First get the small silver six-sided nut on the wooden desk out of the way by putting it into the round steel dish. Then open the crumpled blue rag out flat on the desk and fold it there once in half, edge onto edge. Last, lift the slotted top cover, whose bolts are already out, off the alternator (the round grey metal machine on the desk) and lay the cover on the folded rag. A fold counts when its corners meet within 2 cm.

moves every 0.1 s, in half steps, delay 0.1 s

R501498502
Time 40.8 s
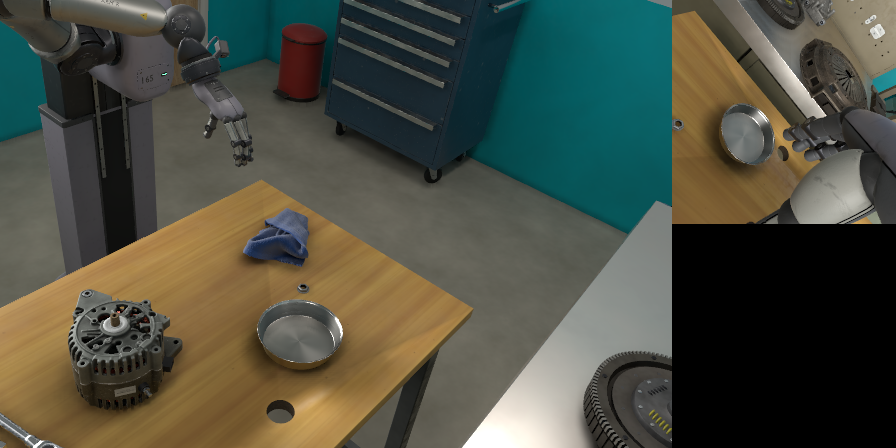C535 R472632494500600500577500436081t513490603i518589604m503590605r489590602e379583512

Rm500499500
Ri498500500m500484499r500491501
Ri496500500m500463488r500464495
Ri496500500m501452468r502446473
Ri497500500m502462463r502455456
Rm502482471r502478459
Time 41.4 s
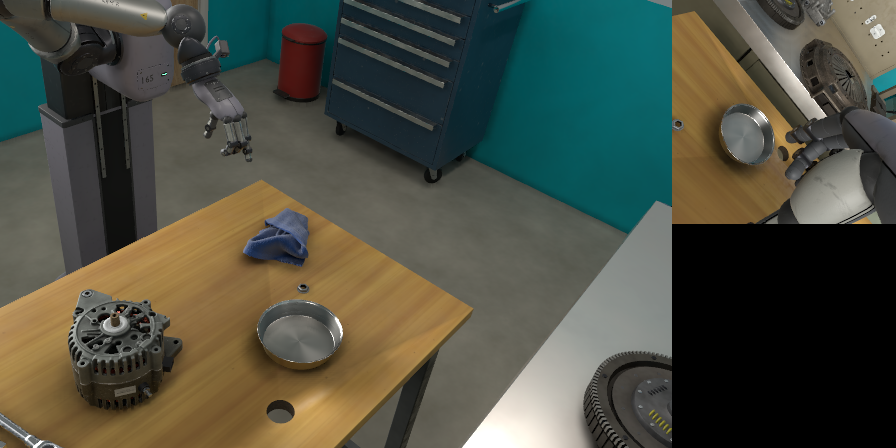C535 R472631494500600500577500436065t513490603i514589604m504546586r490545590e379583512

Rm501495487r501496477
Rm500498494
Rt500501500m500500496r500500497
R510512501500498500500t500508501i499492501
R526532499500494500500t500511498i499489497
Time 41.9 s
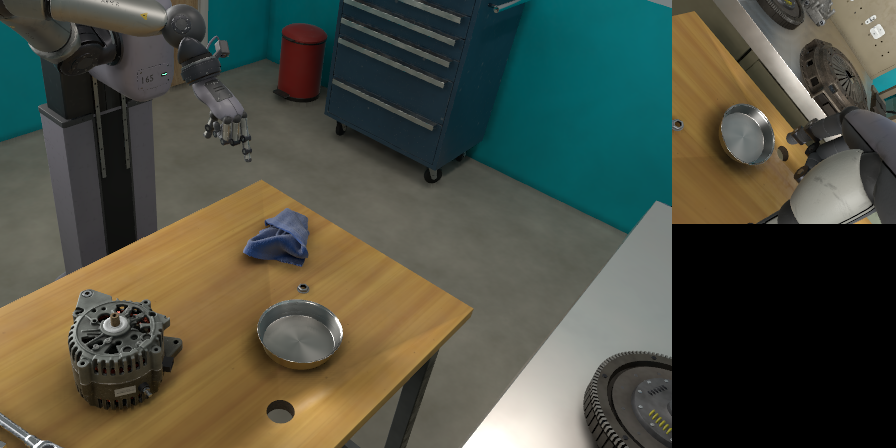C535 R472632494500600500577500436058t513491604i513587604m505536563r491534556e379583512

R547560495500488500500t500514492i500487493
R565582490500484500500t500513487i500488487
R577596489500482500500t500510488i501490489
R583602488500482500500t501511493i501490494e586540481
R583604488499480498500t499502500i500499501m500500499e589548482
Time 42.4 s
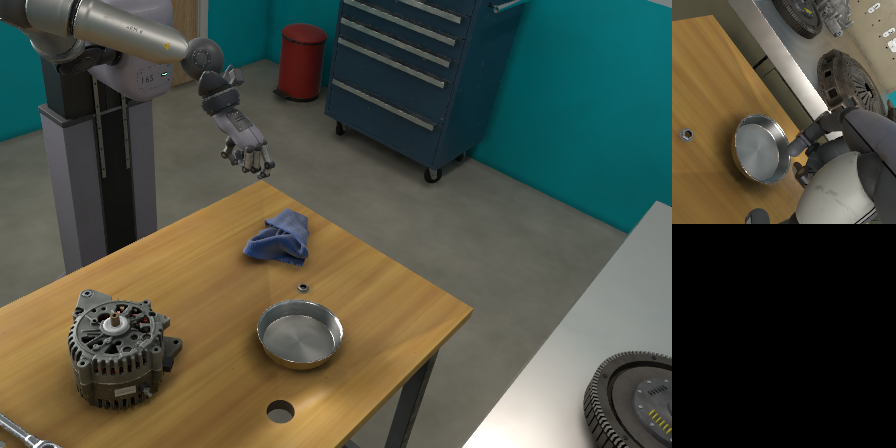C535 R484647492499600500583501444029t513511591i513567592m505537563r491534556e392586509

R583604488499480498500t500510498i501491497m500500497r500500498e590558483
R583604488499480498500t500502499i500497499m500500499r501500500e588564487
R583606488499480498500t501509497i502490496m500500499r500500499
R584606489499480498500t501499500i500501501m500500502r500500501
R582606489499480498500t500501499i500497499m500500501r499500500
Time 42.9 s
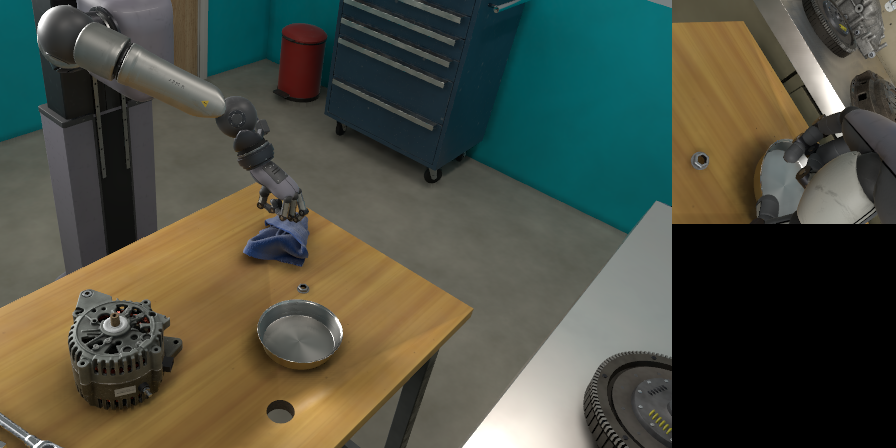C535 R501668489499600500590501456016t514519590i515559590m505537561r492534555e410599507

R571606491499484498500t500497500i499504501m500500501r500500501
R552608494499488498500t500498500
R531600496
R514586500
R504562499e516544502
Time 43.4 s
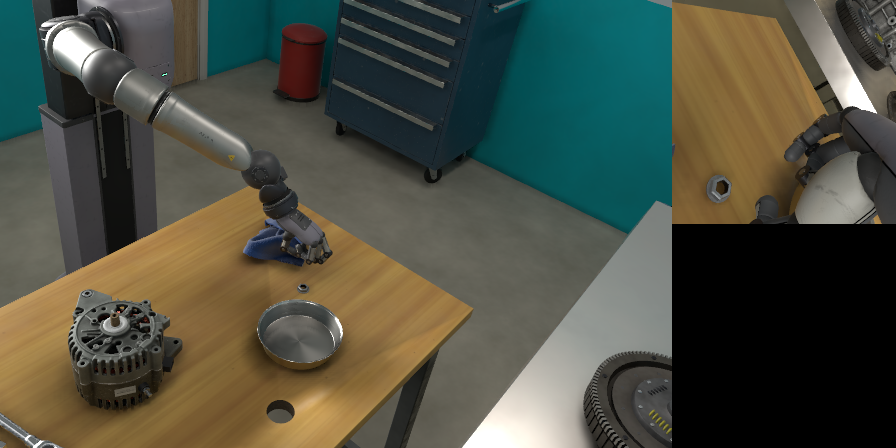C535 R511688487500600500593500463021t514516590i514562591m505537562r492534556e421613508

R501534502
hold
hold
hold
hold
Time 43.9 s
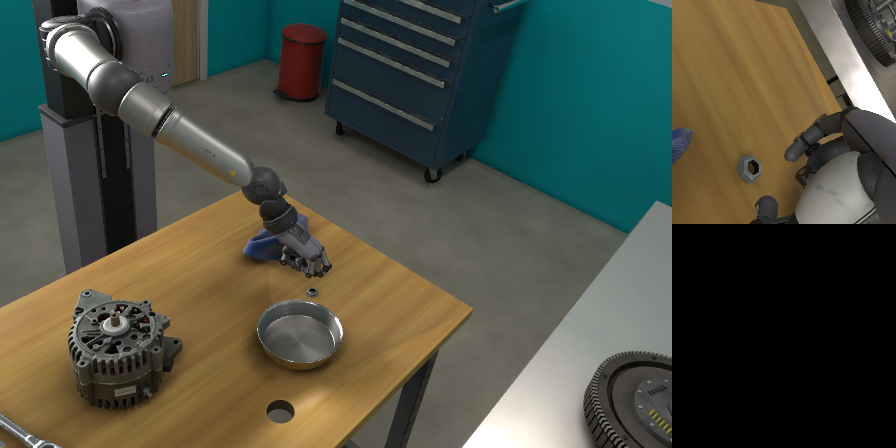C535 R511694487500600500593500463021t514516590i514562591m505537562r492534556e423618508

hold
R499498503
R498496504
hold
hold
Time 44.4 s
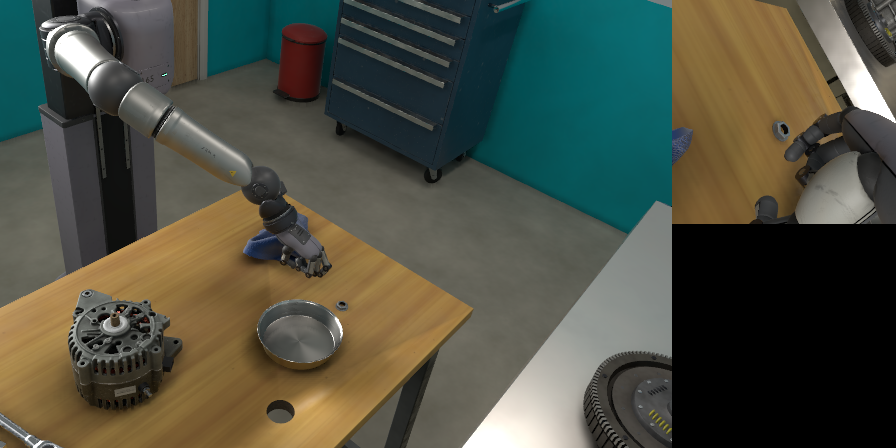C535 R511694487500600500593500463021t514516590i514562591m505537562r492534556e423618508

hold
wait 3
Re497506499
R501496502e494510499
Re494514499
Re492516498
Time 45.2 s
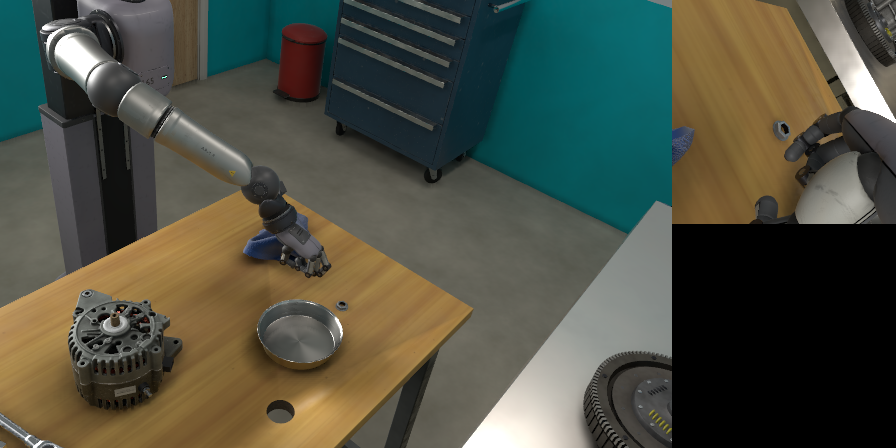C535 R511693487500600500593500463021t514516590i514562591m505537562r492534556e422619508

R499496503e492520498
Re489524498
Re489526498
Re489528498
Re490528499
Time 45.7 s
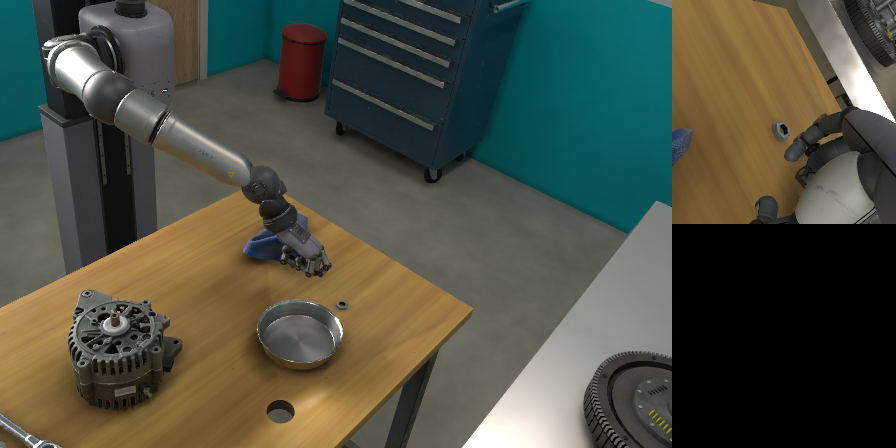C535 R511693487500600500593500463021t514516590i514562591m505537562r492534556e420624508

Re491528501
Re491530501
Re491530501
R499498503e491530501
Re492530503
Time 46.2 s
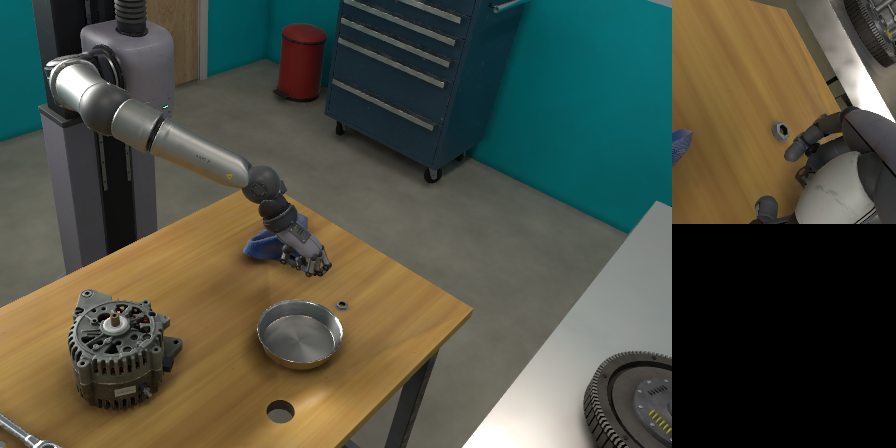C535 R511693487500600500593500463021t514516590i514562591m505537562r492534556e419628508

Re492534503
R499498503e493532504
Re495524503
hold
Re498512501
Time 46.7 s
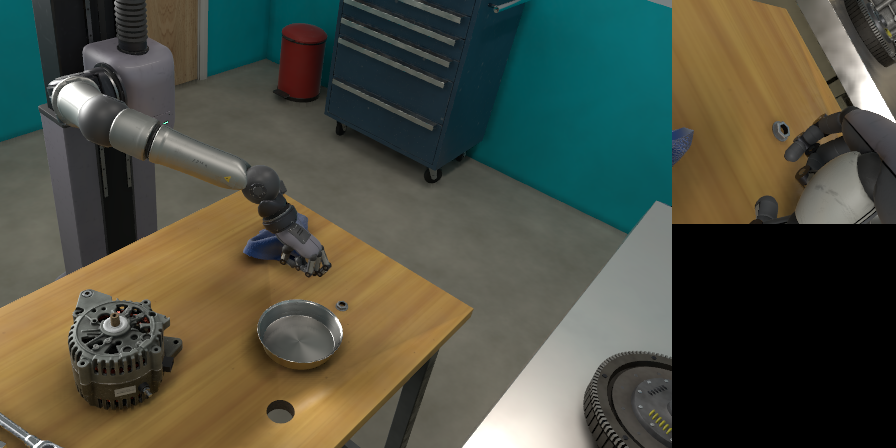C535 R511693487500600500593500463021t514516590i514562591m505537562r492534556e417635509

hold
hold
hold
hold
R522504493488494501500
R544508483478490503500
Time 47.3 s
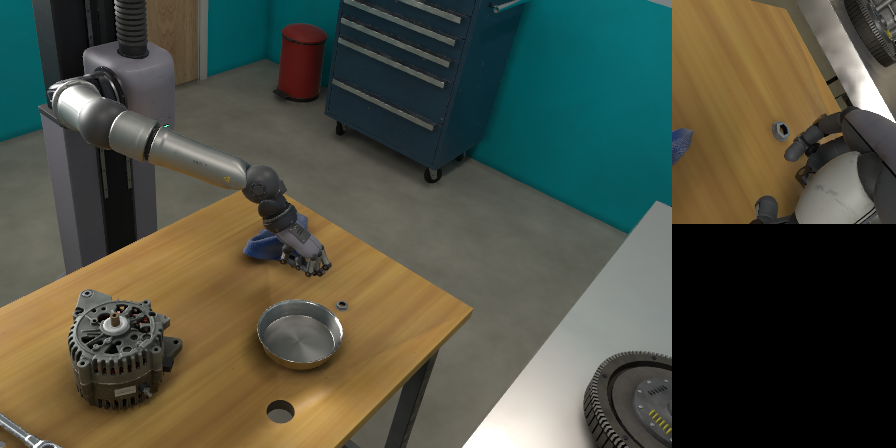C535 R511693487500600500593500463021t514516590i514562591m505537562r492534556e417636509

R564510474468486502500
R575512469463484503500
R579512467461484502500
R575514469462484504500
R561524476468486502500
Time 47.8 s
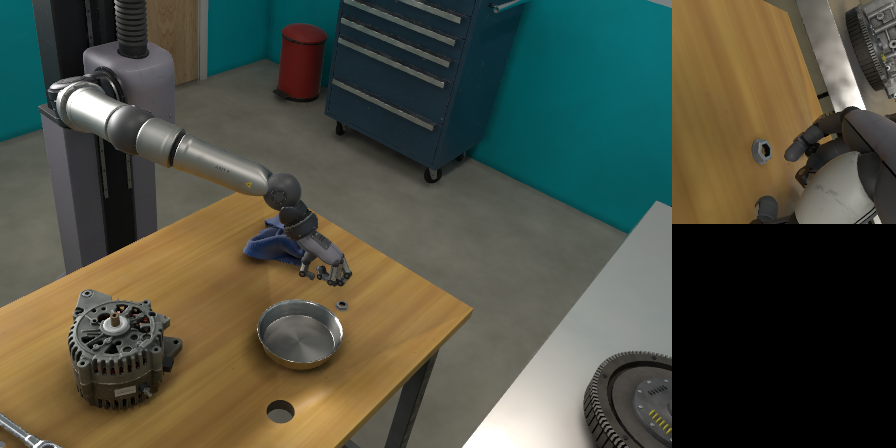C535 R523695481499598481596495472021t514516590i514562591m505537562r492534556e429642515

R542536484475490502500
R522544490
R511542495
R504538499
R500532500
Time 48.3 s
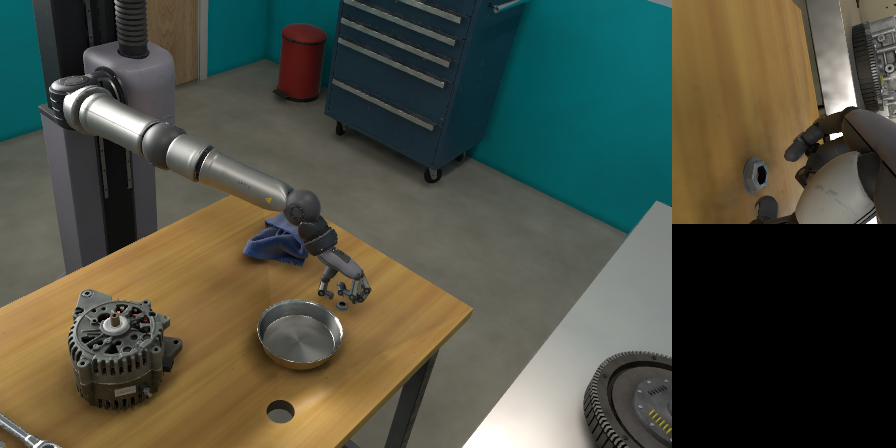C535 R531703477499594465598493480021t514516590i514562591m505537562r492534556e441655525

R499522503
hold
Rt500500501
hold
hold
Rt502504501i501495500
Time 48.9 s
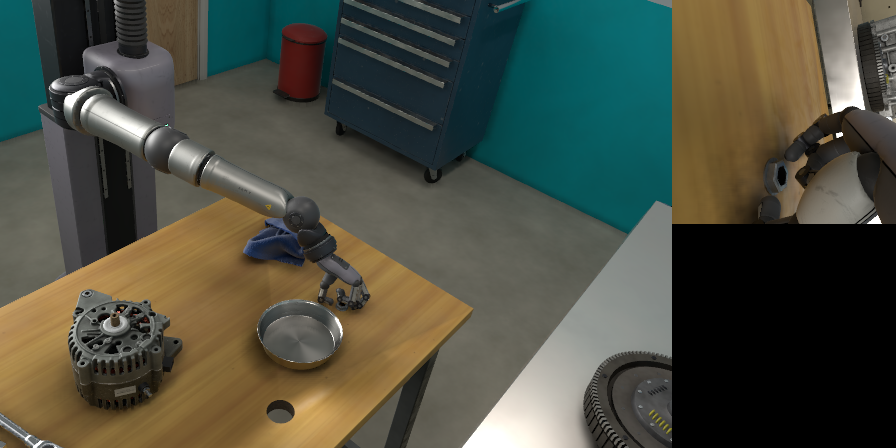C535 R531705477499594465598493480020t513517589i514562591m505537562r492534556e441656525

hold
hold
Ri500495500
Rt501503501i500496500
Rt501500501i500496500
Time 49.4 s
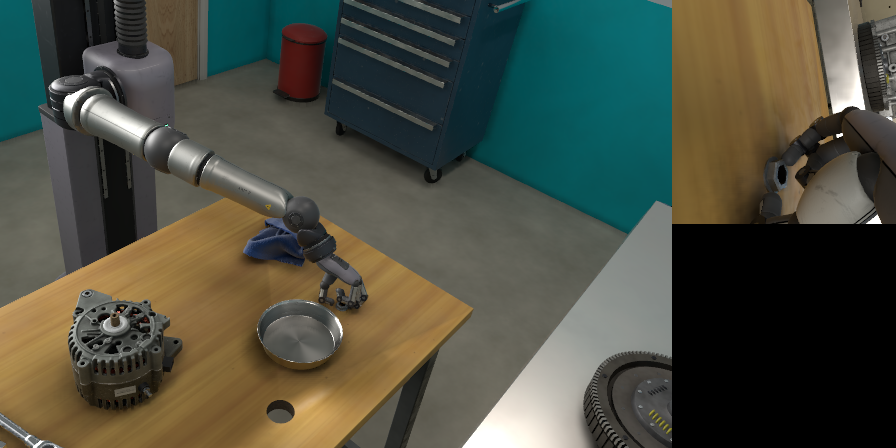C535 R531705477499594465598493480014t513520590i514555591m505537562r492534556e441656525

Rt501497501i501495500
Rt501497501
Ri500495500
Ri500496500
Ri500496500
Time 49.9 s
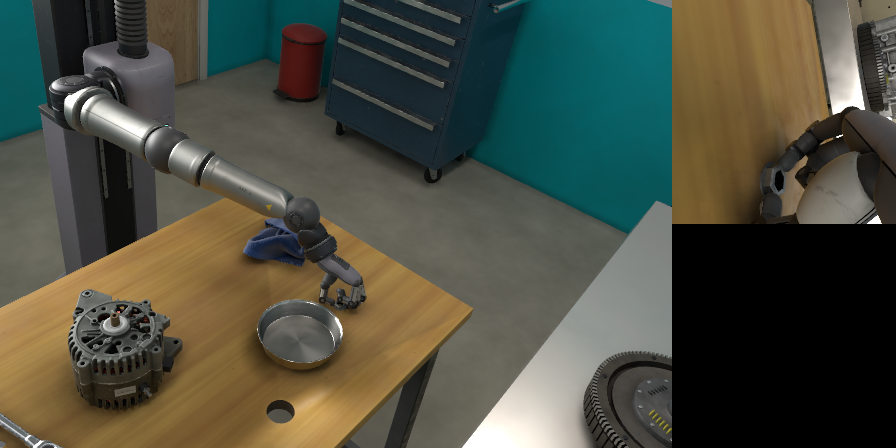C535 R531705477500594465598493480012t513519589i515550591m505537562r492534556e441656525

Ri500496500
Ri500499500
Rt501502500i500499499r500500499
Rt501503500i500498499m500500497r500500497
hold
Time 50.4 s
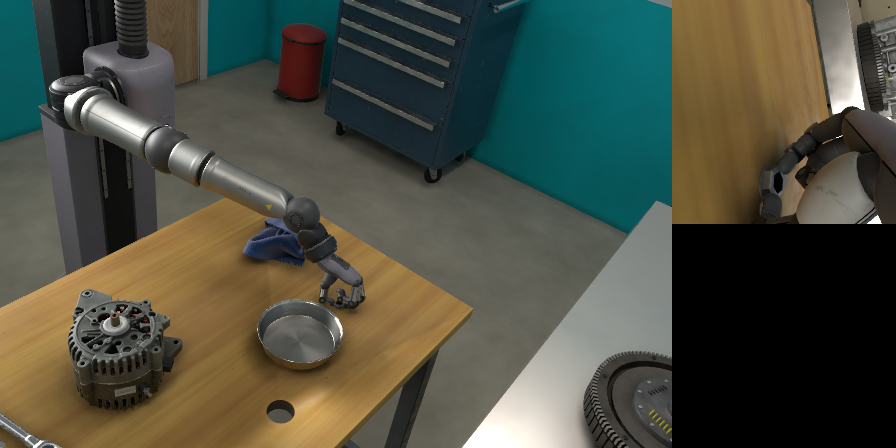C535 R531705477500594465598493480011t512519589i515548591m505537562r492534555e441656525

Rt502503500i501497499
Ri501496499m500500497r500500498
hold
hold
R501500502m500500497r500500498
R501494502
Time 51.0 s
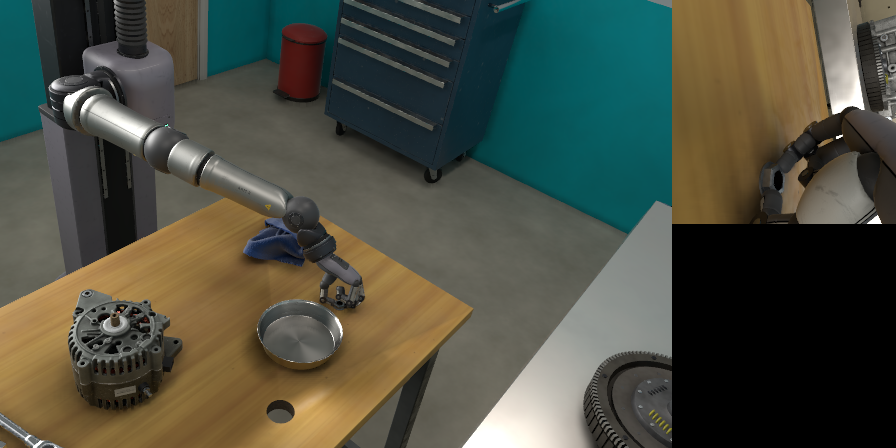C535 R531705477500594465598493480009t513521590i516549591m505537557r492534552e441656525

R501486502
R500478500m500501499r500501498
R498466501t500500499i500497498
R498452501m500500501r500501500
R498428501499500498500
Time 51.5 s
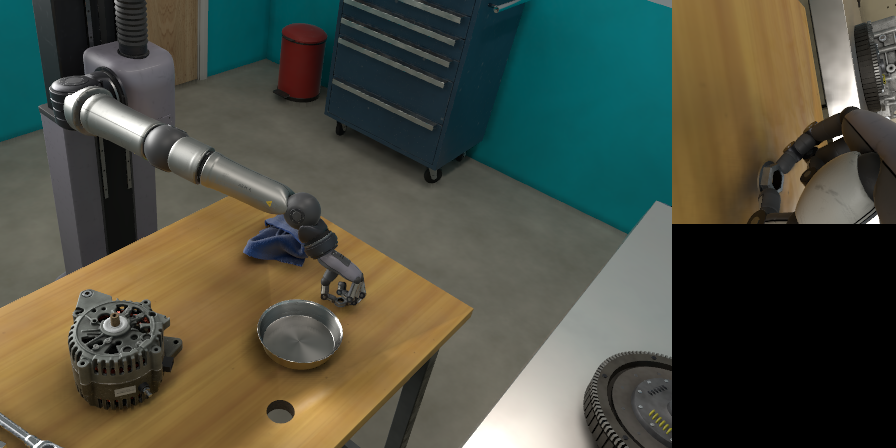C535 R531701477499594465598493480010t514520590i515548591m505538555r492535549e440654524

R492406496t499500500m500499502
R473402470499506496500i500498499r500500501
R449414442501512494500
R428444414502520496500e446468452
R416472400504522495500
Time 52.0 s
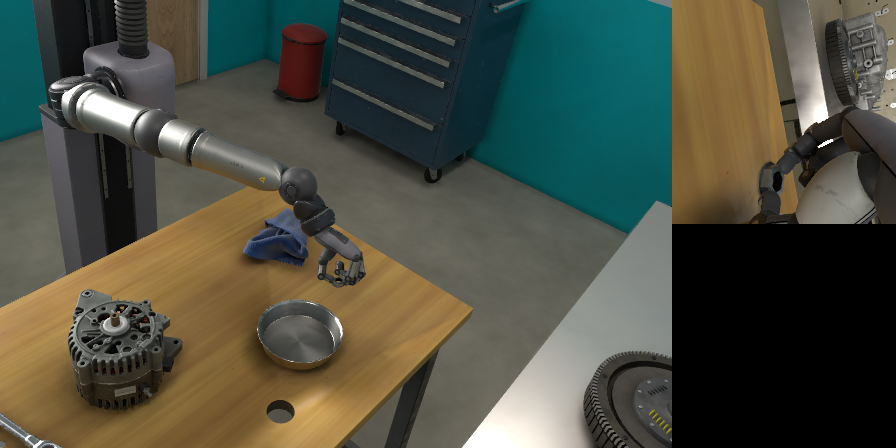C535 R525685469500594465596491475010t513520590i515548591m505536556r492535550e435644520

R413500395505524497500
R417520401503522498500
R439550430502516499500
R463572460
R486576486
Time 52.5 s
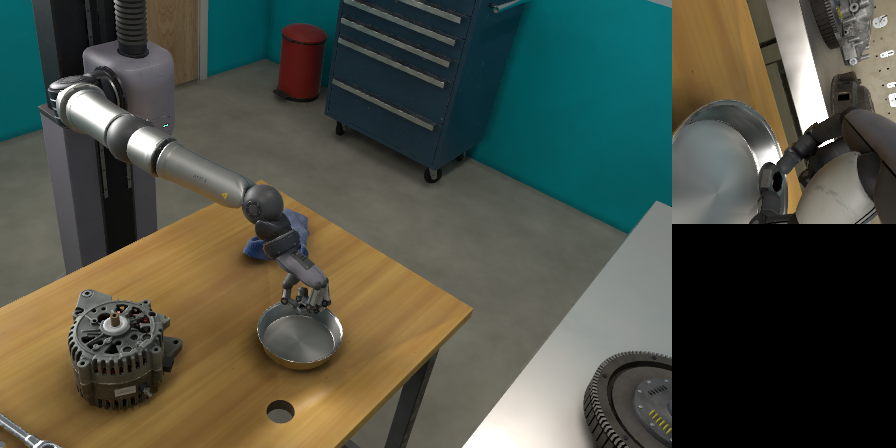C535 R512688453497595468592490462010t513520590i515548591m505536556r492535550e427645513

R494564494
R498548501
R499538503
R499524503
R501514504
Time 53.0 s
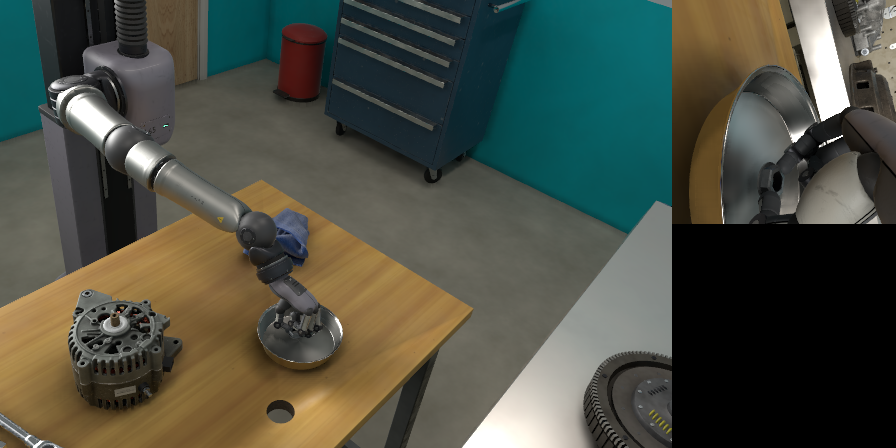C535 R510701451497595468592490462010t513520590i515548591m505536556r492535550e427650511

hold
hold
hold
Ri500498500
Ri500499500
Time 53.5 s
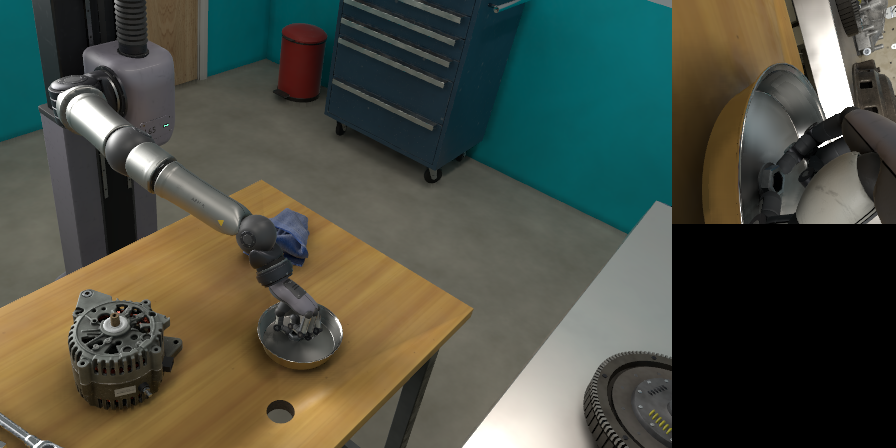C535 R510702451497595468592490462010t513520590i515548591m505536556r492535550e427651511

Rt500499500i500501500
Rt500497500i500502499
Rt500496500i500503499
Rt499495500i499504499
Rt499491501i498513500m500500503r500499502
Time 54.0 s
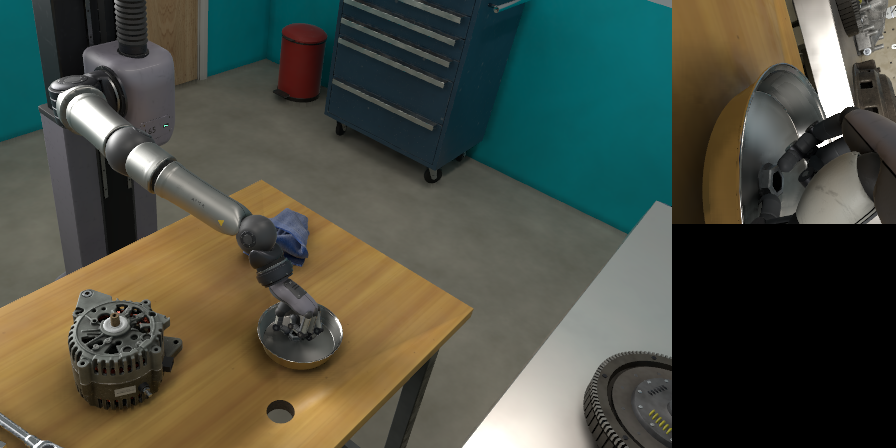C535 R510702451497595468592490462014t513517590i515551591m505537556r492535550e427651511

Rt499491501m500500504r500499504
Rt500491501m500500504r500499504
Rt501493500m500500503
Rm500500502r500500502
Rt502497499
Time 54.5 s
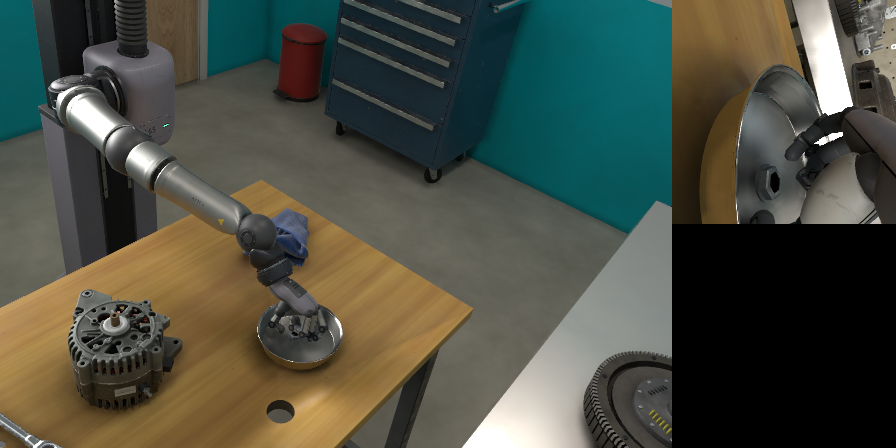C535 R510701451497595468592490462030t511507591i514563591m505536562r492534555e427651511

hold
Rt502499499
Rt503500499
hold
Rt503500499
R501498502t502500499
R501488502t502500499e499492498
R501472502t502500499e499476498
R501452502t501501499e499458498
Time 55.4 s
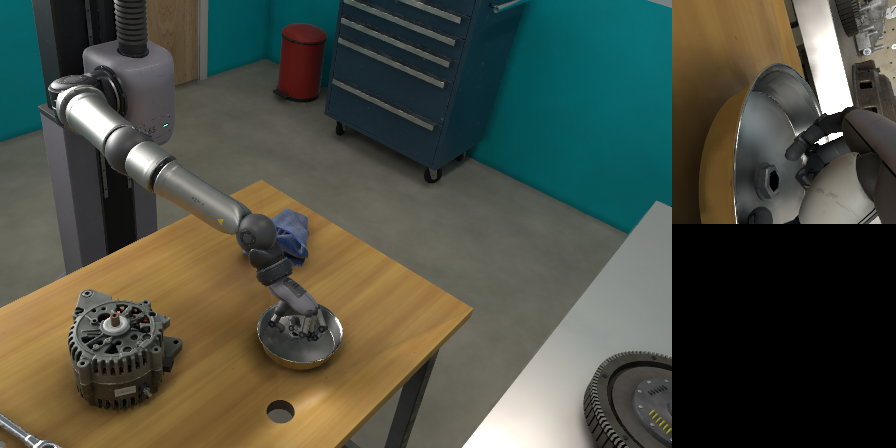C535 R510700451497595468592490462028t514509591i514563591m505536562r492534555e427649511

R499436503t500503499e499442498
R499428503t500505499e499436498
R499430503e500436500
R499434503e500440500
R499442503t500502500e500446500
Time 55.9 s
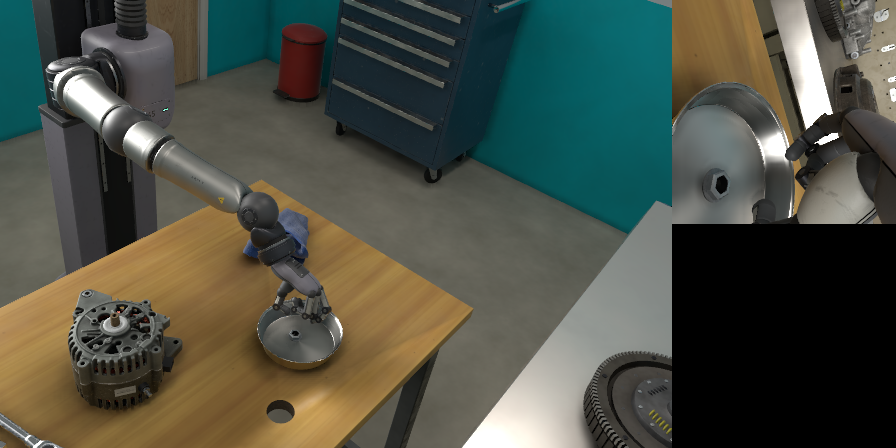C535 R510687451497595468592490462023t514514590i513563591m505536562r492534555e426637511

R501446502e500448500
R499444503t499501500e500446500
R499446503e500446500
R499444503e500446500
R499444503e500446500
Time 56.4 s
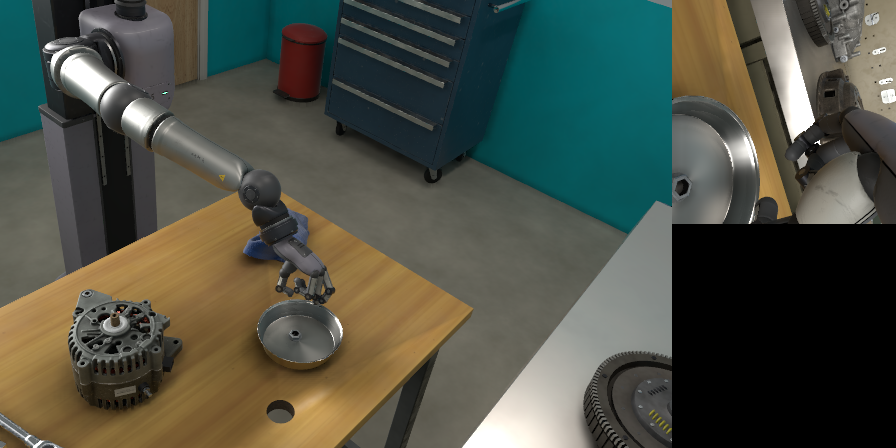C535 R510676451497595468592490462022t514515590i513563591m505536562r492534555e426627511

R499448503e500448500
R499458503e502454499
R499474503e500470500
Re500484500
hold
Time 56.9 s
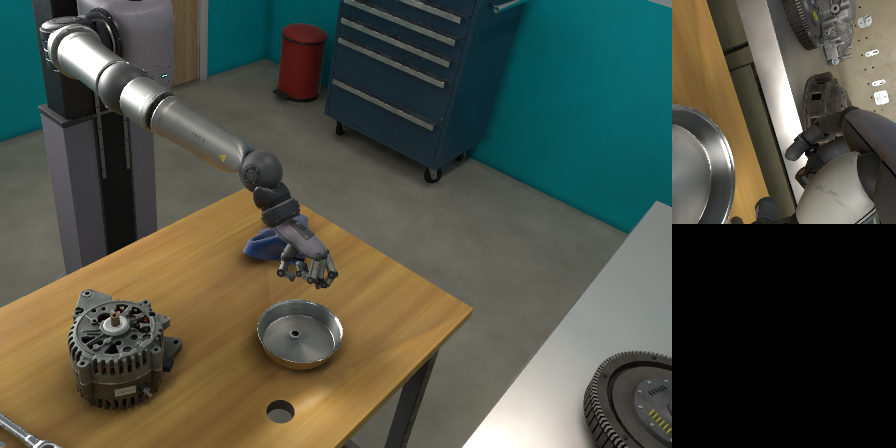C535 R510669451497595468592490462022t513515590i513563591m505536562r492534555e426619511

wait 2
Rt500500501
Rt500499503i500503504m500500503
Rt501493510i500510511m499501516r500498510
Rt501484513i501519513m498516534r499508532
Rt500477510i503521509m498542539r498532545
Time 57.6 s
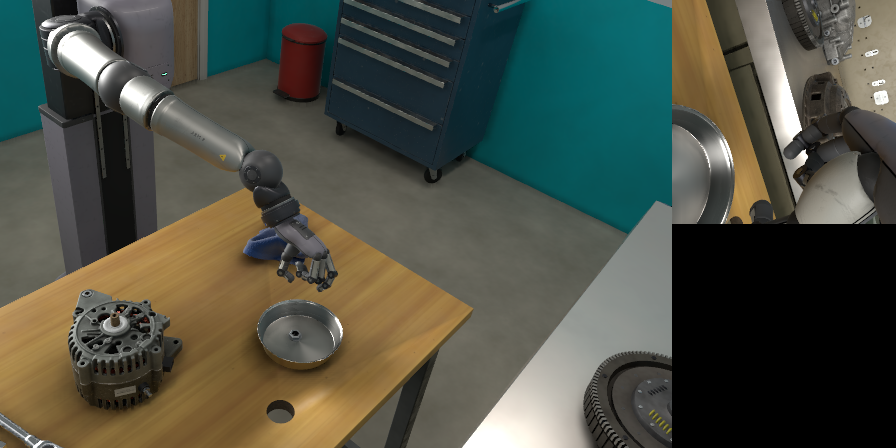C535 R510669451497595468592490462034t514509599i513574602m504537578r492532566e426618511

Rt499481504i504513503m499551528r498555536
Rm500540511r499550517
Ri502502499r500526502
Rt499498500m500507499r500511499
Rr500505499
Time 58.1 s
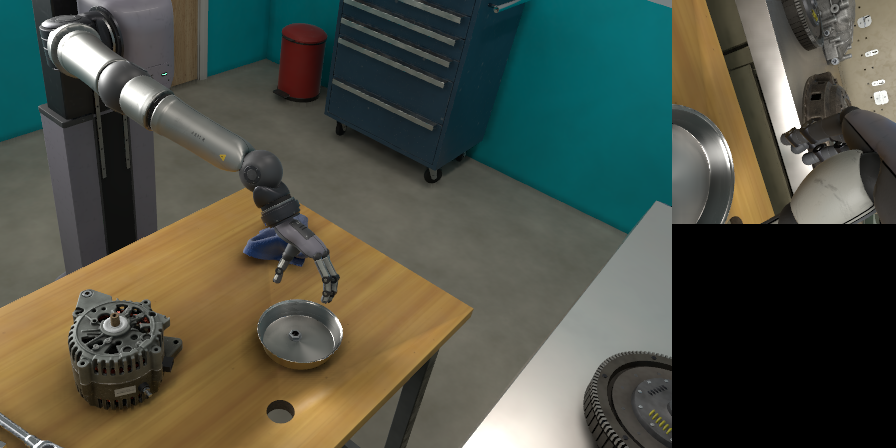C535 R510669451497595468592490462081t513490603i517585606m504588606r490586603e426618511

hold
hold
R497500528503506498500t500504501i501500500m500498500r500498500
R493502558505514497500t500514501i500492500m500490500r500489500
R487506593508524494500t500516501i500490500m500488500r500487500
R480510614511530495500t500513500m500488500r500488500
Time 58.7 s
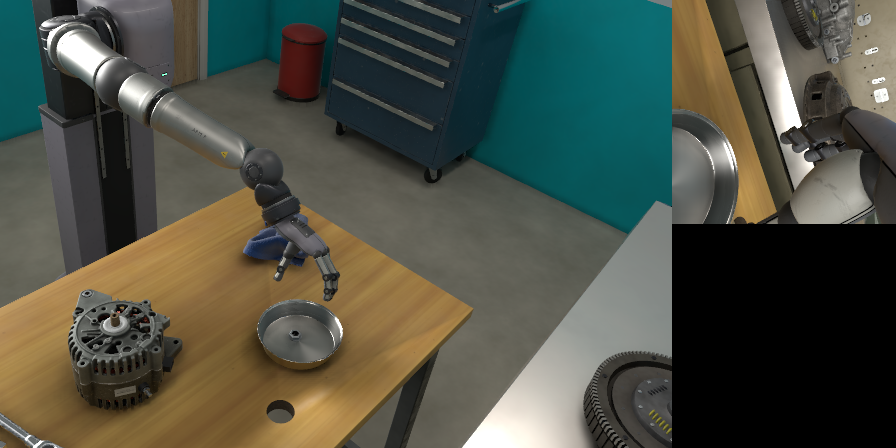C535 R510670456497595469590489458073t513497605i518581606m503584605r490584602e424612510

R477514628514534493500t500511500i500492499m500488500r500488500e487418521
R475516635514536493500t500513500i500489500m500488500r500488500e493428526
R476516636514538493500t500508500i500489500m500488500r500488500
R476516636514538493500t500505500i500490500m500490500r500493500
R477516638514536493500t500503500i500495500m500495500r500495500
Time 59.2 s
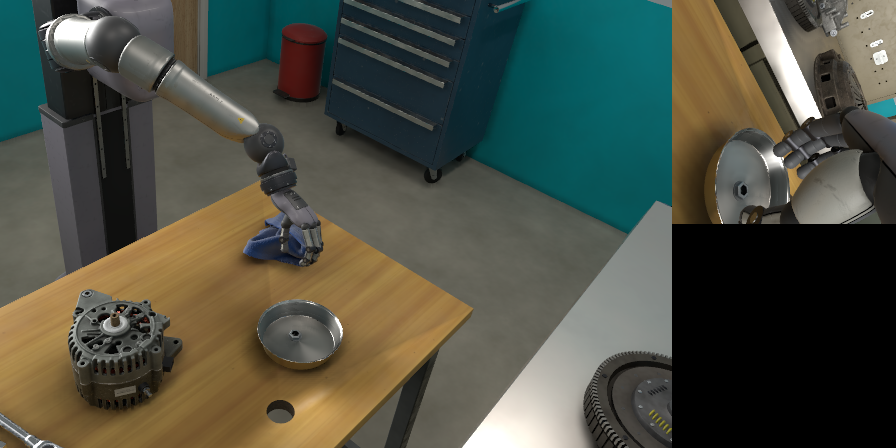C535 R506672479495597477579490440041t512514605i517567606m503568605r490567602e422599514

R477516638514536493500t500503500i500496500m500496500r500496500e518466534
R477516638514536493500t500501500i500499500m500499500r500497500e521474534
R477514635514536493500t500503499i500496499m500498499
R477516635514536493500t500501500i500499500m500499500
R477514635514536493500t500504500i500497500m500499500
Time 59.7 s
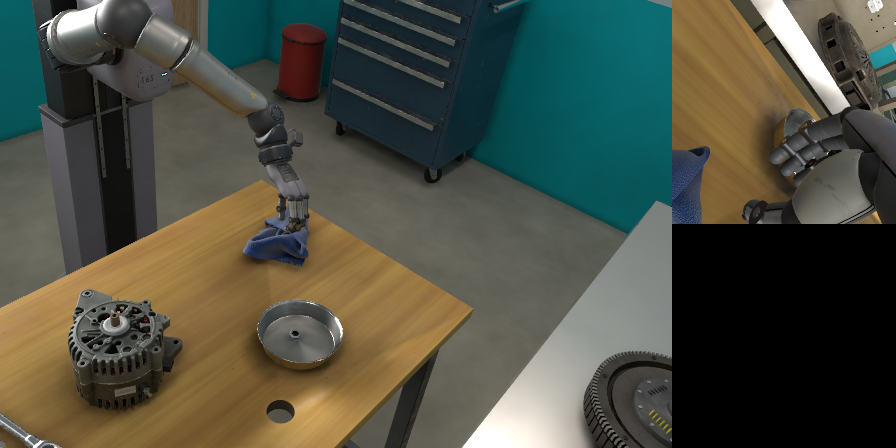C535 R501676509496599489559493420030t513517604i517560605m503561605r490561602e427591523

R477516635514536493500t501506499i500497500m500498500
R479520630514536493500t500500501i500501500m500501500e536500543
R484534605511528495500t500498500m500501500e538514535
R488552575508520497500e538528525
R493564543e536536517
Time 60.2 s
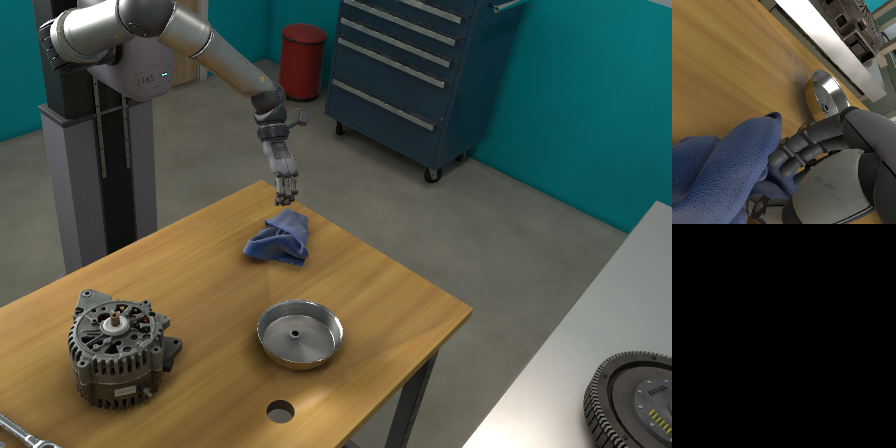C535 R498680532500600498540498408028t513520605i517559605m503561605r490561602e433591530

R497564521e530538509
R498546508502502499500
hold
hold
hold
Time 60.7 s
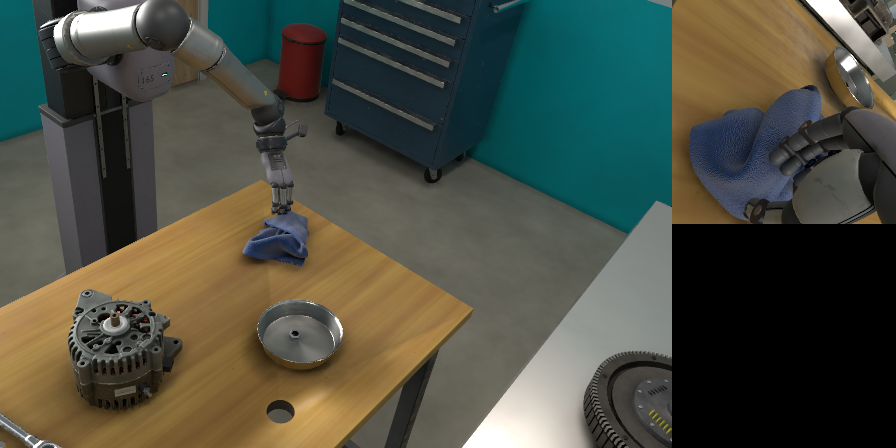C535 R497691537500600500536500407030t513518604i517560605m503561605r490561602e438597532

hold
R500524500
R500546500
R500564500
R500562500
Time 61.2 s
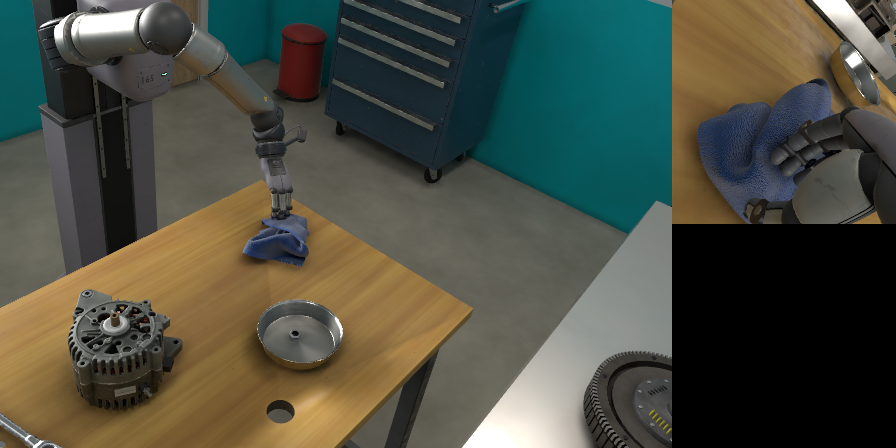C535 R497696537500600500536500407030t513518604i517560605m503561605r490561602e440600533

R498544501
hold
R497516502
Ri501502501m500500501
R499514503502500503500
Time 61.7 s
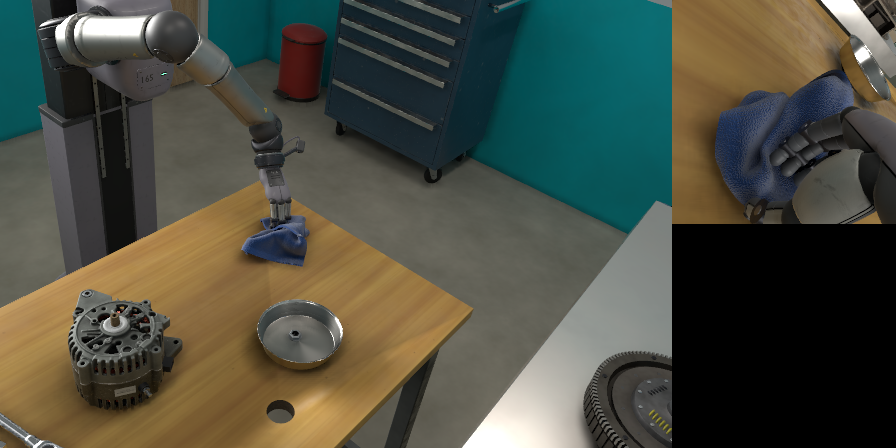C535 R497700537502600499535498406029t513518604i517559605m504561605r490561602e442603534

hold
Ri501503501
Rr500501500
Rt500505500i500496500m500496500r500495500
hold
Ri500496500m500496500
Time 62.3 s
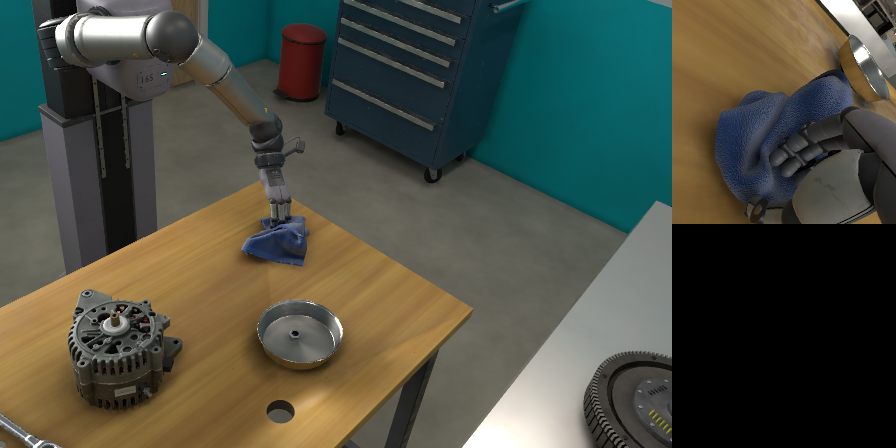C535 R497700537501600498535498406024t513521604i517557605m504558605r490558602e442603534

Rt500504500i500496500m500496500r500495500
Rt500504500i500496500r500495500
Ri500496500m500496500r500495500
R498512504t500504500i500496500m500496501r500495500
Rt500504500i500496500r500495500
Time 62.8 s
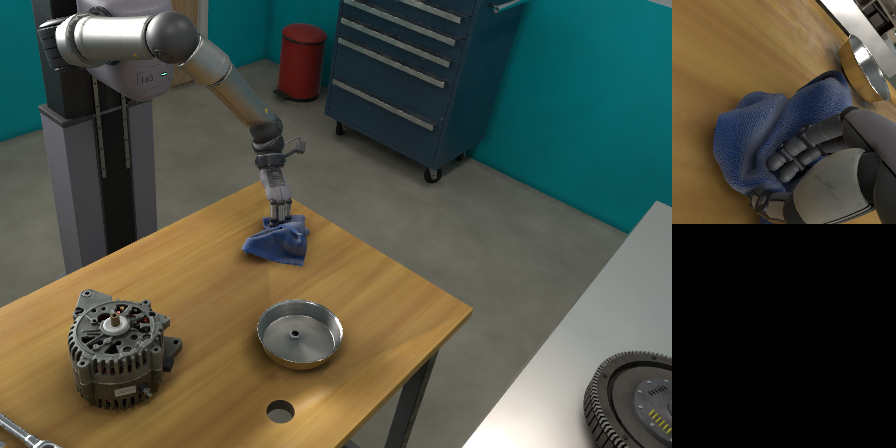C535 R497700537501600499535498406015t513526604i517553605m504554605r490551602e442603534

Rt500504500i500496500m500496501r500495500
Rt500504500i500495500m500495500r500495500
Rt500504500i500495500m500495500r500495500
Rt500505500i500495500m500495500r500495500
Rt500505500i501500500m500495500r500495500
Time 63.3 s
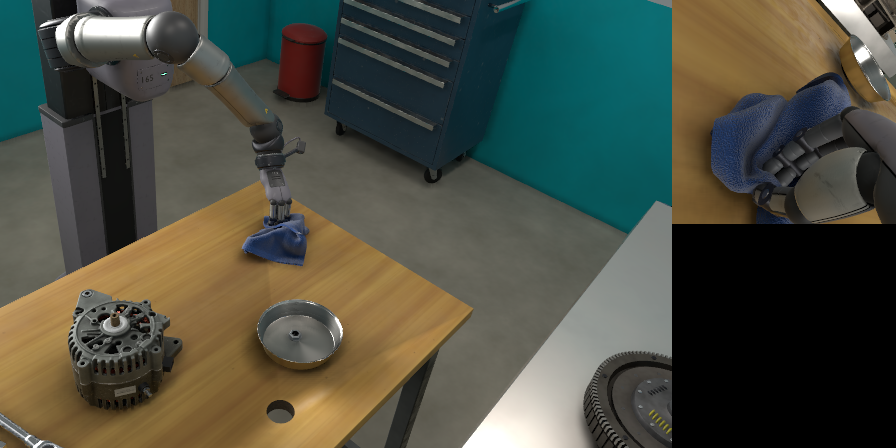C535 R497700537501600499535498406007t512529605i517549606m504549605r490545602e442603534

Rt500506500m500495500r500495500
Rt500507500m500495500r500496500
Rt500509499m500499500
Rt501509497i500496499m500497498r500501500
Rt501514495i499492498m500495498r500501500
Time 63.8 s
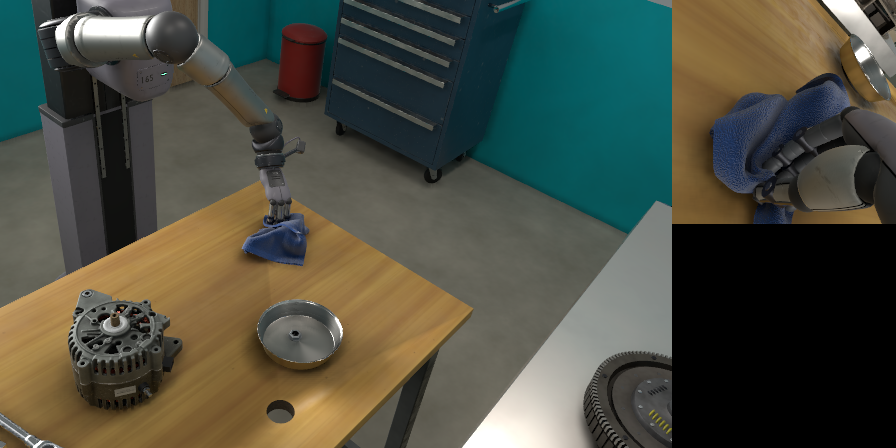C535 R497700537501600499535499406004t512532606i518549605m504547606r490539603e442603534

Rt502519492i499489497m500493497
hold
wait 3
R498484504
R496454505e483470492
R496424505e471452488
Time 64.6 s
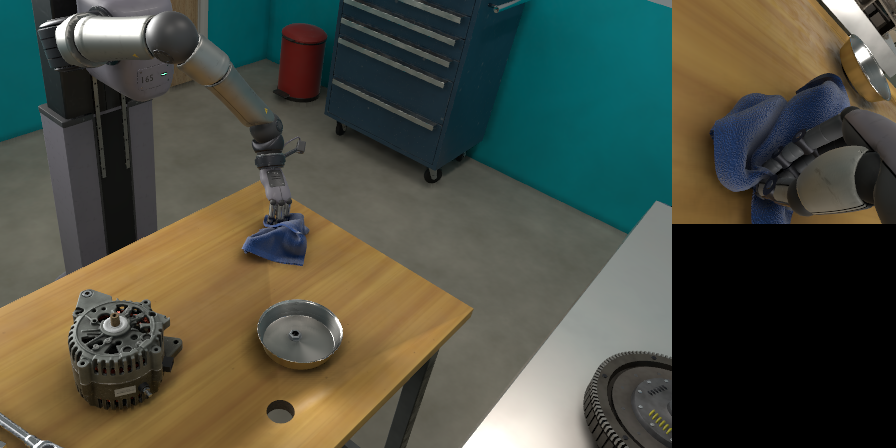C535 R497699537501600499535499406000t512534605i518548606m503546606r490540603e441602533

R494400502e462440490
R486386504500502500500e454430492
R479378504497502499500e446424495
R470372508497504499500e438422498
R462366508494504499500e431422501
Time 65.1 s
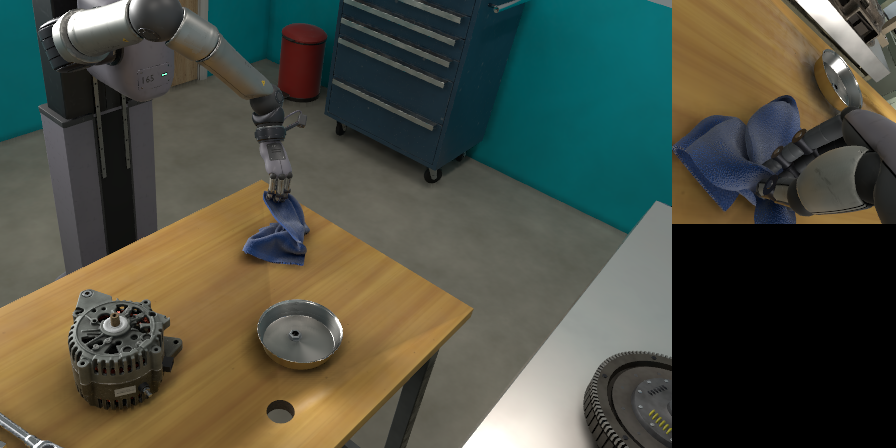C535 R495682537500600500535500406000t513535605i518549606m503546606r490540603e434591532

R457364512497506499500e426426501
R455362511497506499500e423430503
R455364511497506499500e421438505
R456364510496506501500e422444506
R456364510494506499500e423452508
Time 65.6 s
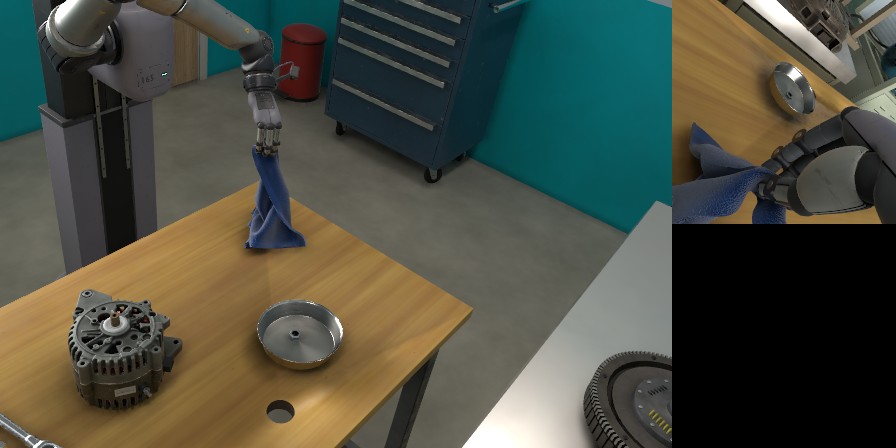C535 R486652539501600497531497405000t512535605i518549606m503546606r490540603e416574532

R456364510e426456511
R457366512496506501500e428462512
R459372511e435468515
R466392511497504499500e448476513
R474418508497504499500e462484511
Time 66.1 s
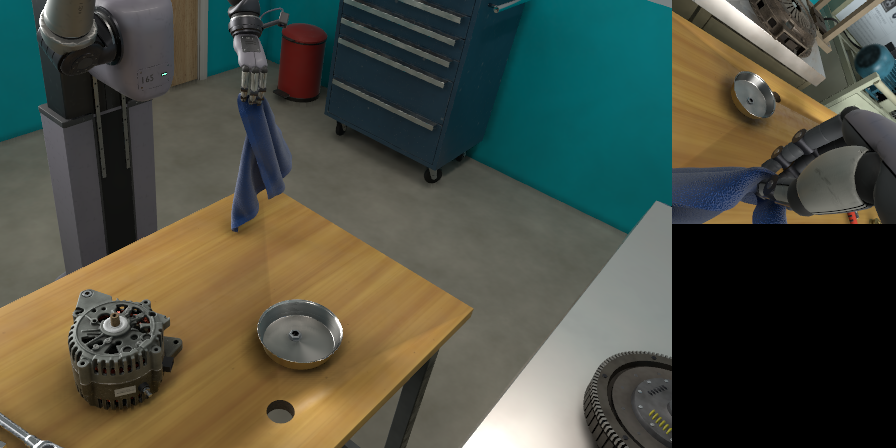C535 R478626541502600494527494404000t512535605i518549606m503546606r490540603e402567534

R484450506
hold
R498490501
hold
hold
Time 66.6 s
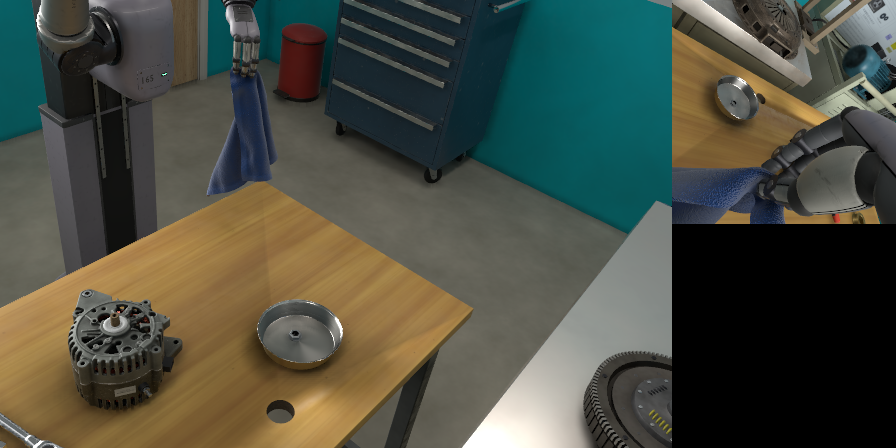C535 R475617541502600493526493404000t512535605i518549606m503546606r490540603e400565535

hold
hold
hold
R503502501
hold
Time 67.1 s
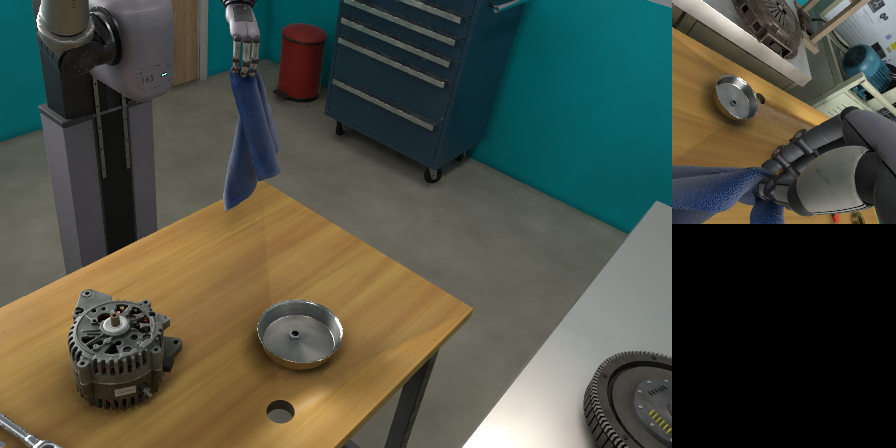C535 R475617541502600493526493404000t512535605i518549606m503546606r490540603e400565535

hold
hold
hold
hold
hold
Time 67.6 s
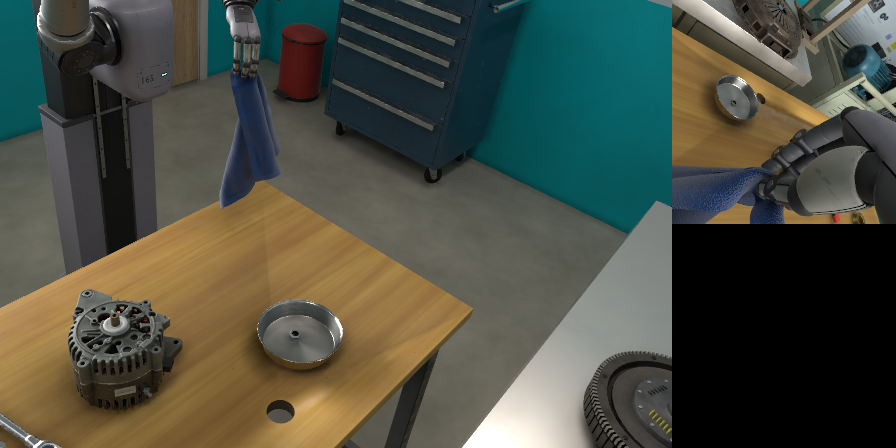C535 R475618541502600493526493404000t512535605i518549606m503546606r490540603e400565535

hold
hold
hold
hold
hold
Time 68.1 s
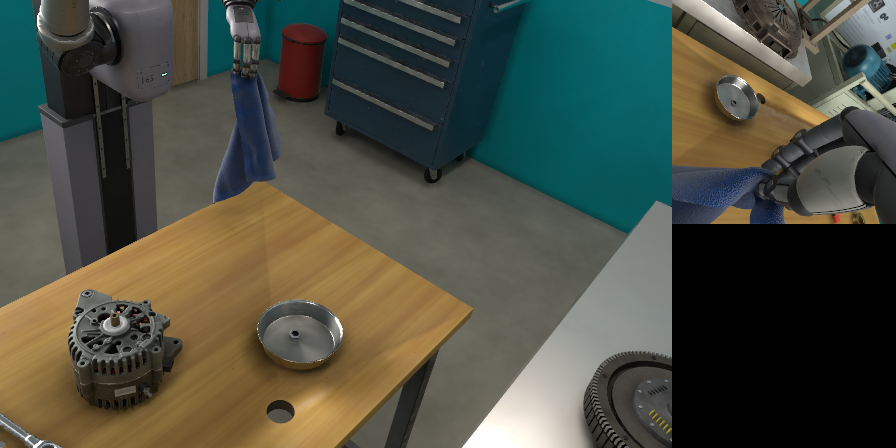C535 R475618541502600493526493404000t512535605i518549606m503546606r490540603e400565535

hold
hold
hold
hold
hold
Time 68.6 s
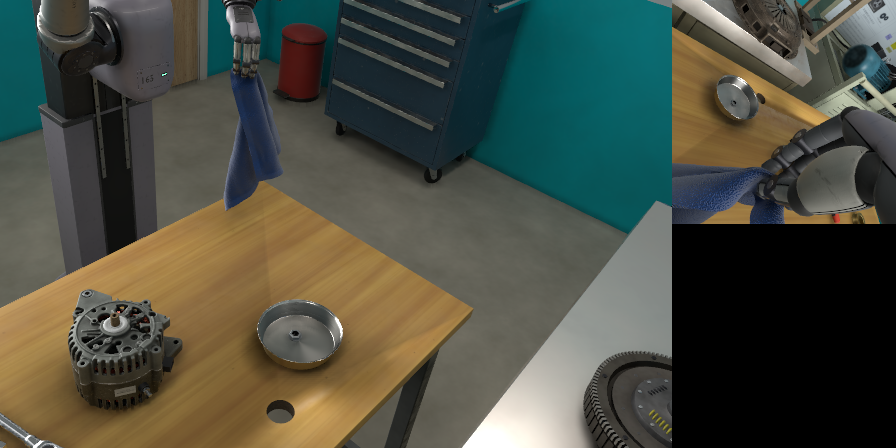C535 R475618541502600493526493404000t512535605i518549606m503546606r490540603e400565535

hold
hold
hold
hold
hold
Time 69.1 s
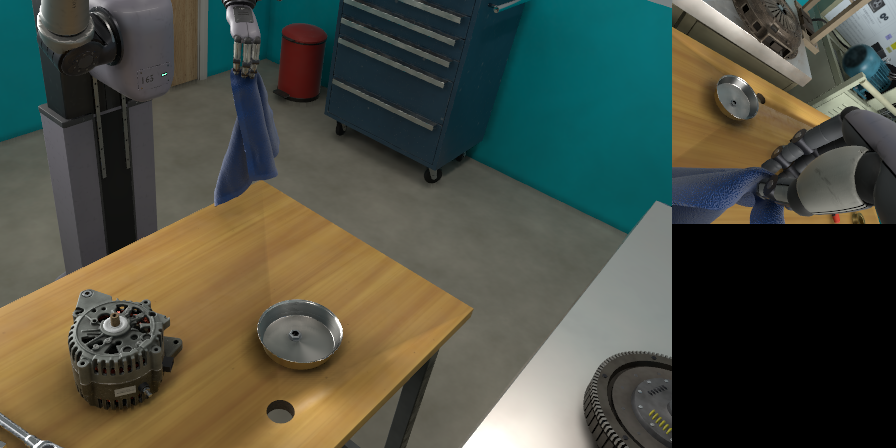C535 R475618541502600493526493404000t512535605i518549606m503546606r490540603e400565535

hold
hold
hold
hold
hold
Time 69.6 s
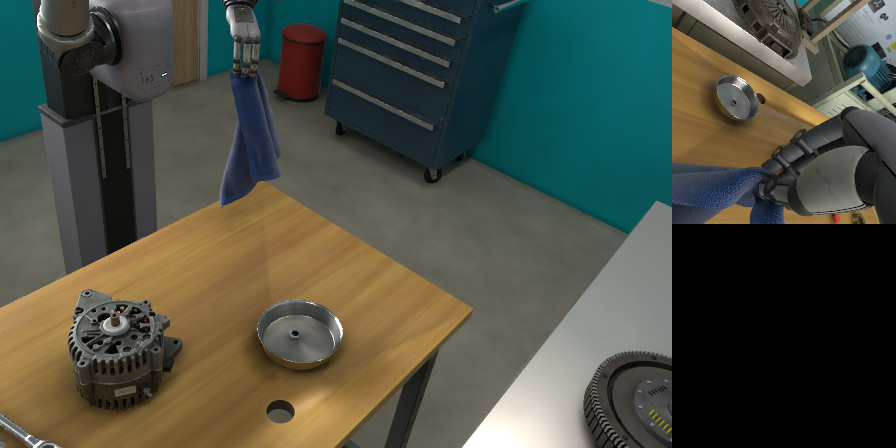C535 R475618541502600493526493404000t512535605i518549606m503546606r490540603e400565535

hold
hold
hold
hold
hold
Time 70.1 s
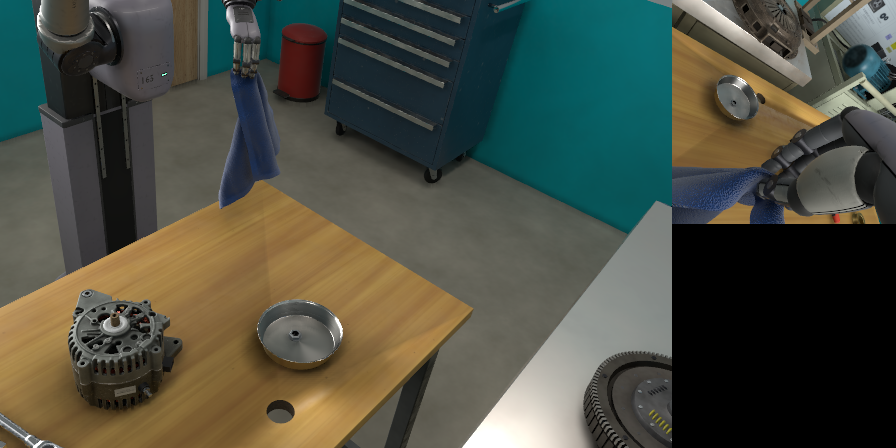C535 R475618541502600493526493404000t512535605i518549606m503546606r490540603e400565535

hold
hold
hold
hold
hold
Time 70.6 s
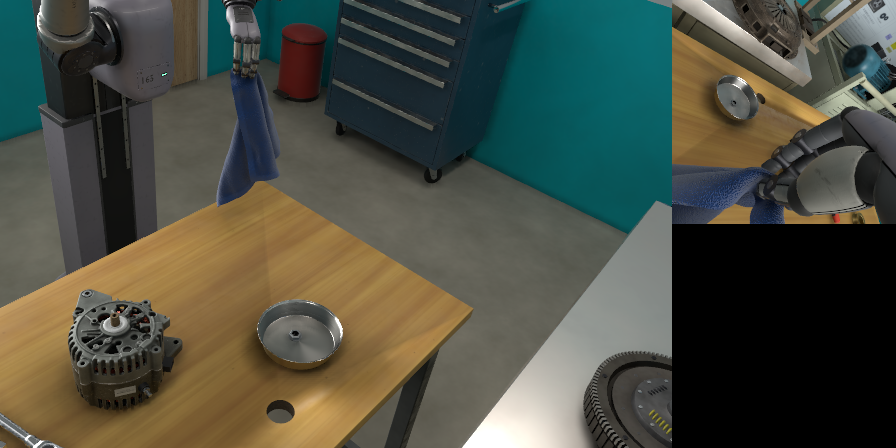C535 R475618541502600493526493404000t512535605i518549606m503546606r490540603e400565535

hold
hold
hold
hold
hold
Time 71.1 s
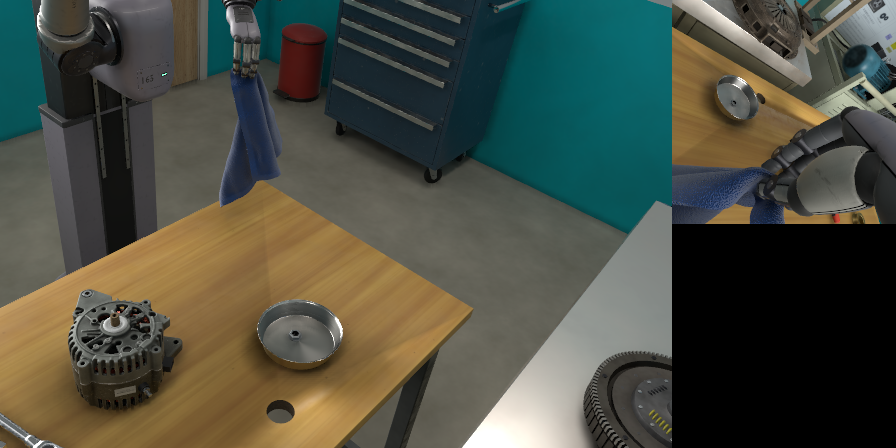C535 R475618541502600493526493404000t512535605i518549606m503546606r490540603e400565535

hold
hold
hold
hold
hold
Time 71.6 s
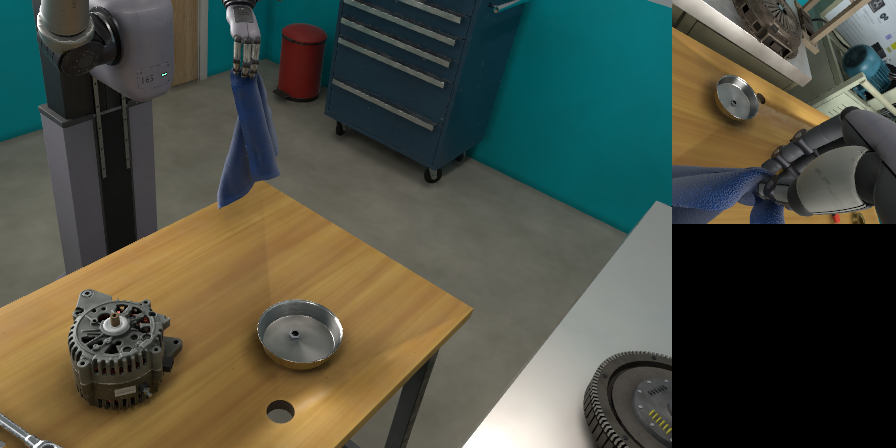C535 R475618541502600493526493404000t512535605i518549606m503546606r490540603e400565535

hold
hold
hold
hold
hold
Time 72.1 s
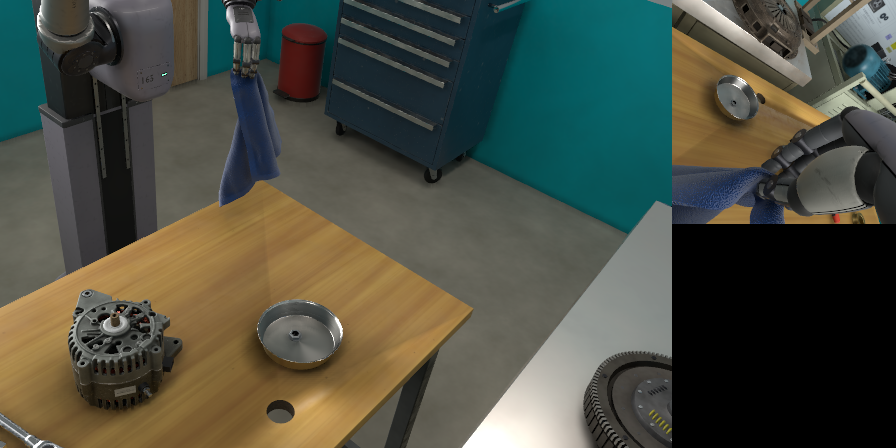C535 R475618541502600493526493404000t512535605i518549606m503546606r490540603e400565535

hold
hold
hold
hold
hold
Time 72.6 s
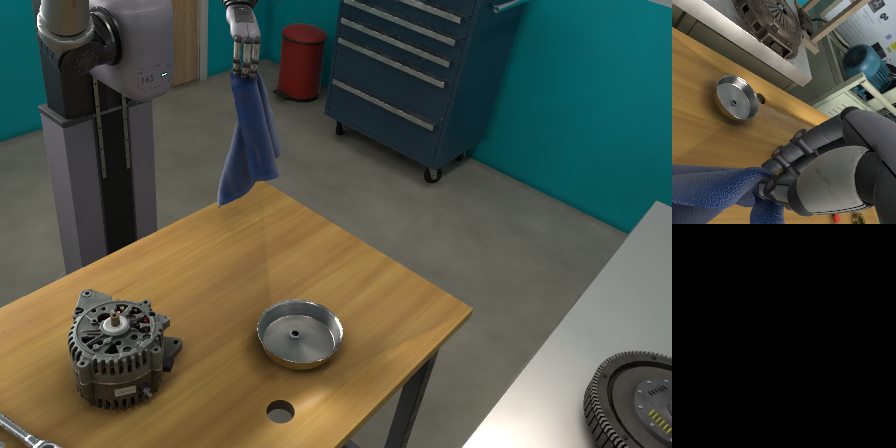C535 R475618541502600493526493404000t512535605i518549606m503546606r490540603e400565535

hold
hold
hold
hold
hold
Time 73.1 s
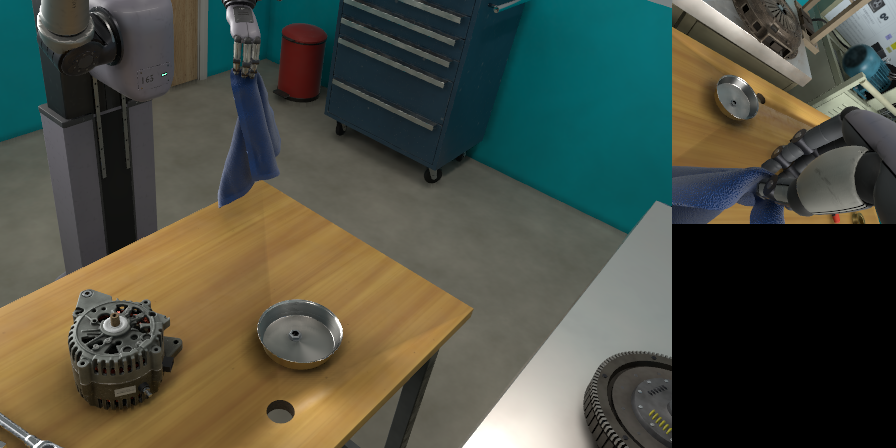C535 R475618541502600493526493404000t512535605i518549606m503546606r490540603e400565535

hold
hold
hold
R499500506
R498500523500508500500
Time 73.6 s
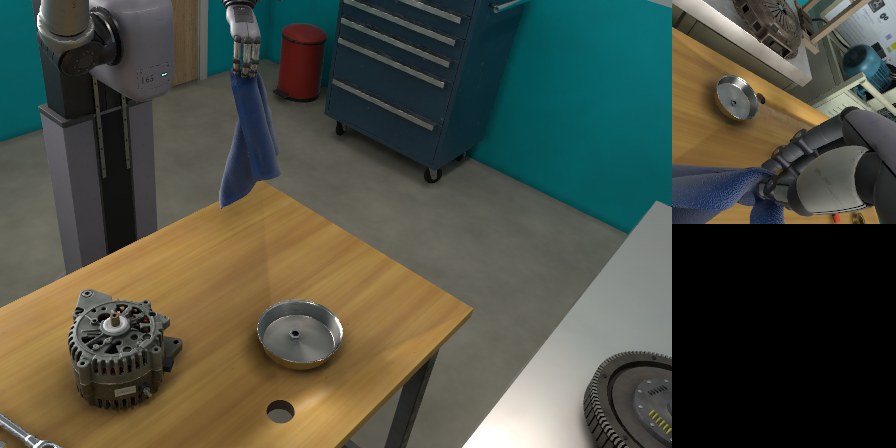C535 R475618541502600493526493404000t512535605i518549606m503546606r490540603e400565535

R496502544500518500500
R496506555500526500500
R498514552500530500500
R502534513503528501500
R503552469503524501500e525512488
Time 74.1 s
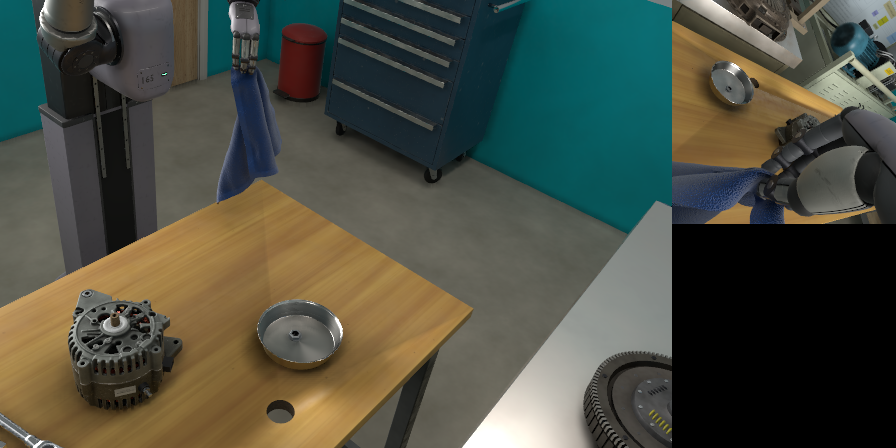C535 R475619549501600493513493401000t512535605i518548606m503546606r490540603e403564541

R506568433504520499500e520522465
R507576416504518499500e518526454
R508580411506518501500e517530453
R508582411507516500500e518534452
R508584411509514499500e515538447
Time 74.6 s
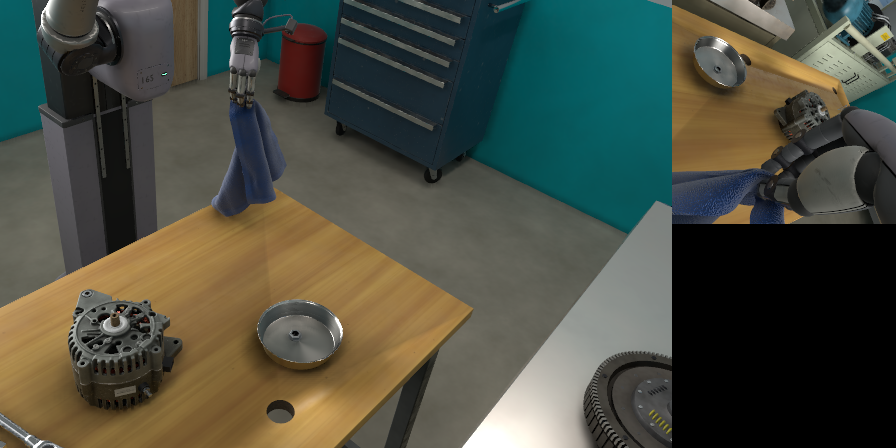C535 R476633536500600496499496400000t512535605i518548606m503546606r490540603e408567536

R508588408512510499500e510542443
R508590408513506498500e508546440
R508592408516504499500e506550441
R507594409515504497500e507554442
R507594409515504497500e507558445
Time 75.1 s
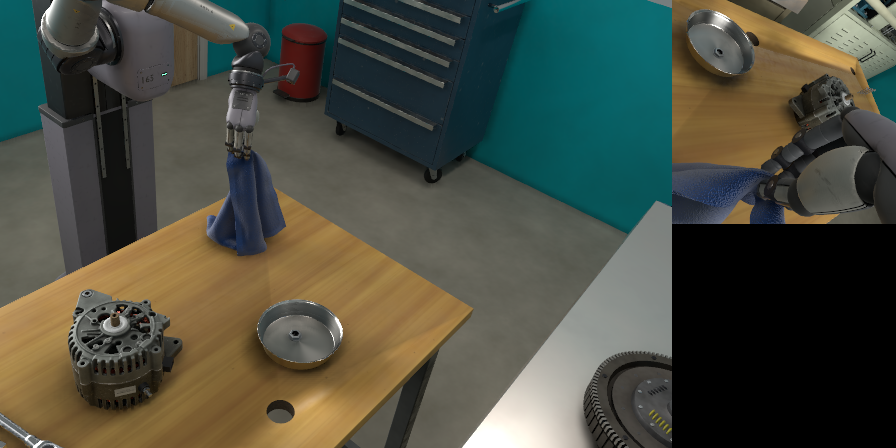C535 R478651517500600505493505400000t512535605i518548606m503546606r490540603e410576525

R507594409515504497500e508562447
R508592408518504498500e506566448
R507592406521502498500e504570449
R507592406522502497500e503576450
R507592406525502498500
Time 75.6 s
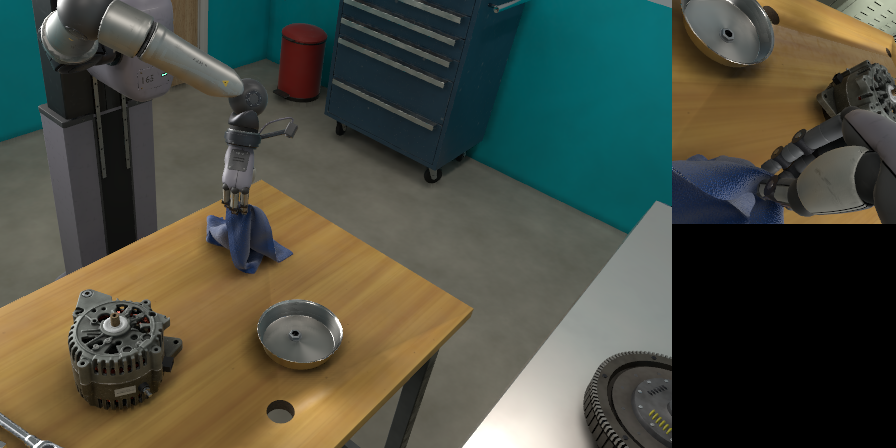C535 R480672497502598520490520402000t512535605i518548606m503546606r490540603e412591512

R507592406527500497500
R508588411527500497500
R507584413526500495500
R504574420524500496500
R504562427524500496500
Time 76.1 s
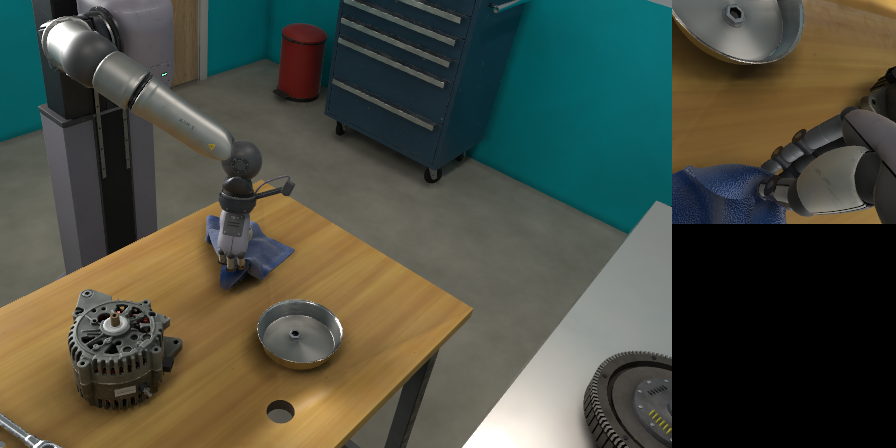C535 R481689480503593538491538408000t512535605i518548606m503546606r490540603e415609506

R504552435522500497500
R505542443522500497500
R503528462
R501514480
hold
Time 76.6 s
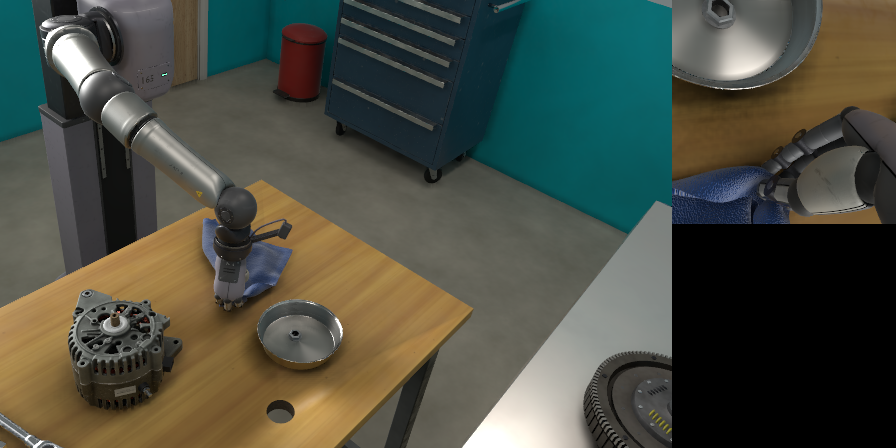C535 R482698470504587550491550414000t512534605i518548606m503546606r490540603e420623506

hold
hold
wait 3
R501496504
hold
R499496503
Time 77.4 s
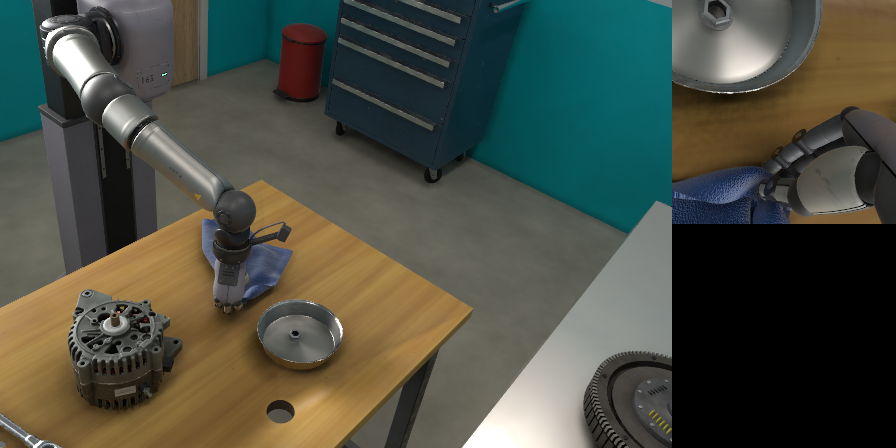C535 R482698469505587550491550414000t512534605i518548606m503546606r490540603e420623506

R499496503
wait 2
Rt502516494
Rt502508497i500497498m500499499r499506501
Rt501493500i500507500m500510500r499514501
Rt501482500i500514500m500516500r499521500
Rt501479500i499515500m501513499r500516499
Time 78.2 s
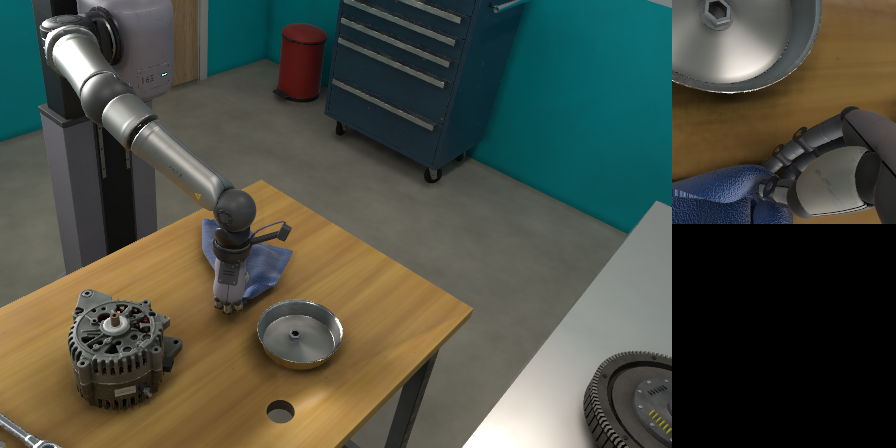C535 R482697469505587550491550414011t513530605i518554606m503554606r489552603e420623506

Rm500511499r501508499
Rt500493499i500505499m500505499r501506499
Rm500503500
hold
hold
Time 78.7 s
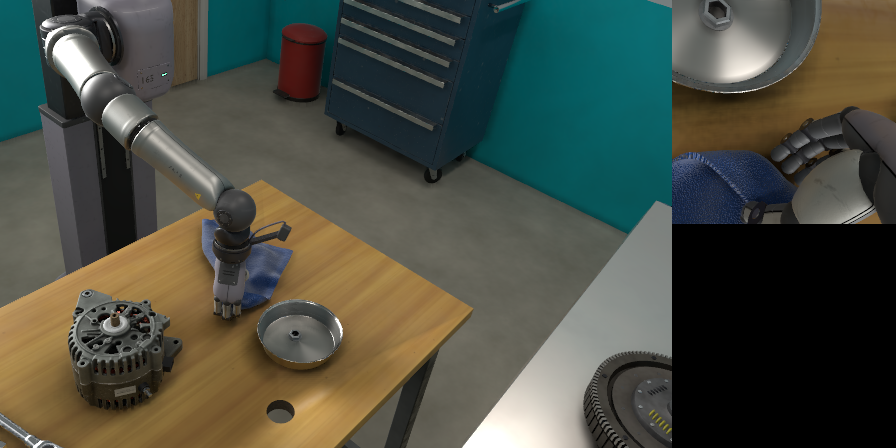C535 R482697469505587550491550414036t513515604i518564605m503564605r490564602e420623506

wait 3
R499472488t500502500r500498500
R499446481497502499500t500507500i500497500m500498500
R507422507488508503500t500502500i500500501m500499500e487446502
R516418552476516507500t500506499i500497500m500498500e486416504
R527434598466522511500t500498500i500499500e496404519
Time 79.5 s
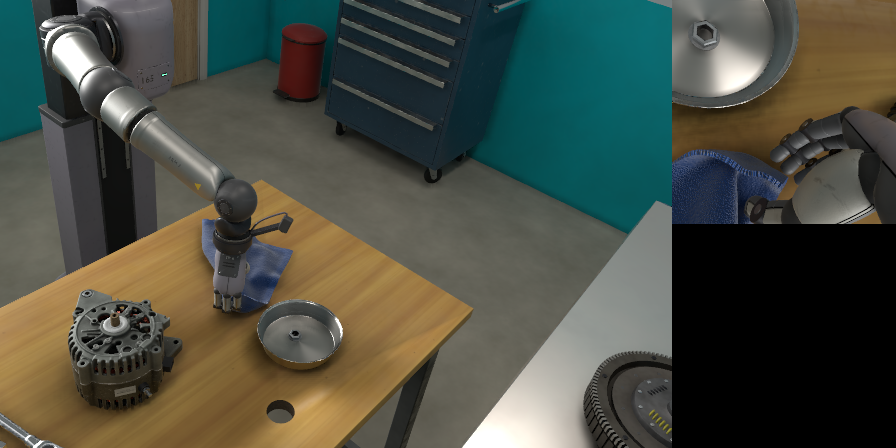C535 R483690468505588547489547413032t513519604i518563605m503563605r490562602e420620506

R533460625462524511500e521416534
R537482639462526511500
R540494642461526509500
R540496642461526509500
R540500642462524511500e583480589
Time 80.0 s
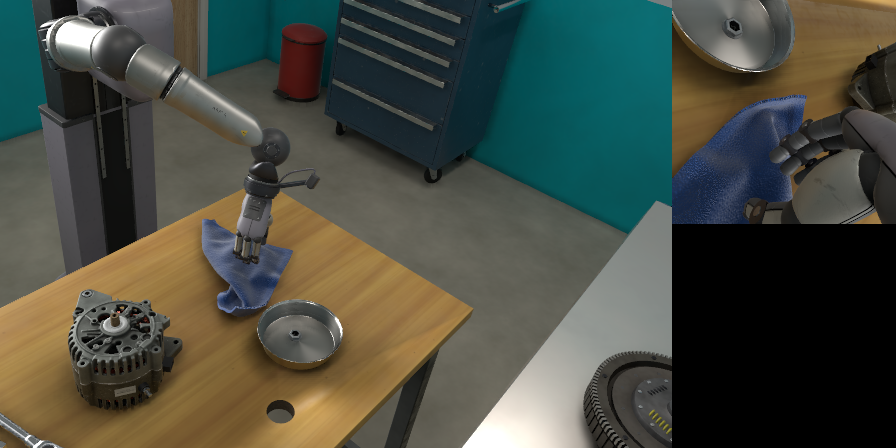C535 R490684494504598519470519407032t513517604i518562605m504562605r490562602e428602517

R536510630465522509500e582502587
R531524611471520507500e574522578
R520542576480514506500e557536556
R511550541
R503542515
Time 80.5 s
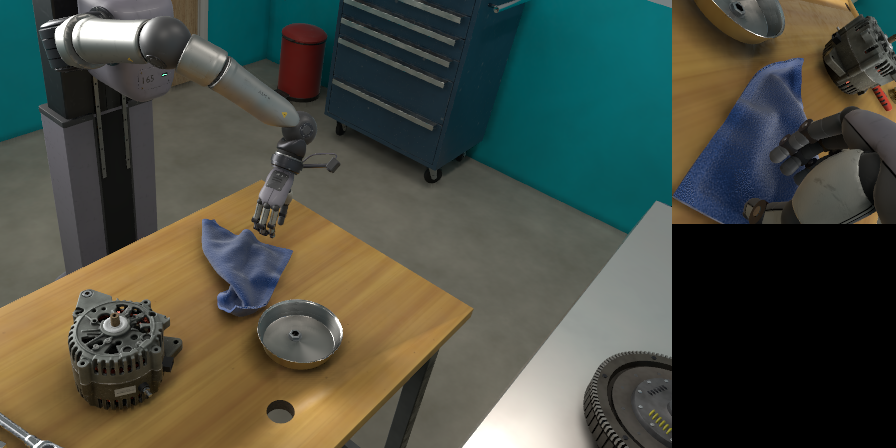C535 R496689514500600500458500409032t513517604i518562605m503562605r490562602e441606531

R501524504
hold
hold
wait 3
R497500499
hold
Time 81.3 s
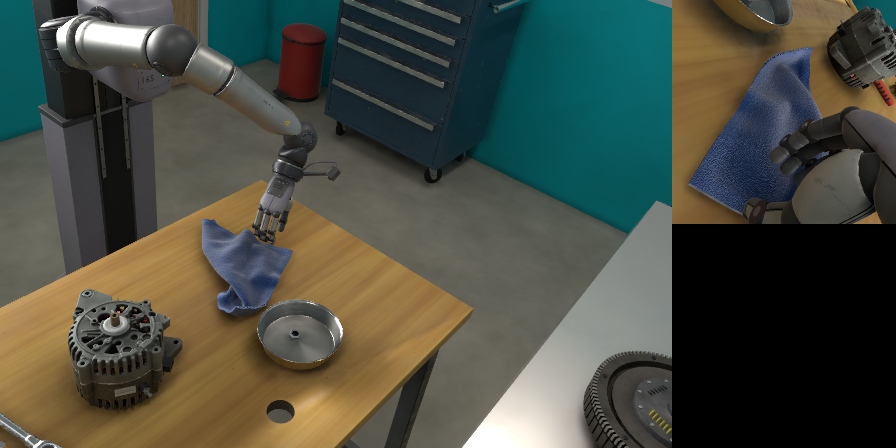C535 R496692514500600500458500409032t513517604i518562605m504562605r490562602e442608531

hold
hold
hold
R500520500
R500540500500502500500
R500556500
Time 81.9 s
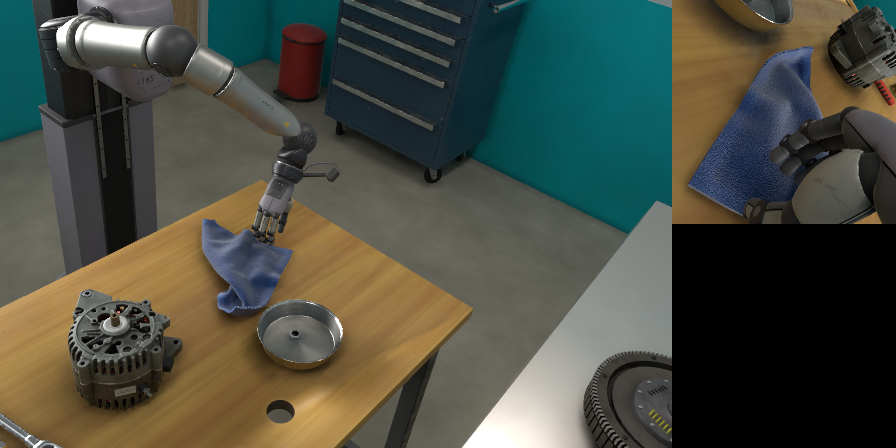C535 R496694514500600500458500409032t513517604i518562605m504562605r490562602e442608531

R501554502499502498500
R501538502499502498500
R499520503
hold
R499508503
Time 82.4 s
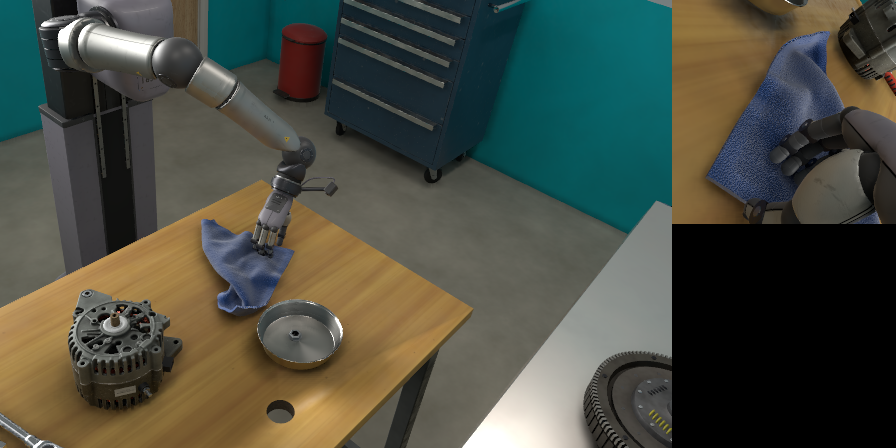C535 R496701514500600499456499410032t513517604i518562605m504562604r490562602e444614532

Rm500500501
hold
Rt500504500i500496500m500497501r500495500
hold
Rm500496501
Rt500503500i500496500m500497501r500495500
Rt500503500i500496500m500497501
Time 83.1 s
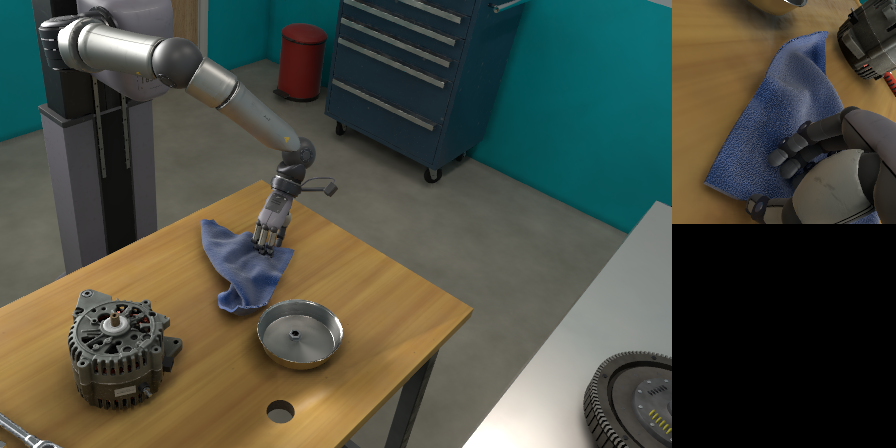C535 R496701514500600499456499410024t513521604i518558605m504557604r490557602e445614532

Rm500497501r500495500
Rt499503500i500496500m500497501r500495500
Rt499503500i500496500m500497501r500495500
Rt500503500m500497501r500495500
Rt500503500i500496500m500497501r500495500
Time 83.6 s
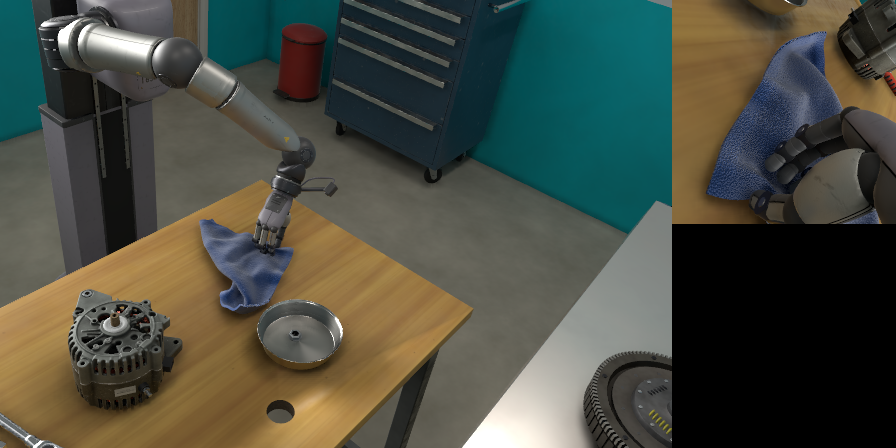C535 R496701514500600499456499410014t512525604i518552605m504552604r489550602e444614532

Rt500504500i500496500m500497501r500495500
Rm500497501r500495500
Rt500504500i500497500m500497501r500495500
Rt500504500i500497500m500497501r500494500
Rt500504500i500497500m500497501r500494500
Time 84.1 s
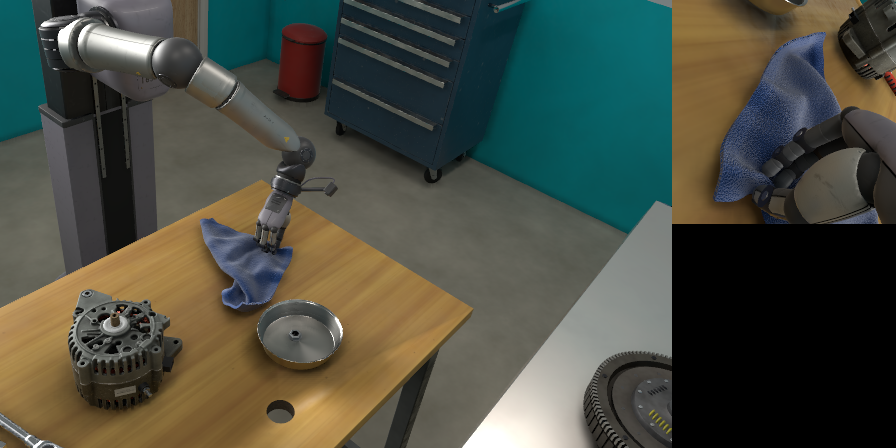C535 R496701514500600499456499410005t512529604i518547605m504546604r489543603e444614532

Rt500505500i500496500m500497501
Rt500506500m500497501
Rt500507500i500496500m500497501
Rt501503499i500495499m500502500
Ri500494499
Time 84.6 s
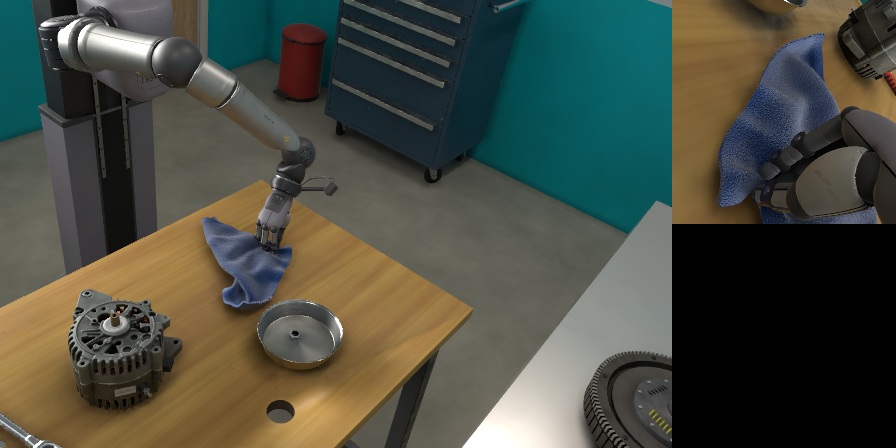C535 R496701514500600499456499410002t512529606i518544606m504543605r489539603e444614532

Ri500494498
Rt501507498i500498499
Rt501512497i499497499m500500501
Rt501517495i499494498m500498500
Rt502520493i499492496m500497499
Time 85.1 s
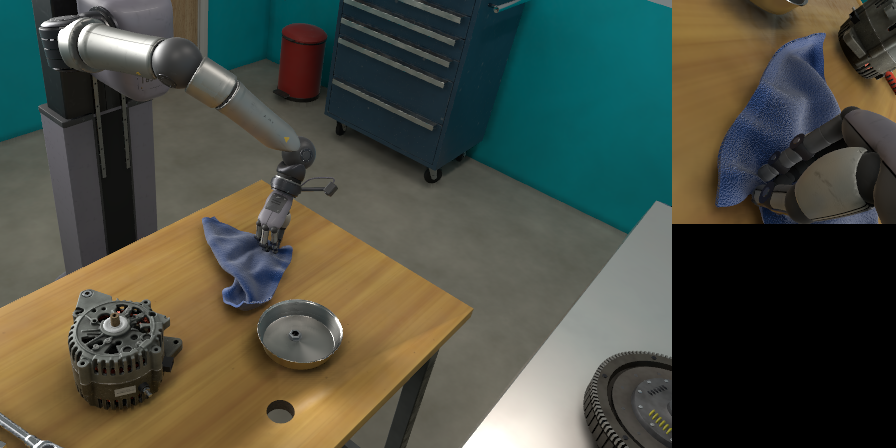C535 R496701514500600499456499410002t512529605i518543606m504544604r489539603e444614532

Rt502520493i499491496
hold
hold
R493478500506504498500
R485450496509508496500e473458475
R472422490513514494500e456434462
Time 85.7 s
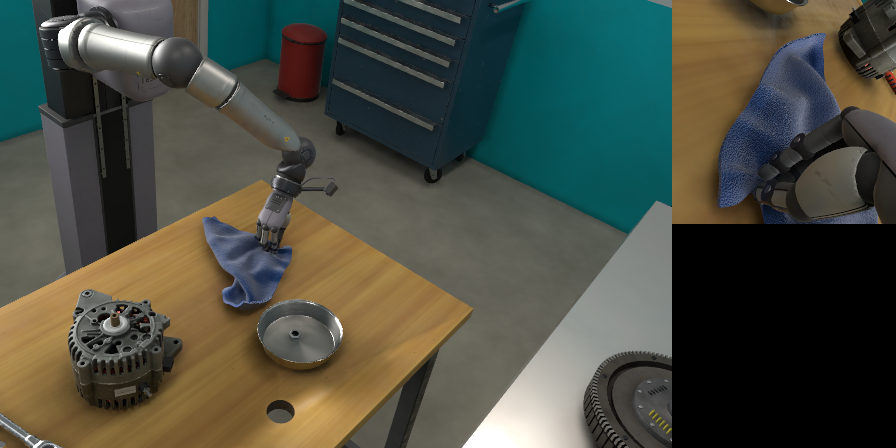C535 R495700514500600501455501410001t512531605i518544606m504544604r489539603e443612531

R458408487512518492500e442424457
R440414482512526489500m500497499
R428428478512536489500
R417440474514542488500
R411448471514544488500
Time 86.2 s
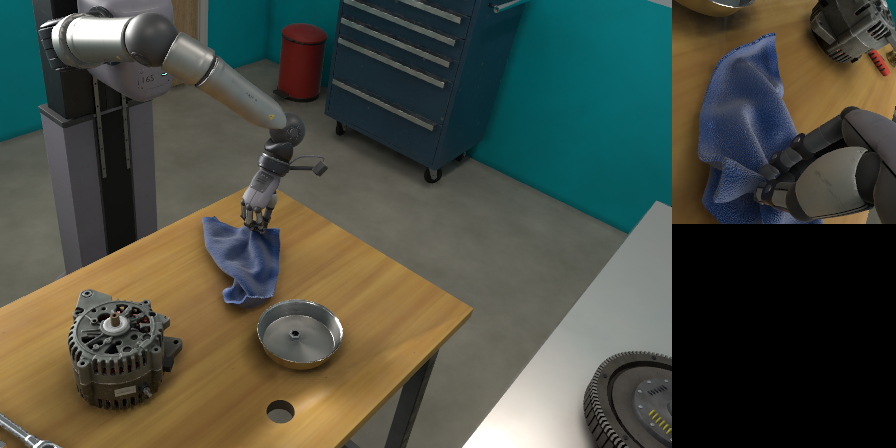C535 R486684510508599508442511420001t512531605i518544606m504544604r489539603e430598522

R408450470514544488500e405456451
R408452470514544488500e401462453
R416458475512540489500e406472460
R428464478509536492500
R453476488507524496500
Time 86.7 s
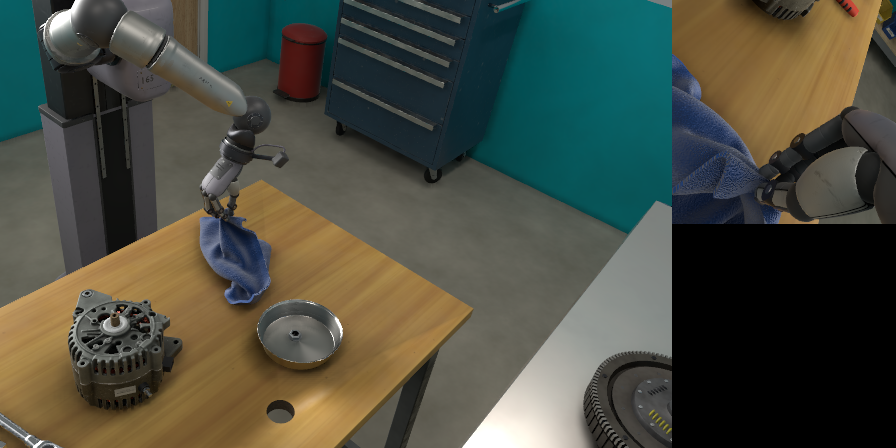C535 R468675504520597513422524442000t511531605i518544606m503544604r489539603e411590513

R475486495
hold
hold
hold
hold
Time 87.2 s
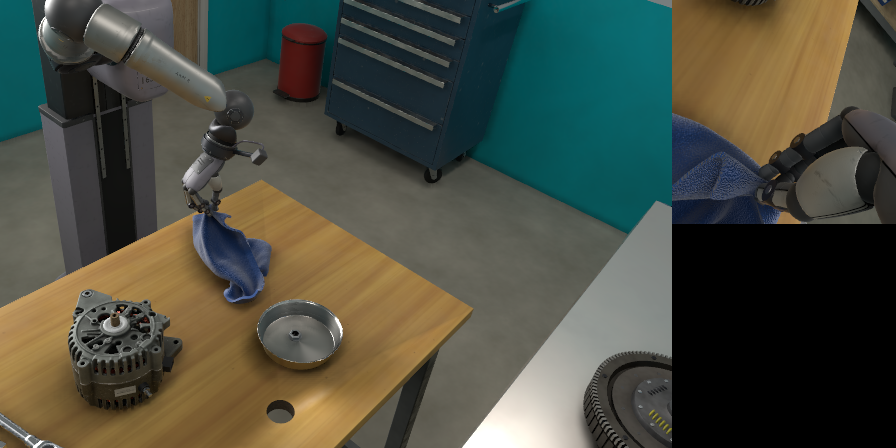C535 R464673503522597514418526449000t511531605i518544606m503544604r489539603e408589512

hold
hold
R502500503
hold
hold
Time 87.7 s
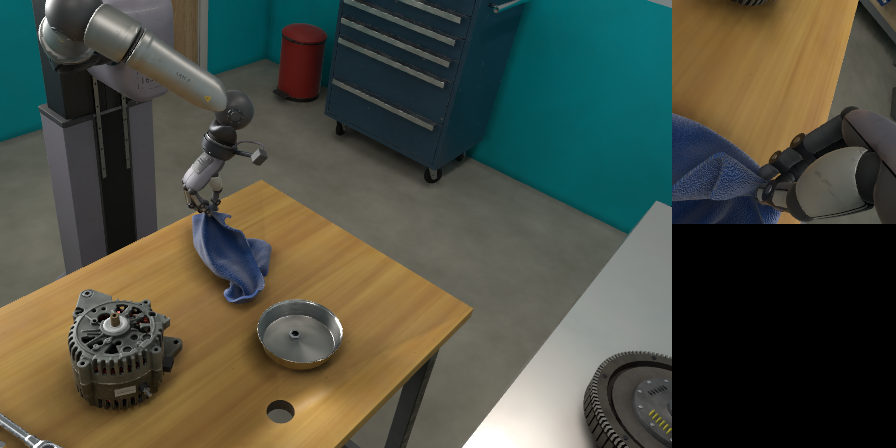C535 R464673503522597514418526449000t511531605i518544606m503544604r489539603e408589512

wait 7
R477506487502510496500
R452516472502522492500
R428524454504534488500e427510470
R416528446506540487500e413516467
R410534445506544487500e406522467
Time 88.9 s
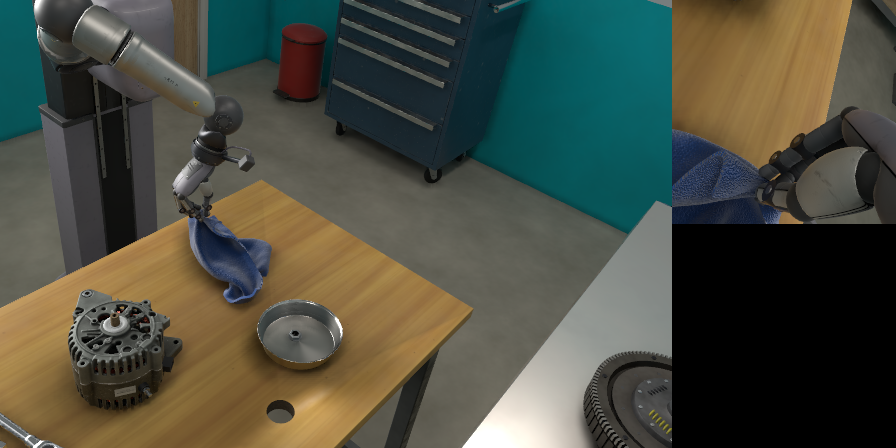C535 R459675499526596513415529456000t511531605i518544606m503544604r489539602e403589510

R410538452506544487500e406526471
R416540465503544486500
R423544479503544486500
R431546491502544484500e462484508
R435550500502544484500e506450530
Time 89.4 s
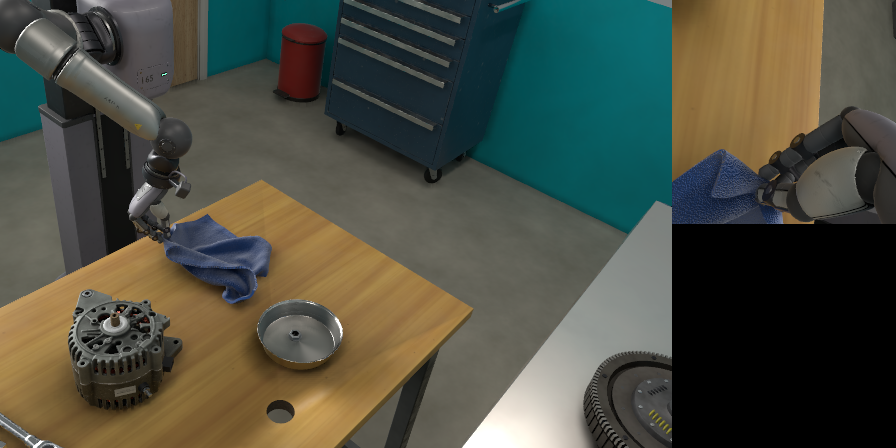C535 R441684489540592505409540487000t511531605i518544606m503544605r489539602e383594504

R442552507502544484500e548426547
R448552513499544484500e569434550
R457550519497544485500e579452543
R466546521496540486500e575470534
R478532517496528491500e555486521
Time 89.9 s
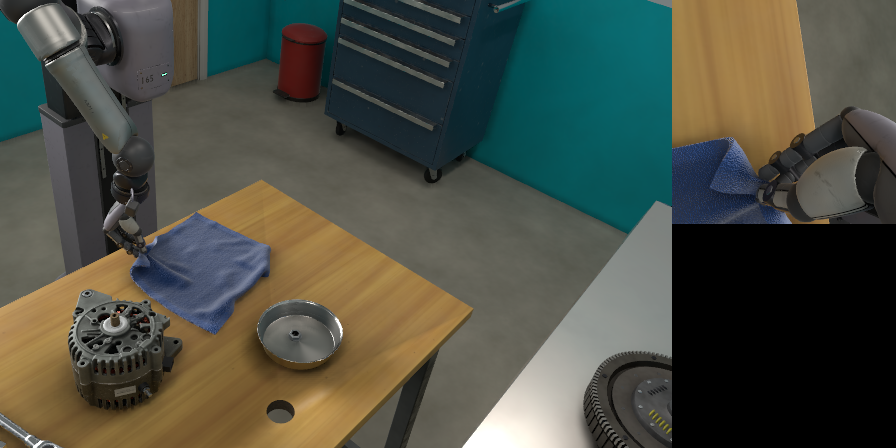C535 R430694491549587492415550514000t510531605i518543606m503545605r489539602e395582513

Re531494510
R496506505
hold
hold
hold
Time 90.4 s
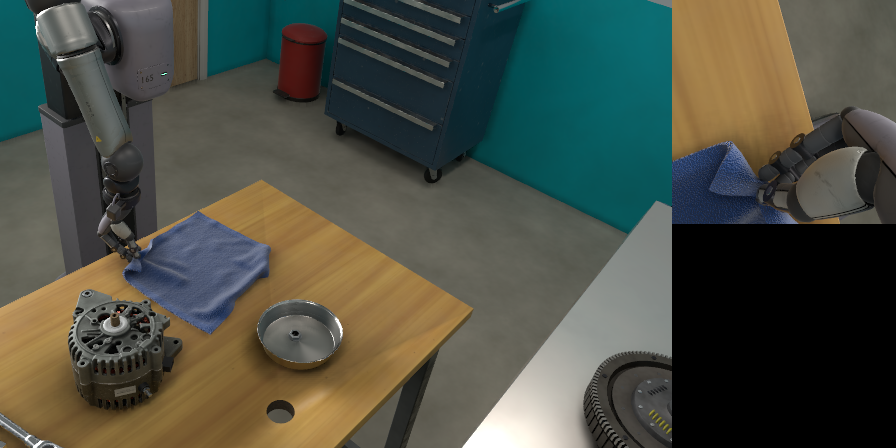C535 R428698492551585486418553521000t510531605i518543606m503545605r489539602e399582514

Rt504515495i499494497m500499499r500502500
Rt503502498i500505500m500507501r499509501
Rt503488500i500519501m500516501r498521501
Rt503482500i500519500m500514500r500521500
Rt501481500i500517499m500512500
Rt500490500i500508499m500508500r502507499
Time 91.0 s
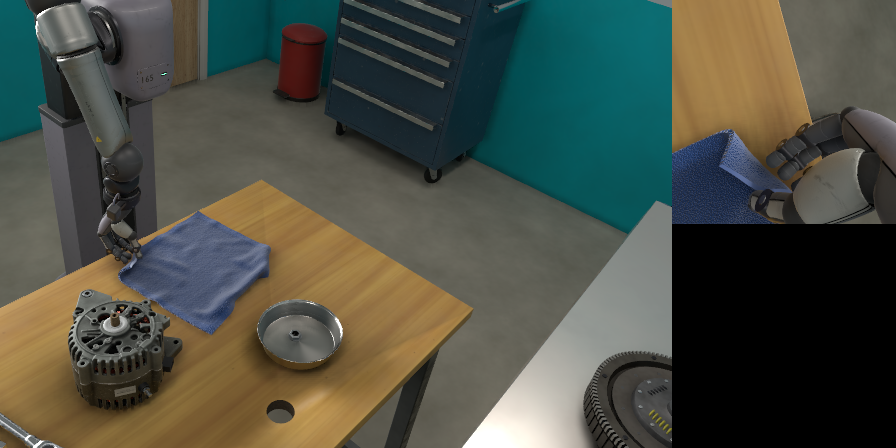C535 R428698492551585486418553521031t513518605i518562606m503560605r489560603e399582514

Rr501506499
hold
Rr500503500
hold
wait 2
R483476507t500503500i500499500m500499500r500494500e488478518
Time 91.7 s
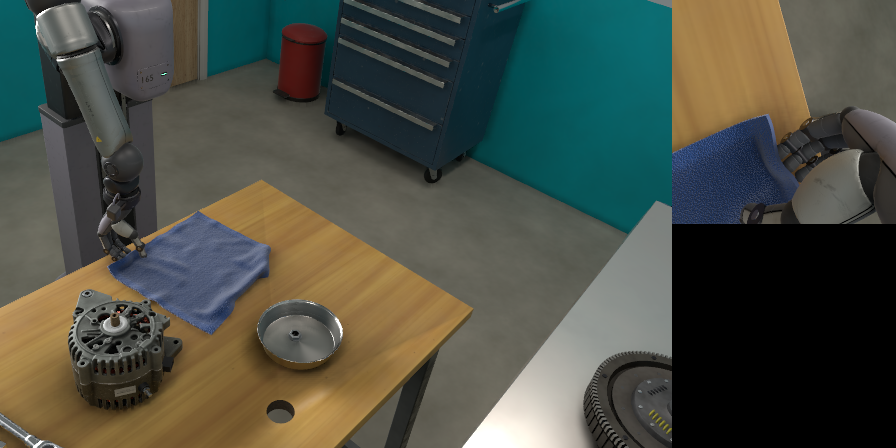C535 R428698492551585486418553521038t513514605i518565605m503565605r490565602e399582514

R471454510500498500500t500508499i500496500m500498500e480460535
R481434511501482504500t500503500i500499500m500499500e489448548
R505428511501464512500t500507499i500496500m500497500r500497500e510452554
R539436512499450517500t500498500i500499500m500498500r500502500e542464556
R565448514497444521500e562476553
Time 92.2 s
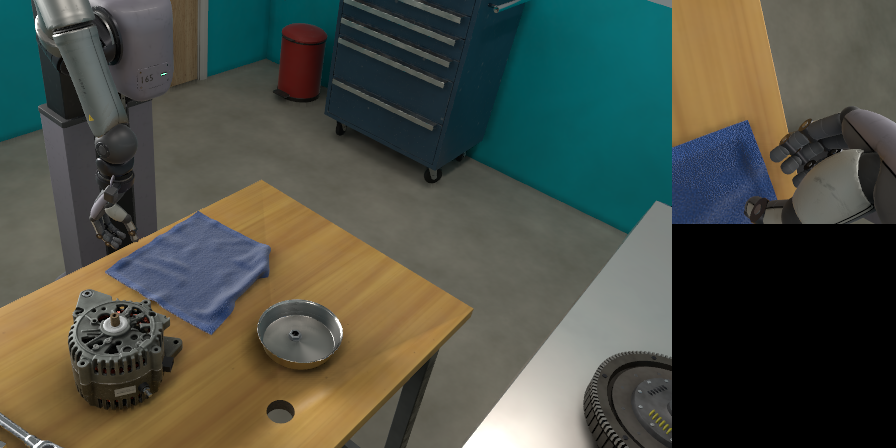C535 R426688494550586492414550512030t513520604i518562605m503563605r490559602e397575520

R584466521494442523500
R597482526491442523500
R605492531488440522500
R610498535487440521500
R611500536484440520500
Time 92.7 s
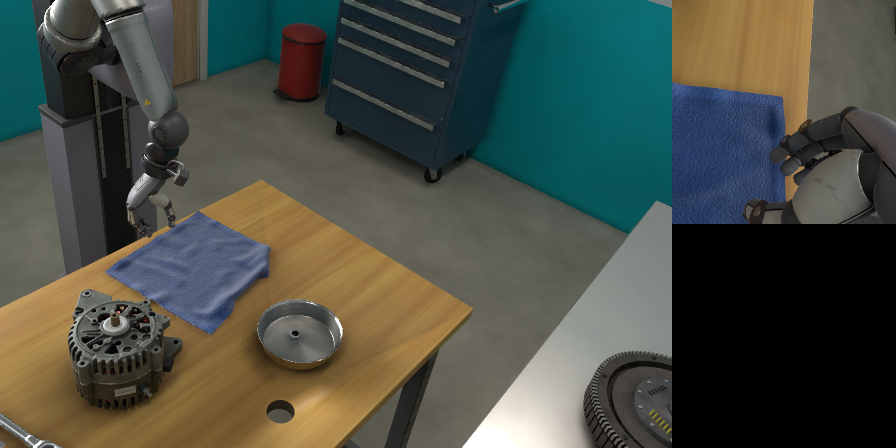C535 R445683499534594506411534470032t513517604i518561605m503562605r490562602e416573532

R611500536484442520500e579528546
R610500535484442520500
R610502535487442521500
R610502535487442521500e561540534
R609502538486442519500e558542533
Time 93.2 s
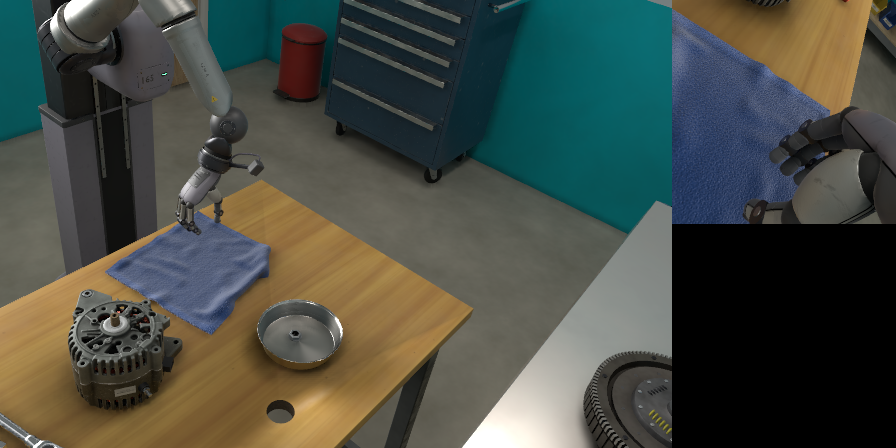C535 R467683506517598507427518434032t513517604i518561605m503561605r490562602e431580541

R609500538484442520500e552544528
R607502537486442519500e547548517
R596512532488446518500e542556501
R581526528488456515500e534560487
R554542517492470510500e529560478
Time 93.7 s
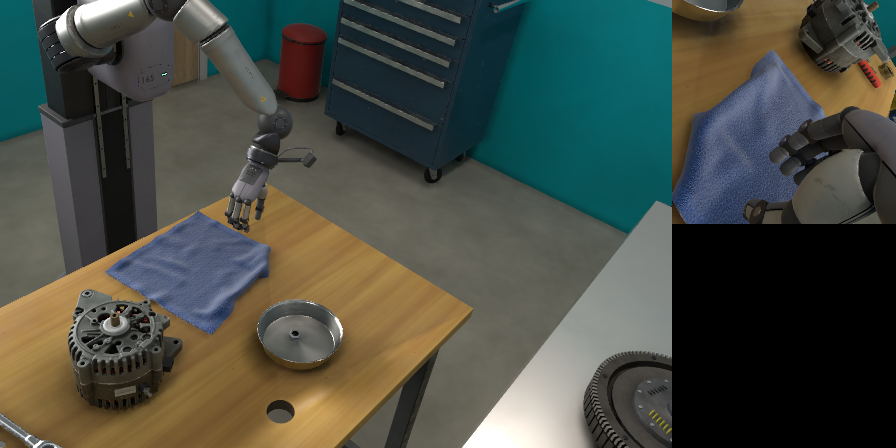C535 R485684512503600502454504411032t513517604i518561605m503561605r490562602e439588544

R530552509e523554480
R509542503
R501524502
hold
hold
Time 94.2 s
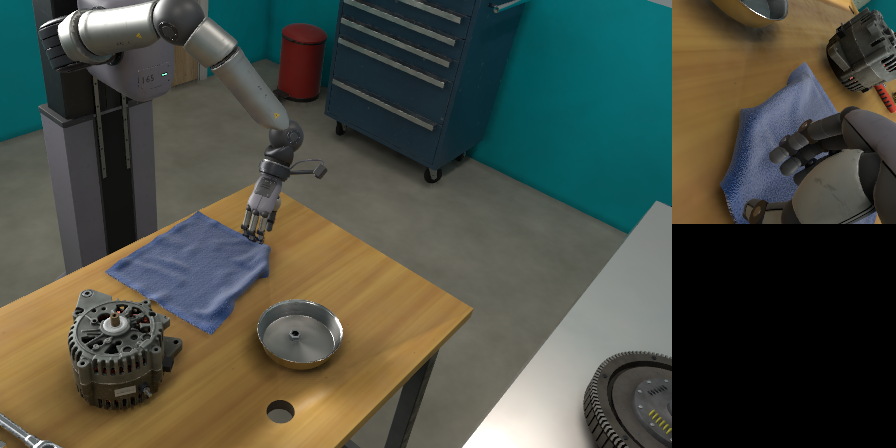C535 R490692513500600500463500407032t513517604i518561605m503561605r490562602e443597541

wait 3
R498498501
hold
hold
R493520504500510500500t500503500i500499500m500499500r500499500
R488540508500522500500t500507499i500496499m500498499
R484556513500528500500t500502500i500499500m500499500
R484556513500528500500t500499500
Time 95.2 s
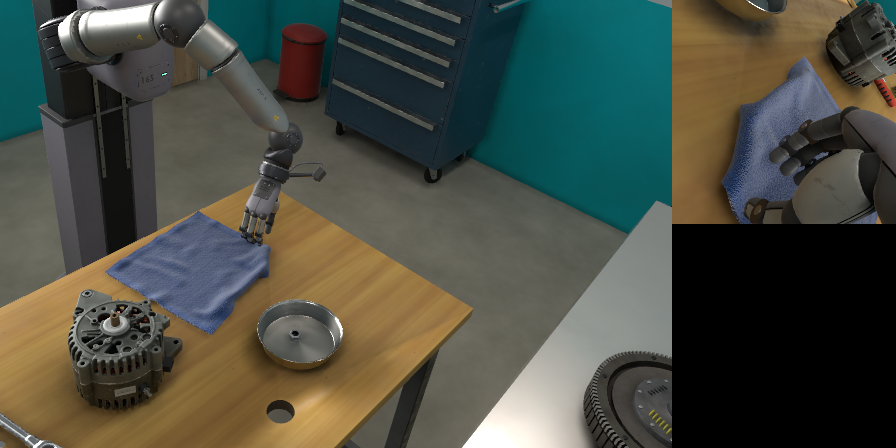C535 R489696514500600500457500410027t513521604i518559605m503560605r490561602e445601541

R489540509500520500500
hold
hold
R498506504500502500500
Ri500501500m500501500
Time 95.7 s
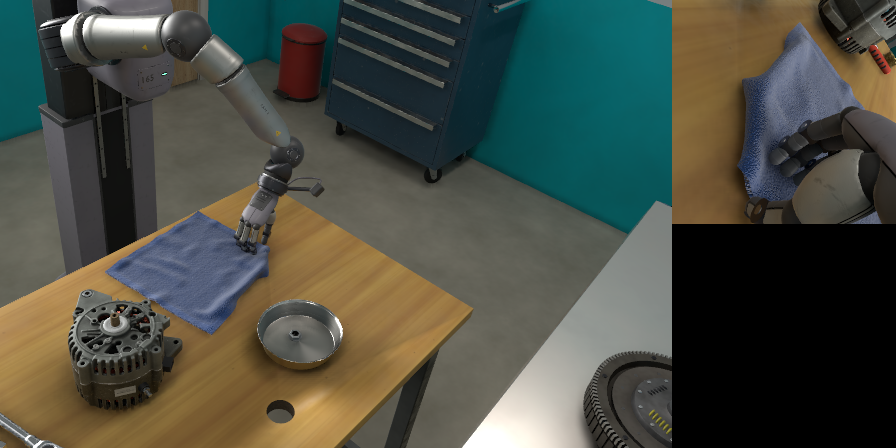C535 R487701515500600500447500415029t513519604i518560605m503560605r490561602e447605542

hold
hold
Rt500504500i500497500m500496500r500495500
hold
Rr500494500
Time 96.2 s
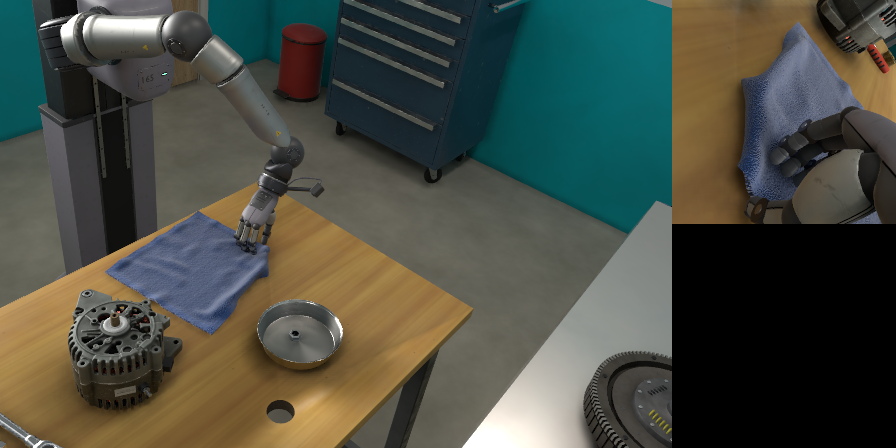C535 R487702515500600499447499415027t513520604i518559605m503559605r490559602e447605542

Rt500504500i500497500m500496500r500494500
R499504503m500496500r500494500
Rt500503501i500497501r500494500
Rt500503501m500496501r500494500
Rt500504500i500497500m500496500r500494500
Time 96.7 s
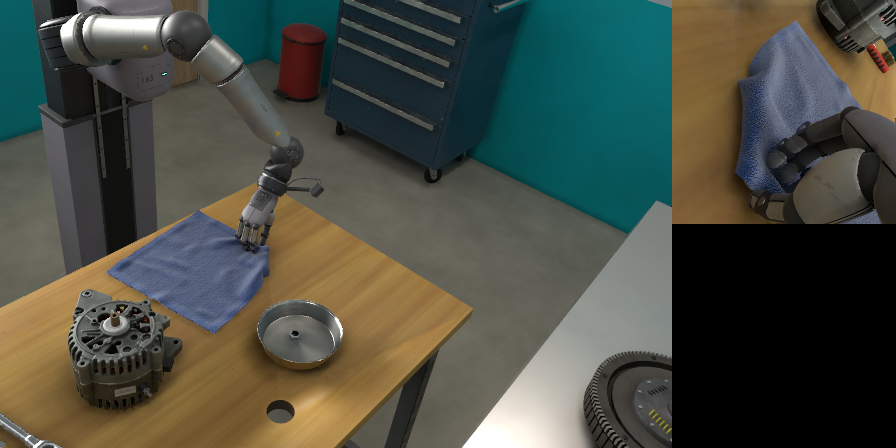C535 R487701515500600499447499415017t513525605i518555605m504553605r490549603e447605542

Rt500506499i500495500m500496500r500494500
Rt500507499i500495500m500495500r500494500
Rt500505500m500495500r500494499
Rt500504500i500496500m500495500r500494499
Rt500505500i500495500m500494500
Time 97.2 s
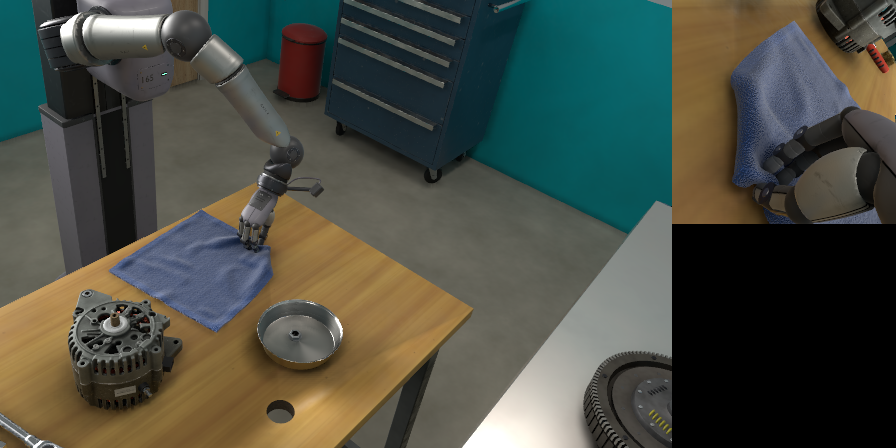C535 R487701515500600499447499415007t513530605i518550605m503548606r489541602e447605542

Rt499507499i500495500m500494500
Rt499508499i500495500m500499499
Rt499503499i500494500
Rt499507498i500497499m500497499
Rt500512496i499494498m500495499
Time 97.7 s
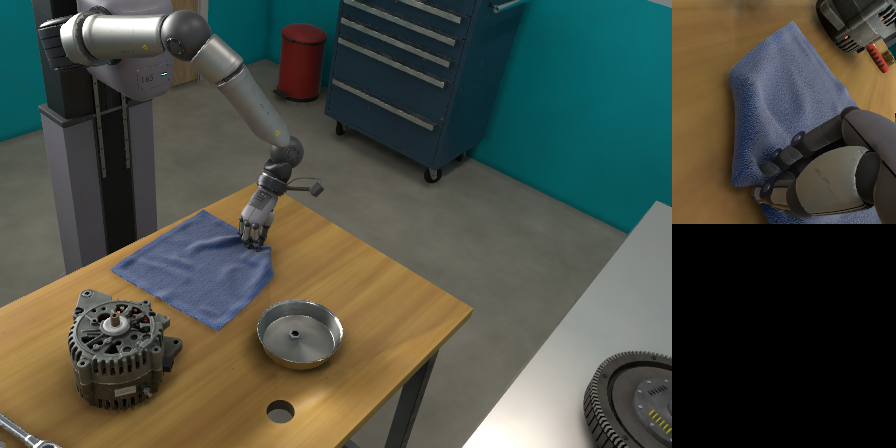C535 R487701515500600499447499415003t513530606i518546606m503546605r490538602e447605542

Rt501518493i499492496m500493498
Rt501520493i499491496
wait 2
R494482502494496494500e490476499
R487456499485492488500e480450499
R482430495476490482500e471424510
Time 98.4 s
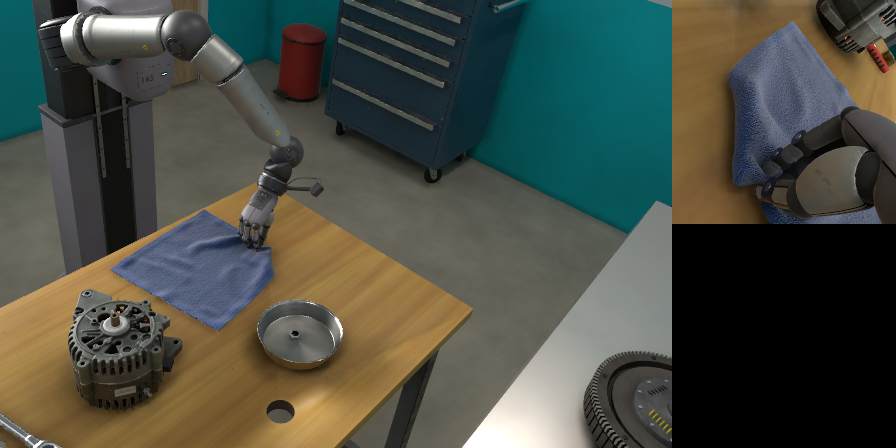C535 R487700515501600498447499415001t513532605i518547606m503545606r490538602e446602542

R479414494474488479500e467414527
R481418496474488479500e468420536
R483430497476490482500e471436529
R487452499e480460516
hold
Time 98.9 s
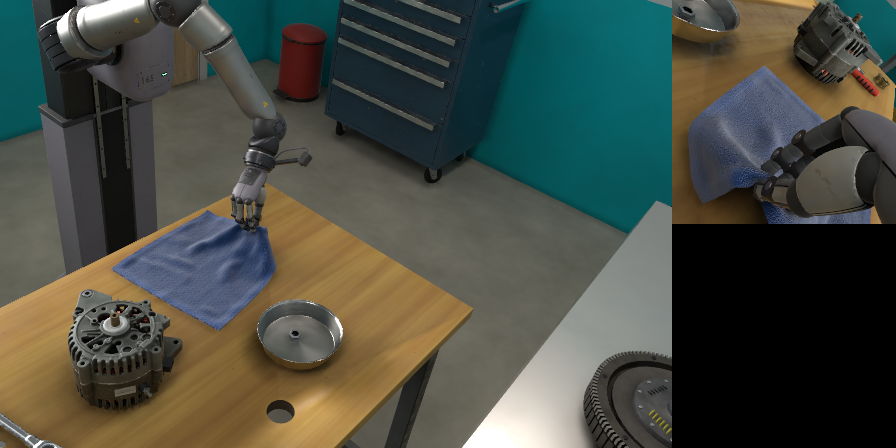C535 R484686513515597482453491412001t513533605i518548606m503545606r490538602e440588547

hold
hold
hold
hold
hold
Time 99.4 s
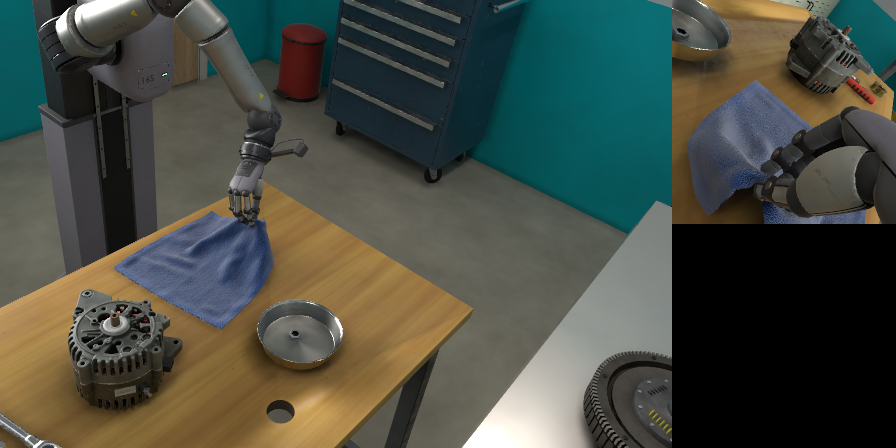C535 R483684513517597480454489412001t513533605i518548606m503545606r490538602e439587547

hold
hold
hold
R506518501506494506500
R507538500514488510500
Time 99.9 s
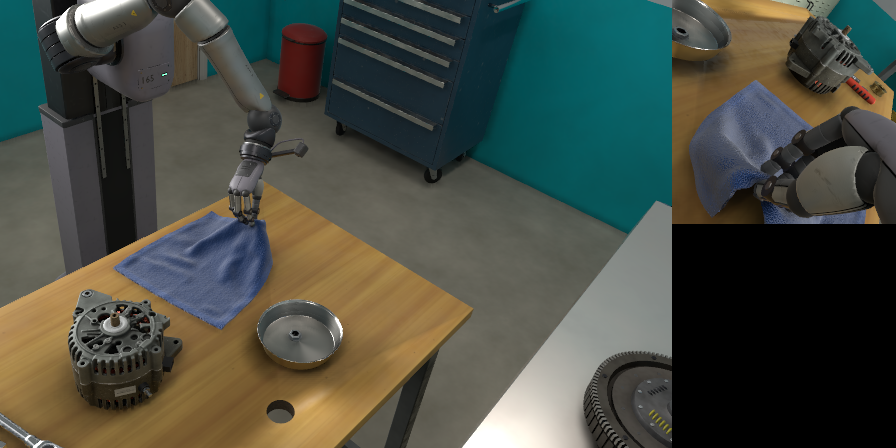C535 R483684513516597480454490412001t513533605i518548606m503545606r490538602e439587547

R494548502514486514500
R473548503512486514500
R457542507507486514500
R449540510506488513500e501506490
R461536509505492511500e502512489
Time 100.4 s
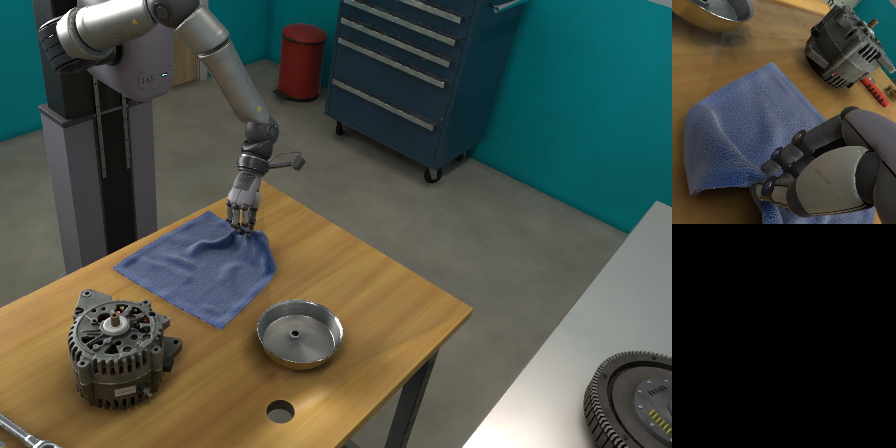C535 R481692513510599488462493408001t513533605i518548606m503545606r490538602e440590544

R478534507504498509500
R511526502504506509500
R542516498503512508500
R564506495503516508500
R572504495503516508500
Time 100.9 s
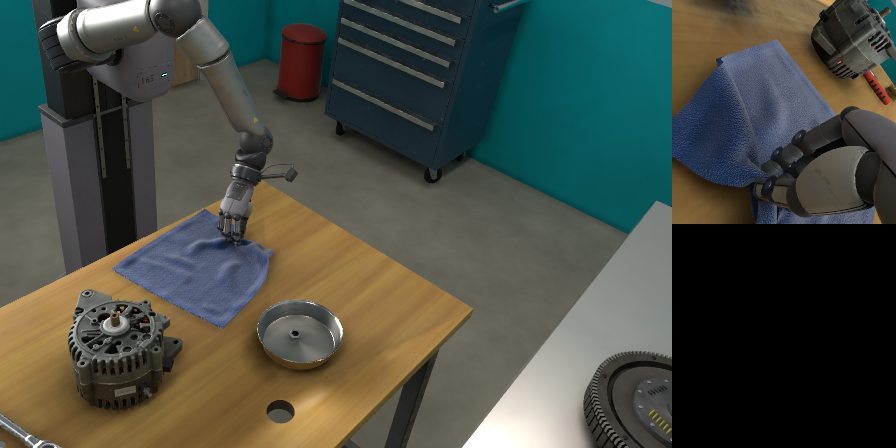C535 R479698514502600491462493408001t514533605i518548606m503545606r490538602e443597541

R570502497503516508500
R564500498503516505500
R545500499502512503500
hold
hold
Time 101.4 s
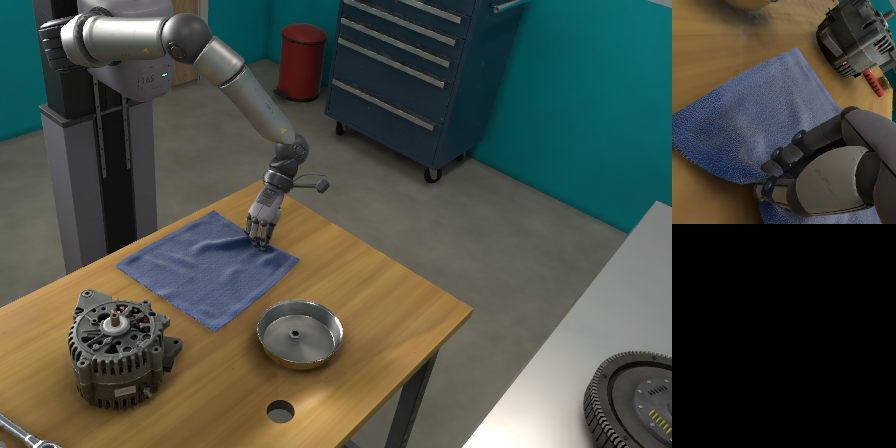C535 R492699514497600494453493412001t513533605i518548606m503545606r490538602e447608542

hold
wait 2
Rt501515494i499492497m501496498r500502501
Rt500502498i500501499m501505500r500507501
Rt499488499i500512500m501513500r499520501
Rt499484499i500513499m500517500r500521500
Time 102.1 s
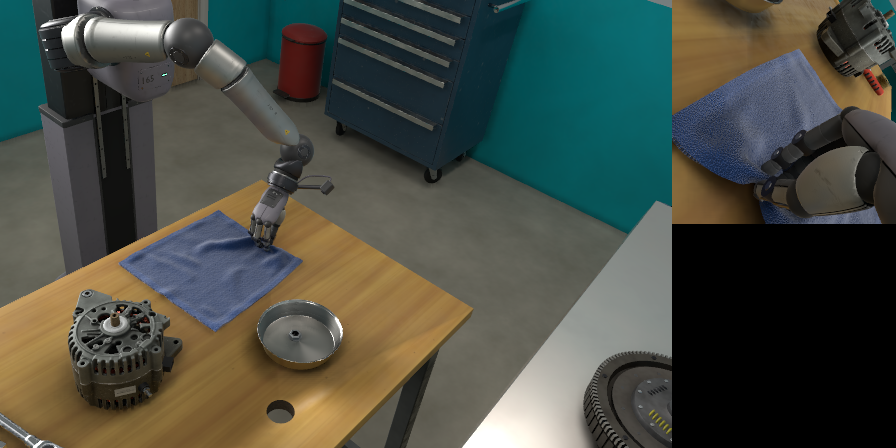C535 R492699513497600494452493412003t513532605i518549606m503547606r489542603e447608542

Rt500482499i500515499m500515499r500518500
Rt500490500i500507500m500508500r501509499
Rt500496500i500503500
hold
hold
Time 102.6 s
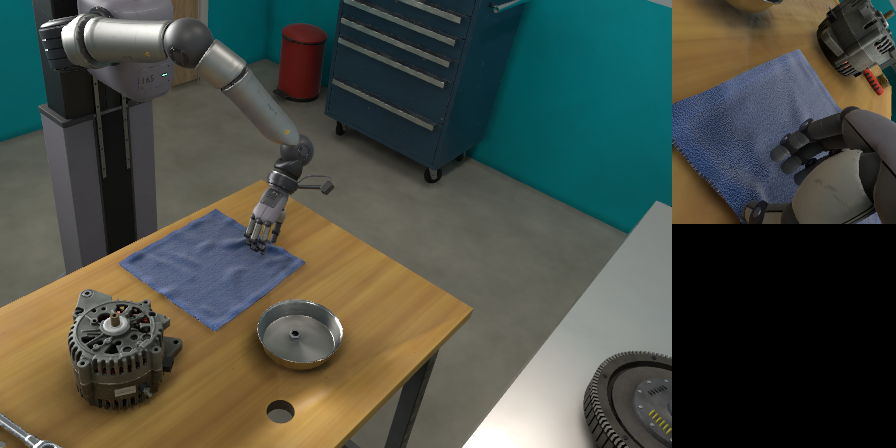C535 R492699513497600494452493412035t512515604i518563605m503563606r490563602e447608542

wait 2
R497468507t500501500m500499499r500499500
R493442512500496500500t500505500i500498500m500498499e483452497
R482436517504478502500t500500501i500501500m500499500
R467452522508458504500t500504500i500498500m500498500
R452472525511440505500t500499500i500500501m500500501
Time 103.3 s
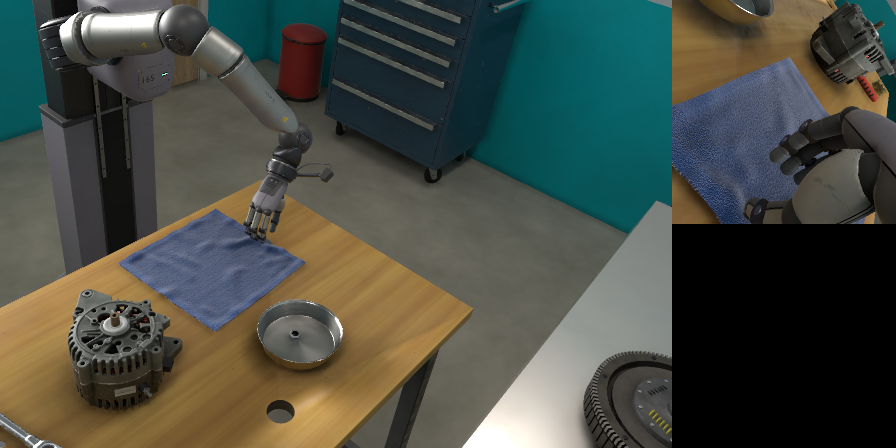C535 R490691515497600495460494408032t512517605i518562605m503562605r490562602e444599541

R442482529513432506500i500499500
R437488532513430506500e446424491
R436490533513428506500
R437492532513430506500m500500499
R437492532513428506500
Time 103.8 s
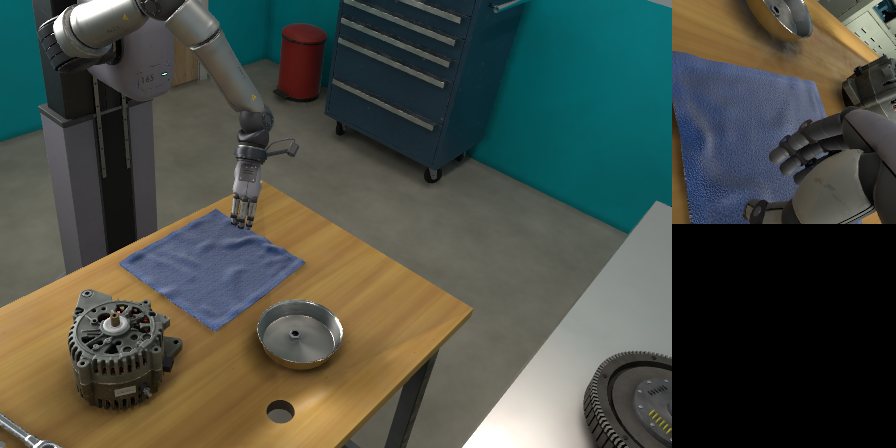C535 R478688521494600501508502400032t512517604i518561605m503562606r490562602e434584540

R437492532514430507500e443452487
R436492533514430507500
R436494533514430507500
R437494532513430506500
R440496533515428504500
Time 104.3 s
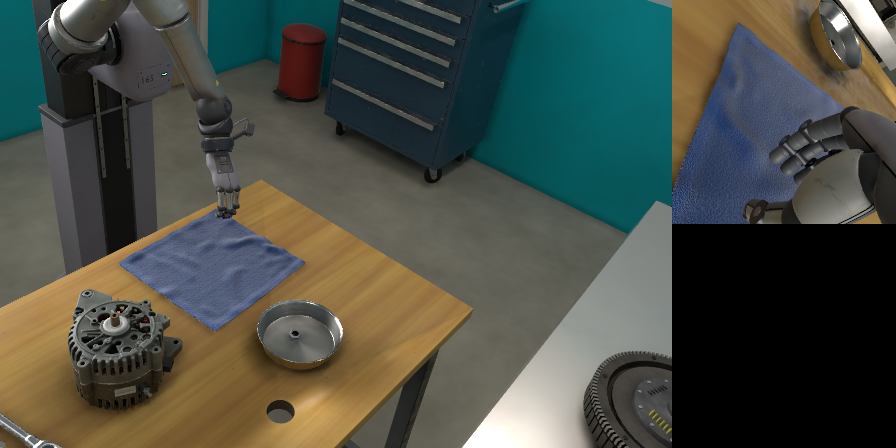C535 R467687527489599506549511414032t512517604i518561605m503562605r490562602e425576538

R446502531513432506500
R458520523508450502500
R472538516502470496500
R487536509
hold
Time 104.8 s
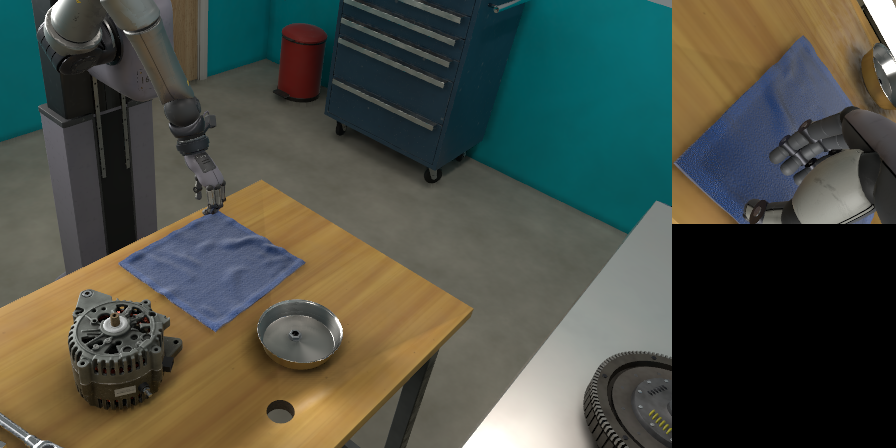C535 R457691532485599507577516438032t512517604i518561605m503562605r490562602e415577527

hold
hold
hold
hold
R498522504498500497500
R497542507496498493500
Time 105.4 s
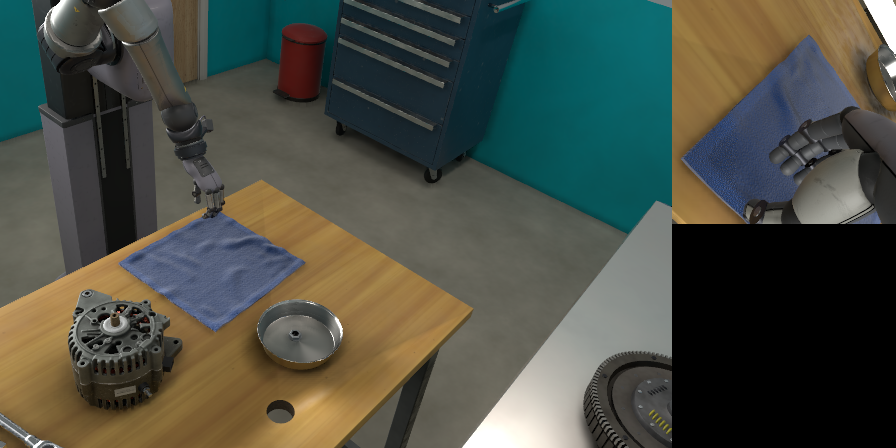C535 R457692532486599507578515439032t512517604i518561605m503562605r490562602e416579525

R495558511495496489500
R497556509495496489500
R498538508
R499520506
hold
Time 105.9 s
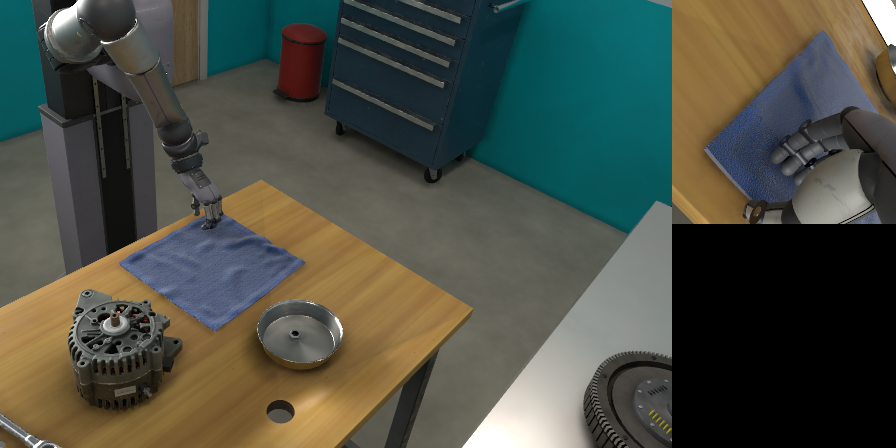C535 R457701533492600503579508440031t512517604i517560605m503561604r490562602e419590517

Ri500502501m500501501
hold
Ri501502501
Rt500505500i501496500m500496501r500495500
hold
Ri500496500m500496500
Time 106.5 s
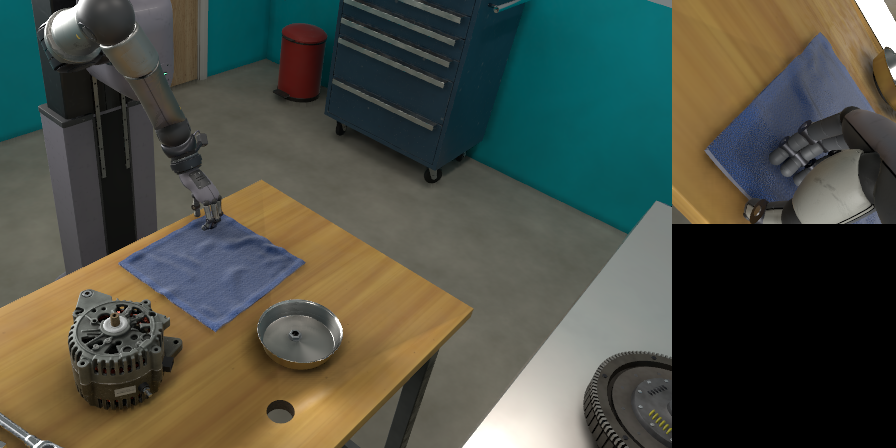C535 R457701533493600503579507440028t513519604i518559605m503559605r490560602e419591517

Rt500504500i500496500m500496500r500495500
Rt500504500m500496500
Rt500504500i500497501r500495500
Rt500504500i500497501m500497501r500495500
Rt500504500i500497501m500497501r500495500
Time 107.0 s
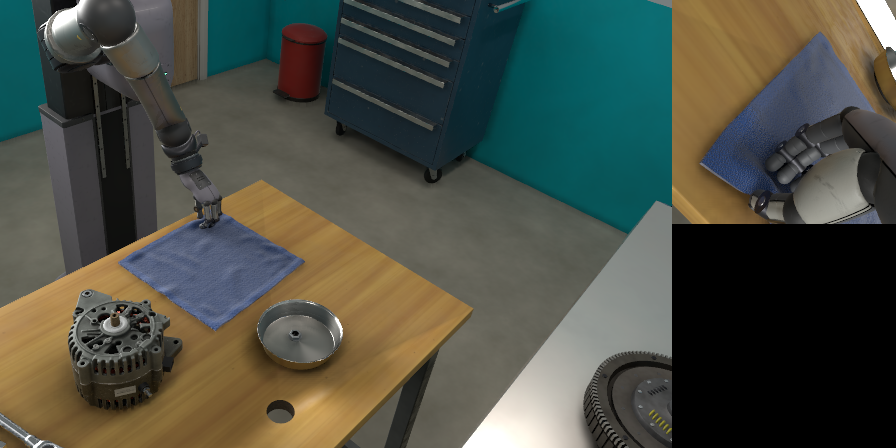C535 R457701533493600503579507440014t513525604i517552605m503553605r490552602e419591517

Rt500504500i500496500m500496501r500495500
Rt500505500i500496500m500496500r500495500
Rt500505500i500496500m500496500r500495500
Rt500505500i500497501m500496501r500495500
Rt500506500i500496501m500496501r500495500
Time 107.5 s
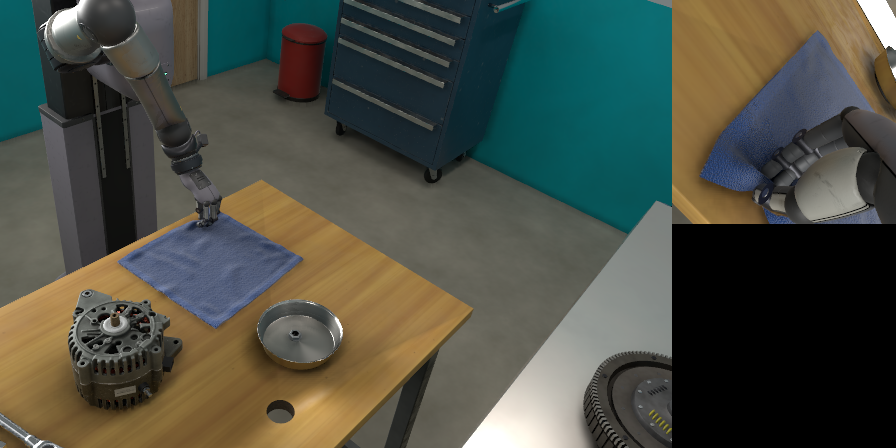C535 R457701533493600503579508440004t513530605i517546605m503546605r490545602e419591517

Rt500507499i500496500m500496500r500495500
Rt500509499i500494499m500495500r500495500
Rt500504499i500498500m500495500
Rm500495500
Rt500511497i500495498m500498499
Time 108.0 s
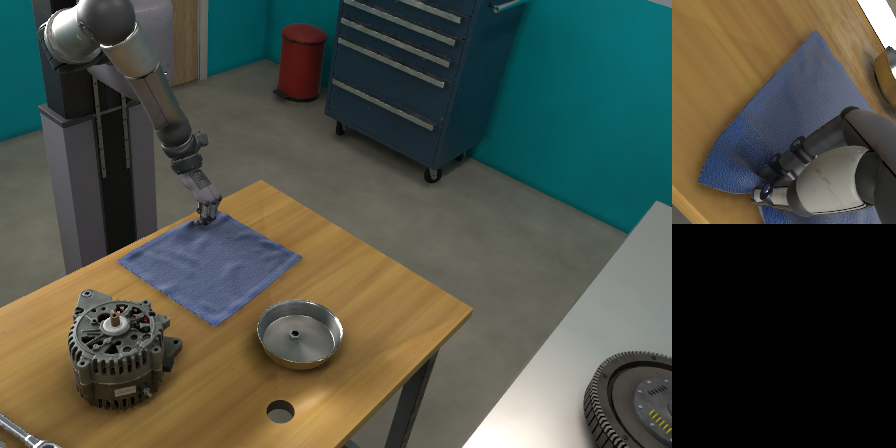C535 R457701533493600503579508440001t512529606i517544606m503542606r490539602e419591517

Rt501518495i500492497m500498498
Rt502523492i499490496m500497497
Rt502523492
Ri499489496
hold
hold
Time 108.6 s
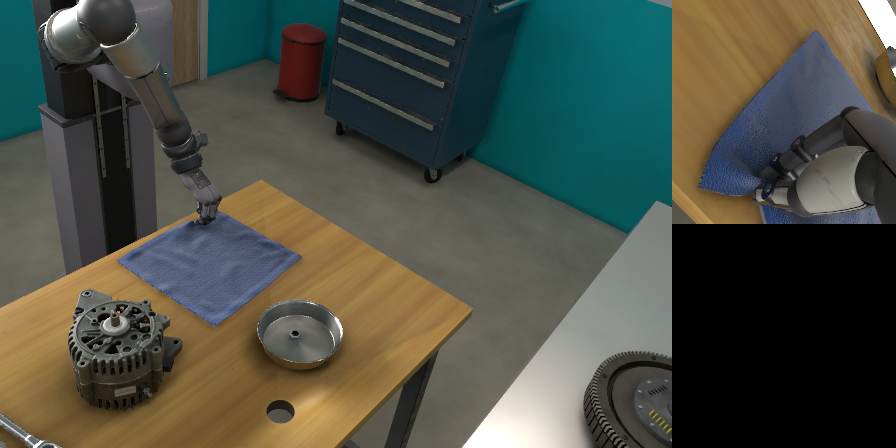C535 R457701533493600503579508440000t512530606i517543606m503542605r490539602e419591517

Rm501495498
hold
Re496510491
Rt502522493e484520477
R500504500e476528468
R507486496500500500500e463514470
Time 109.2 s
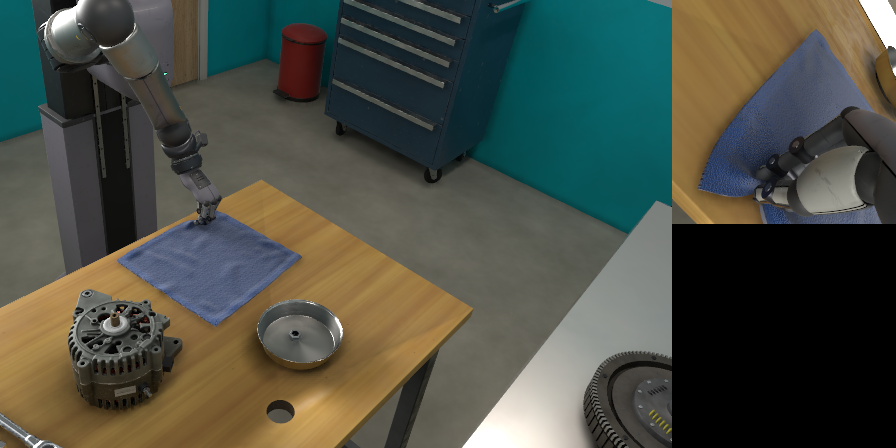C535 R457701533492600503579508440000t512531606i519542605m503542605r490538602e417592514

R518460488501500497500e458486487
R532432479502500499500t502522493e456452510
R541412475i497490496m501494497e459424532
R549406469506498506500e473412557
R556408465511496512500t503523492i497489495m500493497e490410579
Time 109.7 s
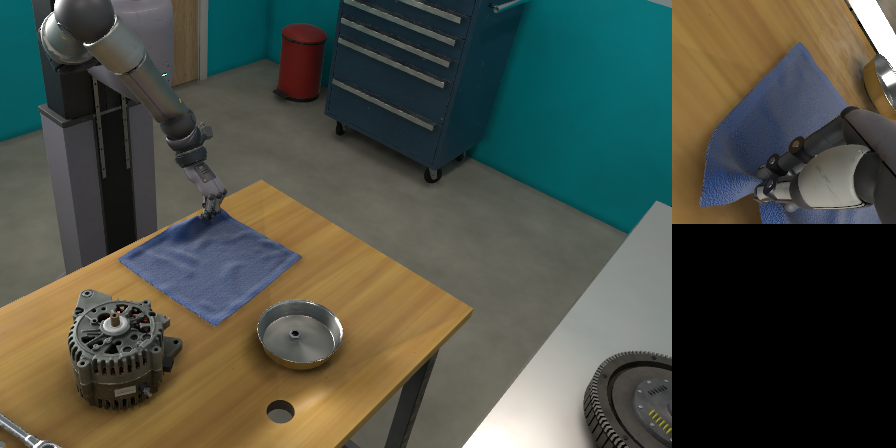C535 R462692530493600504579508440000t511532606i518542606m504543606r490538602e409584516

R569416456514496517500e505432572
R583424452515496519500e509472535
R593446448518496519500
R595472444519494521500
R593502441521494524500
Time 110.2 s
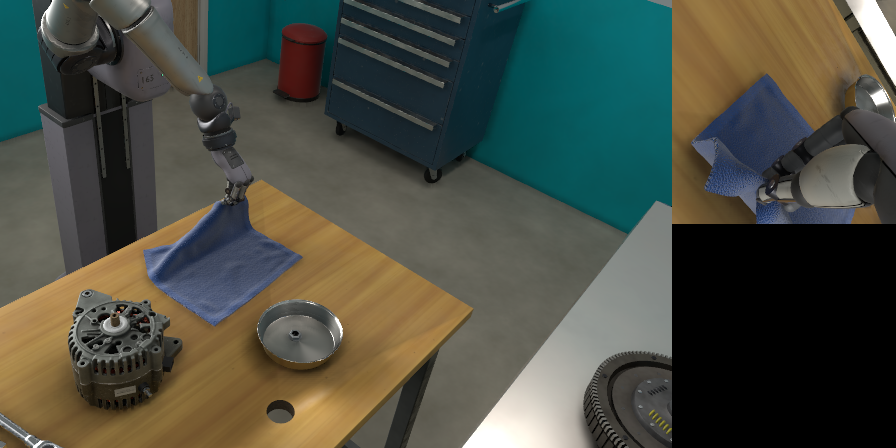C535 R476677521480597513579523443000t510532606i514543606m502543606r490538602e411580521

R593524441519494525500
R586546445519496525500m502493497
R578562451517496525500
R563572461514498522500
R549574469512498518500
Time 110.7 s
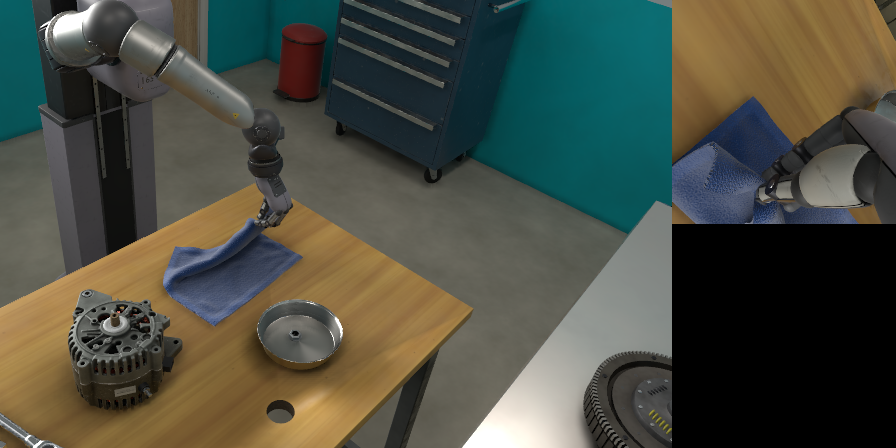C535 R493684509463589525574545450000t510532606i514543605m502543606r490538602e426602516

R534572479510500515500
R524566486509500513500
R513548491
R507526496503500505500
hold
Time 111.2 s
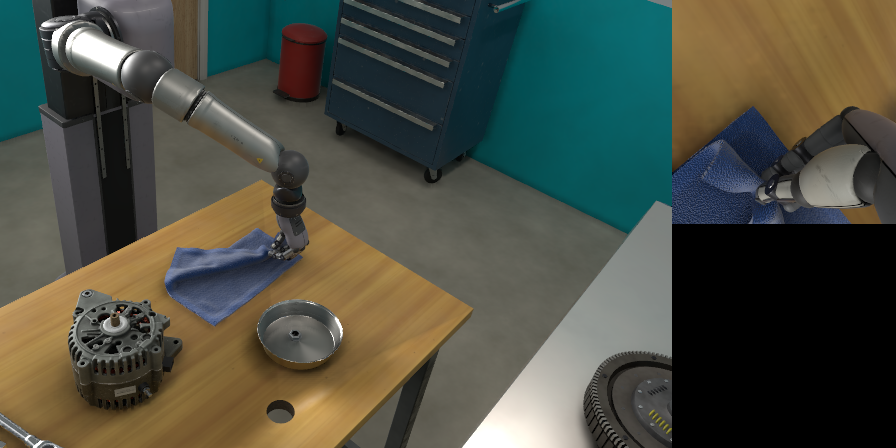C535 R499697506454583530569555454000t510532606i514543605m503543606r490538602e435618519

hold
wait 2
Rt504521493m501494497r499501500
Rt503509497i503498499m501503499r499509501
Rt502491499i503513501m500516501r499519501
Rt502485499i502520500m501519500r500523500
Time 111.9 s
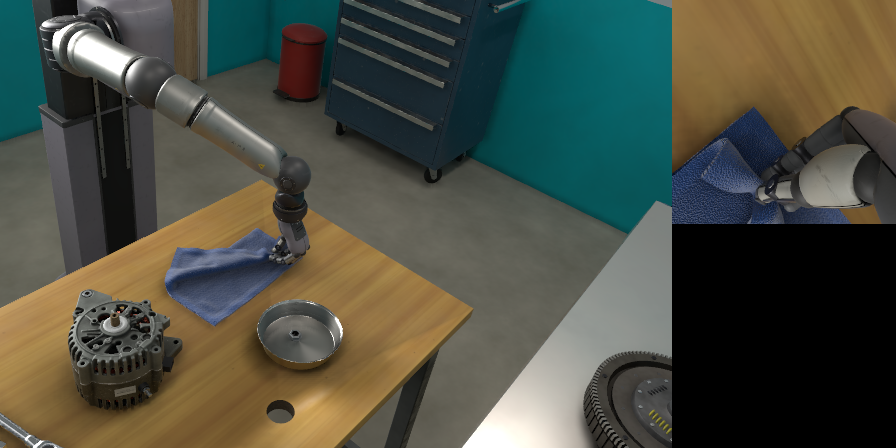C535 R499697505453583531569556454000t511532606i516544606m503544606r489542603e435619519

Rt502480498i501520499m501517499r500515499
Rt500486499i501513499r501507499
Rt500494499i500505499m500504499r501505500
hold
Ri500499500r500503500
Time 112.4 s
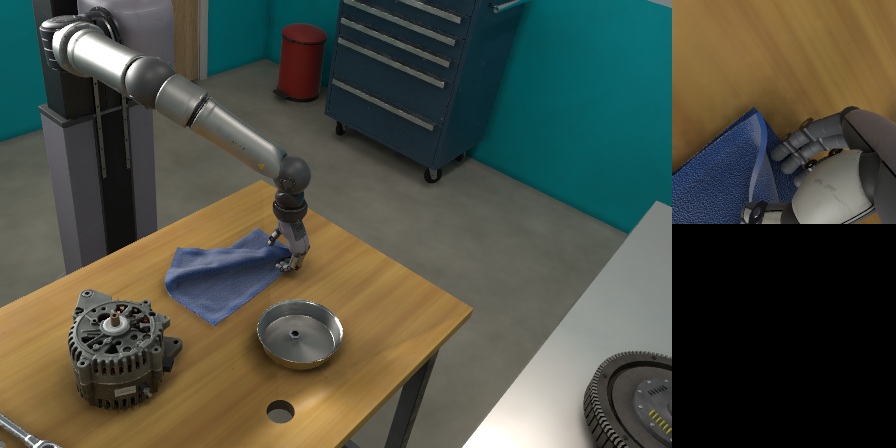C535 R499697505453583531569556454037t513515604i518564605m504563605r490562602e435619519

hold
hold
hold
R512474492t500501500r500495500
R519448485497504499500t500506500i500498500m500499500
R507432486491516494500t500502500m500498500r500499500e486458493
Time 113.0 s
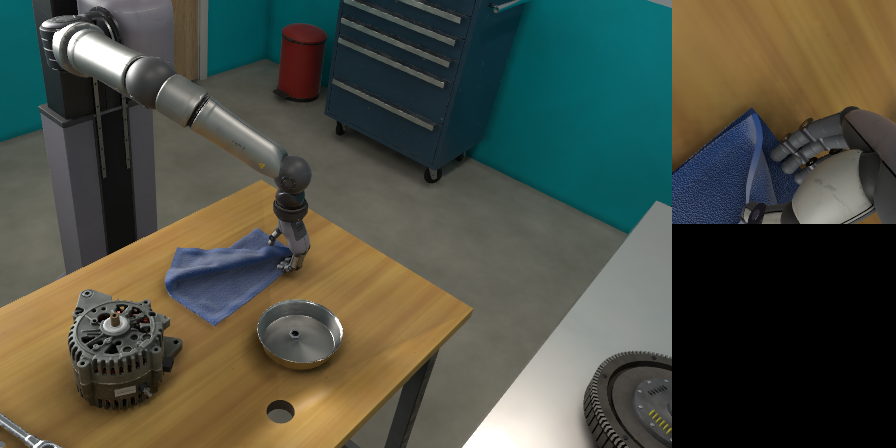C535 R500695504454583531569556454035t513516604i518563605m503563605r489561602e436619520

R484432494484528491500t500505500i500498500m500499500
R458444502478536488500t500499500m500499500r500502500
R440456507477540487500
R429472509476542485500
R422484509476542485500
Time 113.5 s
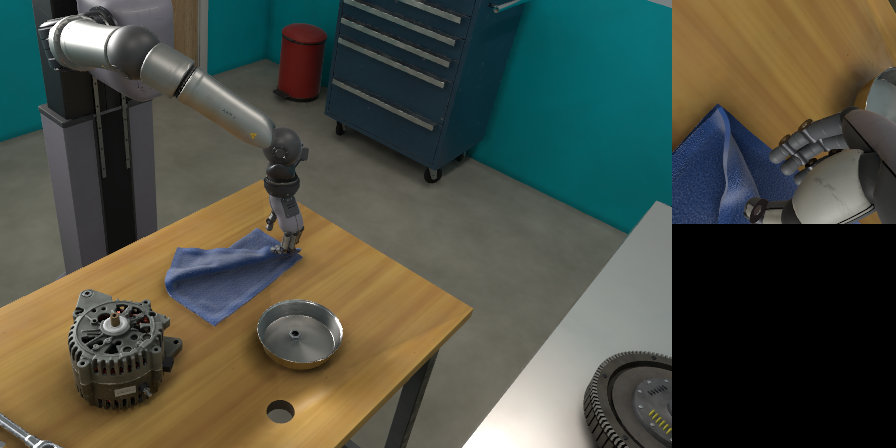C535 R494684504467590528560543432031t513518604i518561605m503562605r489562602e427600517

R417492510477542487500
R415496509477542487500
R415498509477542487500e482422553
R416500508475544488500e493430565
R416500508475544488500
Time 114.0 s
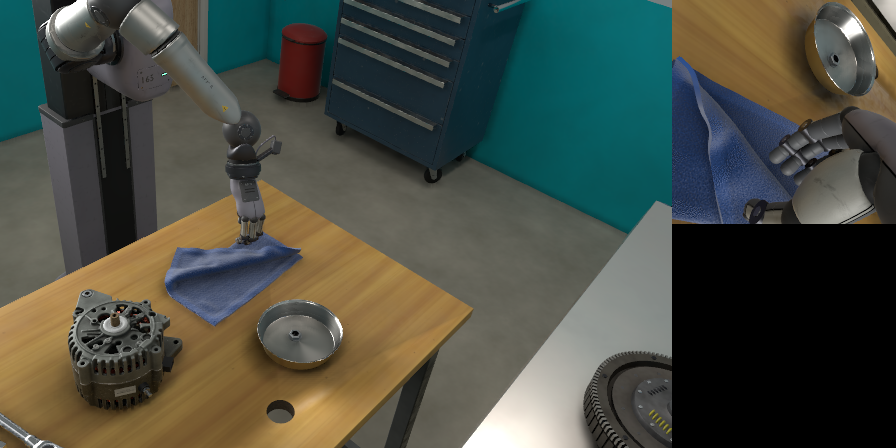C535 R480684504482596520543526414032t513517604i518561605m503562605r489562602e422586523

R416498508475544488500
R415498506477544487500
R418500507477542487500
R424510505477540487500e533484581
R434522506481534489500e532502551
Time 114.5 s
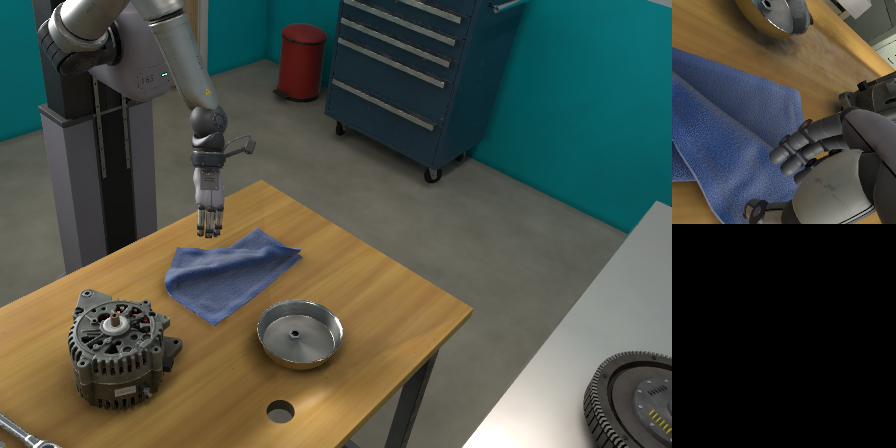C535 R462684505496600506515506401032t513517604i518561605m503562605r489562602e426574543

R456540506487524492500e528520503
R476552504e523534470
R491544501e516532463
R498528501e508520476
Re502508489
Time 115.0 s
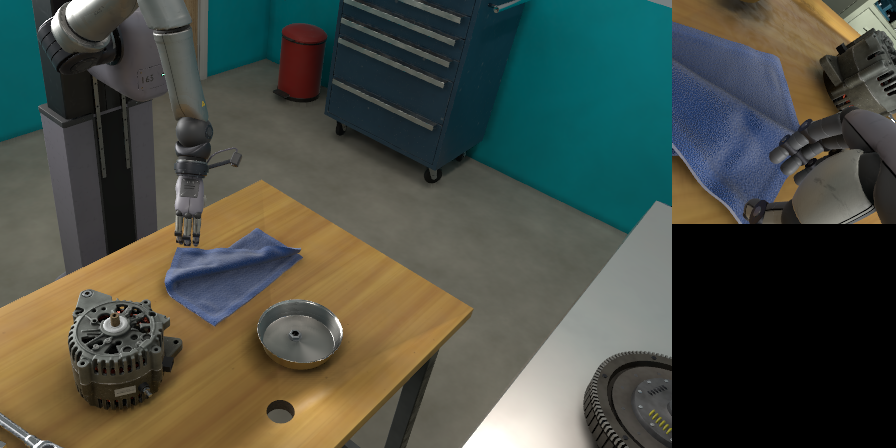C535 R456692505500600500504500400032t513517604i518561605m503562605r489562602e430579541

hold
hold
hold
R500520500
R500540500
R500554500498500501500e523546466
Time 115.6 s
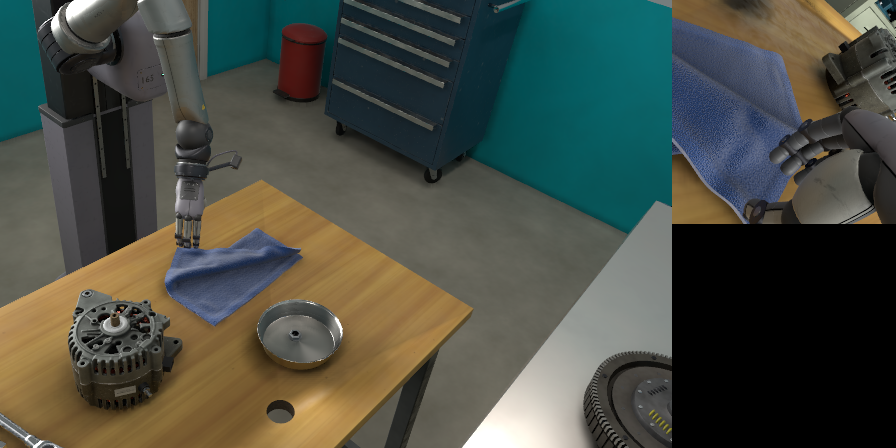C535 R456694505500600500504500400032t513517604i518561605m503562605r489562602e431581540

R501554502e514548457
R501538502e505536461
hold
hold
Ri500501501m500500501
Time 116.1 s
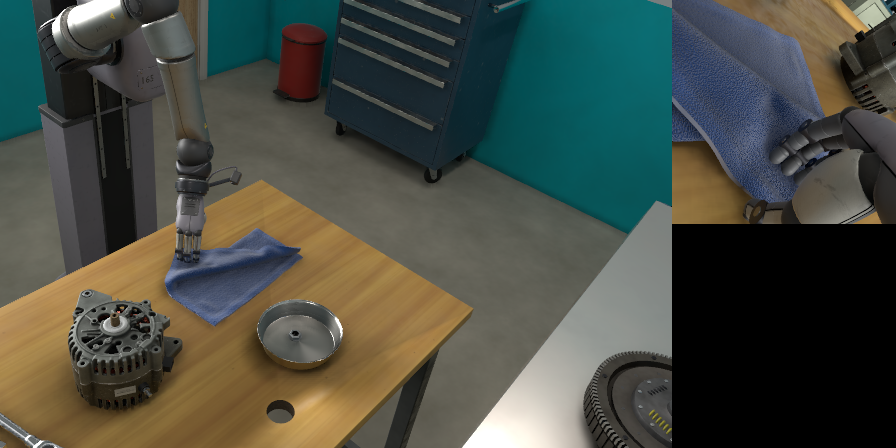C535 R456702505500600499504499400031t513517604i518561605m503561605r489562602e433587534

hold
hold
Rt500504500i500495500m500495500r500495500
hold
Rt500504500i500494500m500495500r500495500
Rt500504500i500495500m500496500r500495500
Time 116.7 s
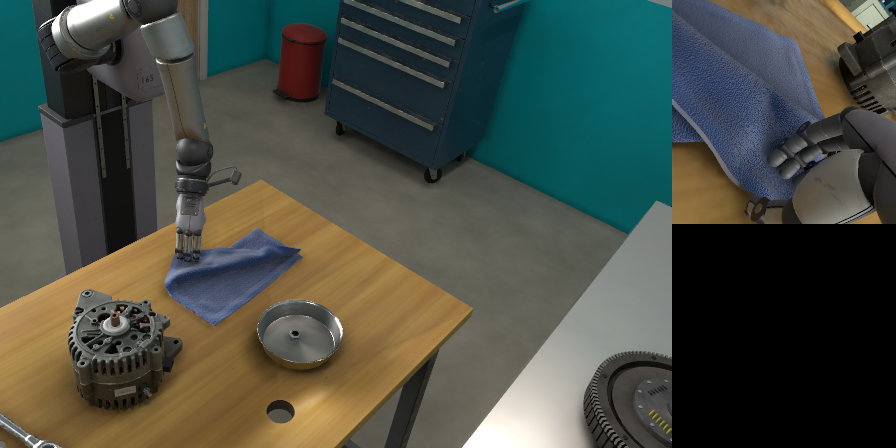C535 R456701505500600499504499400025t513520604i518557605m503557605r489558602e433587534

Rt500504500i500495500m500496500r500495500
Ri500494500m500496500r500494500
Rt500504500i500495500m500496500r500494500
Rt500504500i500495500m500496500r500494500
Rt500504500i500494500m500496501r500494500
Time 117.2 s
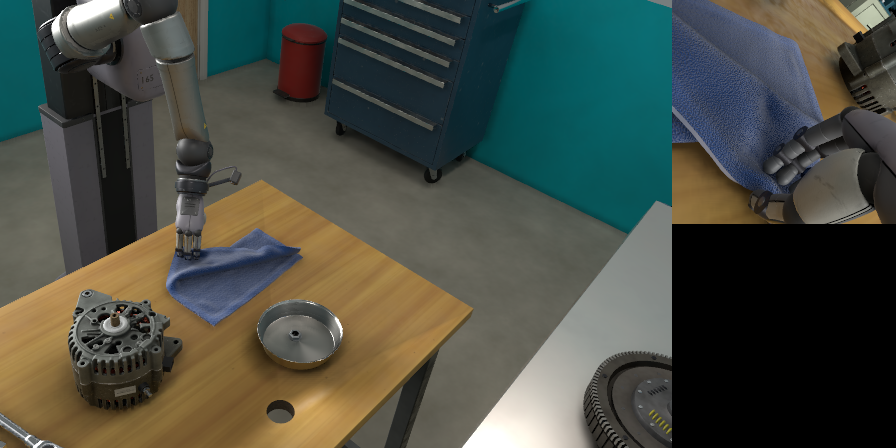C535 R456701505500600499504499400012t513525604i518549605m504551605r489549602e433587534

Rt500504500i500494500m500496501r500494500
Rt500504500i500494500m500496500r500494500
Rt500505500i500494499m500495500r500494500
Rt500505500i500493498m500495500r500494499
Rt499506500i500496499m500495500
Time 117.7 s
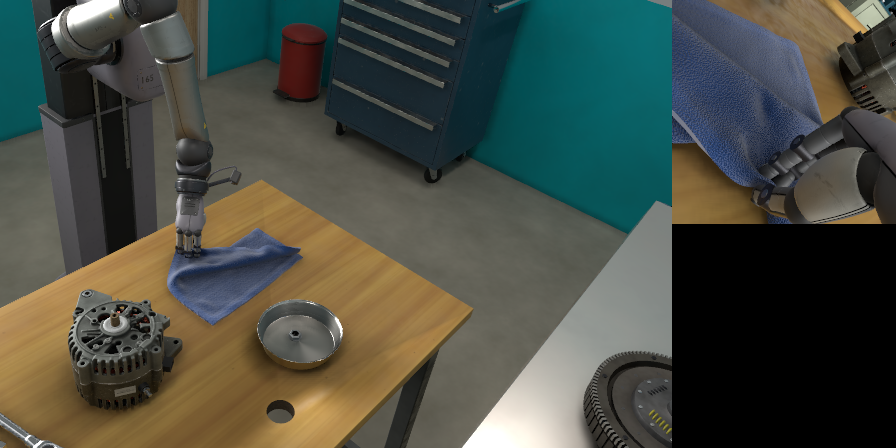C535 R456701505500600499504499400004t513528605i518544606m504546605r489542603e433587534

Rt499502499i500498499m500494499
Rt500505498i499498499m500499499r500499500
Rt500512497i499494498m500496499
Rt501519495i499492497m500496498
Rt501521493i499491496m500495498
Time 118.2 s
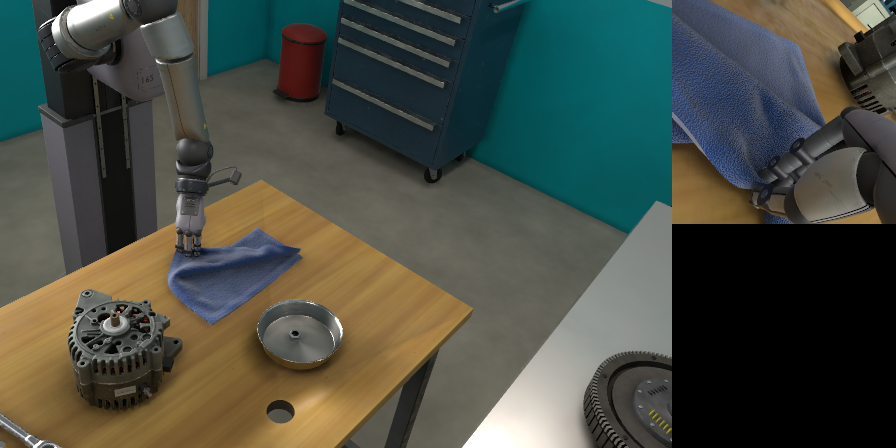C535 R456701505500600499504499400001t513529606i518542605m503543606r489538602e433587534

hold
Rt501520493
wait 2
R498478494504500499500
R499450484510500501500
R499424474513496501500
R501412468516488502500
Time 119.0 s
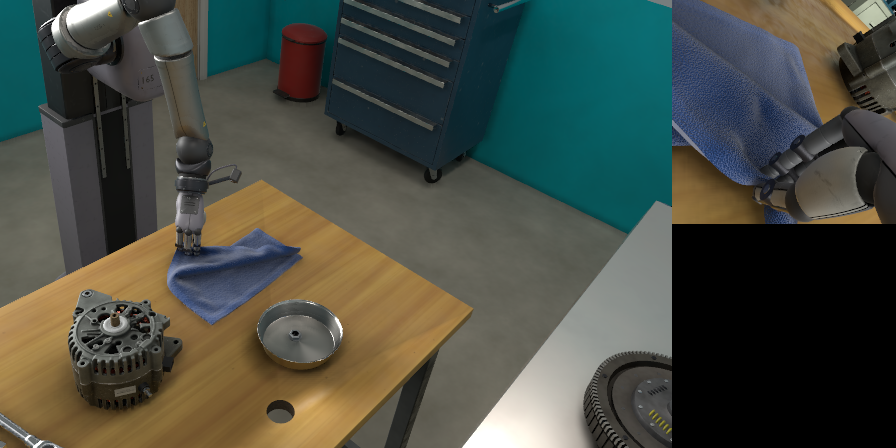C535 R456698504500600502504502400000t513530605i517544606m503543606r489538602e428582534

R498418465516476502500
R499428462517466503500
R498438461515460504500
R500444461515456504500
R504450459515454504500
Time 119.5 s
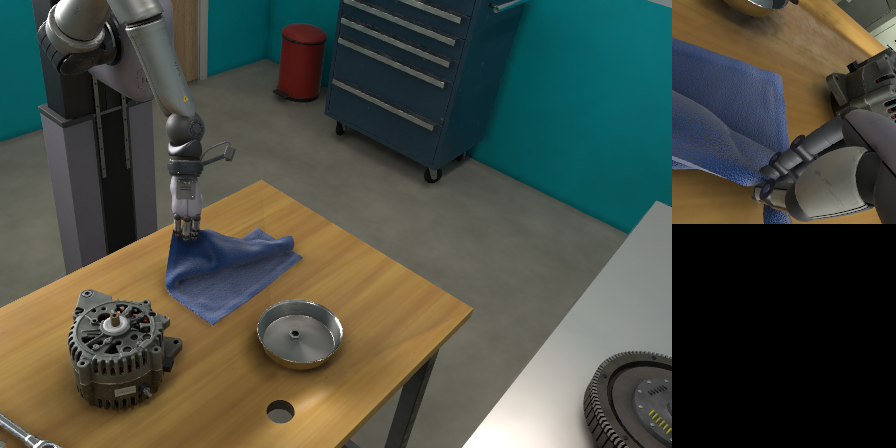C535 R456683497496599513522513403000t513530605i517544606m503543606r489538602e413573531

R507456457515454504500
R514468452516454506500
R520480448516454509500
R529494447518456512500
R534508443519456514500
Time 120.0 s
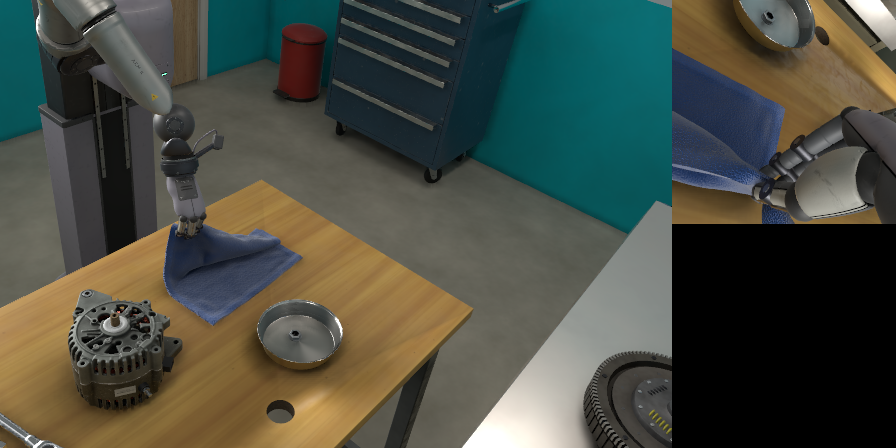C535 R458676487487597521549525417000t514530605i517544606m503542605r489538602e397580515

R540520442520458516500
R545532441520458516500
R548548442518458517500
R550560445517460518500
R545570456517470518500
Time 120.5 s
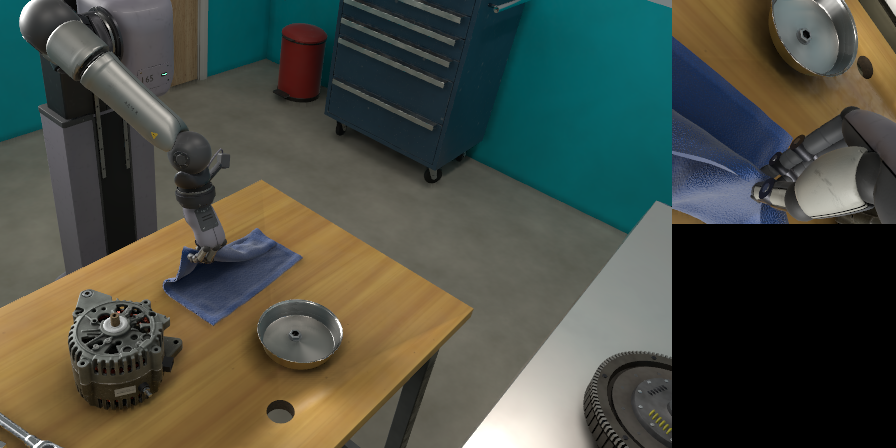C535 R466681476469591528566542438000t514530605i517544606m503542605r489538602e404600505

R537572466514480517500
R528570477512490514500
R520564484508496512500
R513544491506498508500
hold
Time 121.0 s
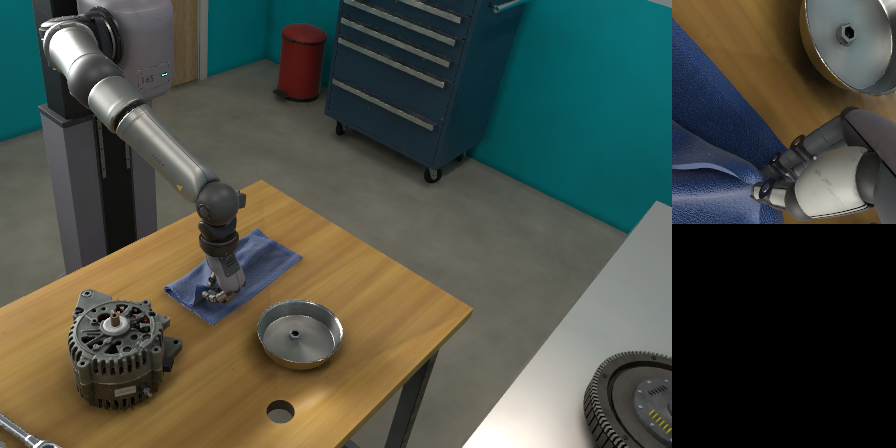C535 R472694470457584532568554450000t514530605i517544606m503542605r489538602e417616505

R503506501
hold
R499498503
hold
Rt500515494i500491496m501498498r500502501
Rt499503498i500502500m500508500r499512501
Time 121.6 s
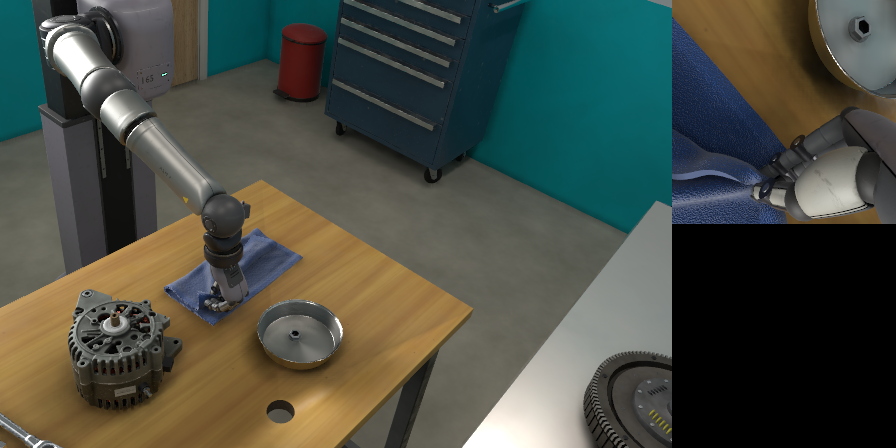C535 R473697469455583533567556451000t514530605i517544606m503542605r489538602e420621506

Rt498490499i500514501m500516501r499522501
Rt498485499i499519499m500519500
Rt499483500i500519499r501512499
Rt500490500i500510499m500509500r501508499
Rt500496500m500504500
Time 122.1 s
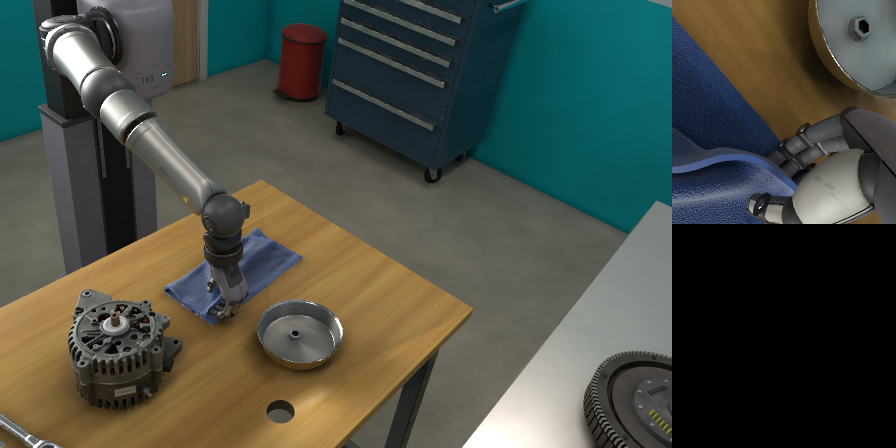C535 R473697469455583533567556451029t513519604i517560606m503560605r488559603e420621506

hold
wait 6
R501496504
hold
hold
hold
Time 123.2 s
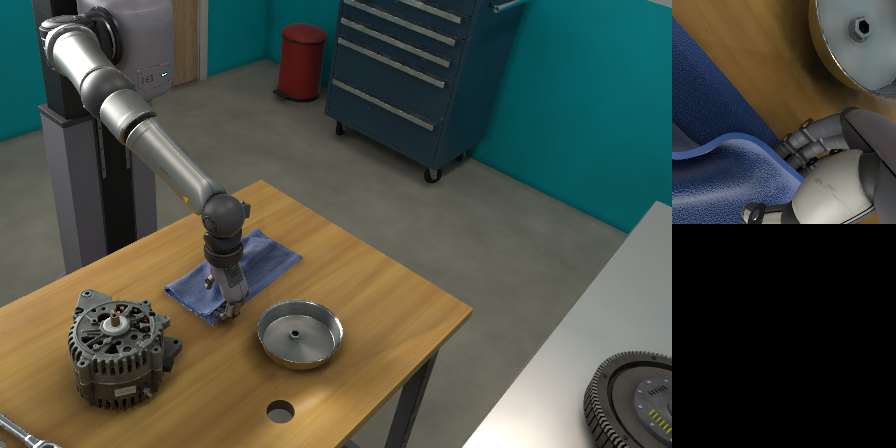C535 R473697469455583533567556451037t513515604i518564605m503564605r489564602e420621506

R514476493498500497500t500503500i500497500m500497500r500497500
R527454489494500494500t500505500m500498500r500494500
R531428506491496487500t500503500i500497500m500497500r500498500
R519416533489490481500t500505499i500497499r500495500e452414489
R511426567485486474500t499500500i500499500r500501500e423392486
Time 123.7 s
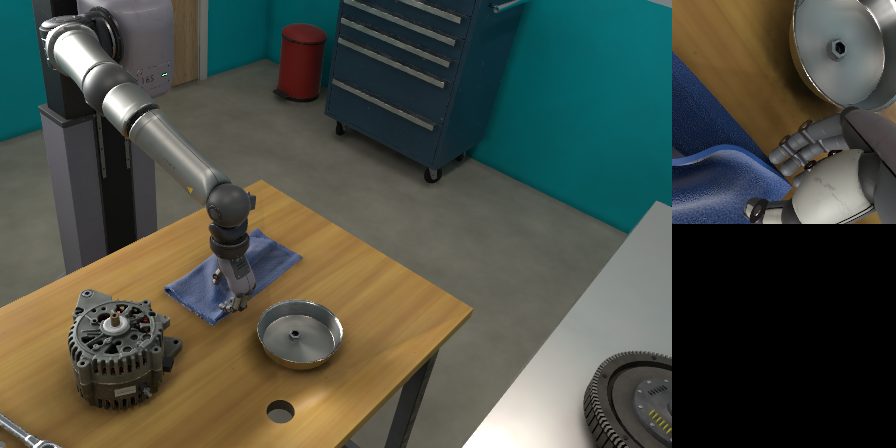C535 R477688469459586529571550450030t513519604i518561605m503561605r489560602e419615507

R508446595483484468500t500499500
R512472619481482465500
R516488631480482463500t500499500
R517498638480482463500
R519500639480482463500e530396581
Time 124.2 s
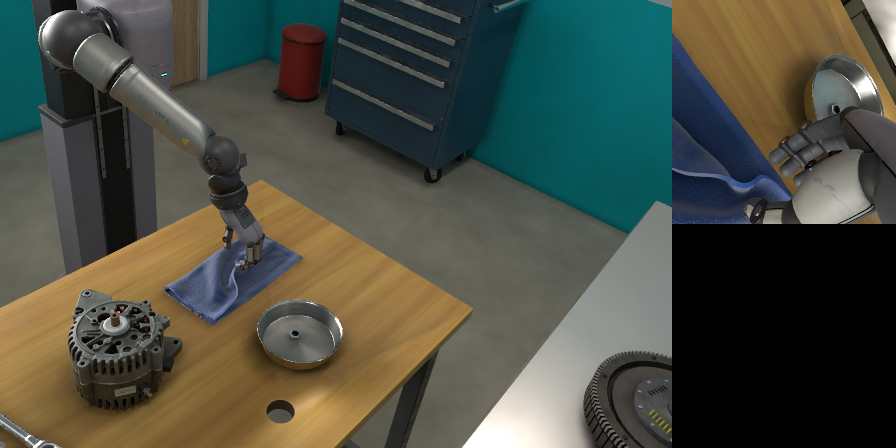C535 R481682489478597512585525454030t512518604i518560605m503561605r489561602e408594509

R512502619482484466500e556406598
R503508599491486475500e546436575
R499510578496488483500e501486512
R500512565497490485500e466526460
R506514549494494484500e457546440
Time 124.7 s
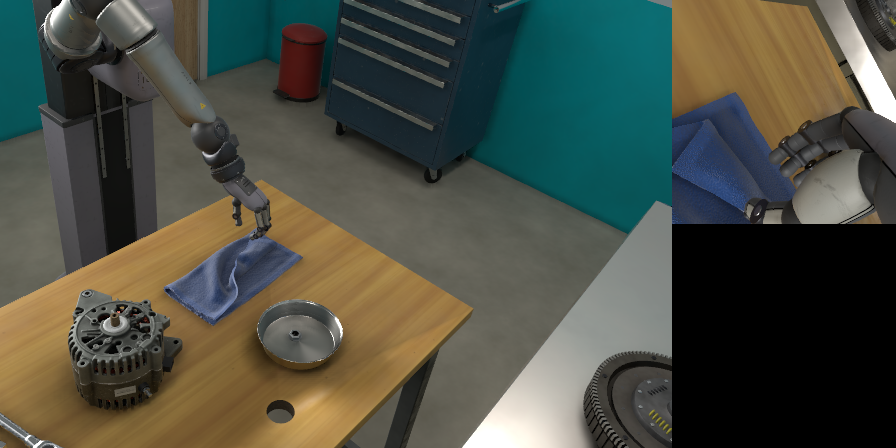C535 R482684509494600502592506461030t512518604i518560605m503561605r489561602e412584518

R508526530e475556445
R508534519e492552460
Re501536476
R502516503
hold
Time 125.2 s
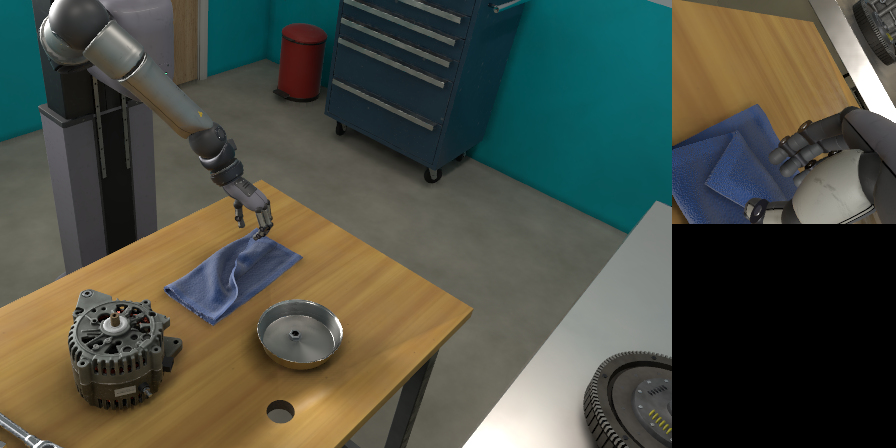C535 R484689512500600500593500462030t512518604i518560605m503561605r489561602e410592511

hold
hold
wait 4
R501522497500492500500t500501500i500499500m500499500r500498500
R501542494500484500500t501506499i500496499m500498499
R500558493500478500500t500502500i500498500m500499500
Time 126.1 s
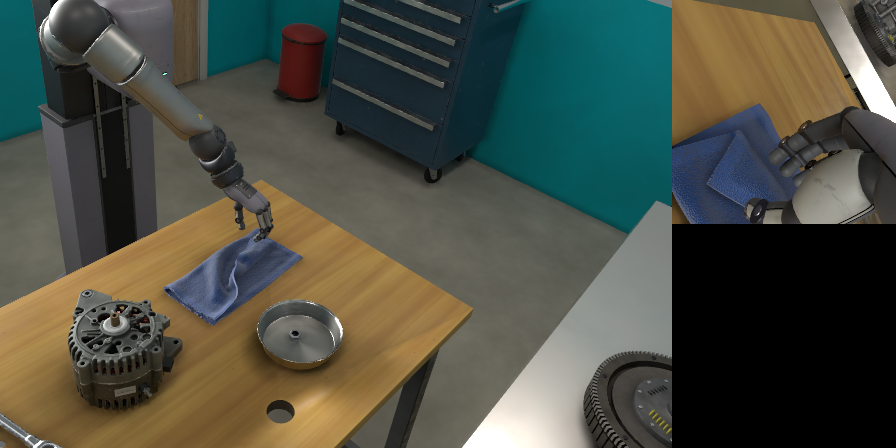C535 R484692512500600500594500465028t513519604i517559605m503560605r489559602e410595509

R503556493500478500500t500507499i500496499m500498499
R501540497t500500501i500500501m500500501
Rt500498500i500501500
Rt500497501
hold
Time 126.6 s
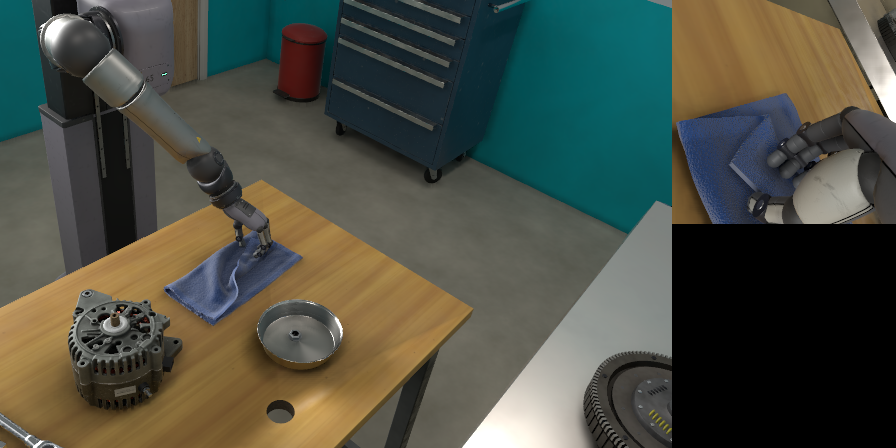C535 R484699511500600500597500475025t513521604i517558605m503559606r489559602e410601506

hold
Rt500504500i500497500m500495499r500495500
Rt500506500m500494500
Ri500496501r500494500
Rt500505500i500496500m500495500r500494500
Rt500505500i500496500m500494500r500494500
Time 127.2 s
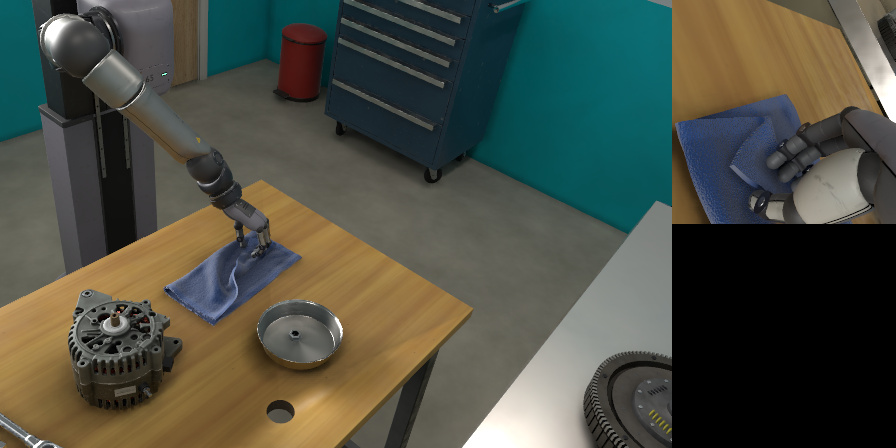C535 R484699511500600500597500475017t513525605i517555605m503555606r489554602e410601506

Rt500505500i500494500m500494500r500494500
Rt500505500m500494500r500494500
Rt500505500i500495500m500494499r500494500
Rt500506500i500494500m500493500r500494500
Rt500506500i500494500m500494500r500494500
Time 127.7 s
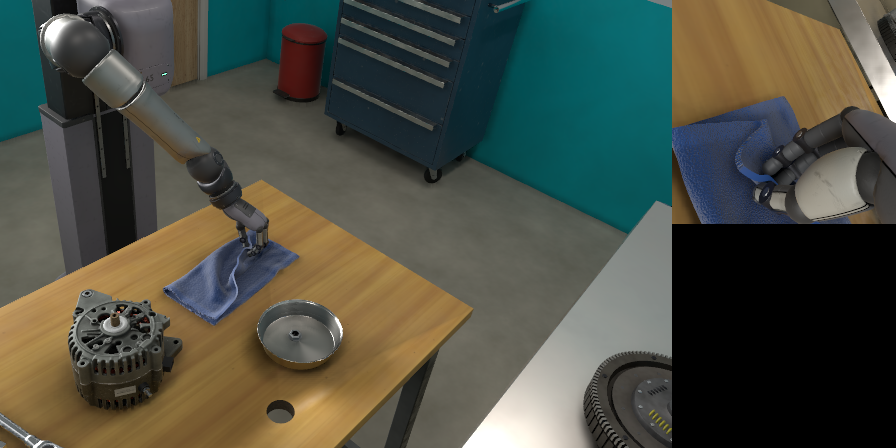C535 R484699511500600500597500475005t513531605i517549606m503547606r489545603e410601506

Rt500507499i500494499m500494499r500494499
Rt500509499i500492498m500493499
Rt501509497i500494498m501496498
Rt501515495i499492497m501495497
Rt502523493i498487495m502491496
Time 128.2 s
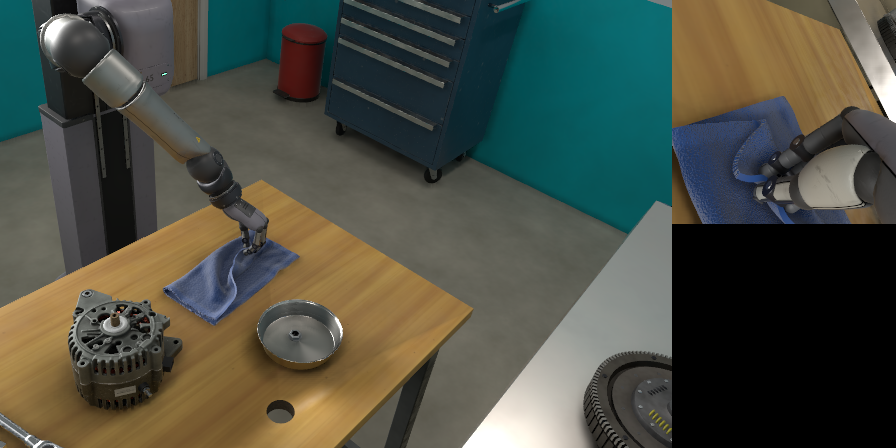C535 R484699511500600500597500475000t512531606i518544606m503542607r489538602e410601506

Rt502524492
hold
hold
hold
R501498502e491508494
Re480520484
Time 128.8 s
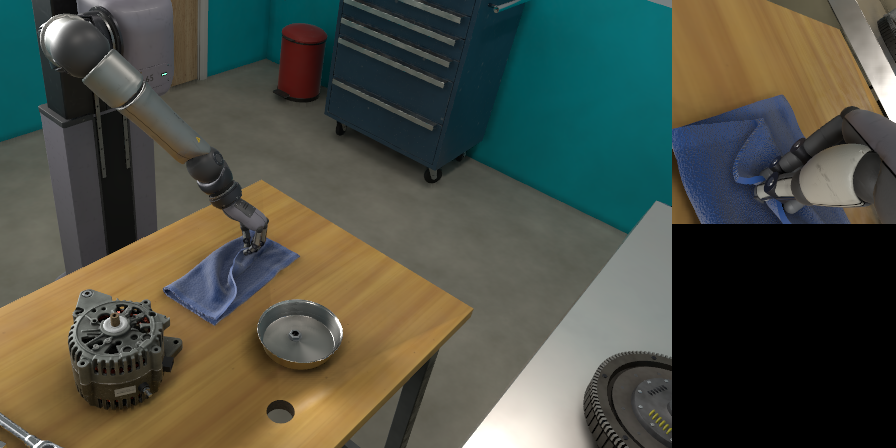C535 R484699511500600500597500475000t512532606i516542605m505542607r489538602e410602506

Re473534477
R503496501502502503500e483524485
R514482500504508514500e523482516
R528466498508516526500e555452543
R539456498511522534500e569450553
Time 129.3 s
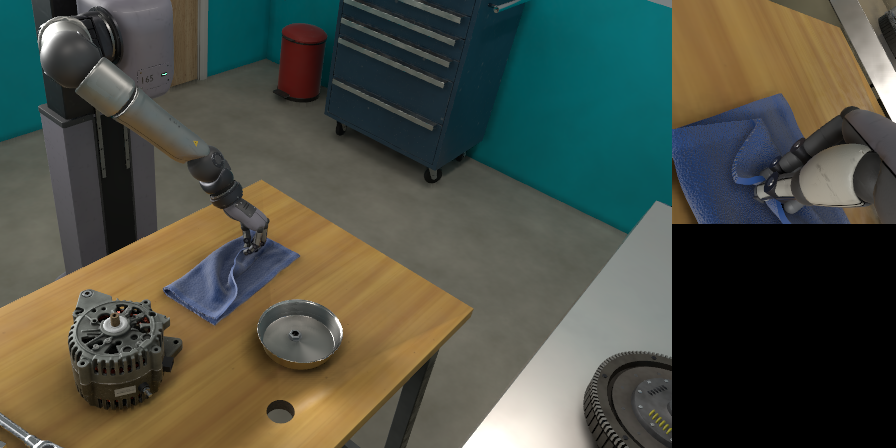C535 R485698511496600501596504473000t512532606i516542605m505542607r489538602e411602506

R545458496514526539500e563482540
R547470495518526541500
R547484495521524542500
R548500492523522542500
R549512491522522540500
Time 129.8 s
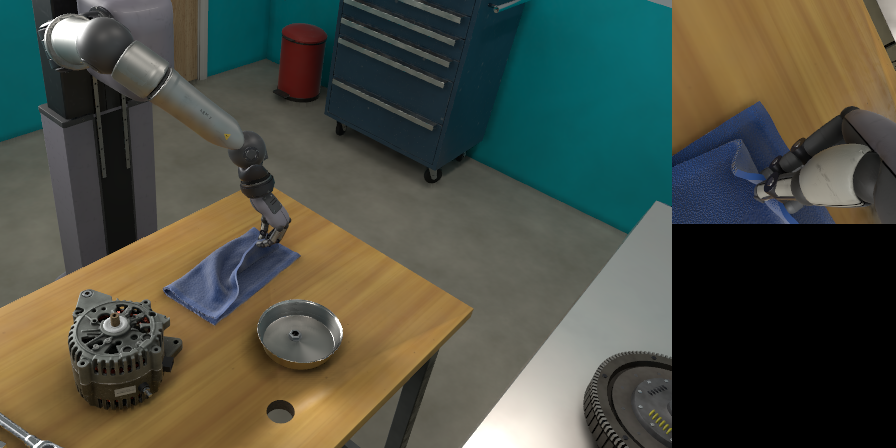C535 R493692509471595514585532459000t512533606i516543606m505542607r489538602e423605512

R550528488520522537500
R544536490517518529500
R530530494512512518500
hold
hold
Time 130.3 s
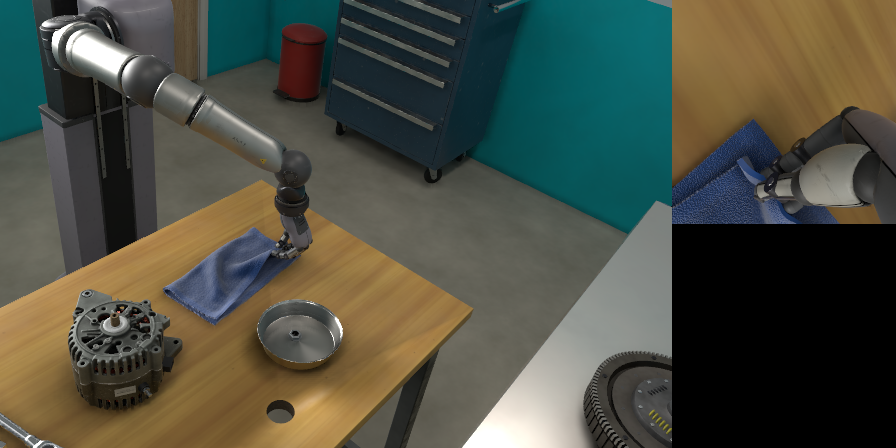C535 R501697508454584529571554455000t512533606i516543606m505542607r489538602e435619518

R500498500500502500500
hold
hold
R502498503
R507500510
R514500517
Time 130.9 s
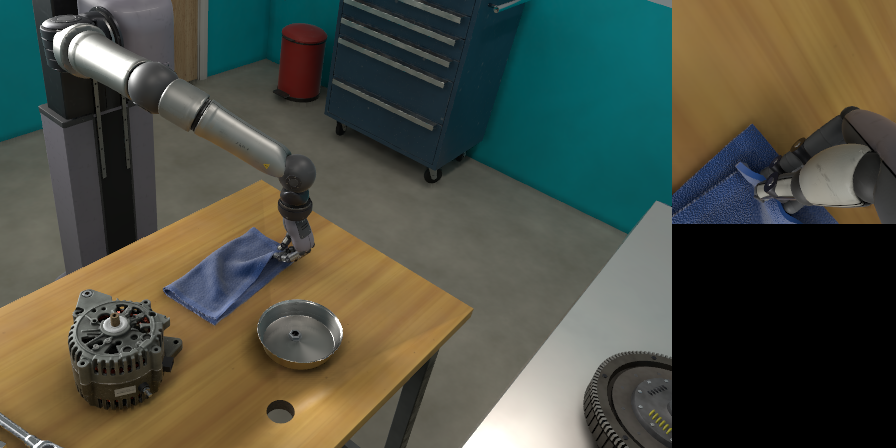C535 R501697507454583531569556454000t512533606i516543606m505542607r489538602e436621520

R514500517
hold
hold
hold
hold
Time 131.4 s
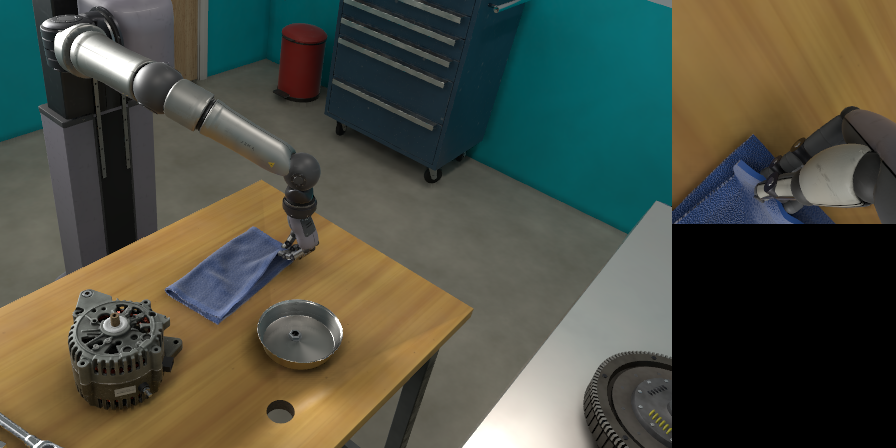C535 R503698510454583531570556454000t512533606i516543606m505542607r489538602e438622521

Rt502522492r500501500
Rt501513496i501496498m498499497r499507502
Rt501494499i502511501m498511499r498519502
Rt501484499i502519501m499523500r499526501
Rt501481498i501523499m500521499r501519500
Rt500483498m500513498r502509499
Rt500491499i500509498m500506498r502505499
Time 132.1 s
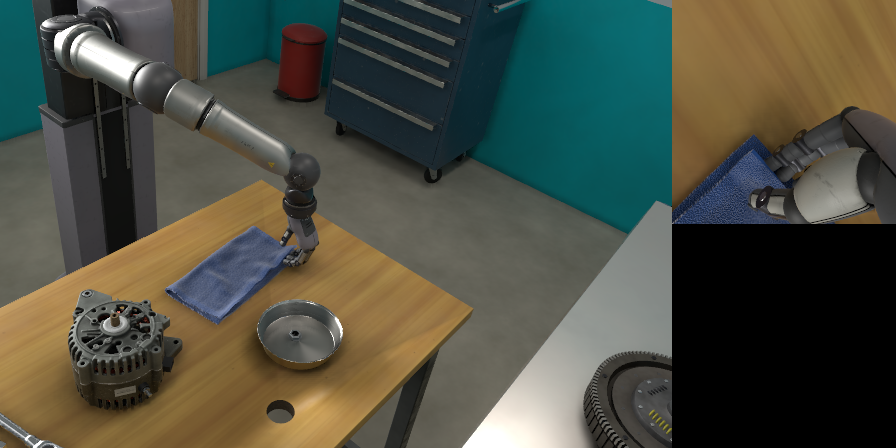C535 R503698510454583531569556454025t513521605i518557607m503560607r488561603e438622521

hold
hold
hold
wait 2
R511482495
R519464489
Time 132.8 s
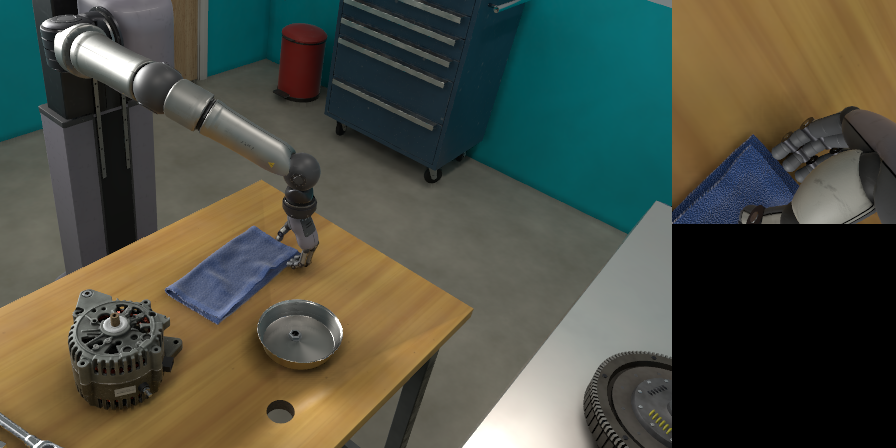C535 R503697510454583531569556454041t513512604i518566605m503566605r490566602e438622522

R523442487
R518428491
R508428494
R500438500
R498458504
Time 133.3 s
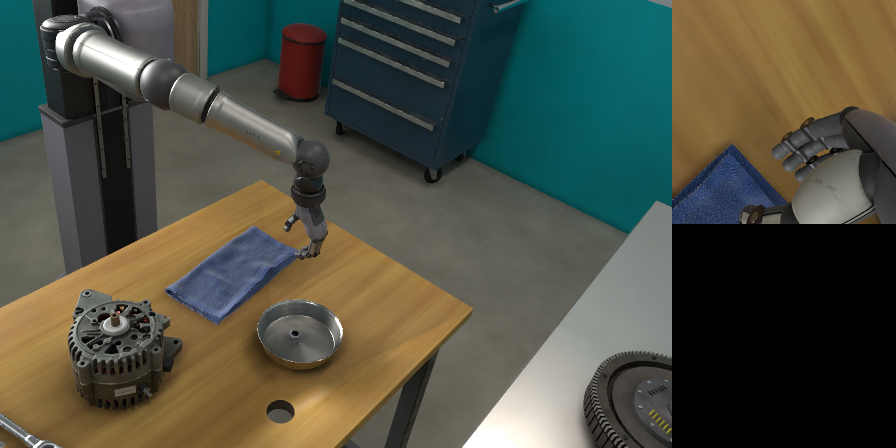C535 R507688507454583531570556454041t513512604i518566605m503566605r490566602e440621524

hold
hold
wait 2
Ri500501500
Rt500495501i501507501m500504501r500496498
Rt500487501i501515501m501511502r500483489
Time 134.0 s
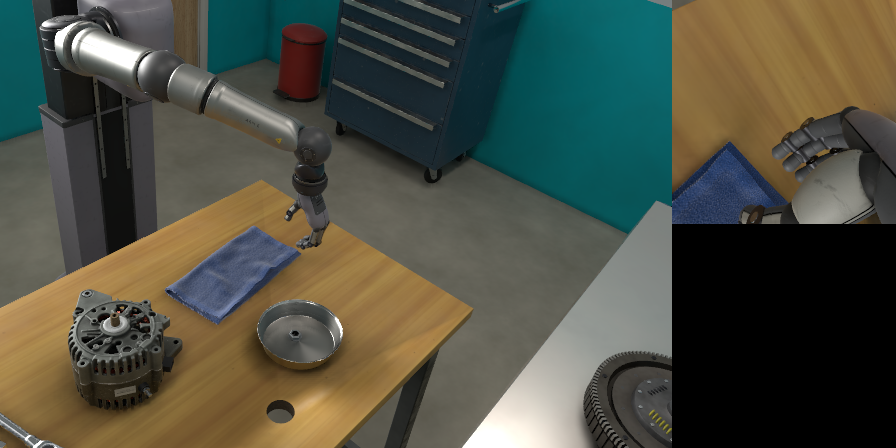C535 R507682508454583531570556454041t513512604i518566605m503566605r490566602e440617524

Rt500480499i502517500m502519501r501469471
Rt500482498i502516498m502520499r502473459
Rr502485464
hold
R498498501r500500493
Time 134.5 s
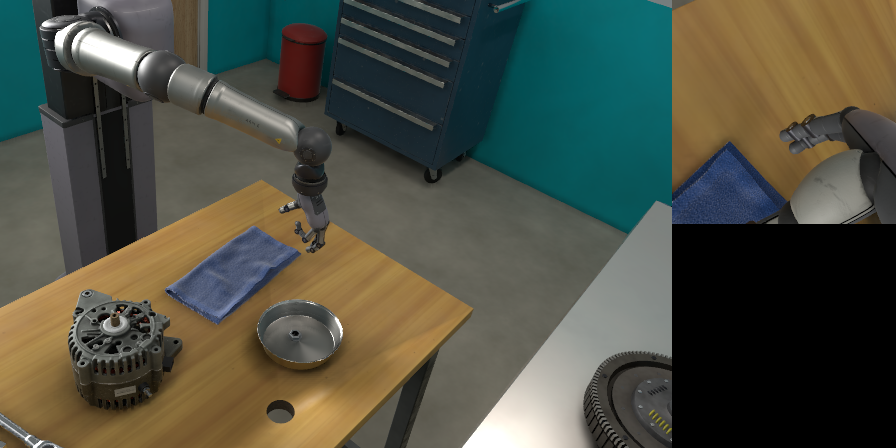C535 R507682508454583531569556454081t513491604i520588605m505589605r492533560e440618524

Ri500501500
hold
R499490503e499496498
R499478503e499484498
R499460503e499468498
R499444503e499454498
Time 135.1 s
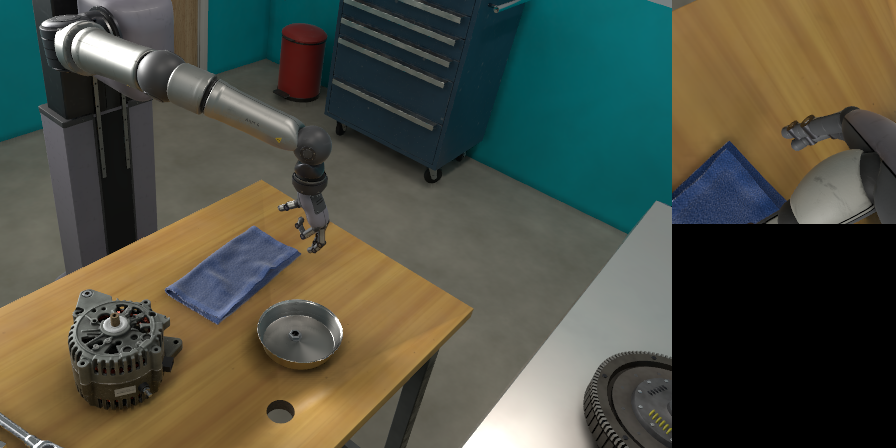C535 R507681507454583531569556454081t513490603i520589604m505590605r491533556e439615524

R499442503e500448500
R498444501e500448500
R498450501e500452500
R499452503e500454500
R499452503e500456500
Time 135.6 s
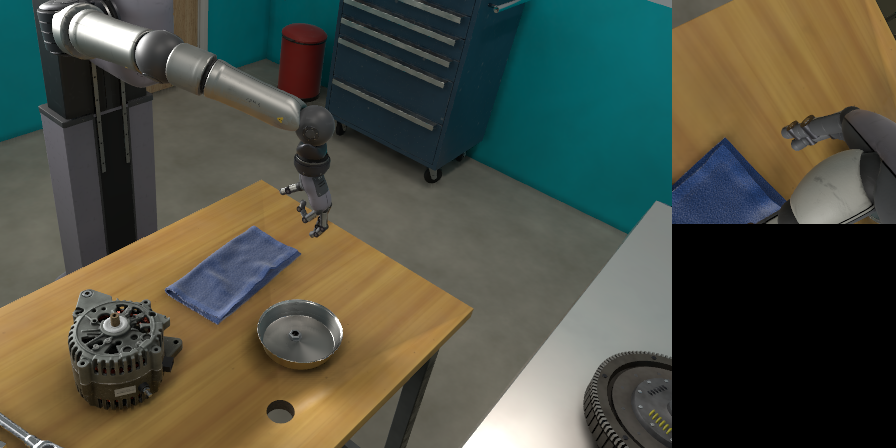C535 R507670507454583531569556454081t513490603i520589604m505590605r491533556e439605524

R499456503e500458500
R499454503e500456500
R499452503e500454500
R498452501e502452499
R498448501e500450500
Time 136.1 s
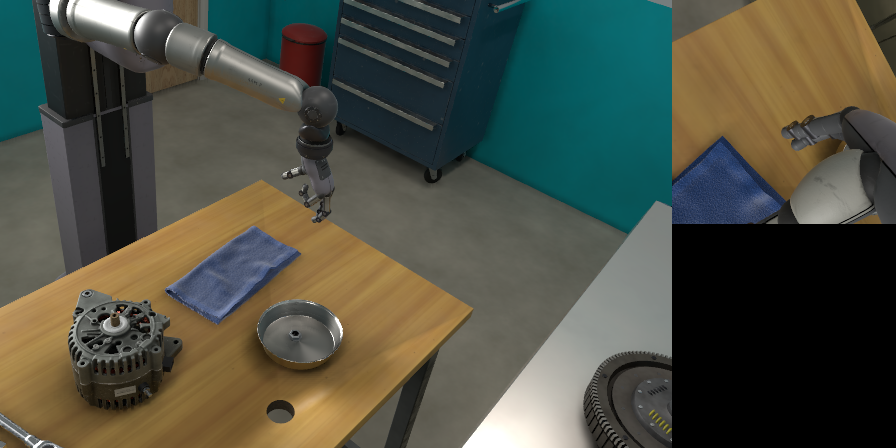C535 R507661507454583531570556454081t513490603i520589604m505590605r491533556e439596524

R498452501e500452500
R499456503e502458499
R499468503e503466501
R499482503e504480499
hold
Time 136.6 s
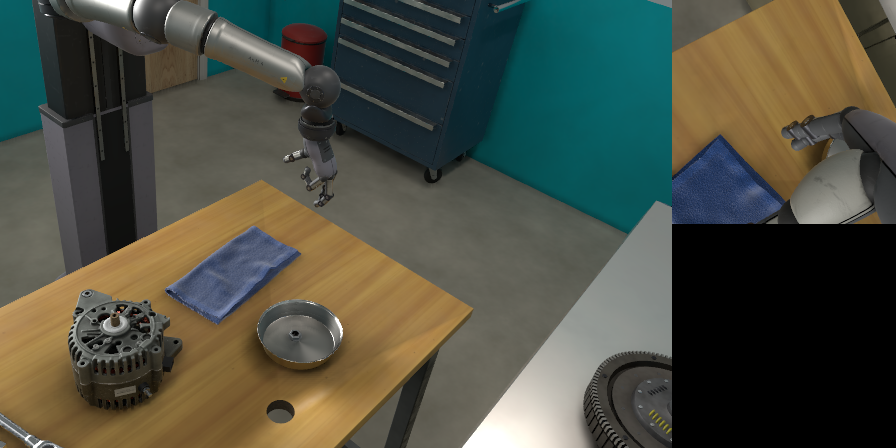C535 R507653507454583531569556454081t513490603i520589604m505590605r491533556e439589524

hold
hold
hold
R469500490503518493500t500508501i500492501m500491500
R437504477506536487500t500511501i500488501m500487500
R402506465508554480500t500514501i500487501m500487501
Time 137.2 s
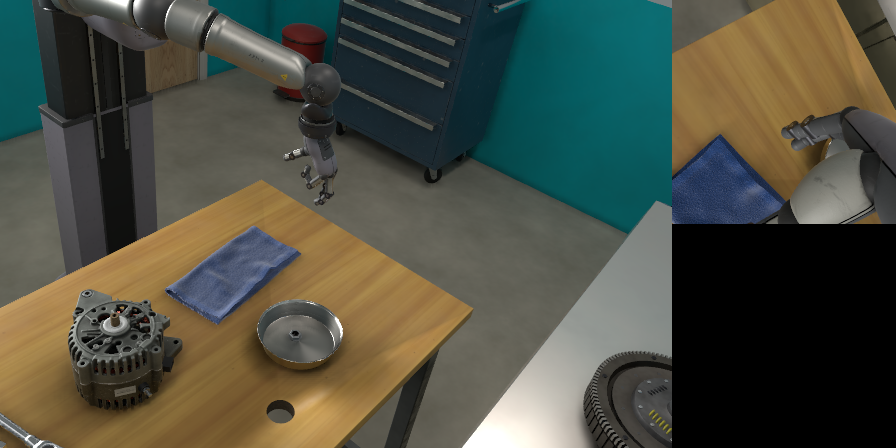C535 R505653507456584533568555452079t513493604i520585605m505586605r491533556e435585519

R384508460512564475500t500512500i500489500m500487500
R377510460515568473500t500512500i500489500m500488500
R378512461517570472500t500513500i500490500m500488500e348458438
R383514462518570473500t500512500i500489500m500488500e354474451
R388514462518570473500t500502500i500499500m500499500r500500499e360486464
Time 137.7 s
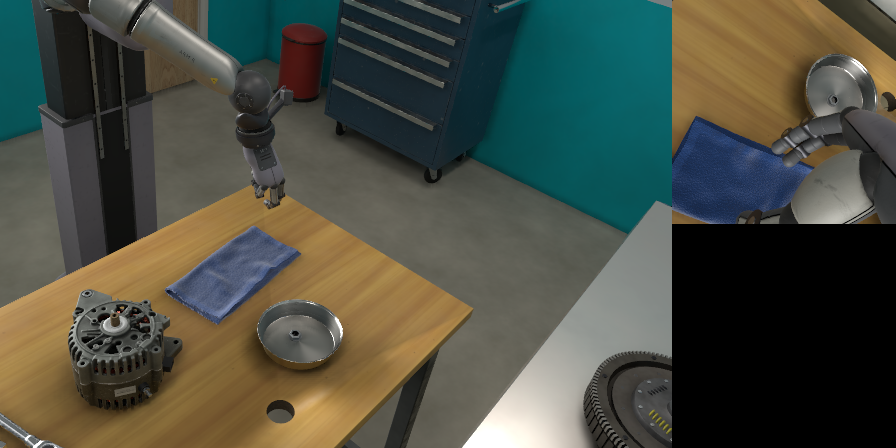C535 R484655498490585552551549429042t513512605i520567606m505566605r491533556e406573504

R392514461521568474500t500507499i500497499m500497499r500501498
R395516462521568474500t500503500i500496500m500497500r500500499
R400516461523568473500t500504499i500495499m500496499
R402518462523568473500t500501500i500498500m500498500r500500501
R407518461524568472500t500503500i500499500m500499500
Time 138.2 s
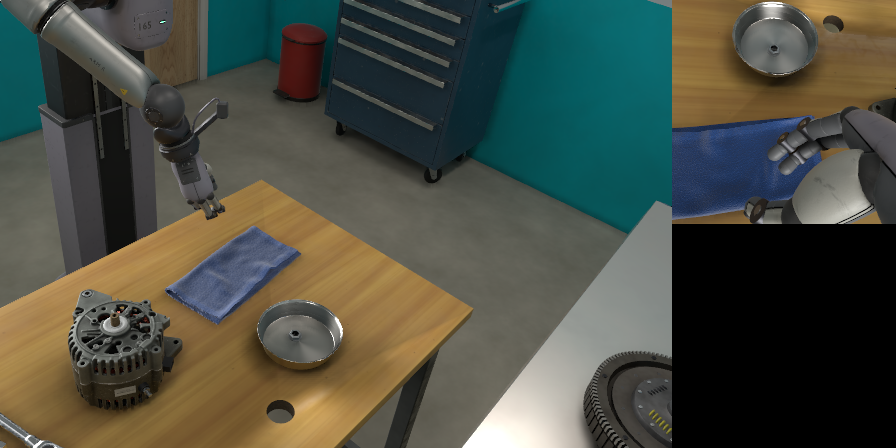C535 R466658491528576558526552419029t513519604i520561605m505560605r491534555e385572501

R411520461524568472500t500508499i499497500m500497500r500500499e393526509
R416520460524568472500t500501500i500499500m500499500r501500500e401530513
R418522461524566472500t500498500
R424522462525566469500m500501500r500500501
R428522464527564468500
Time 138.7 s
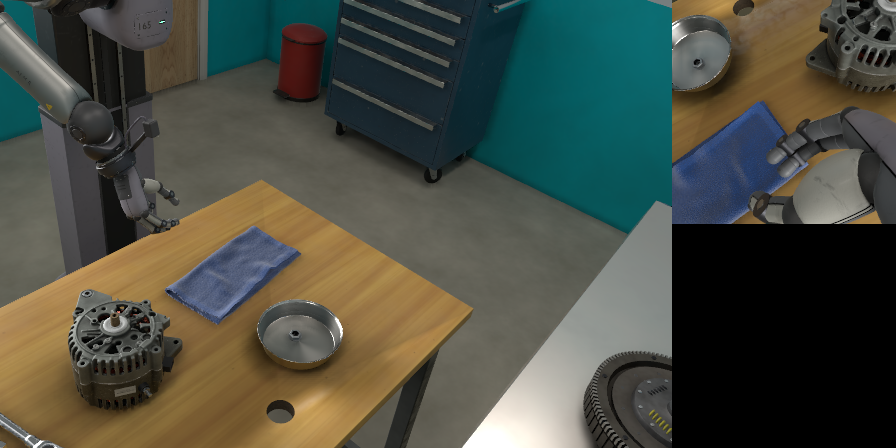C535 R447662481571555544497565424025t513521604i520559605m505559605r492534555e361578503

R432522463527564468500
R434524462527564468500
R437524460525564466500
R441526458524564464500
R446526459525562462500
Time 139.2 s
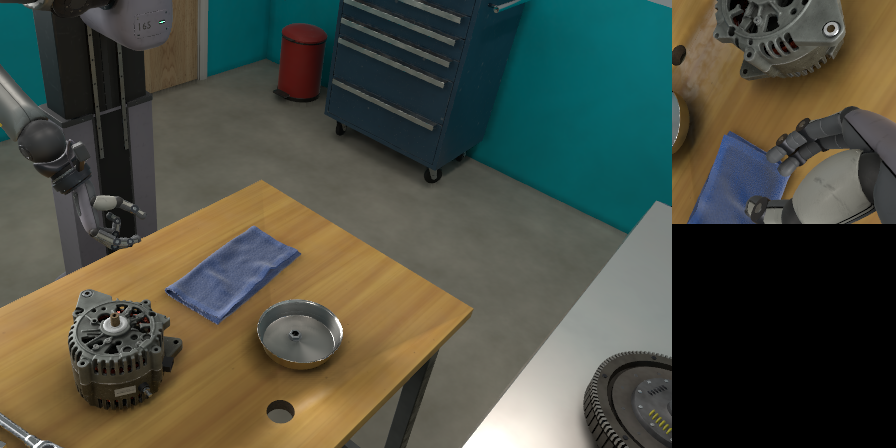C535 R436665473593532518484579440027t513519604i520560605m505559605r491534556e351582506

R450526461524560460500e475538509
R454526461525560459500e489532502
R457528461525560459500e506522494
R461528459526558456500e501536494
R464528457522558454500e492554503
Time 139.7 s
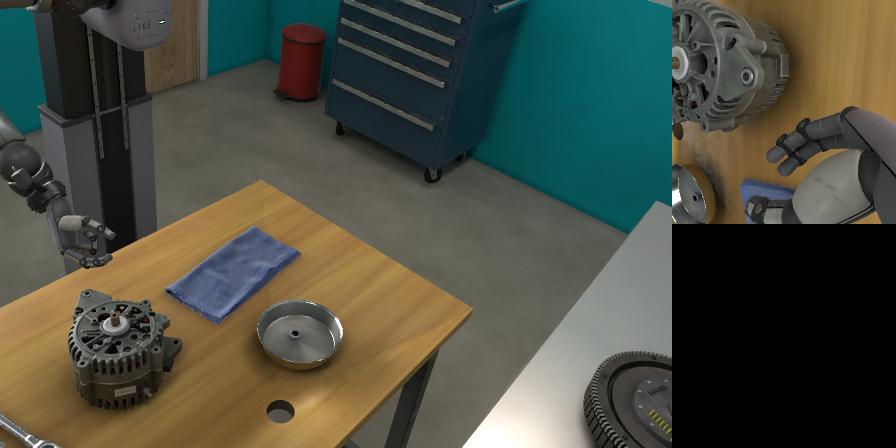C535 R425670462597503476488592464027t513519604i520560605m505559605r491534556e347591508

R467528457520556451500
R470528455520556451500e464596529
R472526454518554452500e463610542
R474524457518552454500
R480518470511538466500
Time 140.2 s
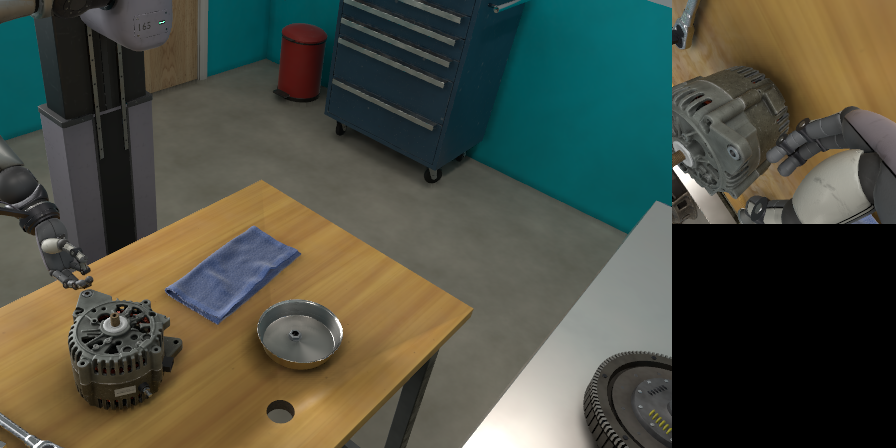C535 R418675452578480441509597479027t513519604i520560605m505559605r491534556e341609513

hold
hold
hold
hold
hold
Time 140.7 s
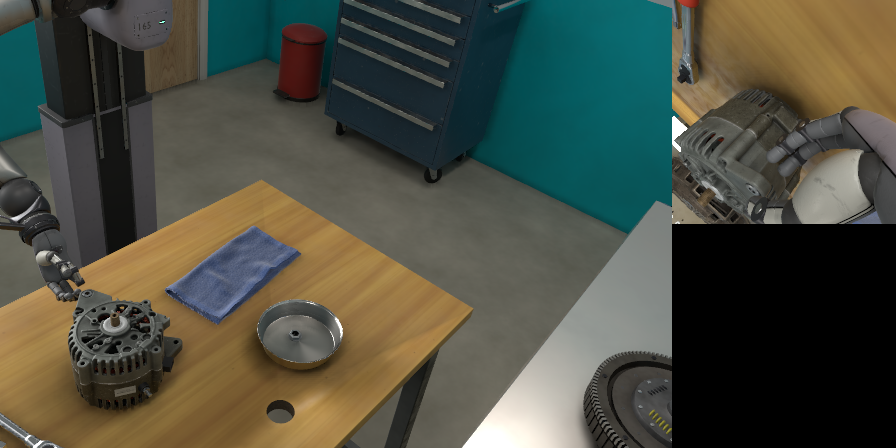C535 R416677448567474430518596481027t513519604i520560605m505559605r491534556e340615516

hold
hold
R504498502
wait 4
R513500491
R528500481
R540502473e517554511
R547502469503500501500e523558509
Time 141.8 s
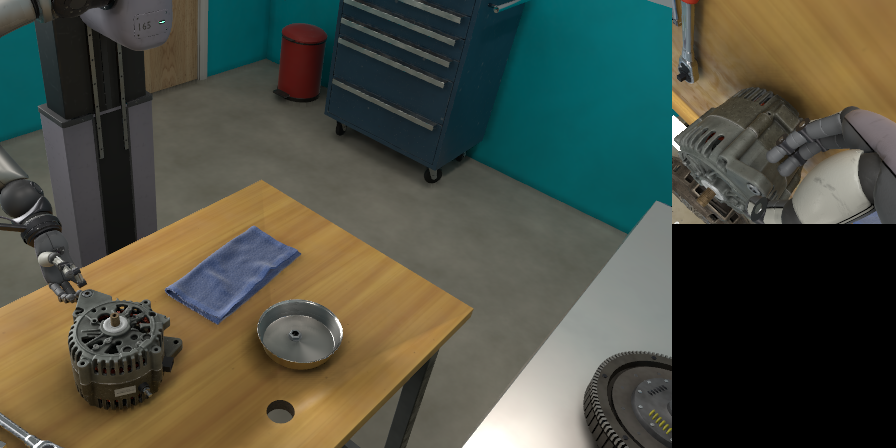C535 R418677447567474430518596481027t513519604i520560605m505559605r491534556e341620517

R548504471e527556508
R544502473e529558512
R531500482500500500500e522546512
hold
R506498498
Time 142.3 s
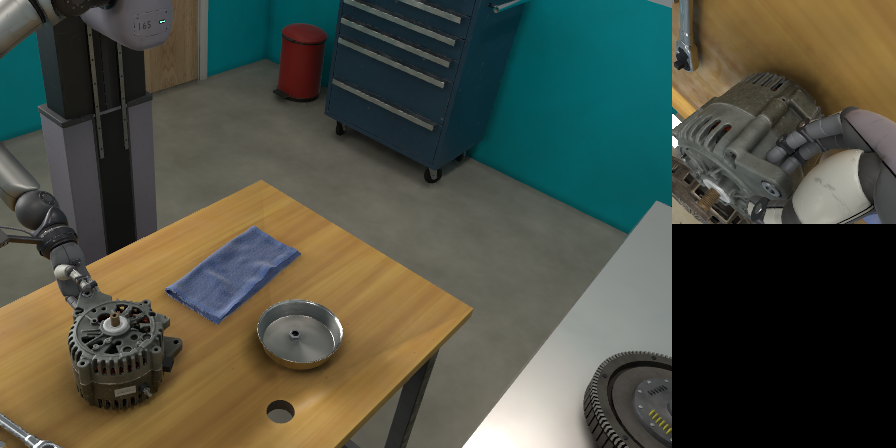C535 R426678441567474430518597482027t513519604i520560605m505559605r491534556e345629518

hold
R504498499
hold
Rt500504500i500497500m500496500
hold
Rt500504500i500497500
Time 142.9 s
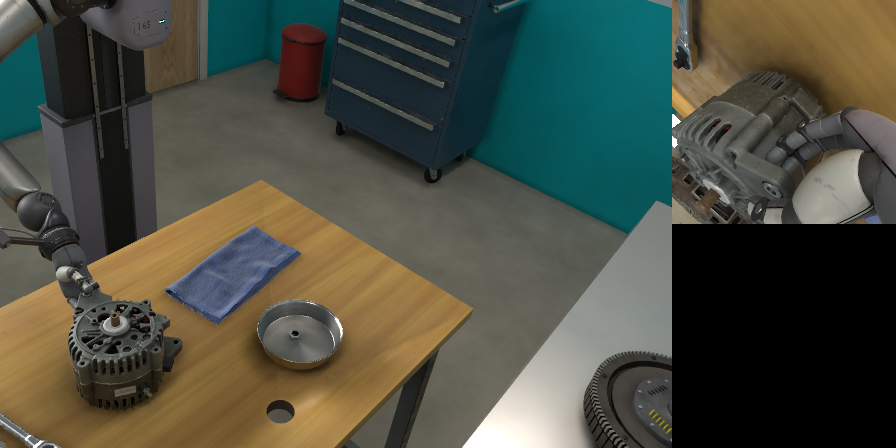C535 R426678441567474430518597482024t513521604i520557605m505558605r491534556e346630519

Rt500504500i500497500m500496500
Ri500497501m500496501
Rt500503501m500496501
Rt500503500i500497500m500495500
Rt500504500i500495500m500494500
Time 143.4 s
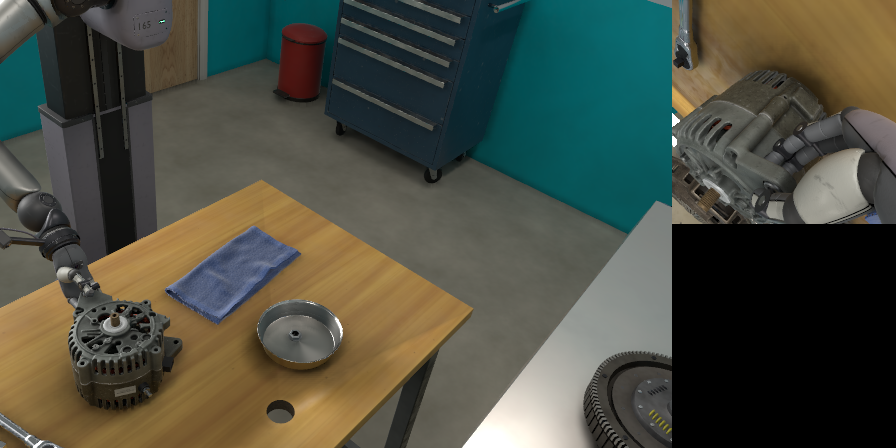C535 R427678441567474430518597481015t513525604i520553605m505552606r491534556e346630519

Rt500505500i500495500m500499500
Rt499500500i500497500
Rt501511496i499497498m500494496r500500499
Rt502522491i498491496m499488494r500500497
Rt504530485i497486493m499484491
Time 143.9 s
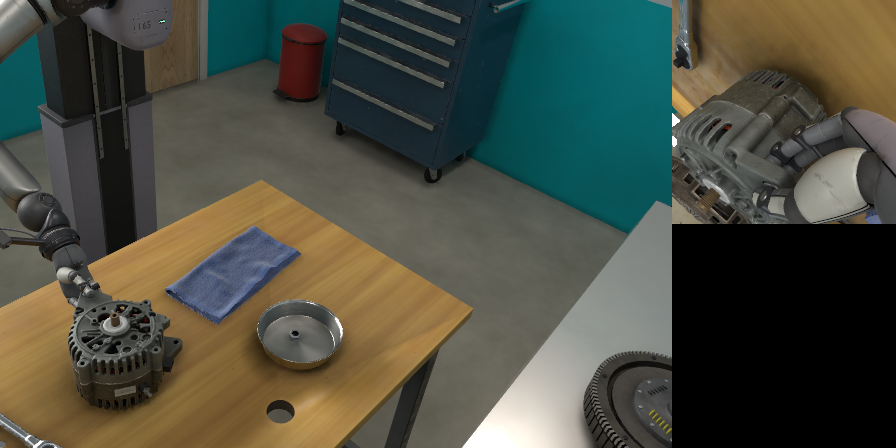C535 R427678441567474430518597481009t513528604i520550605m505550605r491534555e346630519

Rt503528486m499485492
Rm500485492r500500498
Ri498487495r500500498
Rr500500498
hold
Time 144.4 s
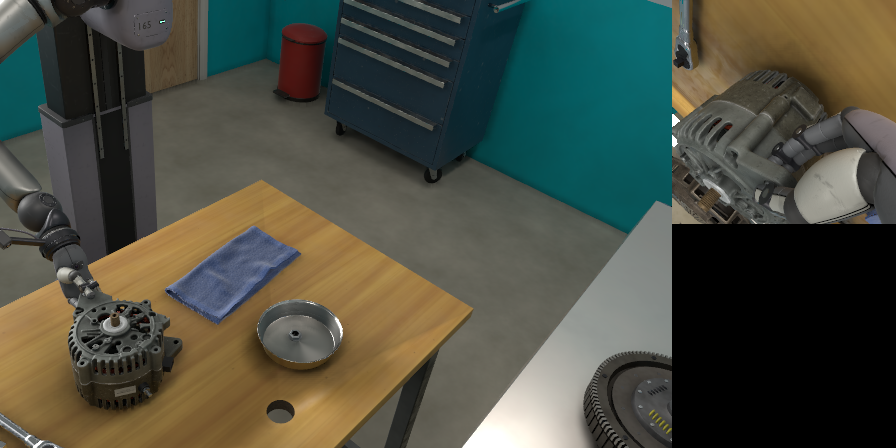C535 R427678441567475430518597482008t513529604i519549604m509549605r492534551e346630519

Rr500500498
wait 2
Rt504528486i499488495m496484492r500501498
hold
R501496502
Rm500485493r500501499
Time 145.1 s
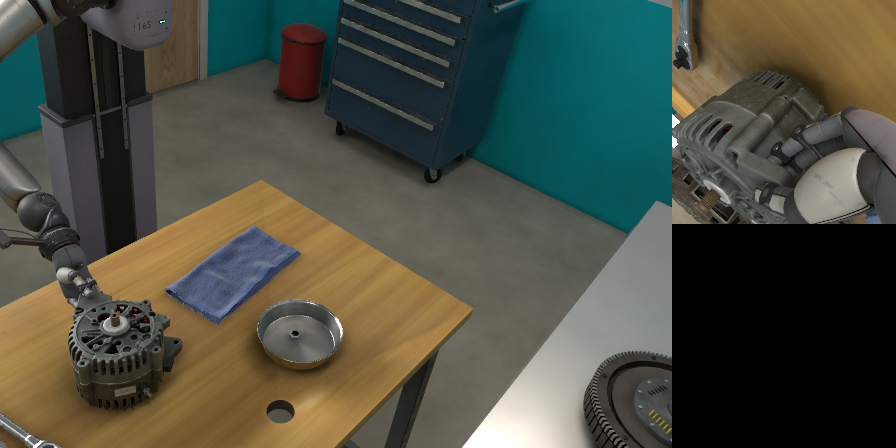C535 R427678441567475430517597482007t513529604i520549605m504549605r491535548e346629518

hold
hold
Rm495484492r500501499
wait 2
R501472502
R501450502
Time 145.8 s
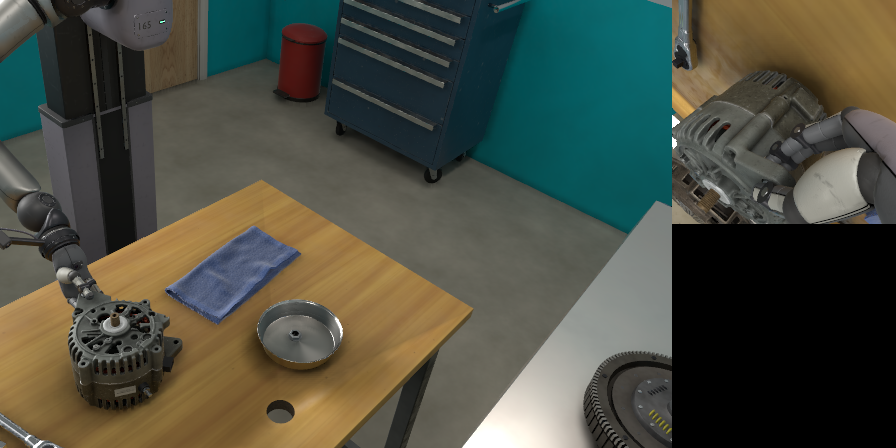C535 R427678441567475430517597482008t514529604i521549605m509549605r491536547e346629518

R501424502
R499410503m495482490e480422477
R502402506
R506404508e492400474
R514408514e520364458
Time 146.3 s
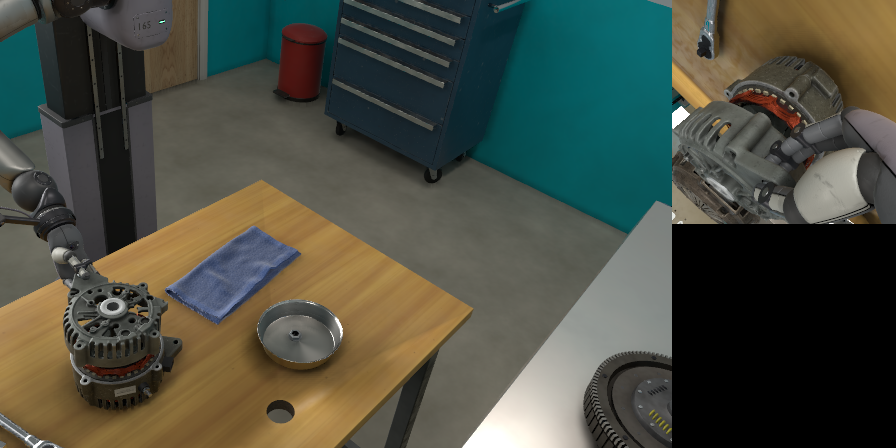C535 R426664441567475430517597482008t514529604i521549605m508551605r491536546e342612513

R528426542499498498500
R546448575499494498500e546388464
R557474606499492498500e534444479
R565492622499492498500e518496488
R565504625497492499500e531508482
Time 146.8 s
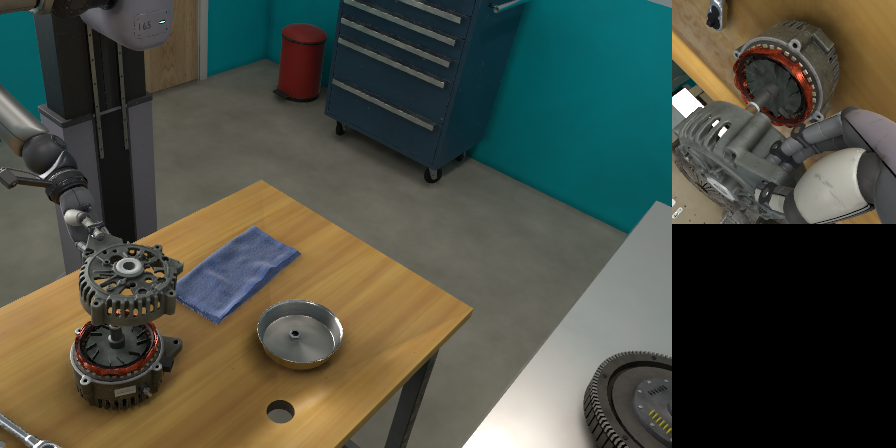C535 R433653452569476431517597483008t513529604i521549605m508551605r491536546e349591506

R564512621498492501500e552502473
R563522619498490501500e585492462
R566532620500490500500t505528486i497488495e611492457
R567542621499488498500
R565552622501488497500
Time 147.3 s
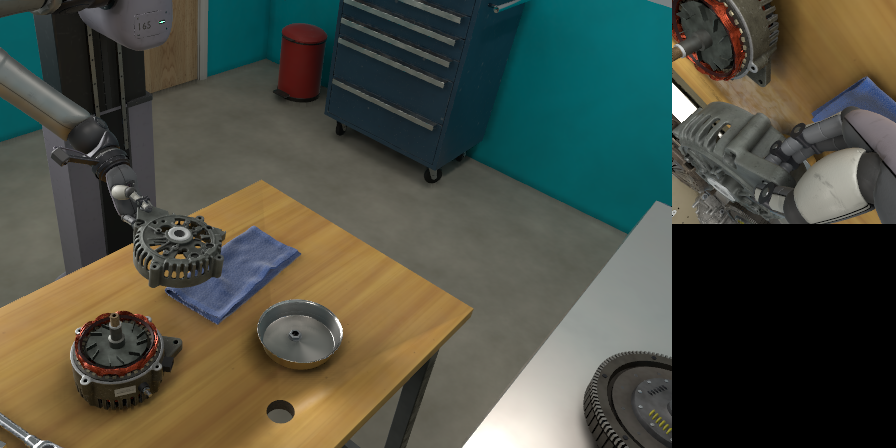C535 R446657476573477435516597484008t514529604i521549605m508551605r491536546e365590499

R563556624501490497500
R562558622501490497500
R560562614499490498500
R555570603499492498500
R541580579500494500500
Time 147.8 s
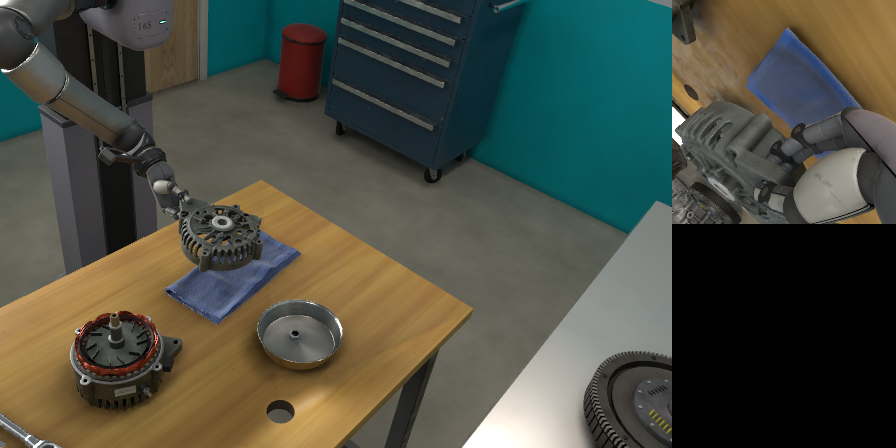C535 R457668497577478440517598486008t514529604i521549605m508551605r491536546e387598496

R522588548501496502500
R508584523503498505500
R501576509507498510500
R499562503514500517500
R499550503521500527500
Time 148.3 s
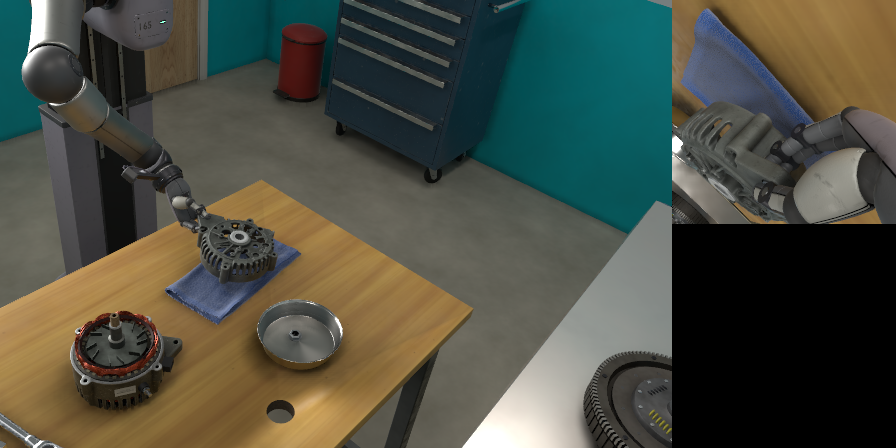C535 R462686507579483441514599490008t514529604i521549605m508551605r491536546e401612500

R499532503519500525500t505528486m496481490
R499518503
R499506503506500508500
Rm498484492
hold
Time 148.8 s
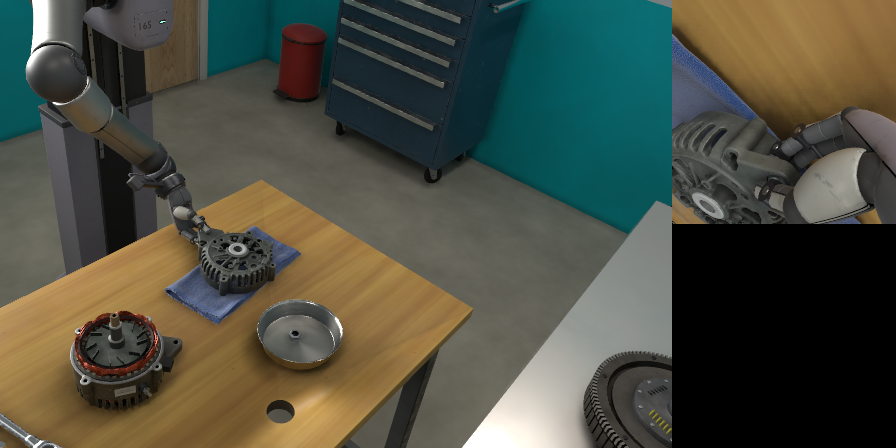C535 R462692507580499441501600499006t514530604i520549605m505549605r491536546e402611500

hold
Rm495482490
Rt503525488i497489496
R501500502501500502500t501513495i499495498m497491496
Rt501500500i501500500m502500500
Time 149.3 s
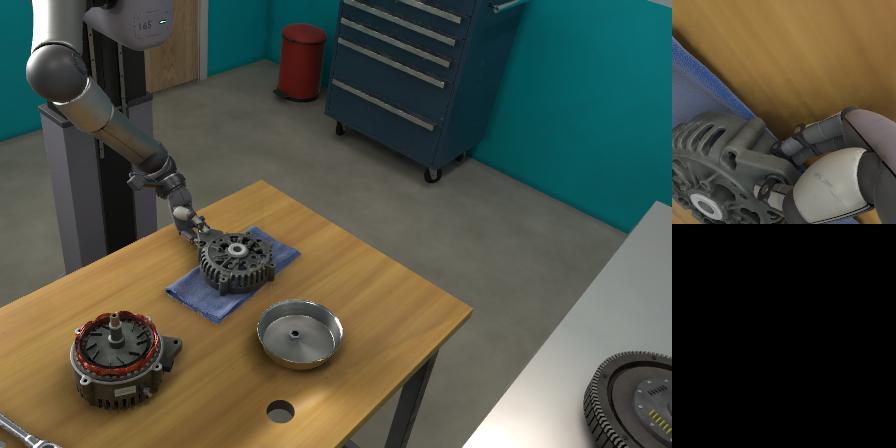C535 R462693508580499440500600500006t515530604i520549605m507549605r491536546e402611500

Rt501498500i501502500m502501500
Rt501497500i500503500m502503500
Rt500497500i500504500m501503499
Rt499495500i500505500m500506499r500499502
Rt498496500i499503500m499505499r500498505
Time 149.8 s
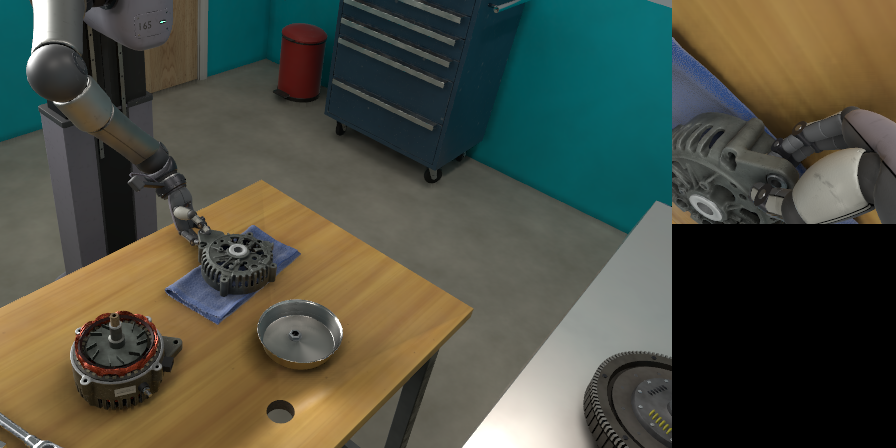C535 R462693507580500440500600500013t516527604i521553605m509552606r491536546e402610500

Rm497503500r500498506
Rt498498500r500498506
Rm497499500r500499504
Rr500500503
hold
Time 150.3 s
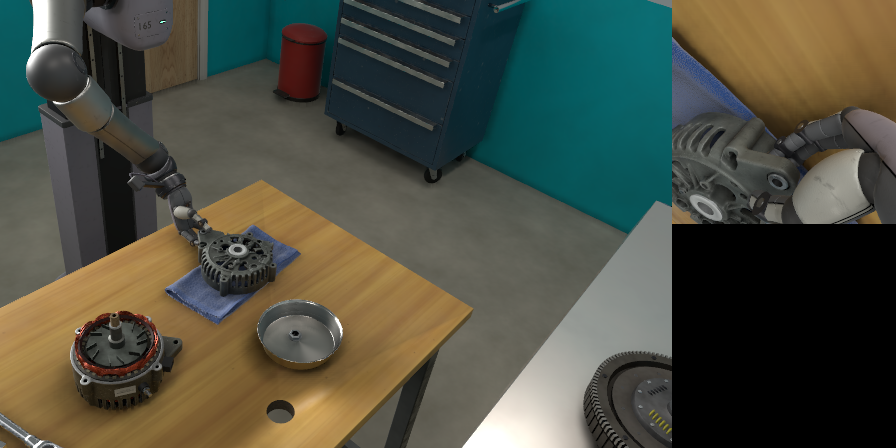C535 R462693508580500440500600500021t513523604i520556605m506556605r492533554e402610500

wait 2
R496498505
R480498516
R459496532e492504498
R446490541502500503500
R443482545504500507500
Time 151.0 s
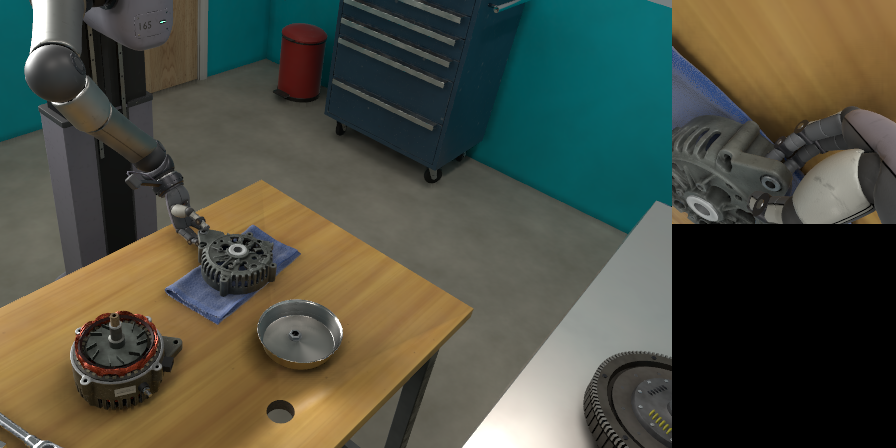C535 R460693509580500440500600500021t513522604i520556605m505556605r491534555e401611500

R456468534512500518500
R471458524521500527500
R482448517525500534500
R487444513527500537500
R489442512528500539500
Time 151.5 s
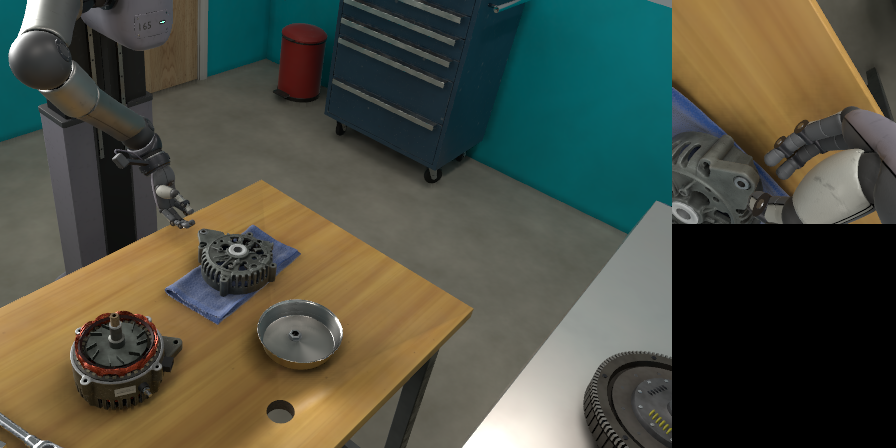C535 R451687515579516441487599509021t513522604i520556605m505556605r491534555e397603498

R489442509531500539500
R491442508531500539500
R492446510529502536500
R496460508519502525500
R497476507
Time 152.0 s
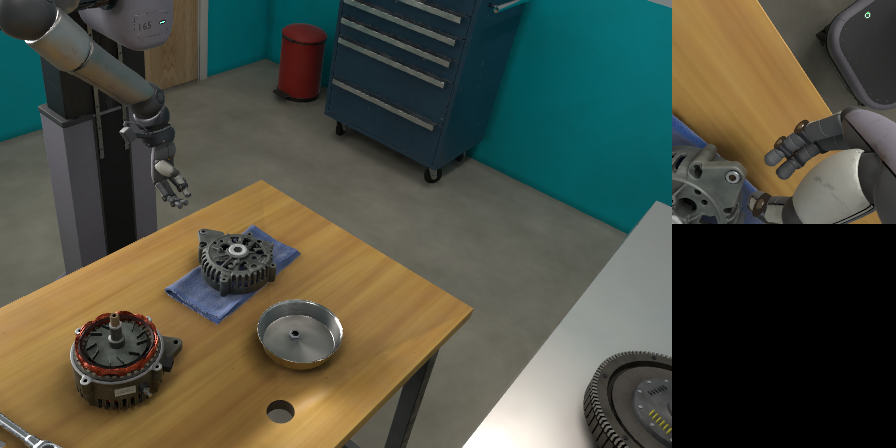C535 R449676517570550449460587530021t513522604i520556605m505556605r491534555e394579499

hold
hold
R501500502501500502500
R501500502
hold
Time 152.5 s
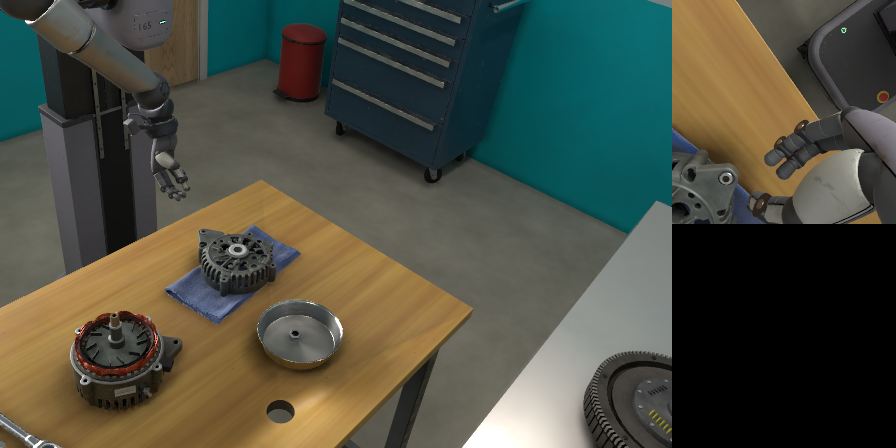C535 R448675518567554450457584533021t513522604i520556605m505556605r491534555e394577500

hold
hold
hold
R501498502
hold
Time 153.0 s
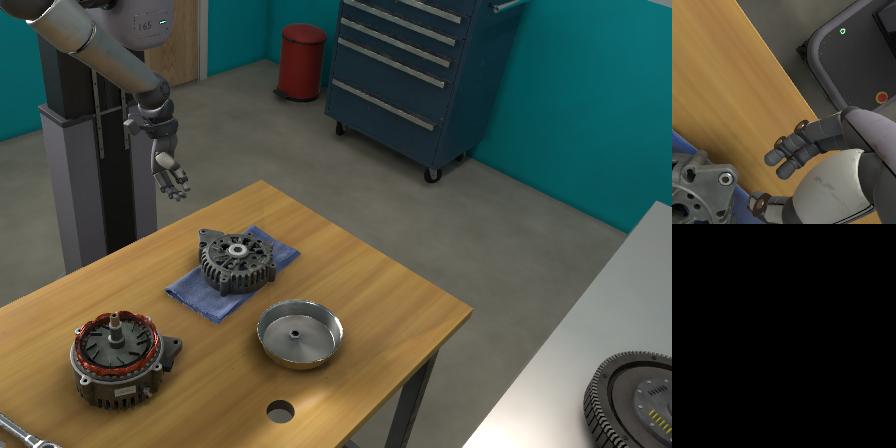C535 R448675518567555450456584533021t513522604i520556605m505556605r491534555e394577500

hold
hold
hold
hold
hold
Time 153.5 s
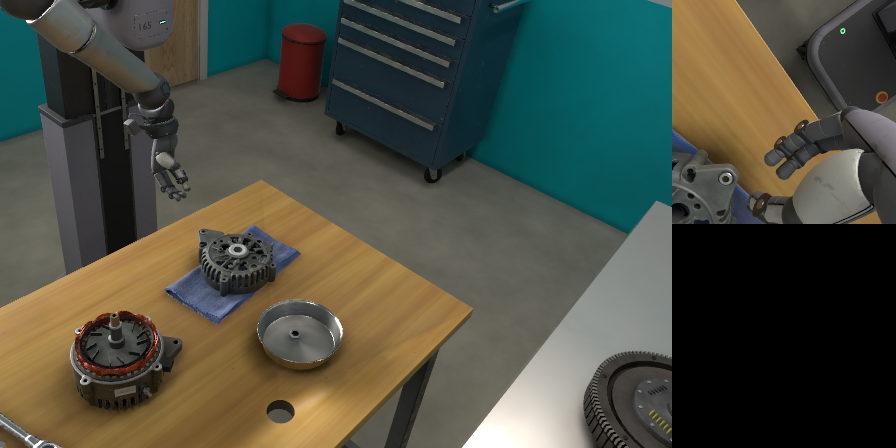C535 R448675518567555450456584533021t513522604i520556605m505556605r491534555e394577500

done
